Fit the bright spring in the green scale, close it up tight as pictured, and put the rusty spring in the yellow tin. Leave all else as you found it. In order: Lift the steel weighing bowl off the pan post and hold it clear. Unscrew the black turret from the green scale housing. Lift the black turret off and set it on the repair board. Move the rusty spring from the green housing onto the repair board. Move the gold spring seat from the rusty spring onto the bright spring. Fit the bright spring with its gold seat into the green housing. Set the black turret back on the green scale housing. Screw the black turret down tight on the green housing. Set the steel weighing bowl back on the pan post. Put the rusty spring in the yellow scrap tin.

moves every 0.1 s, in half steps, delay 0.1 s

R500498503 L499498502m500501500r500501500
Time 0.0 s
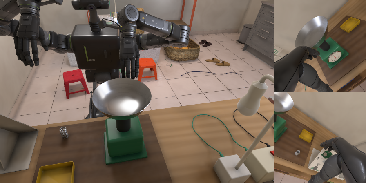C539 R411577399500600500506500400096t515488623i521606624m504606625r487607622l472604602e345564452 L490599406500600500494500600096t515512623i521394624m504394625r487393622l472396602e554581462

L498496503497502500500t500494501i500506501m500506500r500506500l500504502
L495494503497506500500t500489501i500511501m500512500r500512500l500509504
L491490505493510502500t500488501i500512501m500512500r500512500
L484488508490516503500t500487500i500512500m500512500r500512500
L478484508485522503500t500488500i500511500m500512500r500512500l501505503
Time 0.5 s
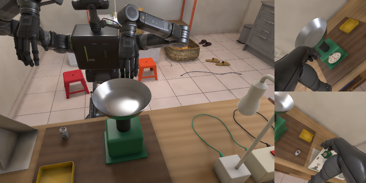C539 R412577399500600500506500400096t515488623i521606624m504606625r487607622l472604602e345564452 L489598406500600498497502600082t515502624i521405626m504405625r488405622l472404606e555581463

L474480510479528504500t500488500i500510500m500512500r500512500l501510503
L471476510476532504500t500498500i500500499m500501500r500506500l500510502
L470476512476534504500t500488499i500505499m500502499r500504500l500509501
L468476511478534505500t500499500i500503500m500503500r500502500l500502500
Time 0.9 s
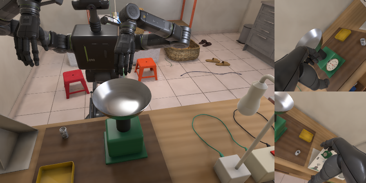C539 R412577399500600500506500400096t515488623i521606624m504606625r487607622l472604602e345564452 L485595407496599486513514598057t515489624i521417625m504417625r488418622l473414609e557583464

R499498502 L468478511478534505500t500497500i500505500m500505500r500502500l500503500
L468478511478532505500t500496500i500503500m500501500
L468478511478534505500t501482497i500509499m500503499r500501500
L470476509478534505500t500501500i500500501m500500501
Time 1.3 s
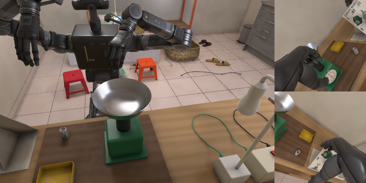C539 R412577399500600500506500400096t515488623i521606624m504606625r487607622l472604602e345564452 L478591408489596474534529590048t515484624i521421625m504420625r488420622l472418609e559586465

L471476510478534505500i500498501m500501501e513516510
L471478510478532505500
L471478510478532505500
L470478509478534505500
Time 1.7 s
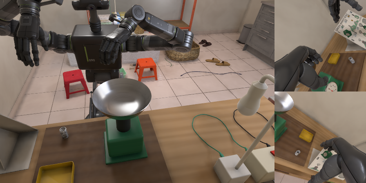C539 R412577399500600500506500400096t515488623i521606624m504606625r487607622l472604602e345565452 L473587409480591465550541577046t515483624i521422626m504421626r488421622l472419609e562589467

L470478509478534505500
L471478508478532505500
L471478508478532505500
L472480506479530504500
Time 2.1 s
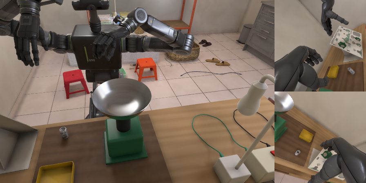C539 R412577399500600500506500400096t515488623i521606624m504606625r487607622l472604602e345565452 L466582410467584457564554555048t515485624i521422626m504421626r488421622l472419609e562594466

L477482507482528503500
L481486508486520504500
L486490504490514503500
L492494504494508501500
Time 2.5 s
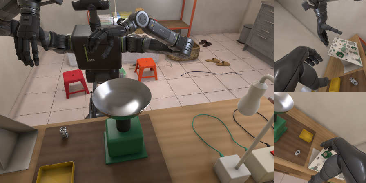C539 R412577399500600500506500400096t515488623i521606624m504606625r487607622l472604602e345565452 L462579411457577454571561536048t515485624i521422626m504421626r488421622l472419609e562597464

L496496502
hold
hold
hold
hold
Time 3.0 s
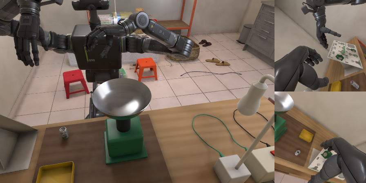C539 R412577399500600500506500400096t515488623i521606624m504606625r487607622l472604602e345565452 L460578411455576453572562532048t515485624i521422626m504421626r488421622l472419609e562598463

L499498504
L498496506
hold
hold
hold
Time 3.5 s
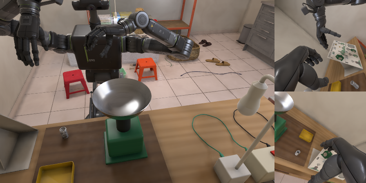C539 R412577399500600500506500400096t515488623i521606624m504606625r487607622l472604602e345565452 L460578412455576453572562532048t515485624i521422626m504421626r488421622l472419609e562598463

B501501501
B509505509
B522512521
B536520534
B546526544
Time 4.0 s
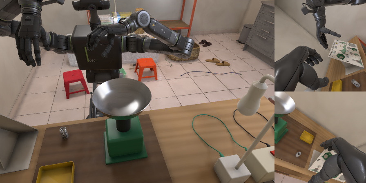C539 R414577398500600500508500400096t515488623i521606624m504606625r487607622l472604602e349565446 L462577411456576452572562533048t515485624i521422626m504421626r488421622l472419609e565597463

L512504489 B550528548
B547527546
B539522538
B527515526
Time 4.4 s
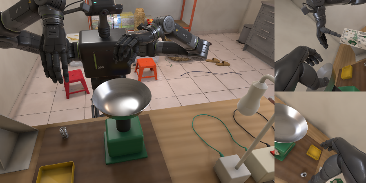C539 R446578374500600501522501402096t515488623i521606624m504606625r487607622l472604602e372565417 L493579393463576447566562543048t515485624i521422626m504421626r488421622l472419609e584598461

B512507512
hold
hold
hold
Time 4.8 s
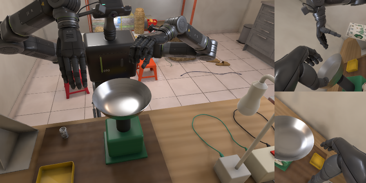C539 R457577369500600500526500403096t515488623i521606624m504606625r487607622l472604602e381565407 L503578391465576445564562546048t515485624i521422626m504421626r488421622l472419609e591597462

hold
hold
hold
hold
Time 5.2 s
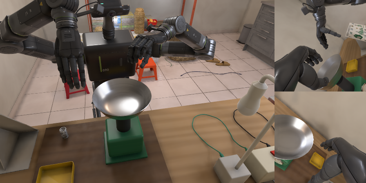C539 R457577369500600501526501403096t515488623i521606624m504606625r487607622l472604602e381565407 L502578390465576445564562546048t515485624i521422626m504421626r488421622l472419609e591598462

hold
hold
hold
L502508494t500497500i500504500m500504500r500503500l500503500
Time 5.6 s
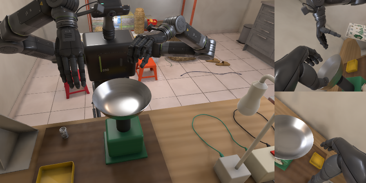C539 R457577369500600500526500403096t515488623i521606624m504606625r487607622l472604602e381565407 L502578391465576445564562546048t515485624i521422626m504421626r488421622l472419609e591598462

L504518485500502500500t500495499i500503499m500502499r500504500l500504500
L507532475500504500500t501484498i500509499m500505499
L508542468t500497500i500504500m500505500r500504500l500504500
L502552468500504500500t500498501i500504500r500505500l500506500
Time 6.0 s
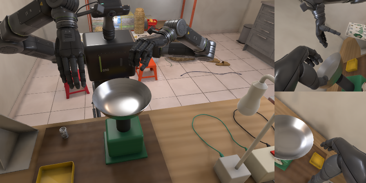C539 R457577369500600500526500403096t515488623i521606624m504606625r487607622l472604602e381565407 L503581388465576446564562545037t515478624i521427625m504425625r488424622l472422609e591600461

L497556472t499500501i500503500m500504500r500505500
L489556478m500504500r500505500l500504500
L486552486t500493498i500504499m500503499
L485544490t500499500i500501500m500502500
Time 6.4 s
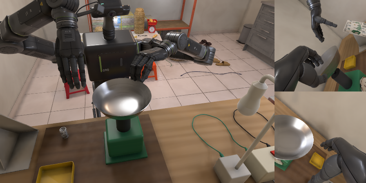C539 R457577369500600500526500403096t515488623i521606624m504606625r487607622l472604602e381565407 L503592382464576446565562544029t515475624i521432625m504431625r488430622l472428609e591606459

L488534493t501493499i500503500m500502500
L492518497t501485496i500507498m500504499e500502500
Lt500499500i500501500m500501500
L499498502t499508502i500496501m500499501
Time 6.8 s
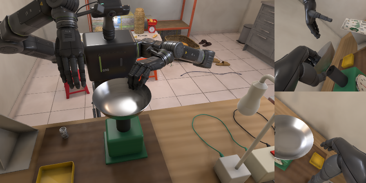C539 R457577369500600500526500403096t515488623i521606624m504606625r487607622l472604602e381565407 L501599380464576446565562544016t516466623i521436624m504434625r488432622l472429609e591609459

Lt499507503i500497502m500501501r500503500l500503500
Lt500499501i500503501m500504500r500505500l500505500
Lm500505500r500505500l500505500
Lt500495500i500506500m500505500r500505500l500505500
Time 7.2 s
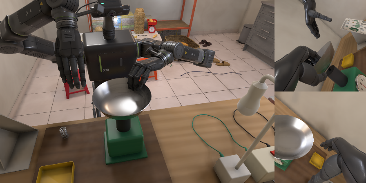C539 R457577369500600500526500403096t515488623i521606624m504606625r487607622l472604602e381565407 L501599380464576446565562544020t515470624i521435626m504436625r488435622l472432609e591608459

Lt500496500i500506500m500505500r500505500l500505500
Lt500496500i500507500m500505500r500505500l500505500
Lt500496500i500507500m500505500r500505500l501505500
Lt500496500i500507499m500505500r500505500l501505500
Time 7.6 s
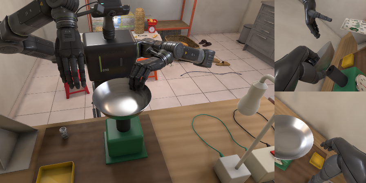C539 R457577369500600500526500403096t515488623i521606624m504606625r487607622l472604602e381565407 L501599380464576446565562544008t515465624i521442626m504442625r488441622l472439609e591608459

Lt500499500i500503499m500505500r500505500l500505500
Lt500493498i500506498m500501499r500507500l500507500
Lt502479491i499512495m500504497r500506500l500506500
Lt504467483i498519491m500506495
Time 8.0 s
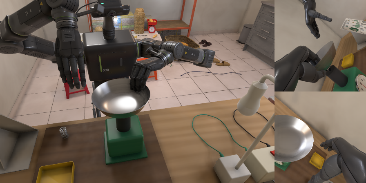C539 R457577369500600500526500403096t515488623i521606624m504606625r487607622l472604602e381565407 L501599380464576446565562544001t515463625i521446626m504447625r488448622l472446609e591608459

Lt504465481i498522490m500507496
Li497523489r501506497l501503499
hold
Lm501506497
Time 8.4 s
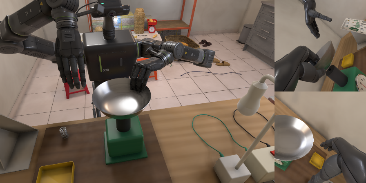C539 R457577369500600500526500403096t515488623i521606624m504606625r487607622l472604602e381565407 L501599380464576446565562544000t517460623i522446626m504449623r487451622l472448610e591608459

hold
hold
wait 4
L500486503t501467482l500502499
L500476503
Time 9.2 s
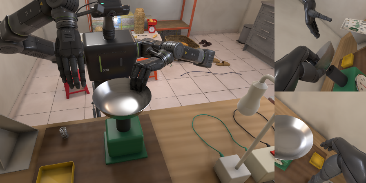C539 R457577369500600500526500403096t515488623i521606624m504606625r487607622l472604602e381565407 L501599380464577447565562544000t517460623i521446626m504449623r488453621l473449609e591608459

L500460503499498502500
L501452506
L512442517499498502500
L525440530497498500500
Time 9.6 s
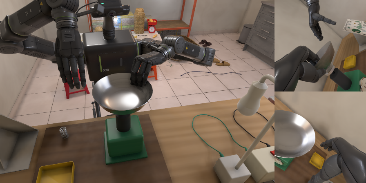C539 R457577369500600500526500403096t515488623i521606624m504606625r487607622l472604602e381565407 L501592380464576447565562545000t517460624i521446626m504449623r488453621l473450609e590606458

L547450550497496500500
L561464564
L576476571500496500500
L583480569500496500500e531508593
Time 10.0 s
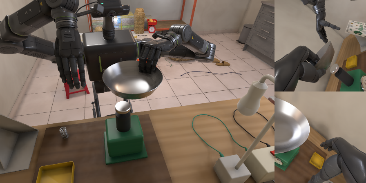C539 R457577369500600500526500403096t515488623i521606624m504606625r487607622l472604602e381565407 L510584390465576445564562545000t517460624i521446626m504449623r488453621l473450609e594604465

L588484562500496500500
L592486558499496502500
L594486552499496502500
L598488547t500467483m501505498l500501500
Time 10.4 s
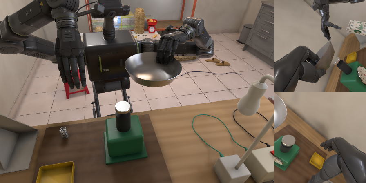C539 R457577369500600500526500403096t515488623i521606624m504606625r487607622l472604602e381565407 L528581401466576444562562547000t517460624i521446626m504450623r488453621l473450609e599606483

L599490543500496500500
L603492538
L602494532500496500500
L602494530
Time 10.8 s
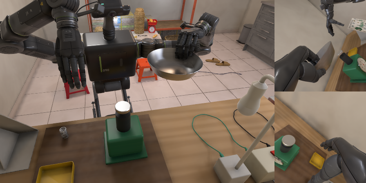C539 R457577369500600500526500403096t515488623i521606624m504606625r487607622l472604602e381565407 L547580409468576443561562549000t517460624i521447626m505449624r488453621l473449609e600609498

L593494528500496500500
L580494525
L559496519
Rt500502501i500498501m500497500r500497500l500498501 L538494513498498499500
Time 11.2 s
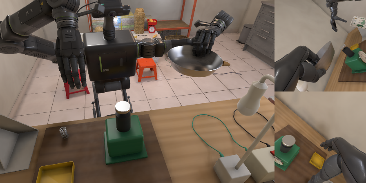C539 R457577369500600500526500403096t515488623i521606624m504606625r487607622l472604602e381565407 L565580414469576443560562550000t517460624i521447626m505449624r488453621l473449609e599610507

R502498501500504500500t500508501i500492501m500492500r500492500l500494503 L518494506
R506498499500508500500t500511501i500489501m500488500r500488500l500492504 L505496504
R513500500500516500500t500507500m500489500r500489500 Lt499467482l501502499
R521500499500522500500t500505500i500496500m500495500r500495500l501495502
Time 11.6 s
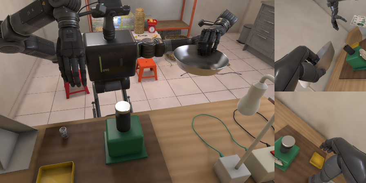C539 R458577369500600500524500403087t515496624i521597626m504598625r488598622l472599605e382564407 L569579415469576442560562550000t517460624i521447626m505449624r488453621l473449609e599610508

R530500498500530500500t500505501m500499500r500498500
R535500495498536499500t500515501i500492501m500497500r500499500l500498501
R537502496498540499500t500503500i500499500m500499500
R539502495500540500500t500509500i500496500m500497500e566472507
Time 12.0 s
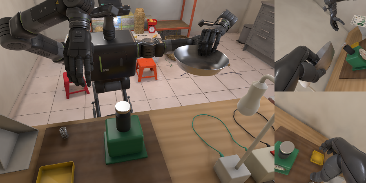C539 R464578368500600500503500400068t515508625i521590626m504592625r488592622l472594607e390561407 L569580415470576443560562551000t516460624i521447626m505449624r488453621l473450609e599610509

R539502495500540500500t500494499i500502499m500501500e570466515
R539502495499540502500m500501500e572464522
R538504497499540502500m500501500e575474518
R539506495500540500500t500497500e577484513
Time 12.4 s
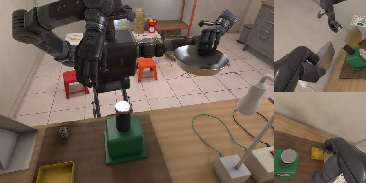C539 R471578367500600501480500402071t515505624i521591625m504592625r488592622l472593608e403555409 L569580415470576443560562551000t516460624i521447626m505449624r488453621l473450609e599610509

R538510494500540500500e577490513
R536514493498540499500e578490518
R532518495498542499500e577496515
R531520496498540499500e577506510
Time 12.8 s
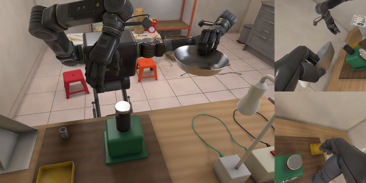C539 R480581365500600500451500413075t515502624i521591625m504592625r488592622l472593608e417552412 L569580414469576443560562551000t516460624i521447626m505449624r488453621l473450609e599610509

R529522495500540500500e576512507 Lt498468482l499502499
R528528494500540500500e573522502
R522532495500540500500e570524502
R519536495500540500500e567522509
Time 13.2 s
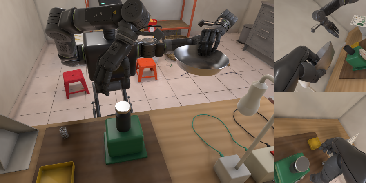C539 R486586364500600500430500429075t515502624i521591625m504592625r488592622l472593608e431554413 L569580415470576442560562551000t516460624i521447626m505450624r488453621l472450609e599610509

R515536497500540500500e568516518
R512532497500538500500e564514523
R507530498497534500500e556516519
R504526498498528499500e546516516 Lt498468483i498523488l501502500
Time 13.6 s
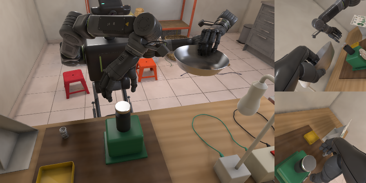C539 R490593363500600500414500450075t515502624i521591625m504592625r488592622l472593608e443558415 L569580415470576443560562551000t516460623i521447626m505450624r488453621l472450609e599610509

R500518500500520500500e533514511
R499508502500512500500e522508507
Re512504504
R496500502
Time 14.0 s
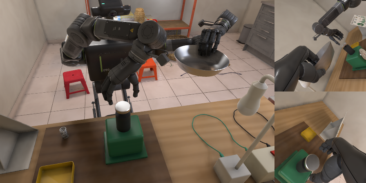C539 R490596362500600500408500461075t515502624i521591625m504592625r488592622l472593608e449560418 L569580414469576443560562551000t516460623i520447625m505450624r488453621l472450609e599610509

hold
R497498500
hold
hold
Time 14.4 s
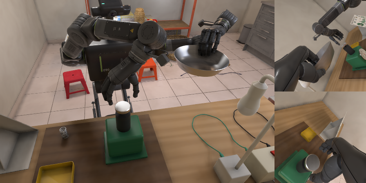C539 R490596362500600500408500461075t515502624i521591625m504592625r488592622l472593608e450560418 L569580415469576443560562551000t516460623i520447625m505450624r488453621l472450609e599610509

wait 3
R493496505 L496496502
hold
hold
R496498502 L496496502
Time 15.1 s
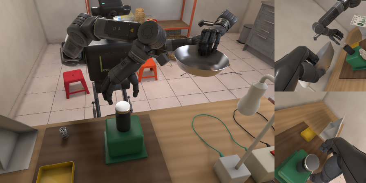C539 R490596363500600500408500461075t515502624i521591625m504592625r488592622l472593608e449559418 L569580415469576443560562551000t516460623i520447625m505450624r488453621l472450609e599610509

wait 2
R497512500
R497526498e494512482 Lt497469484i499522489l501503499
R497546498500502500500e486520469
R497560498t500503500i500496500m500497500r500497500l500495502e481528459
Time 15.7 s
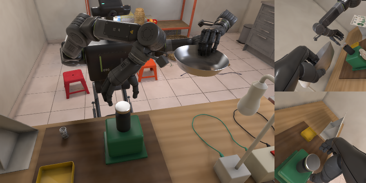C539 R490599362500600500408500461075t515502624i521591625m504592625r488592622l472593608e448560417 L569580415469576443560562551000t516460623i520447626m505450624r488453621l472450609e599610509

R496568499500504500500t500505500i500494500m500495500r500495500e480532458
R496568502m500495500r500495500e482536458
R498556503t500504500m500499500e487534464
R498540503501502498500t500513500i500493500m500497500r500493500l500494500e494530472
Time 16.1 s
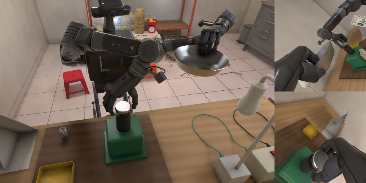C539 R490611362500600500407500462066t515506624i521586625m504587625r488588622l472589609e444565409 L569580414469576443560562551000t516461624i521447626m505450624r488453621l472451609e599610509

R496520502t500504500i500494500m500495500r500496500l500497500
R496506502t500506500i500495500m500490500r500492500l500494499
R496496502t500498500i500495500m500489500r500495500l500497499
R499494502i500499500m500495500r500495500l500496500
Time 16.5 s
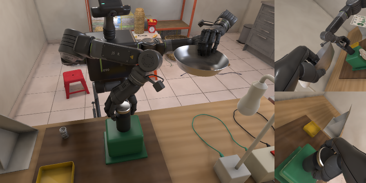C539 R490617362500600500407500463053t515513625i521580625m504582625r488581622l472583610e442569405 L569580415469576443560562551000t516461624i521447626m505450624r488453621l472451609e599610509

R499494502t500507499i500497500m500499499r500496500l500495500
R500494503500494500500t501522496i500490498m500495498
R498496503500458500500t503535491i499482497m500491497e464498484
R496494502500418500500t503536490i499479496m500488497
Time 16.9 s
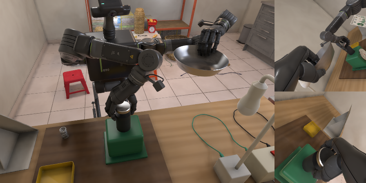C539 R490616362500600501407500463050t515514624i521579625m504579625r488576622l472577609e442569405 L568580414470576443560562551000t516461624i521447626m505450624r488453621l472451609e599610509

R496494499498388499500t501536489i500476495m501486496r500498500l500499500
R496494499498376499500t498535489i501475495m502486497r500497500l500497500
R497496498498372499500t498534490i501476495m502487497r500497500
R497496500501372498500t500532491i500479496m501488497
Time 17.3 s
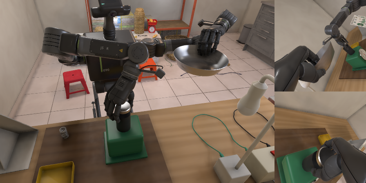C539 R490616362500600500447500415046t516517624i521579625m503578625r488573622l472575609e426566401 L568579415469576442560562550000t516461624i521447626m505450624r488453621l472451609e599610508

R497496500501372498500t501528493i499483497m500489497
R497496500501372498500t501523495i499486498m500491498e393550474 Lt496469484i498521490r501503499l502502499
R497496500498374499500t501520496i499488498m501492498
R497496500498378499500t501517497i500489499m501493499
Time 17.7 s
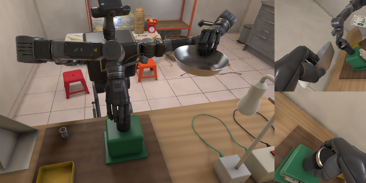C539 R490616362499600501527501404047t514516624i521578625m503578625r488571622l472573609e404572396 L568580414469576443560562551000t516461624i521447626m505450624r488453621l473450609e599610508

R497496500500380497500t501516498e455568477
R497496500501384498500t501519496i500488498m500492498e482576471 Lr500502499l501504498
R497496500501384498500t501523496i499486498e517596465
R497496500501382498500t500524495
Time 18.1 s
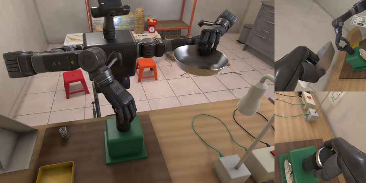C539 R490616362499600500587501451048t515515625i521578626m504577626r488571622l472573609e394585391 L569580414470576443560562551000t516461624i521447626m505450624r488453622l473450609e599610509

R497496500501380498500t501526494i499484497m501490498r500498500l500498500
R497496500501384498500i500485497m501491498
R499496502501408498500t500512498i500493499m500496499r500499500l500499500
R499496502501446498500t499499500i499500500m499500500r500502500l500502500
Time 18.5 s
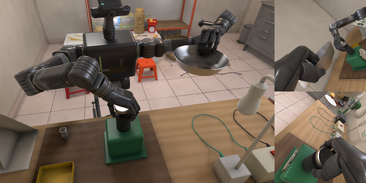C539 R490615362500600500599500517047t516516624i521578625m504577626r488570622l472572609e405598386 L569580414470576443560562551000t516461624i521447626m505450624r488453622l473451609e599610509

R498496503500478500500t499499500i499501500m500501500r500503500l500503500
R496498502t499499500i500502500m500502500r500503500l500503500
Rt499499500i500502500m500503500r500503500l500503500
Rt499497500i500503500m500504500r500504500l500504500
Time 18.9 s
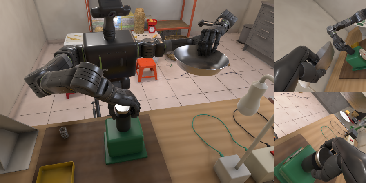C539 R490615362501600500587499548050t516513625i521579625m503578626r488572622l472574609e412598386 L569580414469576443560562551000t516461624i521447626m505450624r488453622l473451609e599610509

Rt499493500i500507500m500507500r500512500l501511500
Rt500495500i500505500r500511500l500512500
Ri500502500r500508500
R498498503500510500500
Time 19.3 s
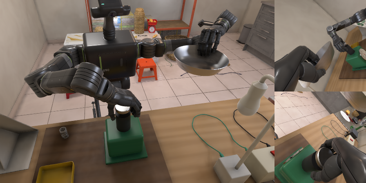C539 R490615362500600500587500548063t515508625i521586625m503586626r488584622l472587609e412598386 L569580415469576443560562551000t516461624i521447626m505450624r488453622l473451609e599610509

R497498500500548500500
R497498500500588500500t500501500e421490506
R494498501500614500500
R495496503500618500500
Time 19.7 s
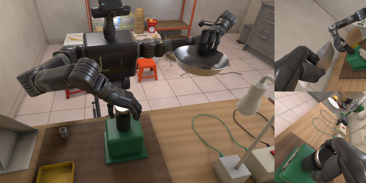C539 R490616362499600500599501513063t515508625i521585626m503586626r488586622l472588609e405598386 L569580414469576443560562551000t516461624i521447626m505450624r488453622l473451609e599610509

R498498503498618499500
R500498503498618499500
R500500503498616499500e508436519
R500498503501618498500 Ll500502499
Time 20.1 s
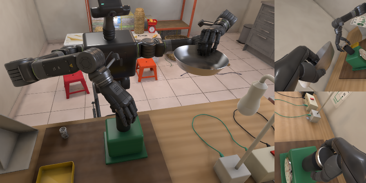C539 R490616362499600500580501440063t515508625i521585626m503586626r488586622l472588609e395590390 L569580415469576443560562551000t516461624i521447626m505450624r488453622l473451609e599610509

R499498502500622500500
R499498502500624500500e583442518
R497498500499626502500
R497498500500626500500
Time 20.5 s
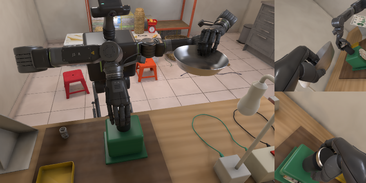C539 R490616362500600501514501401063t515508625i521585626m503586626r488586622l472588609e405578393 L569580415469576443560562551000t516461624i521447626m505450624r488453622l472450609e599610509

R498500503500628500500e621458535
R498502503500626503500e625446555
R498496503499624502500 L496494502
R498496503500618500500m501499500l501499500e616500541
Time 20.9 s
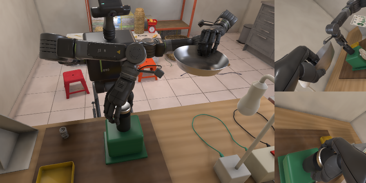C539 R490617361500600500436500423063t515508625i521585626m503586626r488586622l472588609e426570399 L569580414469576443560562551000t516461624i521447626m505450624r488453622l472450609e599610509

R498498503500588500500t500506500i500494500m501493500r500494500l501494500e589508532
R496496502500546500500t500511500i500489500m500488500r500489500l500488500
Rt500505500i500498500m500499499r500494500l500495500
R495494503t501516497i500493499m500497498r500496500l500497500
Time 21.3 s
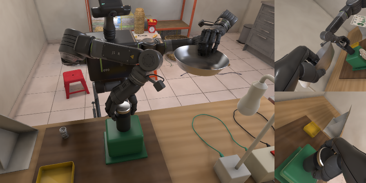C539 R490616362500600500407500464051t515514625i521579626m504579626r488578622l472579609e442569405 L569580414469576443560562551000t516461624i521447626m505450624r488453622l472450609e599610508

R498494503t502531493i499486498m500494498
Rt502538489i499481496m500491498 Lt495469484r501503498l501503499
R494494501500474500500t502535489e482494494
R494492501500434500500t503537488i500476495m500487497r500496500l500496500e441490481
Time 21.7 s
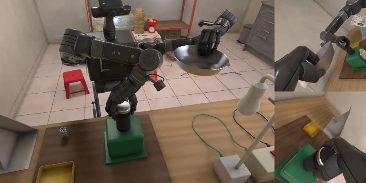C539 R490616362500600500407500463048t515517624i521580625m504580625r488576622l473578609e443569405 L569580414469576443560562551000t516461624i521447626m505450624r488453621l472451609e599610509

R493492499500398500500i500476495e408480478
R493492499498380499500t503536489e389480479
R496494499498374499500t503534490i499479496m501489498e383494476
R496494499498372499500t502531492i499482497m501491499
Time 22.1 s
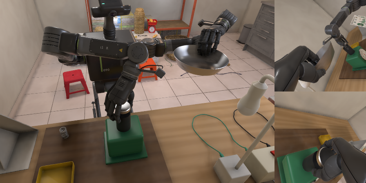C539 R490616362500600501449500414047t516517624i521579625m503578625r488573622l473575609e428566402 L569579415469576442560562550000t516461624i521447626m505450624r488453621l473451609e599610508

R496494499500372500500t501527494i499484498m501492499
R496494499500370497500t500524495i500486498
R498494499500372497500t500522496m501493499e403552477
R497494500500376497500t500521496i500487498
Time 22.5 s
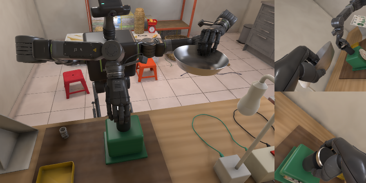C539 R490616362499600501529501404048t516516625i521579626m504578625r488573622l473575609e406571396 L568580414469576443560562551000t516461624i521447626m505450624r488453621l473451609e599610508

R497494500498380499500i499488498m500494499
R497494500500380497500t500524495i499487498
R500492500500382497500t500527493i499485497m500492498e505596465
R498494499500380497500t500528493i500484497e536596465
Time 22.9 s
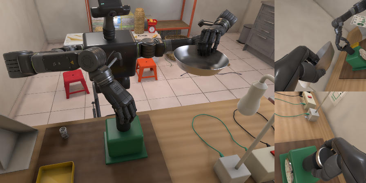C539 R490616362499600501588502452048t516516625i521579626m504578625r488572622l473575609e395583392 L569580414469576443560562551000t516461624i521447626m505450624r488453621l473451609e599610509

R498494499500378497500t500529493
R497494500500380497500
R499494502500394497500t500519497i499489499m500495499
R499494502500430497500t500504500i499497500m500499500
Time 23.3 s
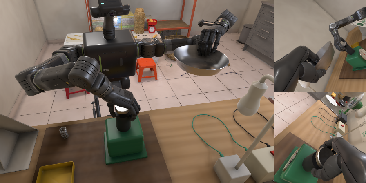C539 R490616362499600500596501527048t516516625i522579625m504578625r488572622l473575609e404597387 L569580414470576443560562551000t516461624i521447626m505450624r488453621l473451609e599609509

R499494502500464497500t500499500i500501500m500501500r500501500l500501500
Rt499499500r500502500l500502500
Rt499499500i500502500m500502500r500503500l500503500
Rt499498500i500503500m500503500r500503500l500503500
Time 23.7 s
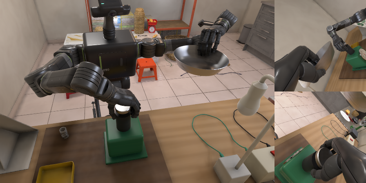C539 R490615362500600500588500548052t517513625i521580626m504579625r488574622l473576609e412598386 L569580414469576443560562551000t516461624i521447626m505450624r488453621l473451609e599609509

Rt499493499i500506500m500507500r500509500l500510500
Rt499494500m500505500r500511500l501507500
Rt499497500i500502500l501504500
R497498500500502500500l500503500
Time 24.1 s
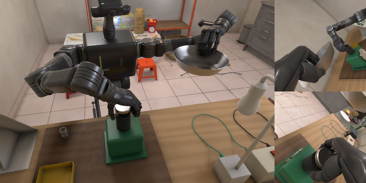C539 R490615362500600500588500548064t516507625i521586626m504585625r488584622l473585610e412598386 L569580414469576443560562551000t516461624i521447626m505450624r488453621l473451609e599609509

R497498500500530500500
R497498500500572500500e433492503
R495498503500606500500
R495498503500620500500
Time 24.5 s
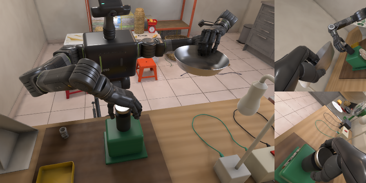C539 R490615362499600500595501531063t515507625i521586626m504585625r488586622l473588610e407598386 L569580414469576443560562551000t516461624i521447626m505450624r488453621l473451609e599609509

R498498503498620499500
R500498503498616499500e472444519
R500498503500616497500
R499498502501618498500
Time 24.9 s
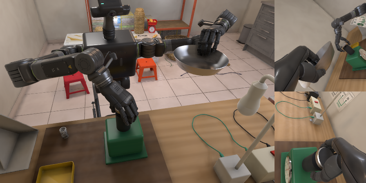C539 R490615362499600500585501447063t515507625i521586626m504585625r488586622l473588610e396590389 L569580415469576443560562551000t516461624i521447626m505450624r488453621l473451609e599610509

R499498502501622498500t500501500
R497498500500624500500e576440517
R498500503499626502500
R498498503499628502500e611456521
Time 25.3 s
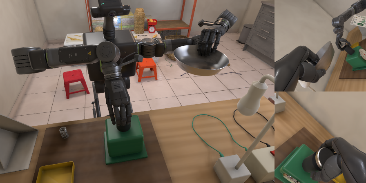C539 R490616362500600501522501402063t515508625i521586626m504585625r488586622l473588610e403579392 L569580414469576443560562551000t516461624i521447626m505450624r488453621l473451609e599610509

R498500503499626502500e617460529
R498500503502626501500e624450547
R496498502502624501500e624464550
R498496503500620500500
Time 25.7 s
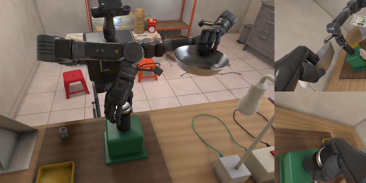C539 R490616362500600501443501418062t515508625i521586626m504585625r488586622l473588610e424570398 L569580414470576443560562551000t516461624i521447626m505450624r488453621l473451609e599610508

R498498503499604502500t500503500i500497500m500496500r500496500l500498500e605506538
R498498503500564500500t500508500i500491500m500490500r500491500l500492500
R497492500500526500500t499511500i500489500m500490500r500489500l500490499
R496494502t500507500i499497500m500499500r500495500l500495499e512498507
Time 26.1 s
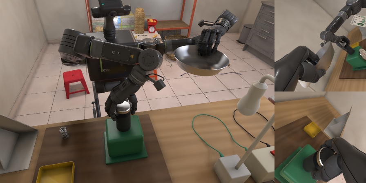C539 R490616362500600500407500463052t515513625i521580626m504579626r488580622l473581610e442569405 L569580414469576443560562551000t516461624i521447626m505450624r488453621l473451609e599610508

Rt501519497i499493499m501497499 Lt495470485m500505497l502503498
R498494503t503533491i499486497m501493497
R496494502500486500500t503537489i499482496m500490497
R493494502500450500500t503538488i499477495m500486497r500499500l500499500e455496480
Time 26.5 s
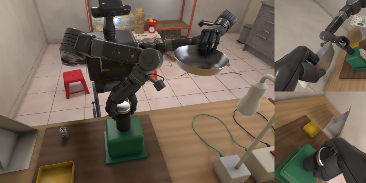C539 R490616362500600501407500463048t516517624i521580626m504580625r488577622l473578609e443569406 L569580415469576443560562551000t516461624i521447626m505450623r488453621l473451608e599610509

R492492501498410499500m501485497r500495500l500496500
R492492501498384499500t502535489m501485497
R494492501498376499500t501533490i500479496m501487497
R496494499500374500500t500530492i500482497m501489498
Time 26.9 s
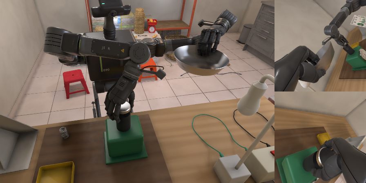C539 R490616362500600500442500418048t517516625i521579625m504578625r488572622l473575609e430566402 L569579415469576442560562551000t516461624i521447626m505450623r488453621l473451608e599610509

R496492499500374500500t499527494i500485498m501490498
R496492499500372497500t499525495i499486498m500491498 Lr500502499l500502499
R496494499500372497500t499523495i499487498e395550475
R496494499500372497500t499522496i499488498m500492498
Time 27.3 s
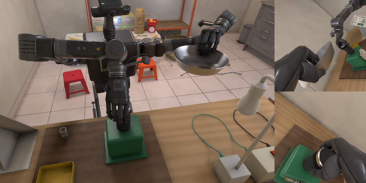C539 R490615362499600501520501402048t516515625i521579626m504578626r488572622l473575609e408570397 L569580414469576442560562551000t516461624i521447626m505450623r488453621l473451608e599610509

R496492499498378499500t499521496
R496492499500382497500t500524495i500487498
R498492499500382497500t500528493i500485497m501491498e491586470
R497492498500382497500t500529493e523598465
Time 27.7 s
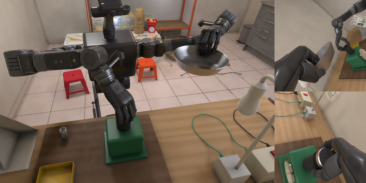C539 R490615362499600501584502446048t516515625i522578625m504578625r488572622l473575609e395582392 L569580414469576443560562551000t516461624i521447626m505450623r488453621l473450608e599610509

R497492498500380497500i499485497e549582470
R498492499500380497500t500530493e572552480
R498492499500384497500t499525494i499487498m500492498e590522490
R500492500500414497500t499511499i500494500m500496500e577506497
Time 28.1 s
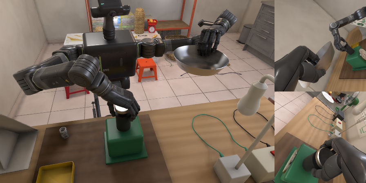C539 R490615362499600500598501520048t517515625i522579625m504578625r488572622l473575609e402596387 L569579414470576443560562551000t516461624i521447626m505450623r488453621l473450608e599610509

R499494502500452497500t500499500i501500500m500501500
R499494502t499499500i500501500r500501500l500501500
Rt499499500i500502500m500502500r500503500l500503500
Rt499499500i500502500m500503500r500504500l500504500
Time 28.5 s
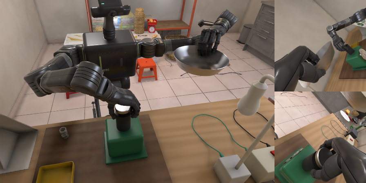C539 R490615362500600500588500548052t517513625i522580626m504579626r488572622l473575609e412597386 L569580414469576443560562551000t516461624i521447626m505450623r488453621l473450608e599610509

Rt499496500i500504500m500505500r500506500l500506500
Rt499493500i499506500m500506500r500512500l501508501
Rt499496500i499503500m500504500
Ri499501500l500505500
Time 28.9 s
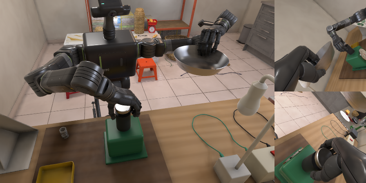C539 R490615362500600500588500548063t516507625i522585626m504585626r488583622l473584610e412597386 L569580414469576443560562551000t516461624i521447626m505450623r488453621l473450608e599610509

R496498502500516500500t499501500
R497498500500556500500
R494498501500594500500e422490505
R496498502500616500500
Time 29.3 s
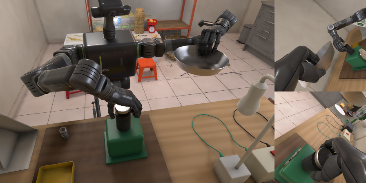C539 R490615362499600500593501536063t515507625i521585626m504586626r488586622l473587610e409598386 L569580414469576443560562551000t516461624i521447626m505450623r488453621l473450608e599610509

R496498505501620498500
R499498504500618497500e462448519
R500498503498616499500
R499498502500616500500
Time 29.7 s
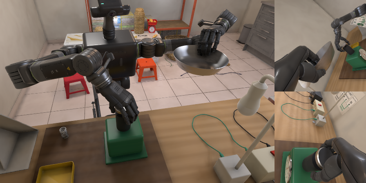C539 R490615362499600500592501462063t515508625i521585626m504586626r488586622l473588610e396592389 L568579415470576442560562550000t516461624i521447626m505450623r488453621l473450608e599610509

R499498502500618500500e542434518
R497498500500622500500
R499498502498626499500
R499498502500628500500e605454519
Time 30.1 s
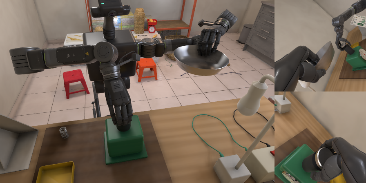C539 R490615362500600501540501408063t515508625i521585626m504586626r488586622l473588610e401579392 L569580414469576443560562551000t516461624i521447626m505450623r488453621l473450608e599610509

R499498502500628500500
R498500503500626503500e621454540
R496502505500626503500e627454552
R496496502499624502500
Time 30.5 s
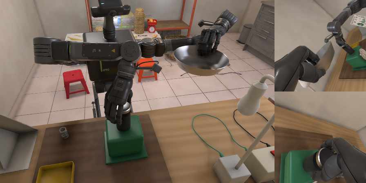C539 R490616362501600501460501409063t515508625i521585626m504586626r488586622l473588610e421572397 L569580414469576443560562551000t516461624i521447626m505450623r488453621l473450608e599609509

R498496503500616500500i500499500m500498500r500499500l500499500e616502541
R498498503502580501500t500506500i500493500m500493500r500493500l500494500e585506534
R498496503500540500500t500510500i500489500m500488500r500489500l500489500
R496492502t500510500i500494500m500495500r500490500
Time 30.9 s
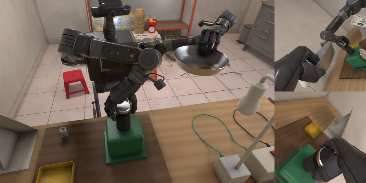C539 R490616362500600500408500462056t515511625i521581626m504581626r488582622l473583610e442569405 L569580414469576443560562551000t516461624i521447626m505450623r488453621l473450608e599610508

Rt500501499m500499499l500497499
R498494503t501515497i499491498m500496498l500498500
R498494503500496500500t502530493i499484497m500491498l500499500
R498494503500466500500t503537490i499480496m500489498e473496489
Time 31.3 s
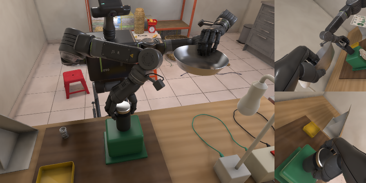C539 R490615362500600500407500464049t516515624i521578625m504578625r488575622l473576609e443569406 L568579414470576443560562551000t516461624i521447626m505450623r488453621l473450608e599610508

R496494502500426500500
R496494502500392500500t502537489i499476495m501485497r500495499l500496500
R494494501498378499500t501535490i499477495
R496494502501374498500t501532492i500479496m501487497
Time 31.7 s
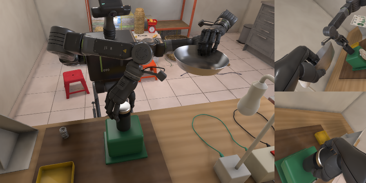C539 R490615362500600500436500424047t516516624i521578626m504578626r488572622l473573609e433566403 L569580415469576442560562551000t516461624i521447626m505450623r488453621l473450608e599610509

R496494502501374498500t500529493i500482496m501489497r500499500 Lt495469484r501503499l500503499
R496494502500372500500t500524495i499485497m501491498
R496494502498372499500t499520496i499487498m500492498
R496494502500374497500t499518497i499488498
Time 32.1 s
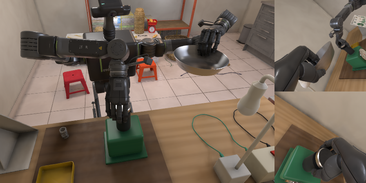C539 R490615362499600501513501401048t516515625i521578626m504578626r488570621l473572609e410568398 L569580414469576443560562551000t516461624i521447626m505450623r488453621l472451608e599610508

R494494501500378497500t499517497i499489498e427564476
R496494499500380497500t499518497i499488498
R496494499500384497500t499522496i499486498m501491498
R496494499501384498500t499525495i500484497e514598463
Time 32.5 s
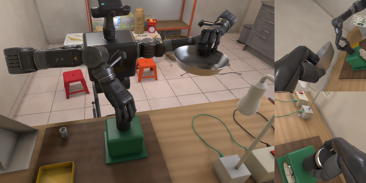C539 R490615362499600500580501440048t516515625i521578626m504577626r488570621l473572609e395580393 L569580414469576443560562551000t516461624i521447626m505450623r488453621l472451608e599610509

R496494499501382498500
R497496498501380498500i499484497m500490498
R497494498501382498500
R498494499501400498500t499514498i499491499m500495499
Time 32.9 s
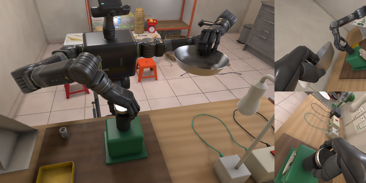C539 R490615362499600500599501513048t516515625i522578626m504578626r488570621l473572609e400595387 L569580414470576443560562551000t516461624i521447626m505450623r488453621l472451608e599609509

R498496499501438498500t500501500i500499500m500499500
R498496499501474498500t499499500i500501500m500501500r500501500l500501500
R497496500t498499500i500501500m500502500r500502500l500502500
Rt498499500i500502500m500502500r500503500l500503500
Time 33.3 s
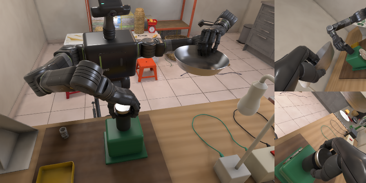C539 R490614362500600500588500548051t518513625i522579626m504578626r488570621l473572609e412597386 L569580414469576443560562551000t516461624i521447626m505450623r488453621l472451608e599609509

Rt499498500i500502500m500503500r500503500l500504500
Rt499493499i500507499m500507499r500512500l500512500
Rt499494499i499505499m500505499r500513500
Rt499497500i499503500l501507500
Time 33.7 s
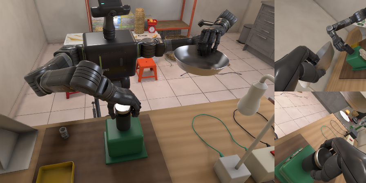C539 R490614362500600500588500548061t516509624i522585625m504584626r488579621l472582610e412597386 L569580414469576443560562551000t516461624i521447626m505450623r488453621l472451608e599609509

R496498502500518500500l500503500 Lt495470485i497522489m500504498r500502499l502503499
R496498502500560500500t499501500i500499500l500502500
R496498502500598500500e419490505
R496498502500616500500
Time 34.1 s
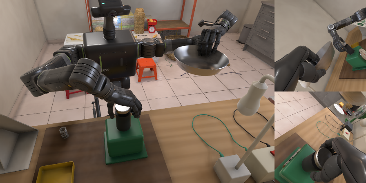C539 R490615362499600500596501526063t515507624i521585625m504586625r488585621l472587610e408597386 L569580414469576443560562551000t516461624i522447626m505450623r488453622l473451609e599609509

R498498503500618500500e437458519
R499498504498618499500
R500498503498616499500
R499498502500618497500e516438518
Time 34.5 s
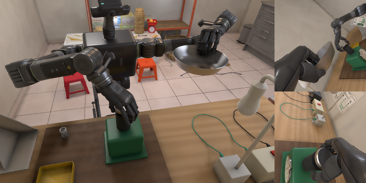C539 R490615362499600500588501452063t515508624i521585625m504586625r488585621l472588610e396591389 L568579415470576443560562551000t516461624i522448626m505450623r488453622l473451609e599610509

R499498502501618498500
R499498502500622500500e569434519
R499500502500624500500
R499498502499626502500
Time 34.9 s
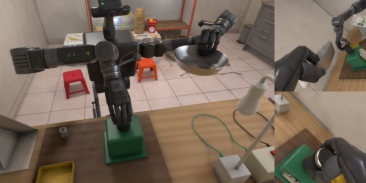C539 R490615362500600501528501404063t515508624i521585625m504586625r488585621l472588610e402579393 L569579414470576443560562551000t516461624i522448626m505450623r488453622l473451609e599610509

R496500502500626500500e614464524
R498500503502628501500e624452543
R496498502502626501500e624456553
R498496503499622502500
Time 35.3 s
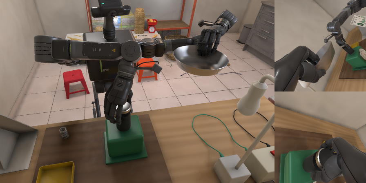C539 R490616362500600501448501414063t515508624i521585625m504586625r488585621l472588610e422571397 L569580414469576443560562551000t516461624i522448626m505450623r488453622l473451609e599610509

R498498503499612502500t500503500i500498500m500498500r500498500e614504540
R498498503500578500500t500508500i500492500m500493500r500493500l500494500e582504532
R498494503500536500500t500507500m500492500r500493500l500493500
R495492503t500509500i500496500m500498500r500495500l500494499
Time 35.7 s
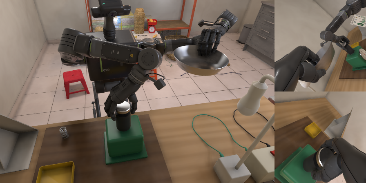C539 R490615362500600500407500462053t515512624i521580625m504581625r488581621l473583610e442569405 L569580414469576443560562551000t516461624i522448626m505450623r488453622l473451609e599610508

Rt501520497i499491499m500497499r500497500l500497499
R498494503500500500500t502534491i499483497m500493498l500498500
R498494503500498500500t503537489i499481496m500492498 Ll500503499
R496494502500466500500t503538489i499477496m500488498r500498500l500498500e473496489
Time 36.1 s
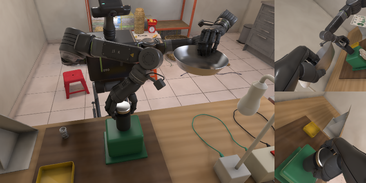C539 R490615362500600500407500463048t515517624i521579625m504580625r488577621l473579609e443568406 L569580414469576443560562551000t516461624i522448626m505450623r488453622l473451609e599610509

R494494501500424500500i499476495r500496500l500496500
R493494502500392500500t502535489
R494494501498380499500t502533490i499479495
R494496501500374500500t501529492i499482497m501491498
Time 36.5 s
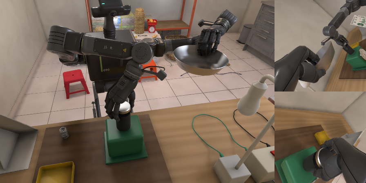C539 R490615362500600501435500424047t516517624i521579625m503579625r488573621l472575609e432566403 L569579415469576442560562550000t516461624i522448626m505450623r488453622l472451609e599610509

R494496501500372500500t500526494i499484497m501492498
R496496499500372500500t499524495i500485498
R496494499500372497500t499522495m501493499
R496494499500374497500i499486498
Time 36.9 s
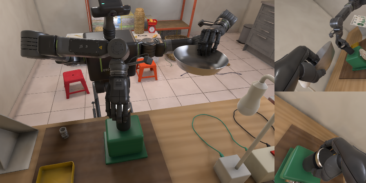C539 R490615362499600501513501401048t516516625i522578625m504579625r488573621l472575609e410568398 L569580415469576442560562551000t516461624i522448626m505450623r488453622l472451609e599610508

R496496499500378497500i499487498m500494499e427564476
R496496499500380497500t499524495i499486498
R498494499500382497500t500526494i499484497m500492498
R498494499500382497500e511598463
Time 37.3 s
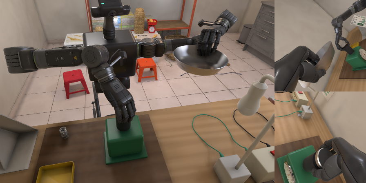C539 R490614362499600501580501440048t516516624i522579626m504579625r488573621l472575609e395579393 L569580415469576443560562551000t516461624i522448626m505450623r488453622l472451609e599610509

R497494498500380497500
R497496498500380497500
R498494499500382497500t499527494
R498496499501402498500t499515498i499491499m500496499
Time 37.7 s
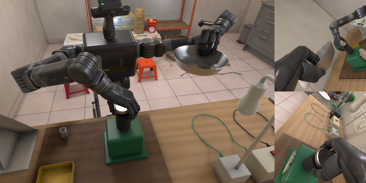C539 R490614362499600500599501513047t517516624i522579625m504579625r488573621l472575609e401595387 L569580414470576443560562551000t516461624i522448626m505450623r488453622l472451609e599610508

R500496500501436498500t499501500i500499500m500499500
Rt500499500i500501500m500501500r500501500l500501500
R497496500498492499500t499499500i500502500m500502500r500502500l500502500
R497496500t499499500i500502500m500503500r500503500l500503500
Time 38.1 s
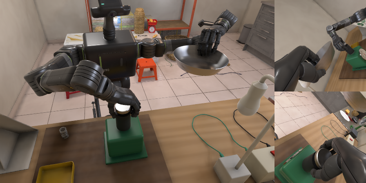C539 R490614362500600500588500548051t518514625i522580626m504579625r488574621l472575609e412597386 L569580414469576443560562551000t516461624i522448626m505450623r488453622l472451609e599610508

Rt499498500i500503500m500503500r500503500l500503500
Rt499492500i500506500m500507500r500511500l500511500
Rt498494500i499505500m500504500
Rt499497500i499502500
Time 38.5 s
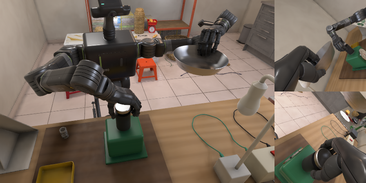C539 R490614362500600500588500548062t516509625i522585626m504585625r488582622l472585610e412597386 L569580414469576443560562551000t516461624i522448626m505450623r488453622l472451609e599610508

R496498502500520500500
R496498502500560500500t499501500
R496500502500598500500 Lm500503498r501503498l502503498
R496498502500616500500e418474514
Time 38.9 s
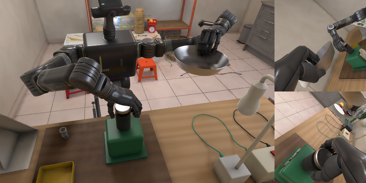C539 R490614362499600500596501527063t515508625i521586626m504586625r488586621l472588609e408597386 L569580414469576443560562551000t516461624i522448626m505450623r488453621l473451609e599610509

R498498503501618498500
R499498504500618497500
R500500503500618497500e492440519
R499498502500618500500
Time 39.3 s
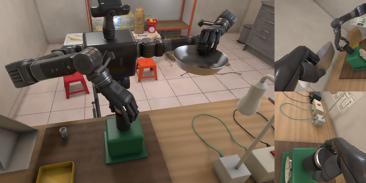C539 R490614362499600500588501452063t515508625i521586626m504586625r488586621l472588609e396591389 L568580415470576443560562551000t516461624i522448626m505450623r488453621l473451608e599609509

R499498502500618500500
R499498502500622500500e568438518
R497498500500626500500
R497498500500628500500
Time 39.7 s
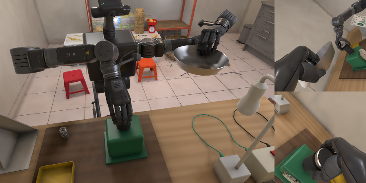C539 R490615362500600501528501404063t515508625i521586626m504586625r488586621l472588609e402579393 L569579414469576443560562551000t516461624i522448626m505450623r488453621l473451608e599610509

R498500503499628502500e615464525
R498502503500628503500e623452544
R498498503500626503500e627454555
R498496503500620500500
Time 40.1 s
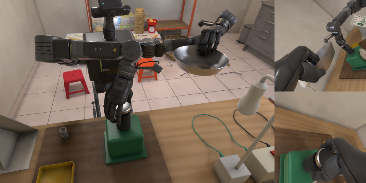C539 R490615361500600500448500415063t515508625i521586626m504586625r488586621l472588609e422571397 L569580414469576443560562551000t516461624i522448626m505450623r488453621l473451608e599610508

R496496505500610500500m500498500r500498500l500498500e611504537 Li497522489r501504498l500503499
R496500502502576501500t500506500i500494500m500493500r500493500l500493500e579504535
R498494503500538500500t500510500i500489500m500489500r500489500l500489500
R498494503t500510500i500489500m500495500r500495500l500496500 Lr500502499
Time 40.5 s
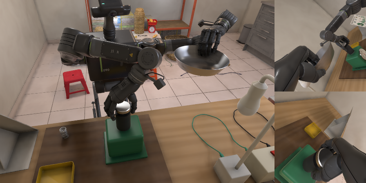C539 R490615362500600500407500462056t515511625i521582626m504581625r488581621l472582609e442568405 L569580414470576443560562551000t516461624i521447626m505450623r489454621l473451608e599610508

R498494503t500498500i500500499m501500500r500495500l500496500 Ll501503499
R498494503t501509499i500495499m500496499 Lt496469485
R498494503500496500500t502525495i499487498m500492498 Lr501503498
R498496503500464500500t503538489i499479496m500488497e471498485
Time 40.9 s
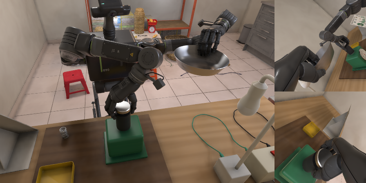C539 R490614362500600500407500464050t515514625i521579625m504579626r488575621l472577609e443568406 L568579414470576443560562551000t516461624i521447626m505450623r488454621l472452609e599610508

R496494502500422500500
R496494502500390500500t502537488i500476495m501484496r500497500l500497500 Lt496469484r500501499
R494494501498378499500t502535489r500496500l500496500
R494496501498376499500t501532491i499478496m501486497
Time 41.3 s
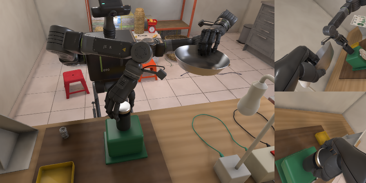C539 R490614362500600501437500423047t516517624i522579625m504579626r488573621l472575609e432565403 L569579415469576442560562551000t516461624i521447626m505450623r489453621l472452608e599610509

R496496502500372500500t501529492i499481496m501487497
R497496500500372500500t500525494i499484497m500489497
R497496500500372500500t499521496i499486498m500491498
R496496502500374497500t499519496i499488498
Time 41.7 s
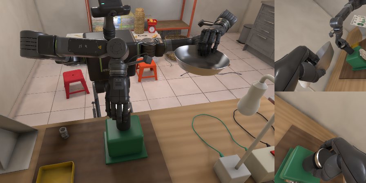C539 R490614362499600501514501401048t516516625i522578625m504578626r488570621l472572609e410568398 L569580414469576443560562551000t516461624i521447626m505450623r488453621l472452608e599610509

R496496502500376497500t499517497m501492498e427564476
R496496499500380497500t499518497
R497494500500384497500t499522496i499486498m501491498
R497494500501384498500t499527494i499484497m501489497e514600463
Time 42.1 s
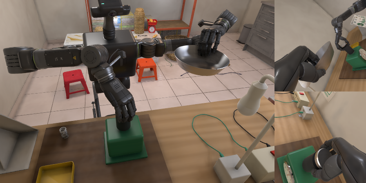C539 R490614362499600500581501442048t516515625i521578625m504578626r488570621l472572609e395579393 L569580414469576443560562551000t516461624i521447626m505450623r488453621l472452608e599610509

R496496499501382498500t499528493i499483497
R497496498501380498500m500488497r500499500l500499500
R497496498501380498500
R498494499501400498500e588506496
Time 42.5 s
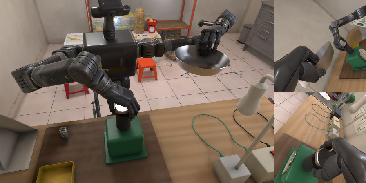C539 R490614362499600499599501514047t516516624i521578625m504578626r488570621l472572609e401595387 L569580414470576443560562551000t516461624i521447626m505450623r488453621l472452608e599610509

R500494503501440498500t500526494
R498490503500476500500
hold
Rt501525495i500485498m501489498 Li498523488r500501500l501502499
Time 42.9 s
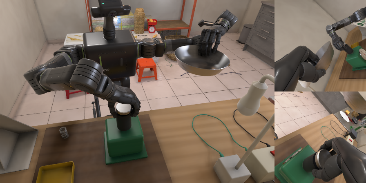C539 R490613362500600500587500549047t514516624i521578625m503578626r488569621l472572609e412595387 L569580414469576443560562551000t516461624i521447626m505450623r488453621l472452608e599610509

hold
R499498502t502523496
Ri499486497
Rt502522496i499487498m501490497
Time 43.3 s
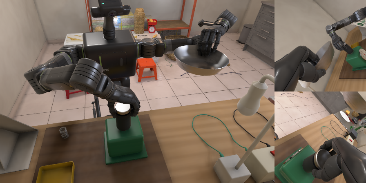C539 R490613362500600500587500549048t514515625i522577626m504578626r488569621l472572609e413595387 L569580414469576443560562551000t516461624i521447626m505450623r488453621l473451609e599610509

Ri499488498
R499496502
Rm500491498
Rt501524495i499487498
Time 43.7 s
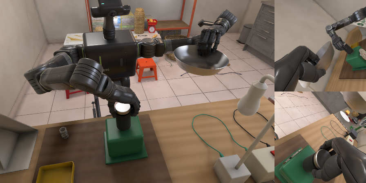C539 R490612362500600500587500549048t515515625i521577626m504577626r488569621l472572609e413595387 L569580414469576443560562551000t516461624i521447626m505450623r488453621l473451609e599610509

hold
hold
R498490503500504500500
R498480503500508500500
R496466502500516500500t502525495
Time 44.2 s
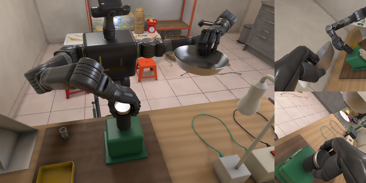C539 R490612362500600500588500547048t515515624i521577626m504577626r488569621l472572609e413595387 L569580414469576443560562551000t516461624i521447626m505450623r488453621l473451609e599610509

R496452502500522500500
R496436502498530499500
R496426502498536499500t502524495
R487424500500540500500e485452516
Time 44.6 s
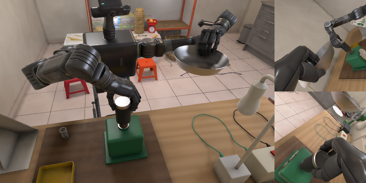C539 R490604362500600500593500536048t515515625i521577626m504577626r488569621l472572609e412590388 L569580414469576443560562551000t516461624i521447626m505450623r488453621l473451609e599610509

R476428499500540500500e476452517
R454446494500540500500
R437466489498540499500
R424486486501540498500
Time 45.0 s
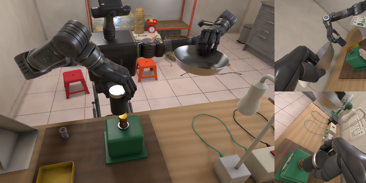C539 R487592361499600500599500510048t515515625i521577626m504577626r488569621l472572609e407582391 L569580415469576443560562551000t516461624i521447626m505450623r488453621l473451609e599610508

R422500486501540498500
R422512486500540500500
R423518487499540502500e418510519
R427524488500540500500e421512522
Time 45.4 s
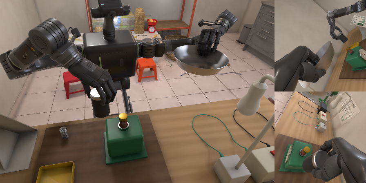C539 R471592358500600500598500480048t515515625i521577626m504577626r488569621l472572609e391584393 L568579414469576443560562551000t516461624i521447626m505450623r488453621l473451609e599610508

R430532488500540500500e426516523
R437542489500540500500e435520520
R443550491500540500500e440522521
R454560494500540500500e445524520 Le499496502
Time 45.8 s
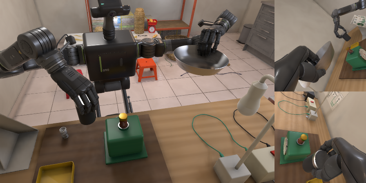C539 R459598355500600500591500458048t515515625i521577626m504577626r488569621l472572609e377587397 L569580415469576443560562551000t516461624i521447626m505450623r488453621l473451609e599610509

R461566495500540500500e451524520
R472568496500540500500
R480574499500540500500
R490574500500540500500
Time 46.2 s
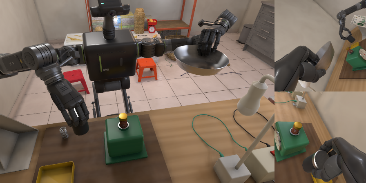C539 R452611354500600500576500435048t515515625i521577626m504577626r488569621l472572609e367591401 L569579414470576442560562551000t516461624i521447626m505450623r488453621l473451609e599609509

R494576501500540500500
R496574502500540500500
R498572503500538500500
R498562503500534500500e508508493
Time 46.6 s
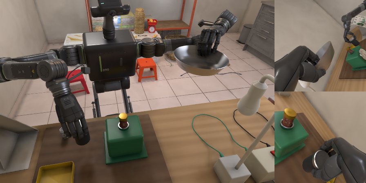C539 R451627354500600500554500416048t515515625i521577626m504577626r488569621l472572609e365595401 L569580414469576443560562551000t516461624i521447626m505450623r488453621l473451609e599609509

R499552502500528500500e507502495
R499536502499522502500e507500495
R499522502499514502500e508506493 Lt495469484i498522489m500503499l502504498
R498510503500508500500e502506497
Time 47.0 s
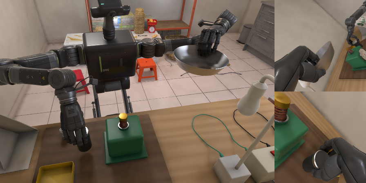C539 R451637354500600500538500407048t515515625i521577626m504577626r488569621l472572609e365597400 L569580414469576443560562551000t516461624i521447626m505450623r488453621l473451609e599610509

hold
hold
R497496500 Lt496469484i499523488
hold
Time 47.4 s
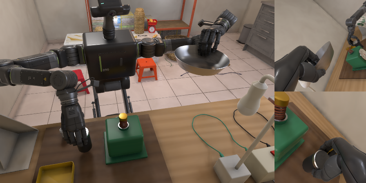C539 R451638354500600500536500407048t515515625i521577626m504577626r488569621l472572609e366598400 L569579415470576443560562551000t515461624i520447626m505450624r488453621l472452608e599609509

R499502502
R498512503m501490497
R498522503
R496528502
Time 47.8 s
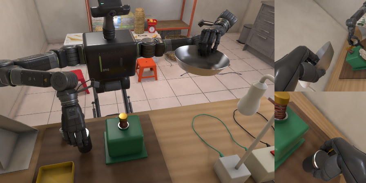C539 R451640354500600500536500407048t515515625i521577626m504577626r488569621l472572609e366598400 L569580414469576443560562551000t516461624i520447626m505450624r488453621l473452608e599609509

R497526500
R497522500
R499514502500502500500t501513498i499493499m500495499
R499506502499504502500t501500500i500499500m500499500
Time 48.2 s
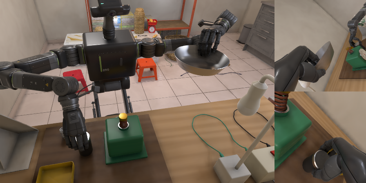C539 R451645354500600500536500407048t515515625i521577626m504577626r488569621l472572609e365600400 L569580414469576443560562551000t516461624i520447626m505450624r488453621l473452608e599609509

R499500502t500499500i500501500m500501500r500501500l500501500
R499498502500504500500t499499500i500502500m500502500r500502500l500502500
Rt499499500i500502500m500503500r500503500l500503500 Ll501503499
Rt500498500i500503500m500503500r500504500l500504500
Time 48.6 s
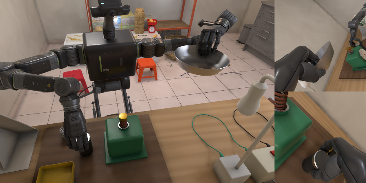C539 R451646354500600500533500406052t515512625i521579626m504579626r488571621l472573609e366601399 L569580414469576443560562551000t516461624i520447626m505450624r488453621l472452608e599609509

Rt500493500i500508500m500507500r500513500l500513500
R496498502m500507500r500514500l500514500
Rt500496500r500512500
Rl501504499
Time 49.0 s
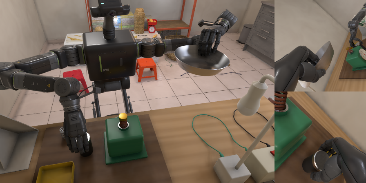C539 R451646354500600501533501406066t515506625i521587626m504587626r488584622l472588610e366601399 L569580414469576443560562551000t516461624i520447626m505450624r488453621l472452609e599609509

R499490502r500502500
R499478502t500501500
R499458502
R496438502498498499500
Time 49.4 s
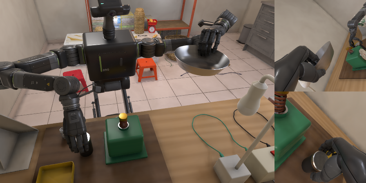C539 R451645354500600500533501406067t515506625i521587626m504588626r488588622l473587610e366600399 L569580414469576443560562551000t516461624i520447626m505450624r488453621l472452609e599609509

R498422503e503464505
R502412504
R509412505
R516416505
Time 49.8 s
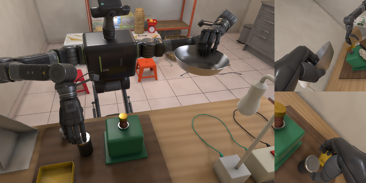C539 R451629354500600500534500406066t515506625i521587626m504588626r488588622l473587610e367595400 L568580414469576443560562551000t516461624i520447626m505450624r488453621l472452609e599610509

R523426506t500504500i500496500m500495500r500495500l499499499 Lr499500500l502502499
R534436509500498500500l499499499
R543444511t500504500i500496500m500495500r500495500l499500499
R548452513t500504500i500496500m500496500r500496500l499502499e549462490 Li498522489m500504498r501502499l501504498
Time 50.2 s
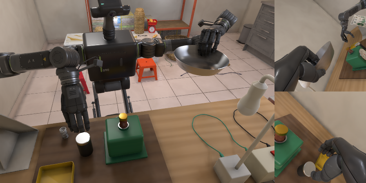C539 R457616355500600500535500406059t515509625i521584626m504583626r488583622l473583611e373588398 L569580414469576443560562551000t516461624i520447626m505450624r487452621l473451609e599610508

R556462514t500504500i500496500l499503498
R562472516t500501500i500500499l499501498
R572482519500498500500t500508499i500496499m500497499l499499498 Lt495469484i497521490m500503498r500501500l501502499
R580490518t500501500i500499500m500499499l500504499
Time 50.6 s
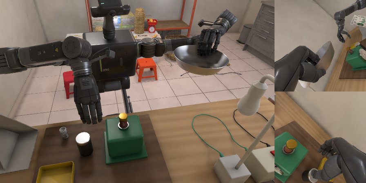C539 R468609358500600500535500406053t515513625i521581625m504580626r488580622l473583610e382582396 L569580415470576443560562551000t516461624i522447626m504450624r488453621l473451608e599609509

R585496519t500505499i500496500m500498499l500501499
R580500518t500498500i500501500m500501500l500498499e575480493
R568500518i500501500
R548500513
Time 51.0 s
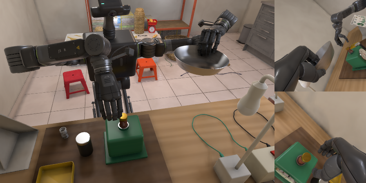C539 R483609360499600500536501407046t515517624i521578625m504578625r488580622l473583609e397579393 L569580414469576443560562551000t516461624i521447626m504450624r488453622l473451609e599610509

R528498510
R510498503
hold
R497498500
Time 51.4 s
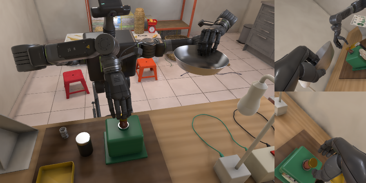C539 R490609362499600500536500407050t515515624i521579625m504579625r488580622l472582609e403577393 L569580414469576443560562551000t516461624i521447626m504450624r488453622l473451609e599610508

hold
R498500503t500503500i500497500m500498500r500497500l500497500
R498512503i500499500m500499500r500496500
R496528502t500508499i500496500m500498500
R496550499t500501500i500499500m500500501
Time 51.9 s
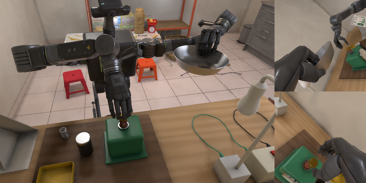C539 R490611362500600500536500407046t515517624i521578625m504578625r488577622l472579609e403578393 L569580415469576443560562551000t516461624i521447626m504450624r488453622l473451609e599610509

R497562500t500505500i500496500m500498500
R497558500t500497501i500499500
R498544503t500501500i500498500m500497499r500497500l500496500
R496524502500502500500t500505500i500494500m500492500r500492500l500490500
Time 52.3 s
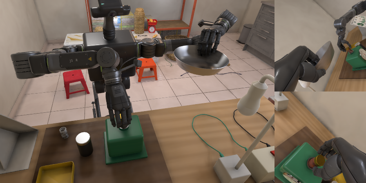C539 R490621362500600500536500407040t515521624i521575625m504576625r488576622l472579609e402583391 L569580414470576443560562551000t516461624i521447626m504450624r488453622l473451609e599610509

R496510502500504500500t500511500i500489500m500489500r500488500l500487500
Rt500511500i500488500m500489500r500488500l500489500 Li497522489l500503499
Rt500501500i499500500m500501500r500496500l500497500
Rt500504498i500500499m500503500
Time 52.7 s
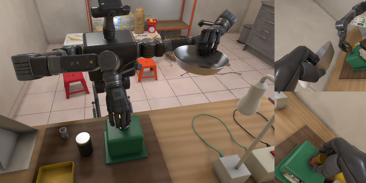C539 R490624362500600500534500406024t515527625i521566626m504565625r488563622l472565609e402584390 L569580415469576443560562551000t516461624i522447626m504450624r488453622l472451609e599610509

Rt501509497i500497498m500501499 Li497521490l500503499
Rt501512496i500495498
R499490502t501512497i499492498m500496499
R499482502r500498500l500498500 Lt495469484i498522489
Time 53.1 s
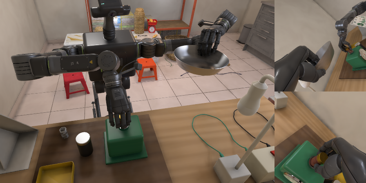C539 R490624362500600500534500406023t515529623i521568625m504567624r488565622l472566609e402584390 L569580414470576443560562551000t516461624i521447626m504450624r488453622l472451609e599610509

R497466500e502482507
R496448502i500491498r500498500e501472511
R487440500
R470442499m500497499r500499500
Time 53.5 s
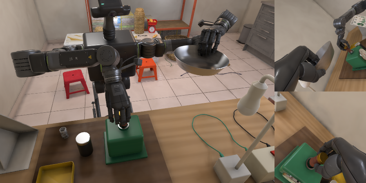C539 R490619362500600500534500406022t515530623i521568625m504566625r488563622l472565609e402581391 L569580414469576443560562551000t516461624i521447626m504450624r488453622l472451609e599610508

R444460494
R419482489
R397502485
R383512484e397524520
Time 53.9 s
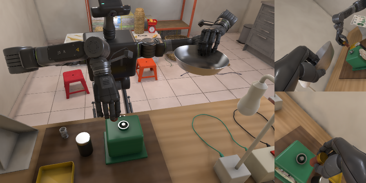C539 R479612360500600500534500406022t515529624i521567625m504566624r488562622l472564609e395580393 L569580414469576443560562551000t516461624i521447626m504450624r488453622l472451609e599610509

R376512483500498500500e394528528
R374512485e393532535
R377512484e400536538
R376514483e406536545
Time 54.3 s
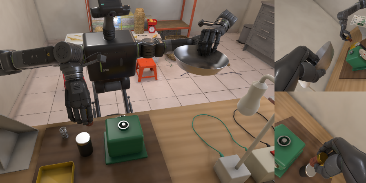C539 R456614357500600500535500406022t515529624i521567625m504566624r488562622l472564609e375585398 L568579414469576443560562550000t516461624i521447626m504450624r488453622l472451609e599610508

R378516483500498500500e413538548
R384522485e419542551
R396532486e431542548
R410542488e441540545
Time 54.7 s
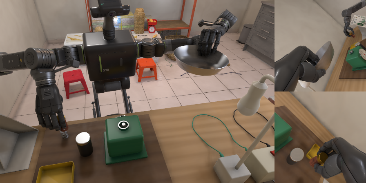C539 R434618353500600500536500407022t515529624i521567625m504566624r488562622l472564609e358593407 L568580414469576443560562551000t516461624i521447626m504450624r488453622l472451609e599610509

R426558490e452536541
R442570492
R460580496
R474582497
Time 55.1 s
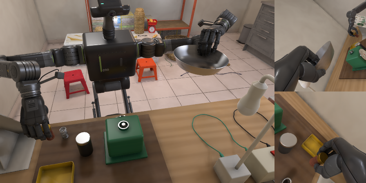C539 R421630351500600500536500407022t515529624i521567625m504566624r488562622l472564609e348600415 L568579414469576443560562551000t516461624i521447626m504450624r488453622l472451609e599610509

R486572499500498500500
R494554501
R498532503
R500514503
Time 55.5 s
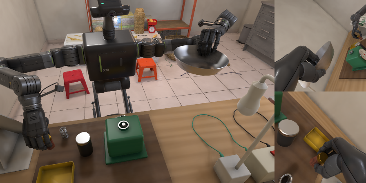C539 R418643351500600500536500407022t515529624i521567625m504566624r488562622l472564609e345605419 L568579414470576443560562551000t516461624i521447626m504450624r488453622l472451609e599610509

hold
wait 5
R500496500
hold
hold
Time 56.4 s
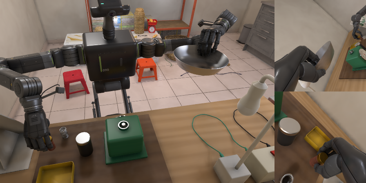C539 R418645351500600500536500407022t515529624i521567625m504566624r488562622l472564609e345606419 L568579414470576443560562551000t516461624i521447626m504450624r488453622l472451609e599610509

hold
R499510502
R499524502 Lm500503499l502503498
R499536502
R499536502
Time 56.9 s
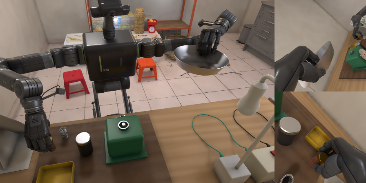C539 R418647351500600500536500407022t515529624i521567625m504566624r488562622l472564609e345607419 L568579414470576443560562551000t516461624i521447626m504450624r488453622l472451609e599610509

R499530502t502511498i499490498m500496499l500499500
R499522502t502508498i499493498m500497499
R499512502500504500500t500503500i500498500m500499500
R499504502500506500500t499500500i501501500m500501500r500501500l500501500
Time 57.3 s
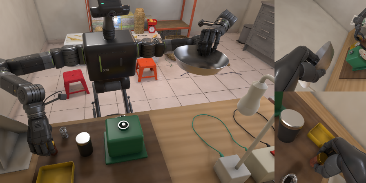C539 R418653351500600500537500407022t515529624i521567625m504565624r488562622l472564609e344608419 L568579414470576443560562551000t516461624i521447626m504450624r488453622l473451608e599610509

R499498502t499499500i501502500m500502500r500502500l500503500
Rt500499499i500502500m500503500r500503500l500504500
Rt500498499i500503500m500503500r500503500
Rt500494500i500506500m500506500r500507500l500507500
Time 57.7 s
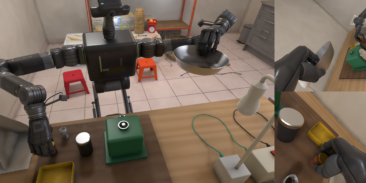C539 R418654351500600500534500406026t515527624i521569625m504567625r488563622l472566609e344609419 L568579414470576443560562551000t516461624i521447626m504450624r488453622l473451608e599610509

Rt500491500i500506500m500507500r500511500l500511500
Rm500506501r500510500 Ll500503499
Rl501506500
Rt500498501
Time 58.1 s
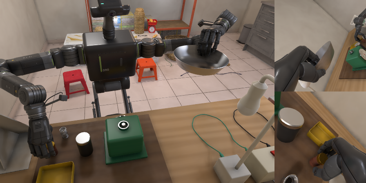C539 R418654351500600500534500406039t515520624i521575625m504574625r488573622l472575609e344609419 L568579414470576443560562551000t516461624i521447626m504450624r488453622l473451608e599610509

R499492502
R499482502
R498472499
R498470499
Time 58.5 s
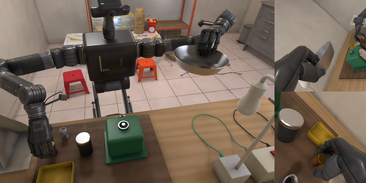C539 R418653351500600500534500406044t515517625i521576625m504576626r488576622l473579609e344608419 L568579414470576443560562551000t516461624i521447626m504450624r488453622l472451609e599610509

R498474499498502499500t500507500i500494500m500494500r500494500l500494500
R500486500500504500500t500513500i500489500m500488500r500488500l500488500
R500494500500506500500t500513500i500488500m500487500r500487500l500488500
Rt501504499i500498499m500498499r500493500
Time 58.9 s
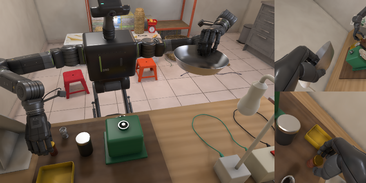C539 R418648351500600500533500406032t515523625i521570626m504570626r488570622l473573609e345607418 L568579414470576443560562551000t516461624i521447626m504450624r488453622l472451609e599610509

Rt501509497i499496498m501501498l500496500
Rt502515496i499494498m501499499
Ri499492498m500497499
Ri500491498m500496499r500499500
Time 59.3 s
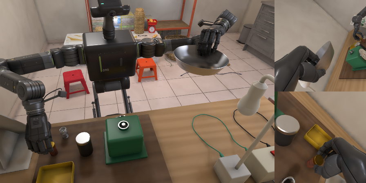C539 R418648350500600500531500405025t515528624i521569625m504567625r488563622l473565609e345607418 L568580414470576443560562551000t516461624i521447626m504450624r488453622l472451609e599610509

Ri500489498m500495499r500498500l500499500
hold
R499488502i499490498
R498478503
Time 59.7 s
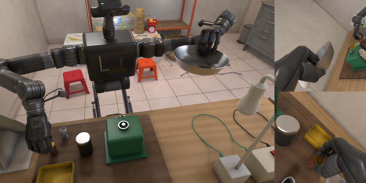C539 R418648350500600500531500405025t515528624i521568626m504566625r488562622l472564609e345607418 L568579414470576443560562551000t516461624i521447626m504450624r488453622l472451609e599610509

R499466504500498500500e499488502
R499460507e498484503
R503464518500498500500 Le499498502
R507474533500498500500
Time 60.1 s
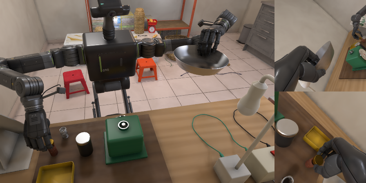C539 R418643351500600500532500405025t515528624i521568626m504566625r488561622l472564609e345605418 L568580414470576443560562551000t516461624i521447626m504450624r488453622l472451609e599610508

R509488553500496500500
R511498567
R513504574500496500500
R514504570
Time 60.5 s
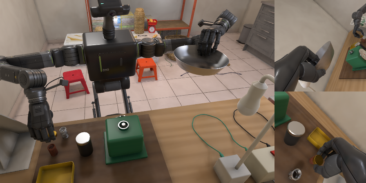C539 R420641360500600500534500406025t515528624i521568626m504566625r488561622l472564609e343605421 L568580414470576443560562551000t516461624i521447626m504450624r488453622l472451609e599609509

R511504557
R508502542501498498500 Lm500504498
R504500524
hold
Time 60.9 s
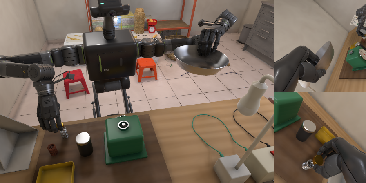C539 R422642371500600499535500406025t515528624i521568626m504566625r488561622l472564609e341606424 L568579415470576443560562551000t516461624i521447626m504450624r488453622l472451609e599609509

hold
Rt500513496
hold
hold
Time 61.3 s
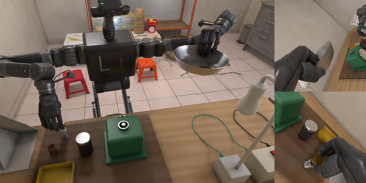C539 R423642372500600500536500407025t515528624i521568626m504566625r488561622l472564609e341606424 L568579415470576443560562551000t516461624i521447626m504450624r488453622l472451609e599609509

R497508500
R499518502
R499524502
R499524502
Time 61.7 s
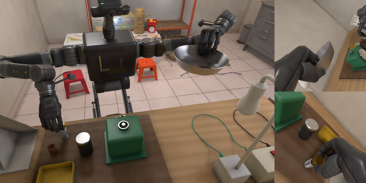C539 R423644372500600500535500406025t514528624i521568626m504566625r488561622l472564609e341606424 L568579415470576443560562551000t516461624i521447626m504450624r488453622l472451609e599609509

R499520502499500502500
R499518502t501510498i500493498m500498499
R499510502499502502500t500503500i500498500m500499500
R499504502500506500500t500499500i500501500m500501500r500501500l500501500
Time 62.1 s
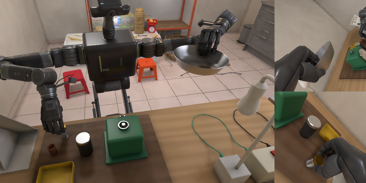C539 R423648372500600500535500407025t514527624i521568626m504566625r488561622l472564609e340607425 L568579415470576443560562551000t516461624i521447626m504450624r488453622l472451609e599609509

Rt500499500r500502500l500502500
Rt500499500i500502500m500502500r500503500l500503500
Rt500498500i500503500m500503500r500503500l500503500
Rt500494500i500505500m500506500r500507500l500507500
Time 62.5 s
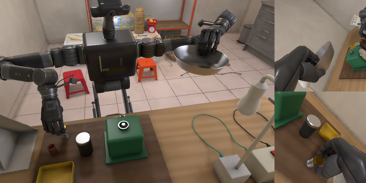C539 R423648372500600500533500406029t514525624i521570626m504568626r488563622l472566609e341607424 L568579415470576443560562551000t516461624i521447626m504450624r488453622l472451609e599609509

Rt501492500i500506500m500508500r500510500l500512500
Rr500511500
hold
Rl500502500
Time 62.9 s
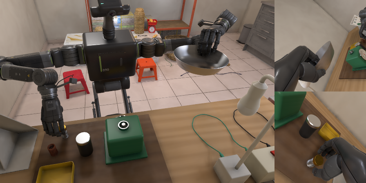C539 R423648372500600500533500406044t515518624i521576626m504576626r488575622l472578609e341607424 L568579415470576443560562551000t516461624i521447626m504450624r488453622l472451609e599609509

R498504499i500499500m500499500
R498514499r500499500
R498524499t500501500
R500528500501500498500
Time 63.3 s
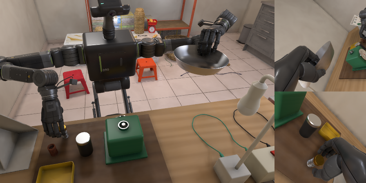C539 R423650372499600500533500406044t515517624i521576626m504576626r488577622l472579609e341608424 L568579415470576443560562551000t516461624i521447626m504450624r488453622l472451609e599609509

R500522500t500506500i500493500m500494500r500494500l500494500
R498512499500504500500t500511500i500487500m500488500r500489500l500489500
R498502499500506500500t500512500i500487500m500487500r500487500l500488500
Rt500510500m500494500r500494500
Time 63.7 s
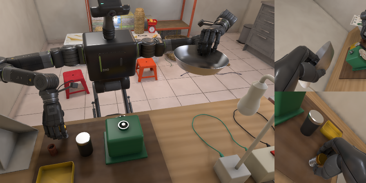C539 R423654372500600500532500405032t515523625i521569626m504570626r487571622l472573609e341609424 L568579415470576443560562551000t516461624i521447626m504450624r488453622l472451609e599609509

Rt501501499i500496499r500493499l500494500
Rt501506498i499494498m501499499r500494500l500493500
Rt502512496i499491497m501498498
Rt502516496i499490497m500497498r500498500
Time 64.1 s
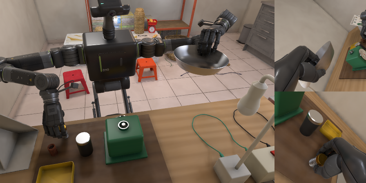C539 R423654372500600500531500405023t514525625i521564626m504563626r487560622l472563609e341609424 L568579415470576443560562551000t516461624i521447626m504450624r488453622l472451609e599609509

R499498502t502514496
R499492502t502514496i500489496m500497499r500499500
R499482502i500488497
R499462502t502514497
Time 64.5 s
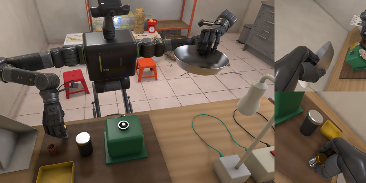C539 R423653372500600500531500405021t515528624i521565626m504562624r487558622l472559609e341609424 L568579415470576443560562551000t516461624i521447626m504450624r488453622l472451609e599609509

R500442500500498500500
R501420498
R504406498e511468486 Lm501504497
R511402499500498500500e518462481
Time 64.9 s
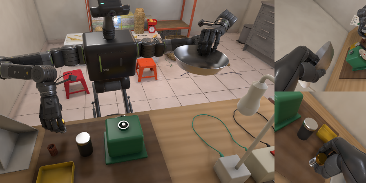C539 R423642371500600500531500405021t515528624i522565627m504562625r488557622l472559609e341607423 L568579415470576443560562551000t516461624i521447626m504450624r488453622l472451609e599609509

R520406498e524460476
R530416498
R539426495
R552438493500498500500
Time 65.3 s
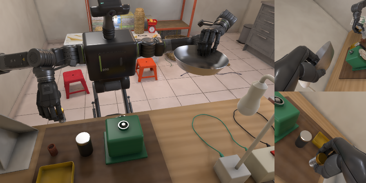C539 R427625371500600501532501405021t515528624i522565627m504562625r488557622l472559609e346599419 L568580415470576443560562551000t516461624i521447626m504450623r488453622l472451609e599609509

R563448491
R571460490
R580468489e567456454
R588480488500498500500
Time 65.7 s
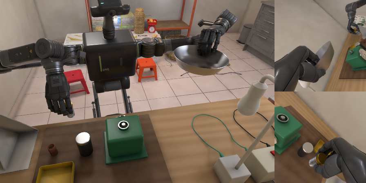C539 R440616369500600501533501406021t515528624i522565627m504562625r488557622l472559609e356592409 L568579414470576443560562551000t516461624i521447626m504450623r488453622l472451609e599609509

R600490487
R608498486498498499500
R612500484498498499500
R612502484e600480462
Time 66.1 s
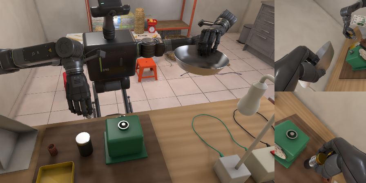C539 R459615366500600501534501406021t515528624i522565627m504562625r488557622l472559609e372585400 L569580414470576443560562551000t516461624i521447626m504450623r488453622l472451609e599609509

R614502486498498499500e605480468
R607502488498498499500e598484476
R590500490t503514496i498487496m500498500e589486484
R570498492
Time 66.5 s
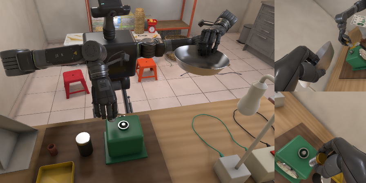C539 R481616363499600501535501406021t515528624i522565627m504562625r488557622l472559609e392582393 L569580414469576443560562551000t516461624i521447626m504450623r488453622l472451609e599610509

R548498495
R528498497
hold
hold
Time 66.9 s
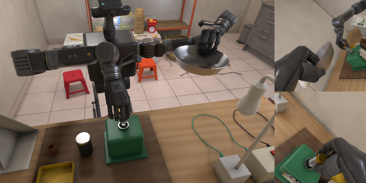C539 R490616362500600500535501406021t515528624i521565627m504562625r488557622l472559609e402581392 L569580414470576443560562551000t516461624i521447626m504450623r488453622l472451609e599610508

hold
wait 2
Rt501514496
R496498502
hold
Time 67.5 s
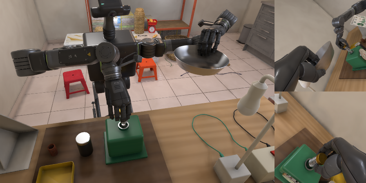C539 R490616362500600500535500406021t515528624i521565627m504562625r488557622l472559609e403581392 L569580414469576443560562551000t516461624i521447626m504450623r488453622l472451609e599610509

hold
hold
R498508503
R496518505500498500500
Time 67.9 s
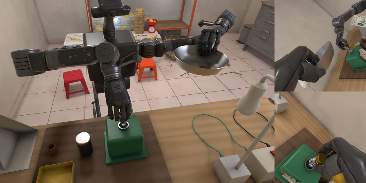C539 R490616362500600500535500406021t515528624i521565627m504562625r488557622l472559609e402581392 L569580414469576443560562551000t516461624i521447626m504450623r488453622l472451609e599610509

R496528505
R496528502
R498524503
R498520503t501510498i500490497
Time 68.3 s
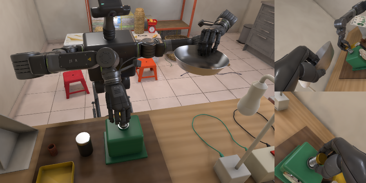C539 R490622362500600500536500407021t515528624i521565627m504562625r488557622l472559609e402583391 L569580414469576443560562551000t516461624i521447626m504450623r488453622l472451609e599610509

R498508503500504500500t500503499i500496499m500499500
R496502502500506500500t500499500i500501500m500501500r500501500l500501500
R498498503m500502500r500502500l500502500
Rt501499500i499502500m500502500r500503500l500503500
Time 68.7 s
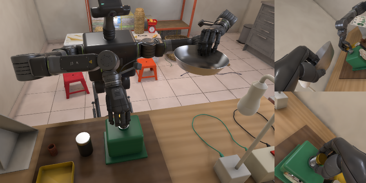C539 R490624362500600500534500406024t514526624i521566627m504563625r487558622l472560609e402584390 L569580414469576443560562551000t516461624i521447626m504450623r488453622l472451609e599610509

Rt501498500i500502500m500503500r500503500l500503500
Rt501494500i500507499m500506500r500507500l500507500
Rt500490500i500510499m500512500r500515500l500512501
Rt500492500i500509499m500511500r500512500l499515500
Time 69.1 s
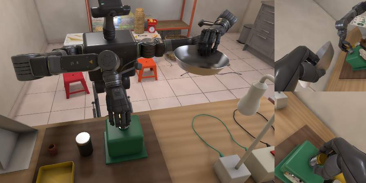C539 R490624362500600500534500406033t515522624i521571626m504569625r487564622l472566609e402584390 L569580414469576443560562551000t516461624i521447626m504450623r488453622l472451609e599610509

Rt500496500r500511500l501511499
Ri500501500l501506499
R496494502
R496484502
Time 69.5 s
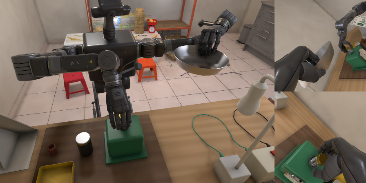C539 R490624362500600500534501406047t515516624i521578626m504578625r487577622l473580609e402584390 L569580414469576443560562551000t516461624i521447626m504450623r488453622l472451609e599610509

R497468500
R499444502
R496430502t500497500i500503500m500503500r500503500l500503500e507466513
R484430500t500492500i500508500m500508500r500509500l500508500 Lm500503498r500502499
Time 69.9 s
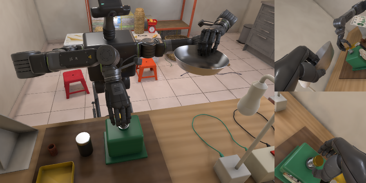C539 R490617362500600500534501406047t515516624i521578626m504578625r487578622l473580609e402582391 L569580414469576443560562551000t516461624i521447626m504450623r488453622l472451609e599610509

R468442495t500487500i500513500m500513500r500514500l500512499
R443466488
R423488485500498500500
R402504481l500501500
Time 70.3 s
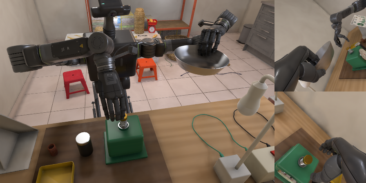C539 R483608361500600500534500406072t515504624i521590626m504591625r487592622l472593608e399578393 L569580415469576443560562551000t516461624i521447626m504450623r487453621l472451609e599610509

R397510482e409524515
R401516483500498500500e413522520
R414522486
R427530488
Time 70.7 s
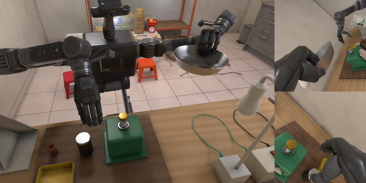C539 R465610357500600500535500406074t515503624i521591626m504591625r487592622l473592608e383582396 L568579414469576443560562551000t516461624i521447626m504450623r487453621l472451609e599610509

R437540489
R449548490
R458558492500498500500
R470566496
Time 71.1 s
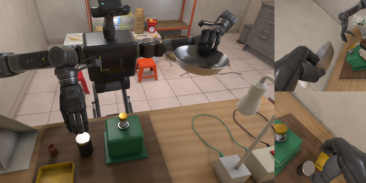C539 R455617355500600500535500406074t515502624i521591626m504591625r487592622l473592608e372589399 L569580414469576443560562551000t516461624i521447626m504450623r487453621l472451609e599610509

R478566498
R489556501
R493540502
R496520502
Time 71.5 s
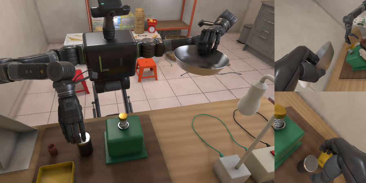C539 R450630354500600500536500407074t515502624i521591626m504591625r487592622l473592608e367595400 L569580414469576443560562551000t516461624i521447626m504450623r487453621l472451609e599610509

hold
hold
R499500502t500501500i500501500m500499500l500499500
R499512502t500505500i500496500m500495500r500496500l500496501e499496502
R499530502i500496500
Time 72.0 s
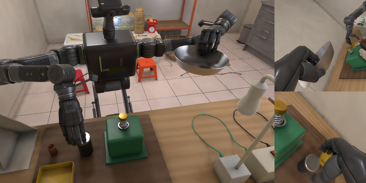C539 R450632354500600500536500407074t515503624i521591626m504591625r487592622l473591609e366597400 L569580414469576443560562551000t516461624i521447626m504450623r487453621l472451609e599610509

R497550500t500504500m500496500r500496500
R499564502t500503500i501500500m500499500r500497500
R499562502t501511500i500495500m500497500
R499548502t500503500i500496500m500496500r500496500l499501499
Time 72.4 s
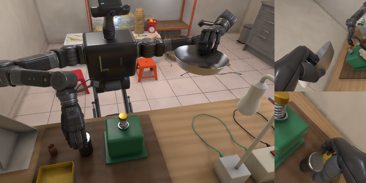C539 R451639354500600500536500407065t515507624i521588626m504586625r487588622l473584610e366599400 L569580414469576443560562551000t516461624i521447626m504450623r487453621l472451609e599609509

R497526500498502499500t500506500i500492500m500491500r500491500l499496499
R499508502498506499500t500499500i500493500l499497499
Rt500510499i500497499m500500499r500496500
R499498502t501524496i500493499m500499499
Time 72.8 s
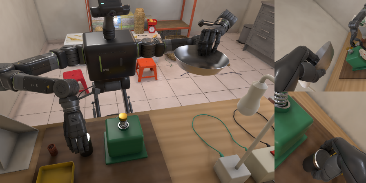C539 R451647354500600500535500406052t515513624i521580626m504579625r487579622l473580610e365602399 L569580414470576443560562551000t516461624i521447626m504450623r487453621l472451609e599609509

Rt503537490i499485497m501494498
Ri499481497m501490498
Rt503535489i499476496m501485497r500498500l500498500
R496494502500498500500t503534490r500496500l500496500 Lt494469483m501503499r501501499
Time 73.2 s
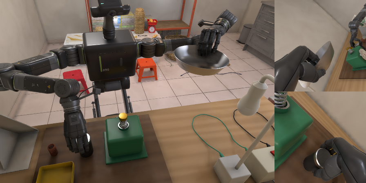C539 R451648354500600500534500406048t515519624i521582625m504582625r487579622l472581610e366602399 L569580414469576443560562551000t516461624i521447626m504450623r487453621l472451609e599609509

R496486502500494500500t503534489
R497472500500486500500i499477496
R499456502501478498500t503533490i499479496m500487497
R499442502501470498500t503531491i499480496
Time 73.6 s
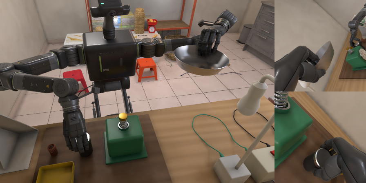C539 R451646354500600500538500407047t515518624i522581625m504581625r487575622l472577610e365602400 L569580414469576443560562551000t515461624i521447626m505450624r488453621l472451609e599609509

R498428503500464500500t503530492i499480497
R497420500498460499500t503528492i499481497m501488498e493478509
R497418500498458499500t502528493i499482497e497474508
R497418500500456500500t502527493m501489498
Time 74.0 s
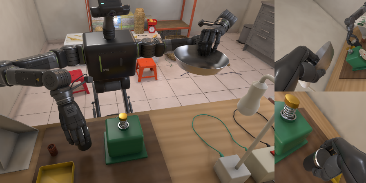C539 R451636354500600500554500416048t516518624i521581625m503581625r487575622l472577610e363599401 L568579414469576443560562551000t515461624i521447626m505450624r488453621l472451609e599609509

R499416502500456500500
R500416503500456500500
R502418504498456499500
R506420505500456500500
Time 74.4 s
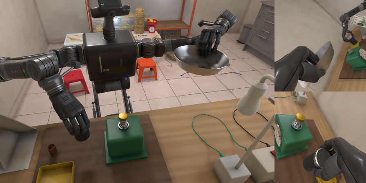C539 R451619354500600500578500437048t516518624i521581625m504581625r487575622l472577610e365595401 L569580414469576443560562551000t515461624i521447626m505450624r488453621l472451609e599610508

R512420504500456500500
R521422506500456500500e546468483
R529426508500456500500
R540436511500458500500
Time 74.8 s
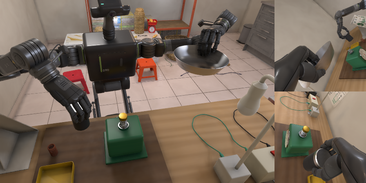C539 R453604354500600500593500463048t516518624i521581625m504581625r487575622l472577610e372591398 L568579414470576443560562551000t515461624i521447626m505450624r488453621l472451609e599610509

R553448514500458500500
R563462514500458500500
R569478516500458500500
R572490516500458500500
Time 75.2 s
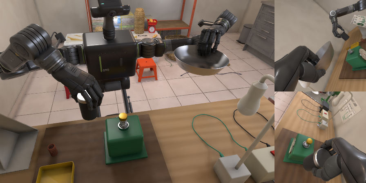C539 R463594356500600500600500490048t516518624i521581625m504581625r487575622l472577610e385585394 L569580414470576443560562551000t515461624i521447626m505450624r488453621l472451609e599610509

R573498517500456500500t501526493
R573502517498456499500e584492490
R573504517498458499500
R566506517498462499500t501528493 Lt495469484l502503499
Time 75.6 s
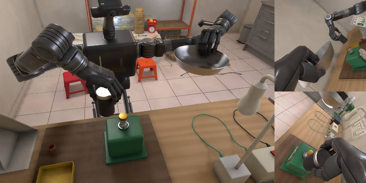C539 R477593359500600500598500519048t516518624i521581625m504581625r487575622l472577610e401584391 L569580414470576443560562551000t515461624i521447626m505450624r488453621l472451609e599610509

R557510515500466500500
R537516511500472500500
R518518506500480500500
R503512502501488498500
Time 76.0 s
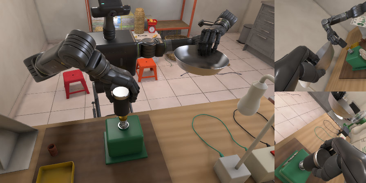C539 R489596362500600500591500541048t515518624i521581625m504581625r487575622l472577610e416584390 L569580414469576443560562551000t515461624i521447626m505450624r488453621l473451609e599610509

hold
R498498503
hold
hold
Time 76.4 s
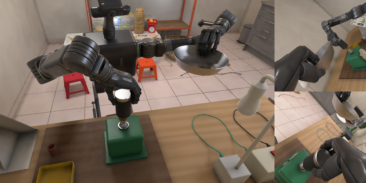C539 R490598362500600501589499546048t515518624i521581625m504581625r487575622l472577610e417585390 L568579414470576443560562551000t515461624i521447626m505450624r488453621l473451609e599610509

R494508501499500502500
R492520501
R493534499500500503500
R498542499502500504500
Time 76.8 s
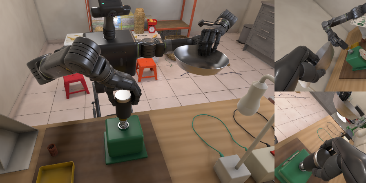C539 R490600362499600500589500546048t515518624i521581625m504581625r487575622l472577610e416587389 L569580415469576443560562551000t515461624i521447626m505450624r488453621l473451609e599610509

R504548498501500506500
R506548499e501516493
R504540501500500503500
R500530500500502503500
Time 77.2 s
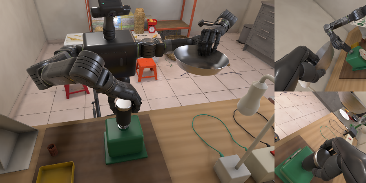C539 R490608361497600501589503546048t515518624i521581625m504581625r487575622l472577610e416591388 L569580414469576443560562551000t515461624i521447626m505450624r488453621l473451609e599610509

R499520502
R497514500
R496510502500500500500
R492506504
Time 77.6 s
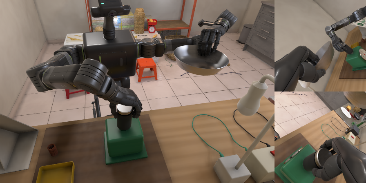C539 R491614361495600501589504545048t515518624i521581625m504581625r487575622l472577610e415593387 L569580415470576443560562551000t515461624i521447626m505450624r488453621l473451609e599609509

R492502507
R494500508
R493498502
R491498495
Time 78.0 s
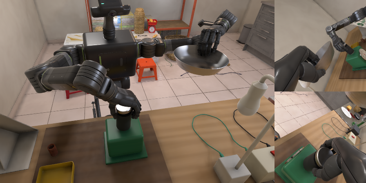C539 R490615362495600501589504545048t515518624i521581625m504580625r487575622l472577610e413594387 L569580415469576443560562551000t515461624i521447626m505450624r488453621l473451609e599609509

R490500497500500497500
R492500501498500493500
R493500502496500492500
R494500501497500495500
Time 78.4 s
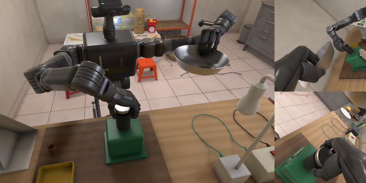C539 R489615362497600501589502546048t516518624i522580625m504580625r487575622l472577610e411595387 L569580415469576442560562551000t515461624i521447626m505450624r488453621l473451609e599609509

hold
hold
hold
hold
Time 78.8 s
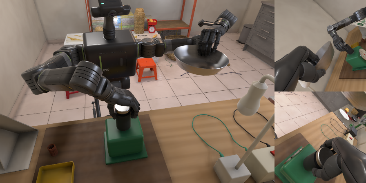C539 R489615362499600499589501546048t516518624i521581625m504580625r487575622l472577610e410596387 L569580415469576443560562551000t515461624i521447626m505450624r488453621l473451609e599609509

R496500502500540500500
R498500503500582500500e428490507
R498500503500610497500
R499500502500614497500e431448522
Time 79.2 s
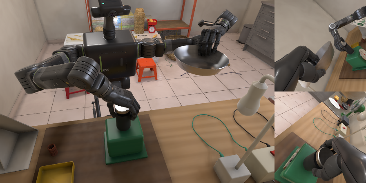C539 R489615362499600500599501515048t515518624i522581625m504580625r487575622l472577610e404595387 L569580414469576443560562551000t515461624i521447626m505450624r488453621l473451609e599610509

R499500502500616497500 Lm500504498r500501500l500503499
R500500500498616499500
R500500500498616499500e509426527
R501500498498618499500
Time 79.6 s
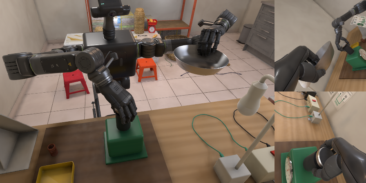C539 R490615362499600500582500443048t515517624i522580625m504580625r487575622l472577610e394585392 L568579415469576442560562550000t515461624i521447626m505450624r488453622l472451609e599610508

R500500497498622499500
R500500497498626499500e587440523
R498500496498628499500t502530492
R497500498500628500500e616454531
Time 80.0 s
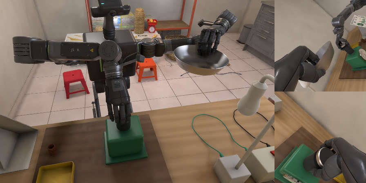C539 R490616362500600500517500401048t515517624i522580625m504580625r487575622l472577610e404572396 L569580415469576443560562551000t515461624i521447626m505450624r488453622l472451609e599610509

R497500498500628500500e625468533
R496500499500628500500
R496500499500624500500
R494500498500618500500e613528518
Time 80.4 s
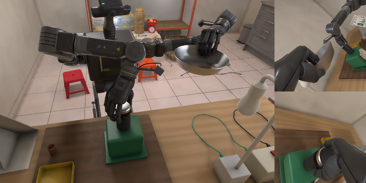C539 R490616362501600500439500421048t515517624i522580625m504580625r487575622l472577610e425566401 L569580415469576443560562551000t515461624i521447626m505450624r488453622l472451609e599610508

R494502501499594502500t501515497i499492499m500495499e594518526
R494500501499558502500t501500500i500501500m500500501
R495500503500524500500t501500500m500501500r500501500l500501500e530500514
Rt501500500i500502500m500502500r500502500l500502500
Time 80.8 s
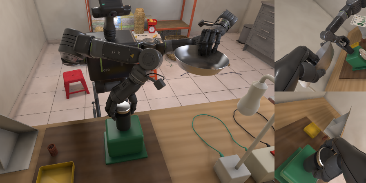C539 R490616361500600498407499464051t514514624i521580625m504580626r487575622l472577610e442569405 L569580414470576443560562551000t515461624i521447626m505450624r488453622l472451609e599610508

R498500503t501500500i500503500m500503500r500503500l500503500
Rt501500500i500504500m500504500r500504500l500504500
Rt501494500i500506500m500506500r500510500l500508500
Rt501493500i500504500m500504500l500507500 Lt496469484l502503498
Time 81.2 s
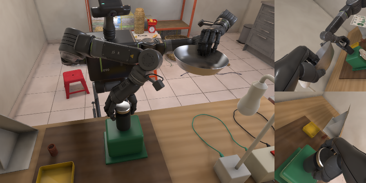C539 R490616361500600499406499465057t514512624i522584625m504584626r487579622l472581610e443569406 L568580414469576443560562551000t515461624i521447626m505450624r488453622l472451609e599610508

Rt501496500i500501500m500501500l500505499
R498498506
Rt500501500
R499498504t500501500
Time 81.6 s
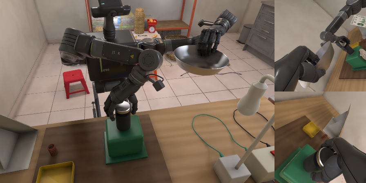C539 R490616362500600499406500465065t515507624i522586625m504586626r487586622l472587609e443569406 L569580414469576443560562551000t516461624i521447626m505450624r488453622l473451608e599610508

Rt500501500
hold
hold
R496498502502458501500e464502481
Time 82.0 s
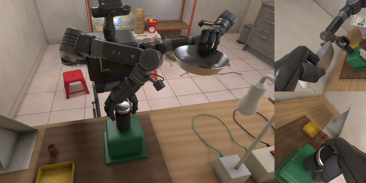C539 R490616362500600499407500465064t515507624i522586625m504586626r487586622l472588609e443569406 L569580414469576443560562551000t516461624i521447626m505450624r488453622l473451608e599610508

R496498502502414501500
R494496501500382500500
R494494501498378499500e388478483
R498496503500374500500
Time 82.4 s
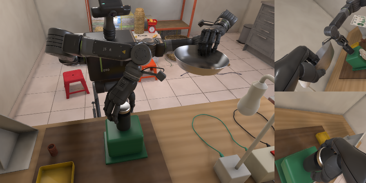C539 R490616362499600500439499421064t515508624i522586625m504586626r487586622l472588609e431567402 L568580414469576443560562551000t516461624i521447626m505450624r488453622l473451608e599610508

R499496504500374500500
R499496502501374498500
R497496500501374498500
R496498499500376500500
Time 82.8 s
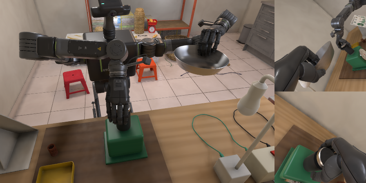C539 R490616362499600500517500401063t515508624i522586625m504586626r487586622l472588609e409569398 L569580415469576442560562551000t516461624i521447626m505450624r488453622l473451608e599610509

R496498502500380500500e433562478
R497498500501382498500
R500496500503384500500
R498496499503384500500e519594464 Ll500503499
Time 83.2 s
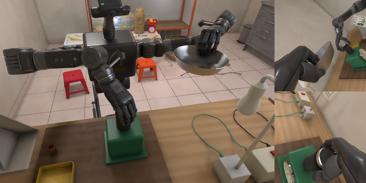C539 R490615362499600499582500443063t515508624i522586625m504586626r487586622l472588609e395580393 L569580415469576443560562551000t516461624i521447626m505450624r488453622l473451608e599610508

R498498499503384500500e546594465
R497500500503382500500
R497500500500382500500t500501500i499499500m500499500l500499500
R498496503500408500500t500506500i499493500m500494500r500495500l500493500
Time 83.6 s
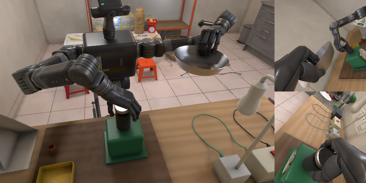C539 R490615362499600500599501516063t515508624i521586625m504586626r487586622l472588609e401596387 L569580414470576443560562551000t516461624i521447626m505450624r488453622l472451609e599610509

R498496503500450500500t500512500i500488500m500488500r500489500l500489500
Rt500506500i500497500m500498499r500493500l500495500
R496494502t500517498i500493500m500498499r500496499l500498500
R496494502500500500500t502531493i499486498m500496498
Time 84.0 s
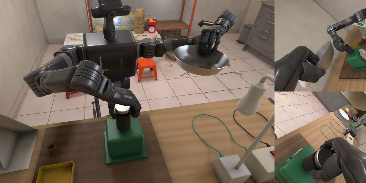C539 R490615362500600500589501546052t516513625i521580625m504579625r487578622l472579609e411598386 L569580415469576443560562551000t516461624i521447626m505450624r488453622l472451609e599610509

R498492503t503537490i499480496m500492498
R500492503498526499500t502534490m501491498
R502492504498566499500t503537489i500475495m501487498r500495500l500496500e443490504
R500494503498600499500t503537488e421480509
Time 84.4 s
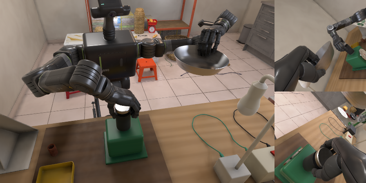C539 R490615362499600500593501537048t516516624i521579625m504579625r487577621l472579609e410598386 L569580414469576443560562551000t516461624i521447626m505450624r488453622l472451609e599610508

R500494503500616497500t502537489i499477495
R500494503500618497500t502532491i498480496m500490498
R500494503500618497500t502529493i498483497m500491498
R499494502498618499500t503524495i499486498m500492498e497436520
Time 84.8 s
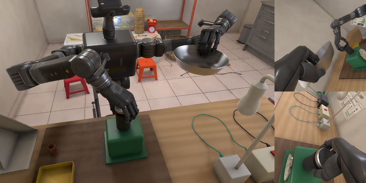C539 R490615362499600500597501474048t515516625i522579626m504579625r488572621l472575609e397593389 L568579415470576443560562551000t516461624i521447626m505450624r488453622l472451609e599610509

R499494502498620499500t503522496m500493499
R499494502498624499500t503521496e555426521
R499494502498628499500i499486498
R499494502500628500500t503523495i499485497m501492498
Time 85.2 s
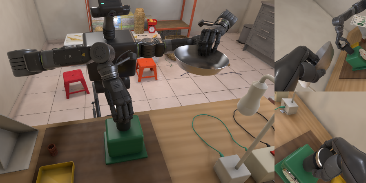C539 R490615362500600500541500409048t515516625i521579626m504579626r488572621l472575609e399581392 L569580414469576443560562551000t516461624i521447626m505450624r488453622l472451609e599610509

R499494502500628500500t503527494i499483497m501491498e613458521
R497496500499628502500t504529493i499482497e619460531
R498496503499630502500e627448550
R496494502499626502500e624466550
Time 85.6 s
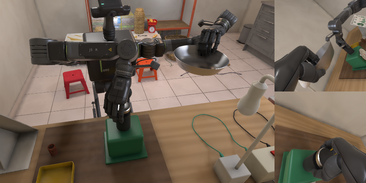C539 R490615362500600500460500408048t515516624i521579626m504579625r488572621l472575609e418572396 L569580414470576443560562551000t516461624i521447626m505450624r488453622l472451609e599610508

R496494502499622502500e619492543
R496494502500602500500t502518497i500489499m500494499e604502539
R496494502500564500500t500503500i500498500m500499500
R496494502500528500500t500499500i500501500m500501500r500501500l500501500e537496521
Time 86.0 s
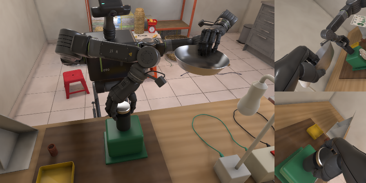C539 R490615362500600499409500459049t515516624i521580626m504579626r488572621l472575609e439568404 L569580414469576443560562551000t516461624i521447626m505450624r488453622l472451609e599609509

R496494502t500499500i500501500m500501500r500502500l500502500
Rt500499500i500502500m500502500r500503500l500503500
Rt500498500i500502500m500503500r500503500l500503500
Rt500492500i500506500m500506500r500511500l500510500
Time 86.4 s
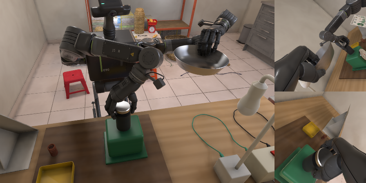C539 R490614362500600499407500464053t515513625i521582626m504581626r487575621l472577609e443568407 L568579415470576443560562551000t516461624i521447626m505450624r488453622l472451609e599609509

Rt500494500m500504500r500511500
Ri500502500l501506500 Lt496470485r500502499l502503499
Rl501503500
R496498502t500501500
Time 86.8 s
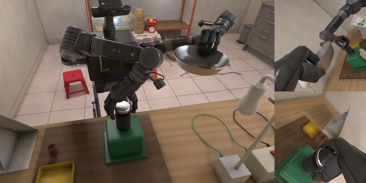C539 R490615362500600500407500464064t515507625i521587626m504586626r487585621l472587609e443568407 L569580414469576443560562551000t516461624i521447626m505450624r488453622l472451609e599610509

R494498501
Lr500501500
hold
hold
R498500503500458500500e464500481
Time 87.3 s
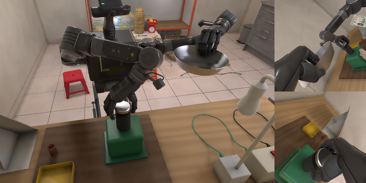C539 R490615362500600500407500464063t515508625i521586626m504586626r487586621l473589609e443568407 L569580414469576443560562551000t516461624i521447626m505450624r487453622l473451609e599610509

R499500502500416500500
R496498502500384500500
R494496501500378500500
R498496503500374500500
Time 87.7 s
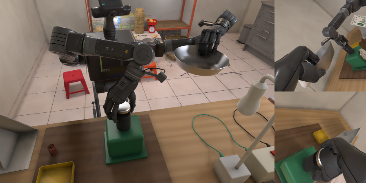C539 R490615362499600500431499428063t515508625i521586626m504586626r487586621l473589609e431566403 L569580414469576443560562551000t516461624i521447626m505450624r487453622l473451609e599610508

R498498503500374500500
R499500502501376498500
R497500500501374498500e394550472
R497500500501378498500
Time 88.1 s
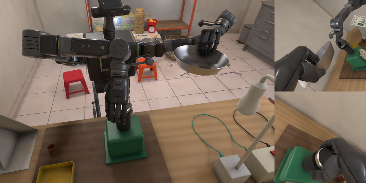C539 R490615362499600499507500400063t515508625i521586626m504586626r487586621l473589609e409568398 L569580415469576442560562551000t516461624i521447626m505450624r487453622l473451609e599610508

R496500502500380500500
R498500503501382498500e457570474
R497500500501382498500e485582468 Ll500503498
R498498499501384498500e517598462
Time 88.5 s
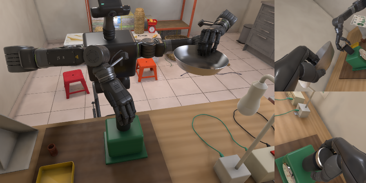C539 R490615362499600499576500436063t515508625i521586626m504586626r487586621l473589609e395580393 L568579414470576443560562551000t516461624i521447626m505450624r487453622l473451609e599610508

R498502499503382500500
R497502500502380501500
R497502500500382500500t500499500i500502500m500499500r500499500
R498498503500410500500t500505500i500496500m500493500r500493500l500494500
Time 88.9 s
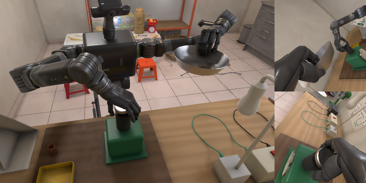C539 R490615362499600500600501497063t515508625i521586626m504586626r487586621l473589609e401596387 L569580414470576443560562551000t516461624i521447626m505450624r487453622l472451608e599610509

R498498503500452500500t500511500i500491500m500488500r500489500l500488500
R498494503i500491499m500494499r500495500
R496494502500498500500t500499499i500499499m500498499r500496500l500497500
Rt501513498i499496499m500495498l500499500
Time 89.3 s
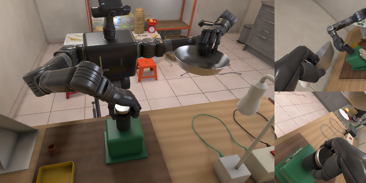C539 R490615362500600499589501546051t515513625i521580626m504578626r487577621l473578609e411597386 L569580414469576443560562551000t516461624i521447626m505450624r487453622l472451608e599610509

Rt502528494i499488499m501491498
R499494502500526500500t503537490i499482497m501488497
R499494502500566500500i499482497
R498494503498600499500t503538489i499478496m500484497r500496500l500496500e419480509
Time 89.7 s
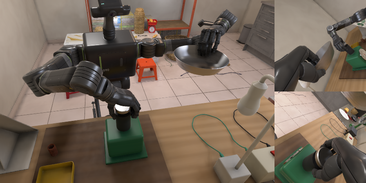C539 R490615362499600500591501542048t515516624i521580625m504578625r487576621l473577609e410597386 L569580414469576443560562551000t516461624i521447626m505450624r487453622l472451608e599610509

R498494503498616499500
R498494503498618499500t503535490i499480496
R500496503500616497500t502531492i500482497m501486496
R499496502500616497500t502525494i500486498m501489497e497438520
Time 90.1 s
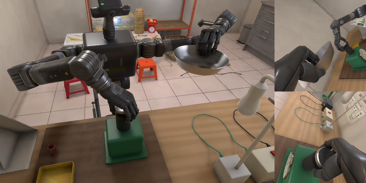C539 R490615362499600499597501474047t515516624i521579625m503577626r487572621l473573609e396592389 L568579415470576443560562551000t516461624i521447626m505450624r487453622l472451608e599610509

R499496502500618497500t501522495i500488498
R499496502498622499500t501519497i499490499m501490498
R499496502498624499500t501519497e578438518
R500496500500626500500t502521497
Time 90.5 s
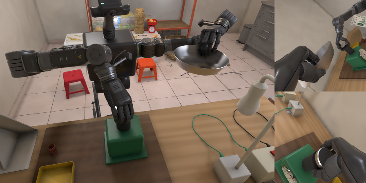C539 R490615362500600500551500414048t514515624i522579625m504577626r487572621l473573609e399581392 L569580414470576443560562551000t516461624i521447626m505450624r487453622l472451608e599609509

R499496502500626500500t503523495i499489498m500490497e611456521
R499496502500628500500t503525495i499488498e620460529 Lr501502499
R499496502499628502500t504526495e624458543
R497496500499626502500t504528494i500487498m501489497e627466550
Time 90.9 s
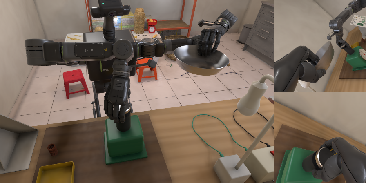C539 R490615362501600500472500404048t514515624i521578625m503577626r487572621l473573609e417572396 L569579414469576443560562551000t516461624i521447626m505450624r487453622l472451608e599610509

R497496500499622502500t504529494i500486498
R497496500500606500500t503519497i500491499m501493498e607504539
R497496500500570500500t501504500i499498500m500498500e574502533
R497494500500534500500t501499500i499501500m499500500r500501500l500501500
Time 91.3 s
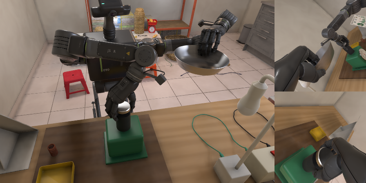C539 R490616362500600499413500451048t513515624i521579625m504577626r487572621l473573609e438569403 L569580415470576443560562551000t516461624i521447626m505450624r488453622l472451608e599610508

Rt501498500i500501500m500501500r500502500l500502500
Rt502499500i500502500m500502500r500503500l500503500
Rt501499500i500503500m500502500r500503500l500503500
Rt501495500i500507500m500507500r500509500l500509500
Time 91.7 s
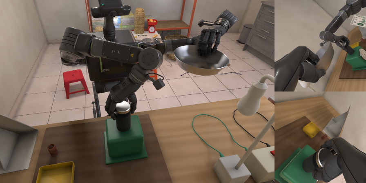C539 R490615361500600499407500464053t513511624i521580626m503579626r487574621l473575609e443568406 L568580414470576443560562551000t516461624i521447626m505450624r488453622l472451608e599610508

Rt502494500i500505500m501506499r500511500l501509500
Rt502497500i500502500r500509500l501507500
R498498503500488500500t501500500
R496500502500450500500l499503500e455496480
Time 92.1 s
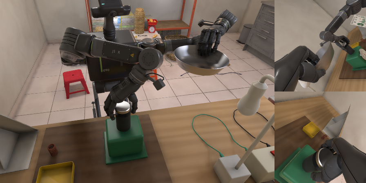C539 R490615362500600499407499464064t515507624i521586626m504585625r487584621l473585609e443568406 L569580414469576443560562551000t516461624i521447626m505450624r488453622l472451608e599610508

R496498502500410500500
R494498501501384498500
R496498502500376500500
R498498503500374500500
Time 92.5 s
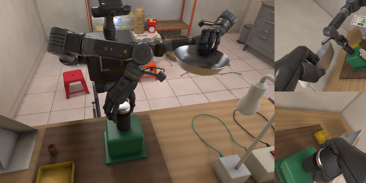C539 R490615362500600500434500425063t515508624i521586626m504586625r487586621l472588609e430566402 L569580414469576443560562551000t516461624i521447626m505450624r488453622l472451608e599610509

R499498504500374500500
R498498503500376500500e387536474
R497500500500376500500
R496500499501376498500
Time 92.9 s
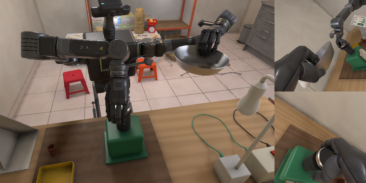C539 R490615362499600500510500401063t515508624i521586626m504586625r487586621l472588609e408569397 L569580414469576443560562551000t516461624i521447626m505450624r488453622l472451608e599610509

R497500500503380500500e436564477
R497500500501382498500
R499498502501384498500e489584468
R497500500501384498500e521604461 Le499496502
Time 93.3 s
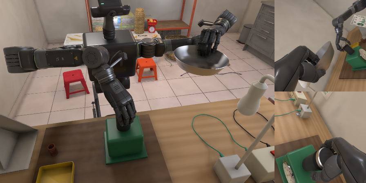C539 R490616362499600499579500438063t515508624i521586626m504586625r487586621l472588609e395581393 L568580414469576443560562551000t516461624i521447626m505450624r488453622l472451608e599610509

R497502498503382500500
R497500500502382501500
R498502503502384501500t500502500m500498500r500498500l500499500
R499498504500416500500t500507500i500494500m500493500r500492500l500493500
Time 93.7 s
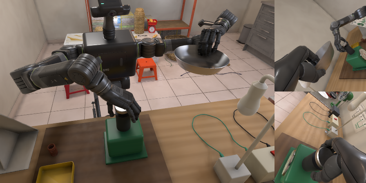C539 R490616361499600500599501510063t515508624i521586626m504586625r487586621l472588609e402596387 L569579414470576443560562551000t516461624i521447626m505450624r488453622l472451608e599609509

Rt500512500i500489500m500488500r500489500l500489500
R496496502500490500500t500501500i500497500m500499500r500496500l500496500
R496494502t501511499i500497500m500500499r500499500l500499500
R496494502t502526495i500490498m500496498
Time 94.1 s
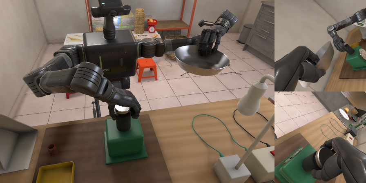C539 R490616362500600500589500546051t515513625i521580626m504578626r487577621l472579610e411598386 L569580414469576443560562551000t516461624i521447626m505450624r488453622l472451608e599609509

R499494502500504500500t503537490i500482497m500491498
R499492502498534499500t503534490i500481496
R500492503498572499500t504537488i499476495m500486497r500497500l500497500e438488504
R499494504498604499500r500495500l500495500e417476511
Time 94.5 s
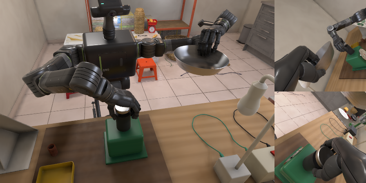C539 R490616361499600500591501540047t515517624i522580626m504579625r487578621l472579610e409598386 L568580414469576443560562551000t516461624i521447626m505450624r488453622l472451608e599609509

R499494504498616499500t503535490i499478496m500488498
R500494503498620499500t502533490i499479496m501489498
R500494503500618497500t502530492i499483497m501490498
R499494502500616497500t502526494i499485498m501491499e505436519
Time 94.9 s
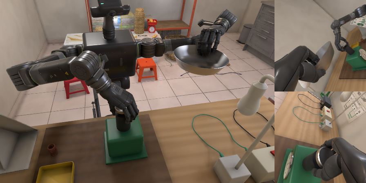C539 R489616362499600499596501471047t515517624i521580625m504578625r487573621l472575610e396592389 L568579415470576443560562551000t516461624i521447626m505450624r488453622l472451608e599609509

R500494500500618497500t502523495m501492499
R500494500500622500500t502521496i500486498
R500494500498624499500t502520496i499487498m500493498e582436519
R498494499500626500500t503520496i499488498
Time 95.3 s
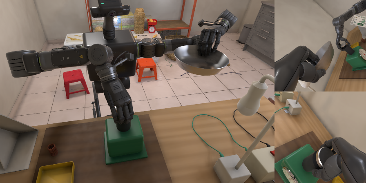C539 R490616362500600500556500417048t514516625i521579626m504578626r487573621l472575610e400581392 L569580414469576443560562551000t516461624i521447626m505450624r488453622l472451608e599610509

R497494500497628500500t504523495i499488498
R497496500499628502500t504527494i500485497m501492498e622462530
R497496500499628502500t504530492i500484497e625452548 Lt497470485r500503498l502503499
R497494500500626500500t505532492i499483497m501491498e626470547
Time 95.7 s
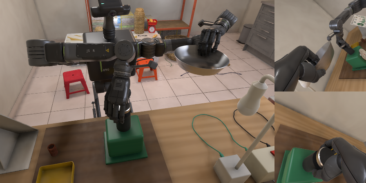C539 R490616362500600500469500405048t514516624i521579625m504578625r487573621l472575610e419572396 L569580415470576443560562551000t516461624i521447626m505450624r488453622l472451608e599609509

R496494499499622502500e621498540
R496494499500600500500t503518497i499490499m500495499e599506536
R496494499500562500500t500501500i500499500m500499500
R494494501500526500500t500499500i501501500m500501500r500501500l500501500e533496519
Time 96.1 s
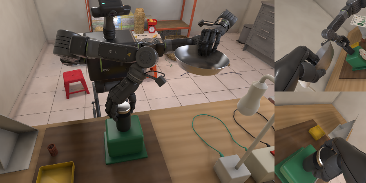C539 R490616362500600500411500454048t514516624i521579626m504578625r487573621l472575610e439569404 L569580415469576443560562551000t516461624i521447626m505450624r487454621l473451608e599610509

R494494501t501498500i501501500m500501500r500502500l500502500 Lm500504497r501502499l500502499
Rt501499500i500502500m500502500r500503500l500503500
Rt501499500i500503500m500503500r500503500l500503500
Rt502494500i500506500m500506500r500511500l500511500
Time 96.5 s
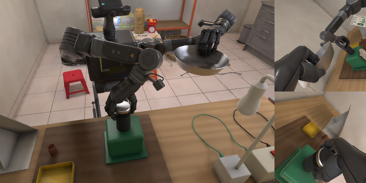C539 R490615362500600499407500464053t513512624i522581626m504580625r487575621l472576610e443568406 L568580414470576443560562551000t516461624i521447626m505450623r488454621l472451608e599610508

Rt502494500i500504500
Rt502496500
R498498503500496500500t501500500
R498500503500462500500r500501500e467502481
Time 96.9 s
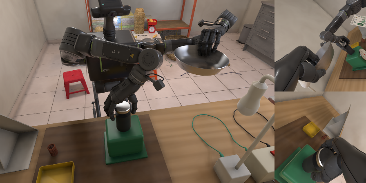C539 R490615362500600499407500464063t514507624i521586626m504585625r487585621l472587610e443568406 L569580414469576443560562551000t516461624i521447626m505450623r488454621l472451608e599610508

R496498502500422500500
R496498502500390500500
R496496502500380500500
R498498503500374500500
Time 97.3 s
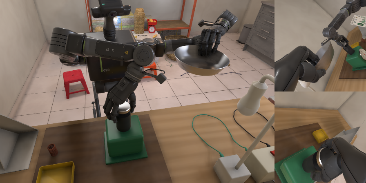C539 R490616362500600500423499437063t515508624i521586626m504586625r487586621l472588610e432566403 L569580414469576443560562551000t516461624i521447626m505450623r488454621l472451608e599610508

R498498503500374500500
R498500503501374498500
R497500500501376498500
R497500500501378498500e409556476
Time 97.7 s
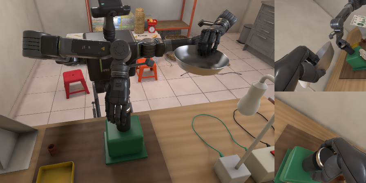C539 R490616362499600500505500400063t515508624i521586626m504586625r487586621l472588610e409569398 L569580415469576443560562551000t516461624i521447626m505450623r488454621l472451608e599610509

R497500500500380500500
R497500500500382500500
R497500500501384498500
R498500499503384500500e509594466
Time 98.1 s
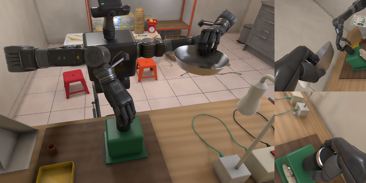C539 R490616362499600499575500434063t515508624i521586626m504586625r487586621l472588610e395580393 L568580415470576443560562551000t516461624i521447626m505450623r488454621l472451608e599610509

R498500499503382500500e543592465
R497502500502380501500
R496502502500380500500
R498498503501404498500t500505500i500495500m500494500r500494500l501496500
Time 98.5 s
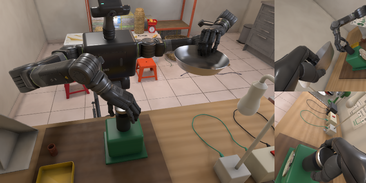C539 R490616362499600499600501504063t515508624i521586626m504586625r487586621l472588610e400596387 L569580414470576443560562551000t516461624i521447626m505450623r488454621l472451608e599610509

R498496503501446498500t500511500i500490500m500489500r500489500l501490500
Rt500501500i500497500m500496500r500495500l500495499
R496494502t500509499i499496499m500499499r500496500l500496499 Lm500503499r501503498
Rt501523496i499489499m500497499
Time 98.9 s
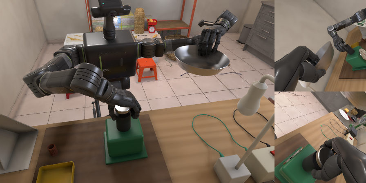C539 R490616362500600500589500546051t515513625i521580626m504578626r487578622l473579610e410598386 L569580414469576443560562551000t516461624i521447626m505450623r488454621l472451608e599609509

R499494502t503536490i499482497m501491498
R499494502500522500500t503535490i500481497m501490498
R500494503499562502500t504537489i500476495m500487497r500498500l500498500
R499494504498596499500m500487497r500496500l500496500e423484507
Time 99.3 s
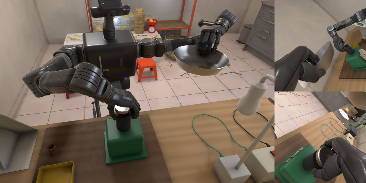C539 R490616362500600500590500543047t515517624i521580626m504579625r487576622l473578609e410598386 L568579414469576443560562551000t516461624i521447626m504450624r488453621l472451608e599609509

R498494503498614499500t503536489i498477495
R498494503500618497500t503532491i498481496m500490498
R499494502498618499500t503528493i499484497m500491498e468442521
R499494502500616497500t502525495i499485498m501492499
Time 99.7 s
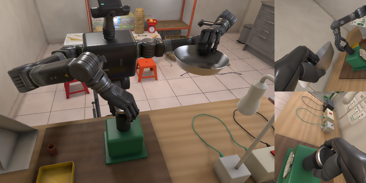C539 R490616362499600500597501476047t515517624i521579625m504578625r487572622l473574609e396594388 L568579415469576443560562551000t516461624i521447626m504450624r488453621l472451608e599610509

R499496502500618497500t502523495
R500496500500622497500i499486498e550434517
R500496500500624500500t502522496m500493498
R500496500500626500500
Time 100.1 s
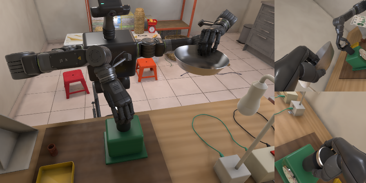C539 R490616362500600500561500421048t515516624i521579626m504578626r487572622l473574609e398582392 L569579415470576443560562551000t516461624i521447626m504450624r488453621l472451608e599609509

R498496499500628500500t503524495m500492498e609456520
R497496500499628502500t504526494i500486497e616460528
R497496500499628502500e622450546
R497496500499626502500t505527494e625460551
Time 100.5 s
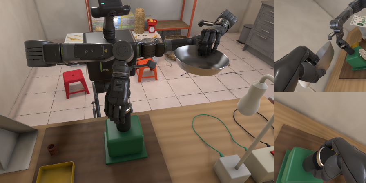C539 R490616362501600500474500403048t514516624i521578626m504578625r487572622l473574609e417573395 L569580414469576443560562551000t516461624i521447626m504450624r488453621l472451608e599610509

R496494499500622500500t505528493i499485497
R496496499500610500500t503521496i499489499m500494499e608506537
R496496499500572500500t501506500i500497500m500498500e573504530
R496494502500536500500t500499500i500501500m500501500r500501500l500501500
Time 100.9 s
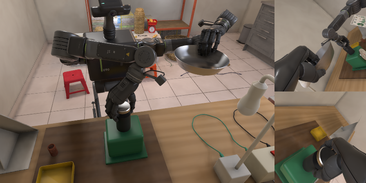C539 R490616362500600500413500450048t514516624i521579625m503578625r487572622l473574609e438569403 L569580415470576443560562551000t516461624i521447626m504450624r488453621l472451608e599609509

Rt501499500m500501500r500502500l500502500
Rt501499500i500502500m500502500r500503500l500503500
Rt501499500i500503500m500503500r500503500l500503500
Rt502494500i500506500m500506500r500508500l500508500
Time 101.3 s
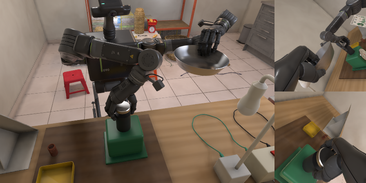C539 R490616362500600499407500464052t513513624i521580625m503579626r487574622l473576609e442569405 L568580414470576443560562551000t516461624i521447626m504450624r488453621l472451608e599609508

Rt502493500m501505500r500511500l500511500
Rt501496500i500502500
Rt501500500
R496498502500474500500e481496492
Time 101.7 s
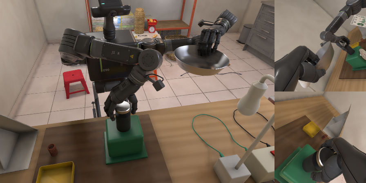C539 R490616362500600500407500464064t514507625i521586625m504585626r487585622l472588609e442569405 L569580414469576443560562551000t516461624i521447626m504450624r488453621l472451608e599609509

R497498500500434500500e444490481 Lm500504497r500502499
R496498502500398500500
R496498502500380500500
R495498503500376500500
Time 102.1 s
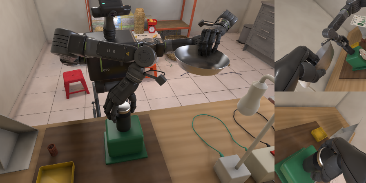C539 R490616362500600500425500434063t515508624i521585625m504585626r487586622l473588609e433567402 L569580414469576443560562551000t516461624i521447626m504450623r488453621l472451608e599609509

R498498503500374500500 Lm500503498
R499500502500374500500
R499500502500374500500
R497500500500376500500e403554477
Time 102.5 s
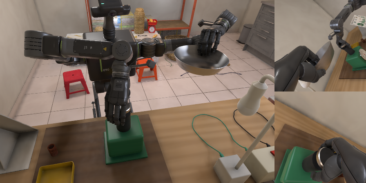C539 R490616362499600500498500400063t515508624i521585625m504585626r487586622l473588609e411569398 L568580415469576442560562551000t516461624i521447626m504450623r488453621l472451608e599609509

R496500502501378498500
R497500500503382500500
R497500500503384500500
R498500499501384498500e498584470
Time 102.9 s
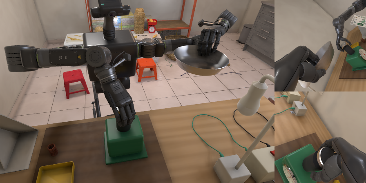C539 R490617362499600499564500423063t515508624i521585625m504585626r487586622l473588609e395580393 L568580414469576443560562551000t516461624i521447626m504450623r488453621l472451608e599610509

R497500500501384498500e533594465
R497500500501382498500
R497502500502382501500
R499500502500394500500t500504500i500496500m500496500r500496500l500495500
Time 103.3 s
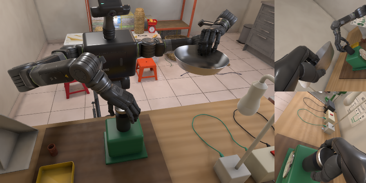C539 R490617362500600499600500498063t515508625i521585625m504585626r487586622l473588609e399596387 L569580414470576443560562551000t516461624i521447626m504450623r488453621l472451608e599609509

R498498503500432500500t500510500i500491500m500490500r500490500l500490500
R498496503t500502500i500499500m500499500r500494500l500494500 Lt496469484m500503499
Rt501512499i500494500m500497499r500495500l500496500
R496494502t501525495i499488498m500495498
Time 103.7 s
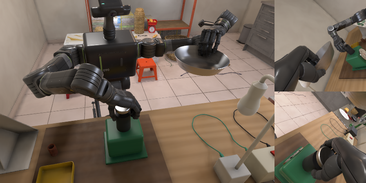C539 R490617362500600500589500546052t515513625i521580626m504579626r487579622l473580609e411599386 L569580414469576443560562551000t516461624i521447626m504450623r488453621l472451608e599609509

R496494502t503539489i499479496m500489497r500497500l500497500
R499494502500512500500t503536489i499479496
R500494503500550500500t504537489i499476495m500487498r500496500l500496500
R500494503498590499500e425484507
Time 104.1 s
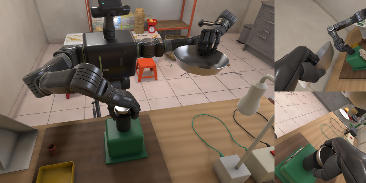C539 R489617362499600500590501544047t515517624i521580625m504579625r487576622l473577609e410599386 L568580414470576443560562551000t516461624i521447626m503450623r488453621l472451608e599609509

R498494503498612499500t503535489i499477495m501489498
R498494503498616499500t502532491i500480496m501491498
R499494502500614497500t502528493i500483497m501492498
R499494502500616497500t502524495i499485498e487440520
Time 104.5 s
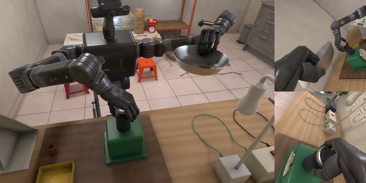C539 R490617362499600499598501482047t515517624i521579625m504578625r487573622l473574609e397594388 L568579415470576443560562551000t516461624i521447626m503450623r488453621l472451608e599610509

R499496502500616497500t502522495i499486498m500493498
R499496502498620499500t502520496i499487498m500494499
R500496500498622499500e566436517 Lm501502499l499502499
R500494500500626500500t503523495i499485498m500493499
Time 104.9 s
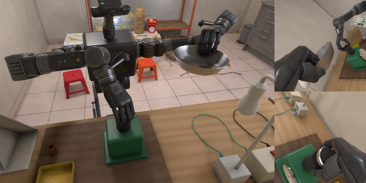C539 R490617362500600500559500419048t515516624i522580626m504579625r487573622l473574609e397584391 L569579415470576442560562551000t516461624i521447626m503450623r488453621l472451608e599609509

R498494499500628500500t503527493i499483497m500492498
R498496499500628500500t504529493e616466521 Lm500503498
R497496500500626500500e619456536
R497496500499626502500e624450553
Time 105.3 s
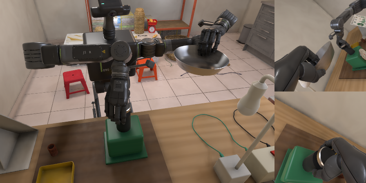C539 R490617362500600500480500402048t514516624i521579625m504578625r487573622l473574609e415575394 L569580414469576443560562551000t516461624i521447626m504450623r488453621l472451608e599610509

R496494499499624502500t505528493
R494496501499618502500e616500541
R494496501500590500500t509527494m500491498e589504535
R493494502500550500500t513527494i498485497
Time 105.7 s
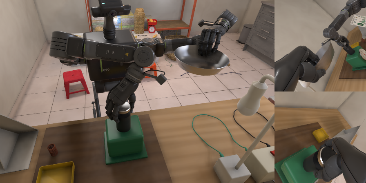C539 R490617362500600499417500445047t508517624i522578625m504579625r487573622l473574609e437570402 L569580415469576443560562551000t516461624i521447626m504450623r488453621l472451608e599609509

Rt519526495
Rt523524496i496488498
Rt523522496i496489498m499491498
R495494503t514515499i497492499m499494499
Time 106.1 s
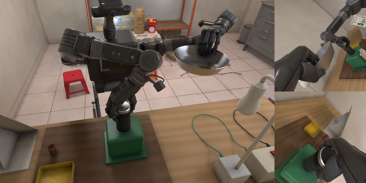C539 R490617362500600499407499462046t504517623i524577625m505579625r487573622l473574609e442569405 L569580414470576443560562551000t516461624i521447626m504450623r488453621l472451608e599609509

Rt504505500i499498500m500498500
Rt498500500i500500499m501501500r500501500l500501500
Rt499500500i500501500m501502500r500502500l500502500
Rt500499500i500502500m500503500r500503500l500503500
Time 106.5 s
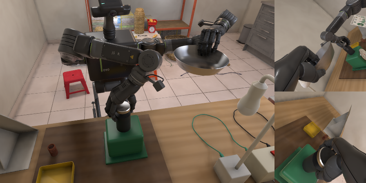C539 R490617362500600499407499463049t503515623i524578625m505579626r487573622l473574609e442569405 L569580414469576443560562551000t516461624i521447626m504450623r488453621l472451608e599609509

Rt500499499i500502500m500503500r500503500l500503500
Rt503493500i500505500m500506500r500508500l500508500
Rt508491501i498508500m500508500r500512500l500512500
Rt509494501i497505500m499505500
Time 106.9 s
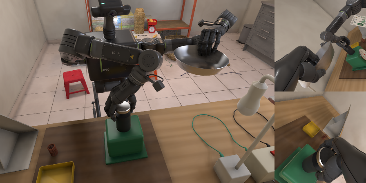C539 R490616362500600499407499464055t503512623i524581625m505584626r487578622l472580609e442569405 L569580414469576443560562551000t516461624i521447626m504450623r488453621l472451608e599609509

Rt507498501m499500500r500505500
R498496503t504500500i499501500m499499500r500502500l500501500
R498492503498496499500t503500500
R498486503497492500500
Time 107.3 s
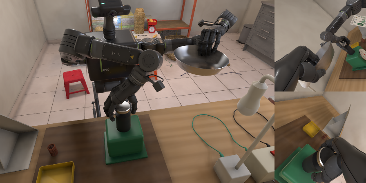C539 R490616362500600499407499464066t513506624i522586625m504587626r487587622l472590609e443569405 L569580414469576443560562551000t516461624i521447626m504450623r488453621l472451608e599609509

R498474503493484502500e492490504
R498464503490478503500e484490500
R496454505488470503500e474484500
R496446505486464502500e468478502
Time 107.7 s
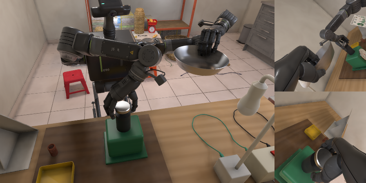C539 R490613362499600496410497456066t515506624i522587625m504587626r487588622l472590609e440567406 L569580414469576443560562551000t516461624i521447626m504450623r488453621l472451608e599610509

R496442505485462503500
R496440505485462503500e467458522
R496442505485460503500e465448531
R491442505485460503500t500504500i499496500m500497500r500497500l500498500e456452529
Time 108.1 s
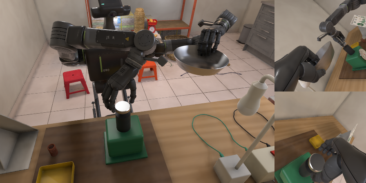C539 R490602362499599486423490437066t515506624i522587625m504587626r487588622l472590609e434562407 L568580414469576443560562551000t516461624i521447626m504450623r488453621l472451608e599610508

R482444506483460502500t500506500i499495500m500495500r500495500l500496500
R472448506483462502500i500495500m500495500r500495500l500496500
R461456507485460503500t500505500i500495500m500495500r500495500l500496500
R451468510485460503500t501506500i500497500m500498500l500497500 L494496501
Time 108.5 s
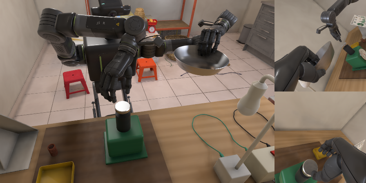C539 R488592362502597476443481420057t515511624i521582625m504583626r487583622l472585609e423554411 L569580415469576443560562551000t516461624i521447626m504450623r488453621l472451608e599610508

R443480511485460503500t501517498i500491499m500495499l500498500 L484496500
R440486511485462503500t500503500i500498500m500498500e394496508 L470498496
R439490510485462503500t500495500i500502500e394504511 L449498490500502500500
R440490508485462503500m500501500 L431500484500504500500t495469484i498522489m501503499r500501500l500503499
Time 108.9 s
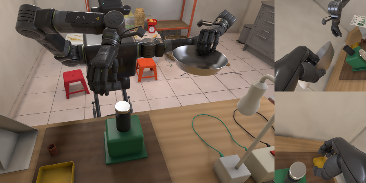C539 R478588364507594467466471410039t515523623i521575625m504578625r487580622l472582609e404552412 L566580414470576442560562551000t516461624i521447626m504450623r488453621l472451608e599610508

R440492508485460503500 L413500477500504500500
R440490508485460503500 L400500474500504500500e505494458
R439492510485460503500 L396500473500504500500e503492451
R439492510485462503500 L396502473498504499500e501490444
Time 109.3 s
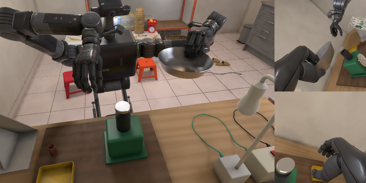C539 R468586365515591460491461408050t515514624i521579625m504579625r487580622l472582609e383556414 L552580410468577444561562550000t515461624i521447626m504450624r487453622l472451609e600610501

R439492510486462502500e396572509 L398502470498504499500e499490433
R440490508486460502500e397584510 L399504466500506500500e496488425
R438492507485460503500 L401506460e491486419
R437490506483460502500 L402508456500504500500e484482414
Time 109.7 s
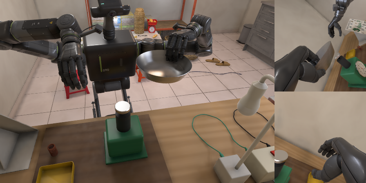C539 R457585366524587456515453413051t515514624i521579625m504579625r487580622l472582609e363568417 L532582404468577445563561548000t515461624i521447626m504450624r487453622l472451609e600607489

R438492507485462503500 L406510451497504500500e480482415
R440492508485460503500 L411512445497504500500
R441494510485460503500 L420514437499504502500
R443492508485462503500 L428516433500504500500
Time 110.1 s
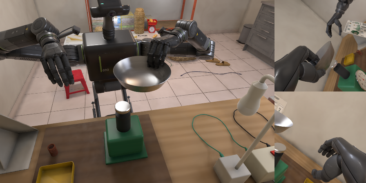C539 R446583367533583455537444426051t515514624i521579625m504579625r487580622l472582609e347583424 L514584394466578447565560547000t515461624i521447626m504450624r487453622l472451609e596604472

R449492506488468503500 L439520439
R459492506490472503500 L450524450497502500500
R472492506492480501500 L469526468
R482494506494488501500 L486522486
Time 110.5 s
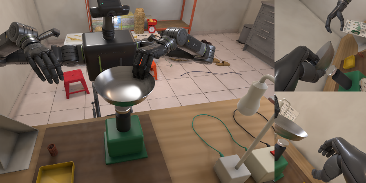C539 R436582368542580456553439441051t515514624i521579625m504579625r487580622l472582609e339595431 L502588382465578448566560546000t515461624i521447626m504450624r487453622l472451609e590603458

R493496505497494500500 L497514498
hold
hold
hold
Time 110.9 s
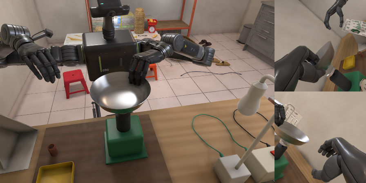C539 R434581369544578457557438446051t515514624i521579625m504579625r487580622l472582609e338598432 L499592380465578448566560545000t515461624i521447626m504450624r487453622l472451609e589605456

hold
hold
R503498505 L505496504
R506498505 L506496505
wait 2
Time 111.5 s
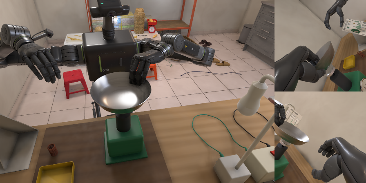C539 R434582369544579457556438445051t515514624i521579625m504579625r487580622l472582609e338598432 L500592380465578448566560545000t515461624i521447626m504450624r487453622l472451609e589605456

hold
L500506503500502500500
L502514504
L503520502
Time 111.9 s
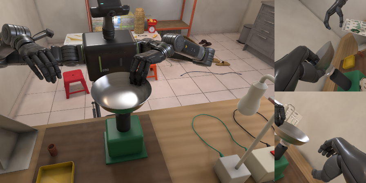C539 R434582369544579457557438445051t515514624i521579625m504579625r487580622l472582609e338598432 L500593380465578448566560545000t515461624i521447626m504450624r487453622l472451609e589605456

L503518502e505504509
L500516503
L500510503
L498508503
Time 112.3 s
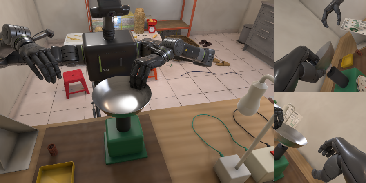C539 R434582369544579457557438445051t515514624i521579625m504579625r487580622l472582609e338598432 L500596380465578448566560545000t515461624i521447626m504450624r487453622l472451609e590606457

L496504502
L498502499m500504498l501503499
L502500497
L504502498
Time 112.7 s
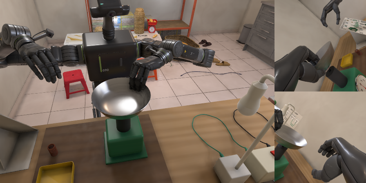C539 R434582369544579457556438445051t515514624i521579625m504579625r487580622l472582609e338598432 L500598380465578448566560545000t515461624i521447626m504450624r487453622l472451609e590607457

L502502504
L501502508
hold
hold
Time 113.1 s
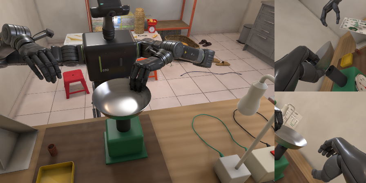C539 R434582369544579457557438445051t515514624i521579625m504579625r487580622l472582609e338598432 L500599380465578448566560545000t515461624i521447626m504450624r487453622l472451609e590608457

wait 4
L499498502
hold
hold
hold
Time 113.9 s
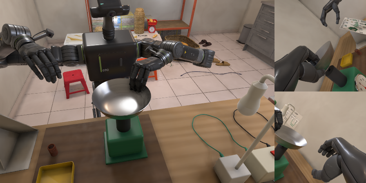C539 R434582369544579457557438445051t515514624i521579625m504579625r487580622l472582609e338598432 L500599380465578448566560545000t515461624i521447626m504450624r487453622l472451609e590608457

R495508496503502502500 L502500501500500500500t497484494i499512495m500502499l500501500
R490520490506506505500 Lt499500500i500501500m500501500r500501500l501500500
R481538479511510509500 Lt500501500i500499500m500499500r500499500l500499500
R475554470517512511500 Lt500501500i500498500m500498500r500498500l499498500
R468572460523516516500 Lt499501500i500498500m500497500r500497500l500498500
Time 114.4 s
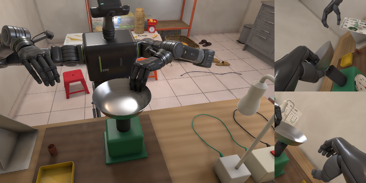C539 R433584367542581458556441443051t515514624i521579625m504579625r487580622l472582609e338598432 L500599380465578448566560545000t516463624i521446626m504450624r487453622l473451609e590608457

R463584453526520518500 Lt499502500i500497500m500497500r500496500l499497500
R463592453528522520500e503496492 Lt499508499i500487500m500490500r500486501l499489500
R465598457528522520500 L500496503t499513500i500486499m500486501r500482501l499481500
R470600464526522518500 L502486507t500516500i500484499m500483501r500482500l500480501
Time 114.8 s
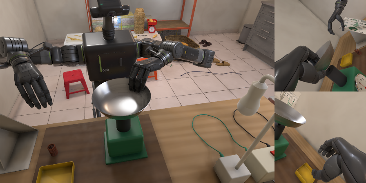C539 R426599360529590467554456428051t515514624i521579625m504579625r487580622l472582609e338599430 L500599380465578448566560545005t516465624i521443626m504446624r487449622l472447609e590608457

R476606469528522520500 L507476511t500513500i500488499m500485501r500484499l502487501
R481610475528520520500 L511464512i500493500r500490499l501490500
R486608479528520520500 L514456514t500503500r500494500
R493598487525518517500e522490469 L518446519m500498500r500498500
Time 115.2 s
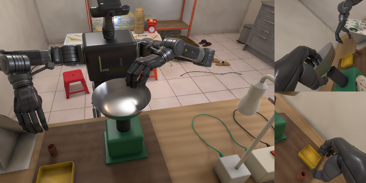C539 R420622352512598484546480414051t515514624i521579625m504579625r487580622l472582609e341598426 L501596381465578448566560545043t515482624i521424625m504425625r487425622l473424610e591607458

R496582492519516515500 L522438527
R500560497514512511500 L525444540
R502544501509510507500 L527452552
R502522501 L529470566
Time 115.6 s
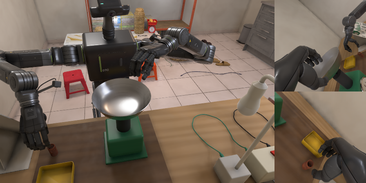C539 R418639350501600498538497408051t515514624i521579625m504579625r487580622l472582609e344597421 L505586385465578448566560545045t515483624i521423625m504423625r487423622l473421609e591603460

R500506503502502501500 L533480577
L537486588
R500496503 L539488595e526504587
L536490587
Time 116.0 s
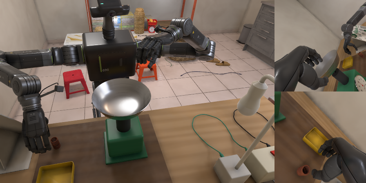C539 R418642350500600500536500407051t515514624i521579625m504579625r487580622l472582609e345597420 L511581398465578448566560545045t515483624i521423625m504423625r487423622l473421609e596603471

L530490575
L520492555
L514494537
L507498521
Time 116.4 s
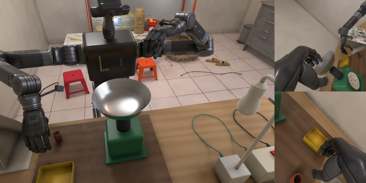C539 R418642351500600500536500407051t515514624i521579625m504579625r487580622l472582609e345597420 L516580412465578448566560545045t515483624i521423625m504423625r487423622l473421609e599604485

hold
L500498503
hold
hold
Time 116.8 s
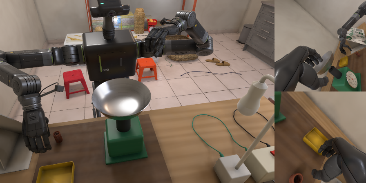C539 R418642351500600500536500407051t515514624i521579625m504579625r487580622l472582609e345597420 L518580415465578448566560545045t515483624i521423625m504423625r487423622l473421609e599604488

hold
hold
R500498500
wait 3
R498498512
R500498523
R499498540
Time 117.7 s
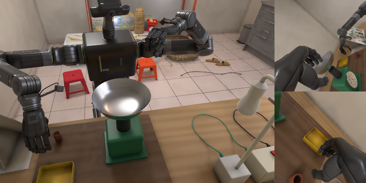C539 R418642350500600500536500407051t515514624i521579625m504579625r487580622l472582609e345597420 L518579415465578448566560545045t515483624i521423625m504423625r487423622l473421609e599604488

R499498550
R498498557
R499498556
R501500547
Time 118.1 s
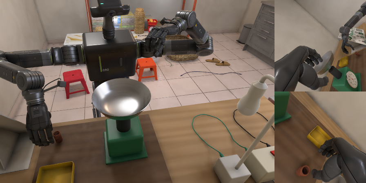C539 R418642359500600500536500407051t515514624i521579625m504579625r487580622l472582609e342600424 L518579415465578448566560545045t515483624i521423625m504423625r487423622l473421609e599604488

R501500534
R501500518
hold
hold
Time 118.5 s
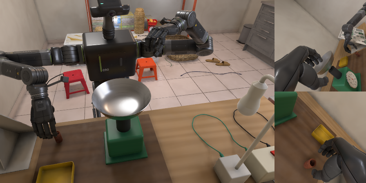C539 R418643366500600500536500407051t515514624i521579625m504579625r487580622l472582609e340601427 L518579415465578448566560545045t515483624i521423625m504423625r487423622l473421609e599604488

hold
R499508502t500501500r500496500l500496500
R500522503t500506500i500498500m500499500
R500538503t500503500m500498500r500498500l500499500
R502546501t500503500m500499500r500499500l500499500
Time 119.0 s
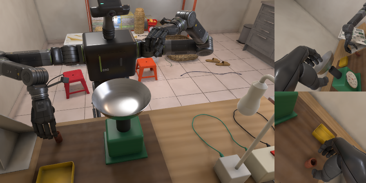C539 R418644366500600500536500407049t515516624i521579625m504579625r487577622l472579609e340602427 L518579415465578448566560545045t515483624i521423625m504423625r487423622l473421609e599604488

R500544500t500507500i500496500m500497500
R500534500t500503500i500495500m500495500r500497500l500496500e500500503
R500518500500502500500t500507500i500491500m500490500r500491500l500492500
R502504501500504500500t500510500i500489500m500488500r500488500l500489500
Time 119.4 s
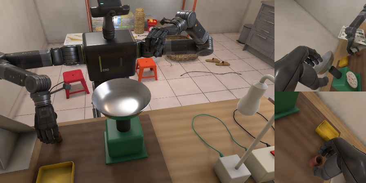C539 R418653366500600500536500407038t515522624i521575625m504575625r487576622l472578609e339604427 L518579415465578448566560545045t515483624i521423625m504423625r487423622l473421609e599604488

R502498501500504500500i500489500m500488500r500488500l500488500
Rt499500500i500499500m500499500r500495500l500495500
Rt500504498i500498499m500502499l500498500
Rt501511497i500496498m500501499
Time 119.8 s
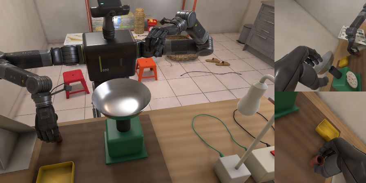C539 R418653366500600500534500406024t515526625i521566626m504564626r487563622l472565609e340603427 L518579415465578448566560545045t515483624i521423625m504423625r487423622l473421609e599604488

Rt502512497i500494498m500498499
R499492502500502500500t502512497i499492498m500496499r500499500
R499482502500506500500i499490498r500497500l501498500
R499462502500510500500
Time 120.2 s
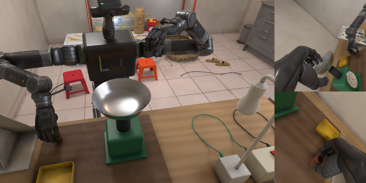C539 R418653366500600500533500406022t515529623i521567625m504565625r487563622l472565609e340603427 L518579415465578448566560545045t515483624i521423625m504423625r487423622l473421609e599604487

R502442501500516500500
R504430495500518500500l500499500
R507434485500520500500
R512450466500520500500
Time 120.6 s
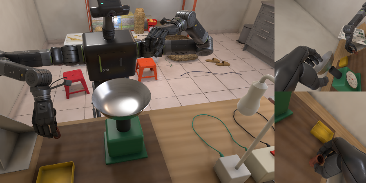C539 R418644366500600500525500403022t515529624i521567626m503565625r487560622l473563609e341600425 L518579415465578448566560545045t515483624i521423625m504423625r487423622l473421609e599604487

R518472442500522500500
R525492420500526503500e553458443
R530504401499530502500e569460432
R535508392499532502500e579464430
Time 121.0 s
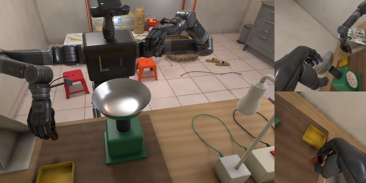C539 R421638356500600501510501401022t515529624i521567626m503565625r487560622l473562609e348594417 L518579415465578448566560545045t515483624i521423625m504423625r487423622l473421609e599604488

R536510388498534499500e587476429
R535508392498532499500e587482436
R529506406497528500500e581488447
R521504425499522502500
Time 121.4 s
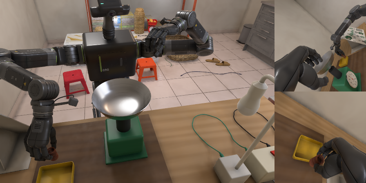C539 R428640335500600501489501401022t515529624i521567626m503565625r487560622l473562609e364588404 L518579415465578448566560545045t515483624i521423625m504423625r487423622l473421609e599604488

R514502447499518502500
R508502468
R503500487497506500500
hold
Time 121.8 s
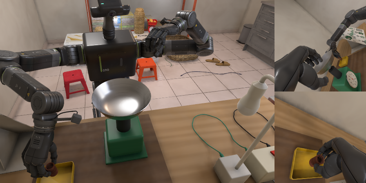C539 R431641324499600501477501403022t515529624i521567626m503565625r487560622l473562609e375587398 L518579415465578448566560545045t515483624i521423625m504423625r487423622l473421609e599604488

R499496502498500499500
hold
hold
R499508502
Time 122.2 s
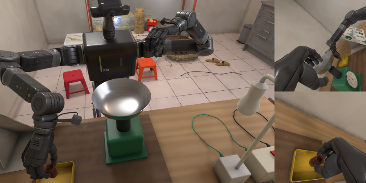C539 R431641323500600500476500403022t515529624i521567626m503565625r487560622l473562609e375587397 L518579415465578448566560545045t515483624i521423625m504423625r487423622l473421609e599604488

R499520502
R498534503
R498540503
R499538502
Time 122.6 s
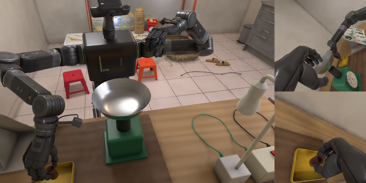C539 R431644323500600500476500403022t515529624i521567626m503565625r487560622l473562609e375589397 L518579415465578448566560545045t515483624i521423625m504423625r487423622l473421609e599604488

R499530502
R499524502
R499516502t500508498i500493498
R499508502500504500500t500503500i500498500m500499500e504498498
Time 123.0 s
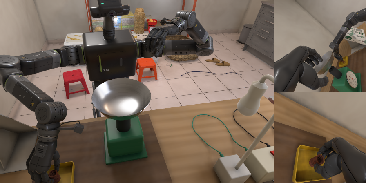C539 R431651323500600500476500403022t515529624i521567626m503565625r487560622l473562609e375592396 L518579415465578448566560545045t515483624i521423625m504423625r487423622l473421609e599604488

R500502503500506500500t500499500i500501500m500501500r500501500l500501500e507494498
Rt500499500i500502500m500502500r500502500l500502500
Rt500499500i500502500m500502500r500503500l500503500
Rt500498500i500502500m500503500r500503500l500503500
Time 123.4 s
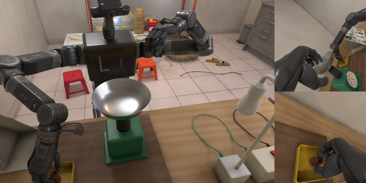C539 R431653323500600500474500403025t515527624i521568626m503566625r487561622l473563609e375592396 L518579415465578448566560545045t515483624i521423625m504423625r487423622l473421609e599605487

Rt500494500i500505500m500506500r500507500l500507500
Rt500491500i500507500m500509500r500513500l500512500
Rr500510500l500512500
Rr500507500
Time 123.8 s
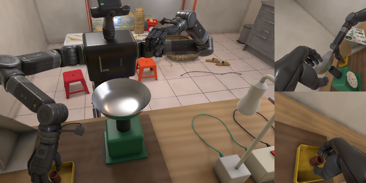C539 R431653323500600500474500403036t515522624i521574626m503572625r487570622l472572610e376592396 L518579415465578448566560545045t515483624i521423625m504423625r487423622l473421609e599604487

hold
R499490502t500496500i500503499m501504500r500505500l500504500
R499478502t500491500i500508499m501508500r500509500l500507500
R499454502i500507500l500507500
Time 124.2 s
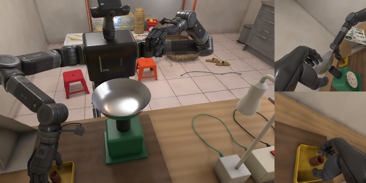C539 R431652323500600501474500403045t515517624i521577625m504577625r487577622l472580610e376592396 L518579415465578448566560545045t515483624i521423625m504423625r487423622l473421609e599605487

R499432502
R498418503
R497412508e499464514
R490416515e494464518
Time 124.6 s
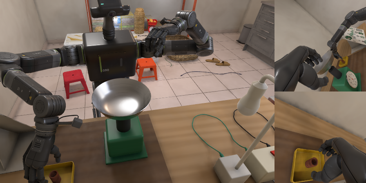C539 R431641323500600500474500403060t515509624i521584625m504584625r487585622l472587610e375588397 L518579415465578448566560545045t515483624i521423625m504423625r487423622l473421609e599604487

R486420524e484466523
R477430535
R470440548
R464446555
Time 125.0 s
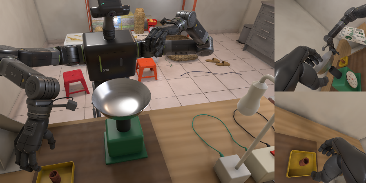C539 R429627327500600500474500403060t515509624i521584625m504584625r487585622l472587610e373582401 L518579415465578448566560545045t515483624i521423625m504423625r487423622l473421609e599604488

R461450561
R465458557
R471468546
R482480529
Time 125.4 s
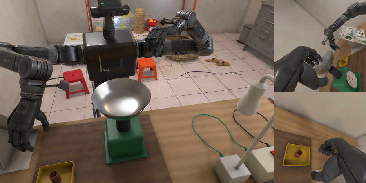C539 R422617338500600500474500403060t515509624i521584625m504584625r487585622l472587610e364580408 L518579415465578448566560545045t515483624i521423625m504423625r487423622l473421609e599604488

hold
hold
hold
hold
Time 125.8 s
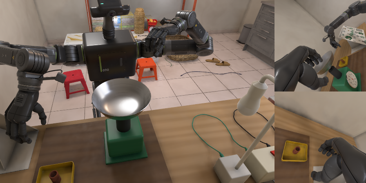C539 R420615341500600500474500403060t515509624i521584625m504584625r487585622l472587610e362580410 L518579415465578448566560545045t515483624i521423625m504423625r487423622l473421609e599604488

hold
hold
hold
hold
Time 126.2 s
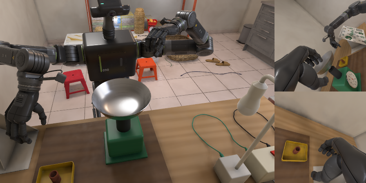C539 R420615341500600500474500403060t515509624i521584625m504584625r487585622l472587610e362580409 L518579415465578448566560545045t515483624i521423625m504423625r487423622l473421609e599604487

hold
hold
hold
hold
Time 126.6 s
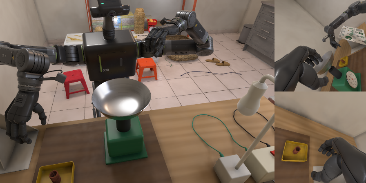C539 R420615341500600500474500403060t515509624i521584625m504584625r487585622l472587610e362580409 L518579415465578448566560545045t515483624i521423625m504423625r487423622l473421609e599604487

done
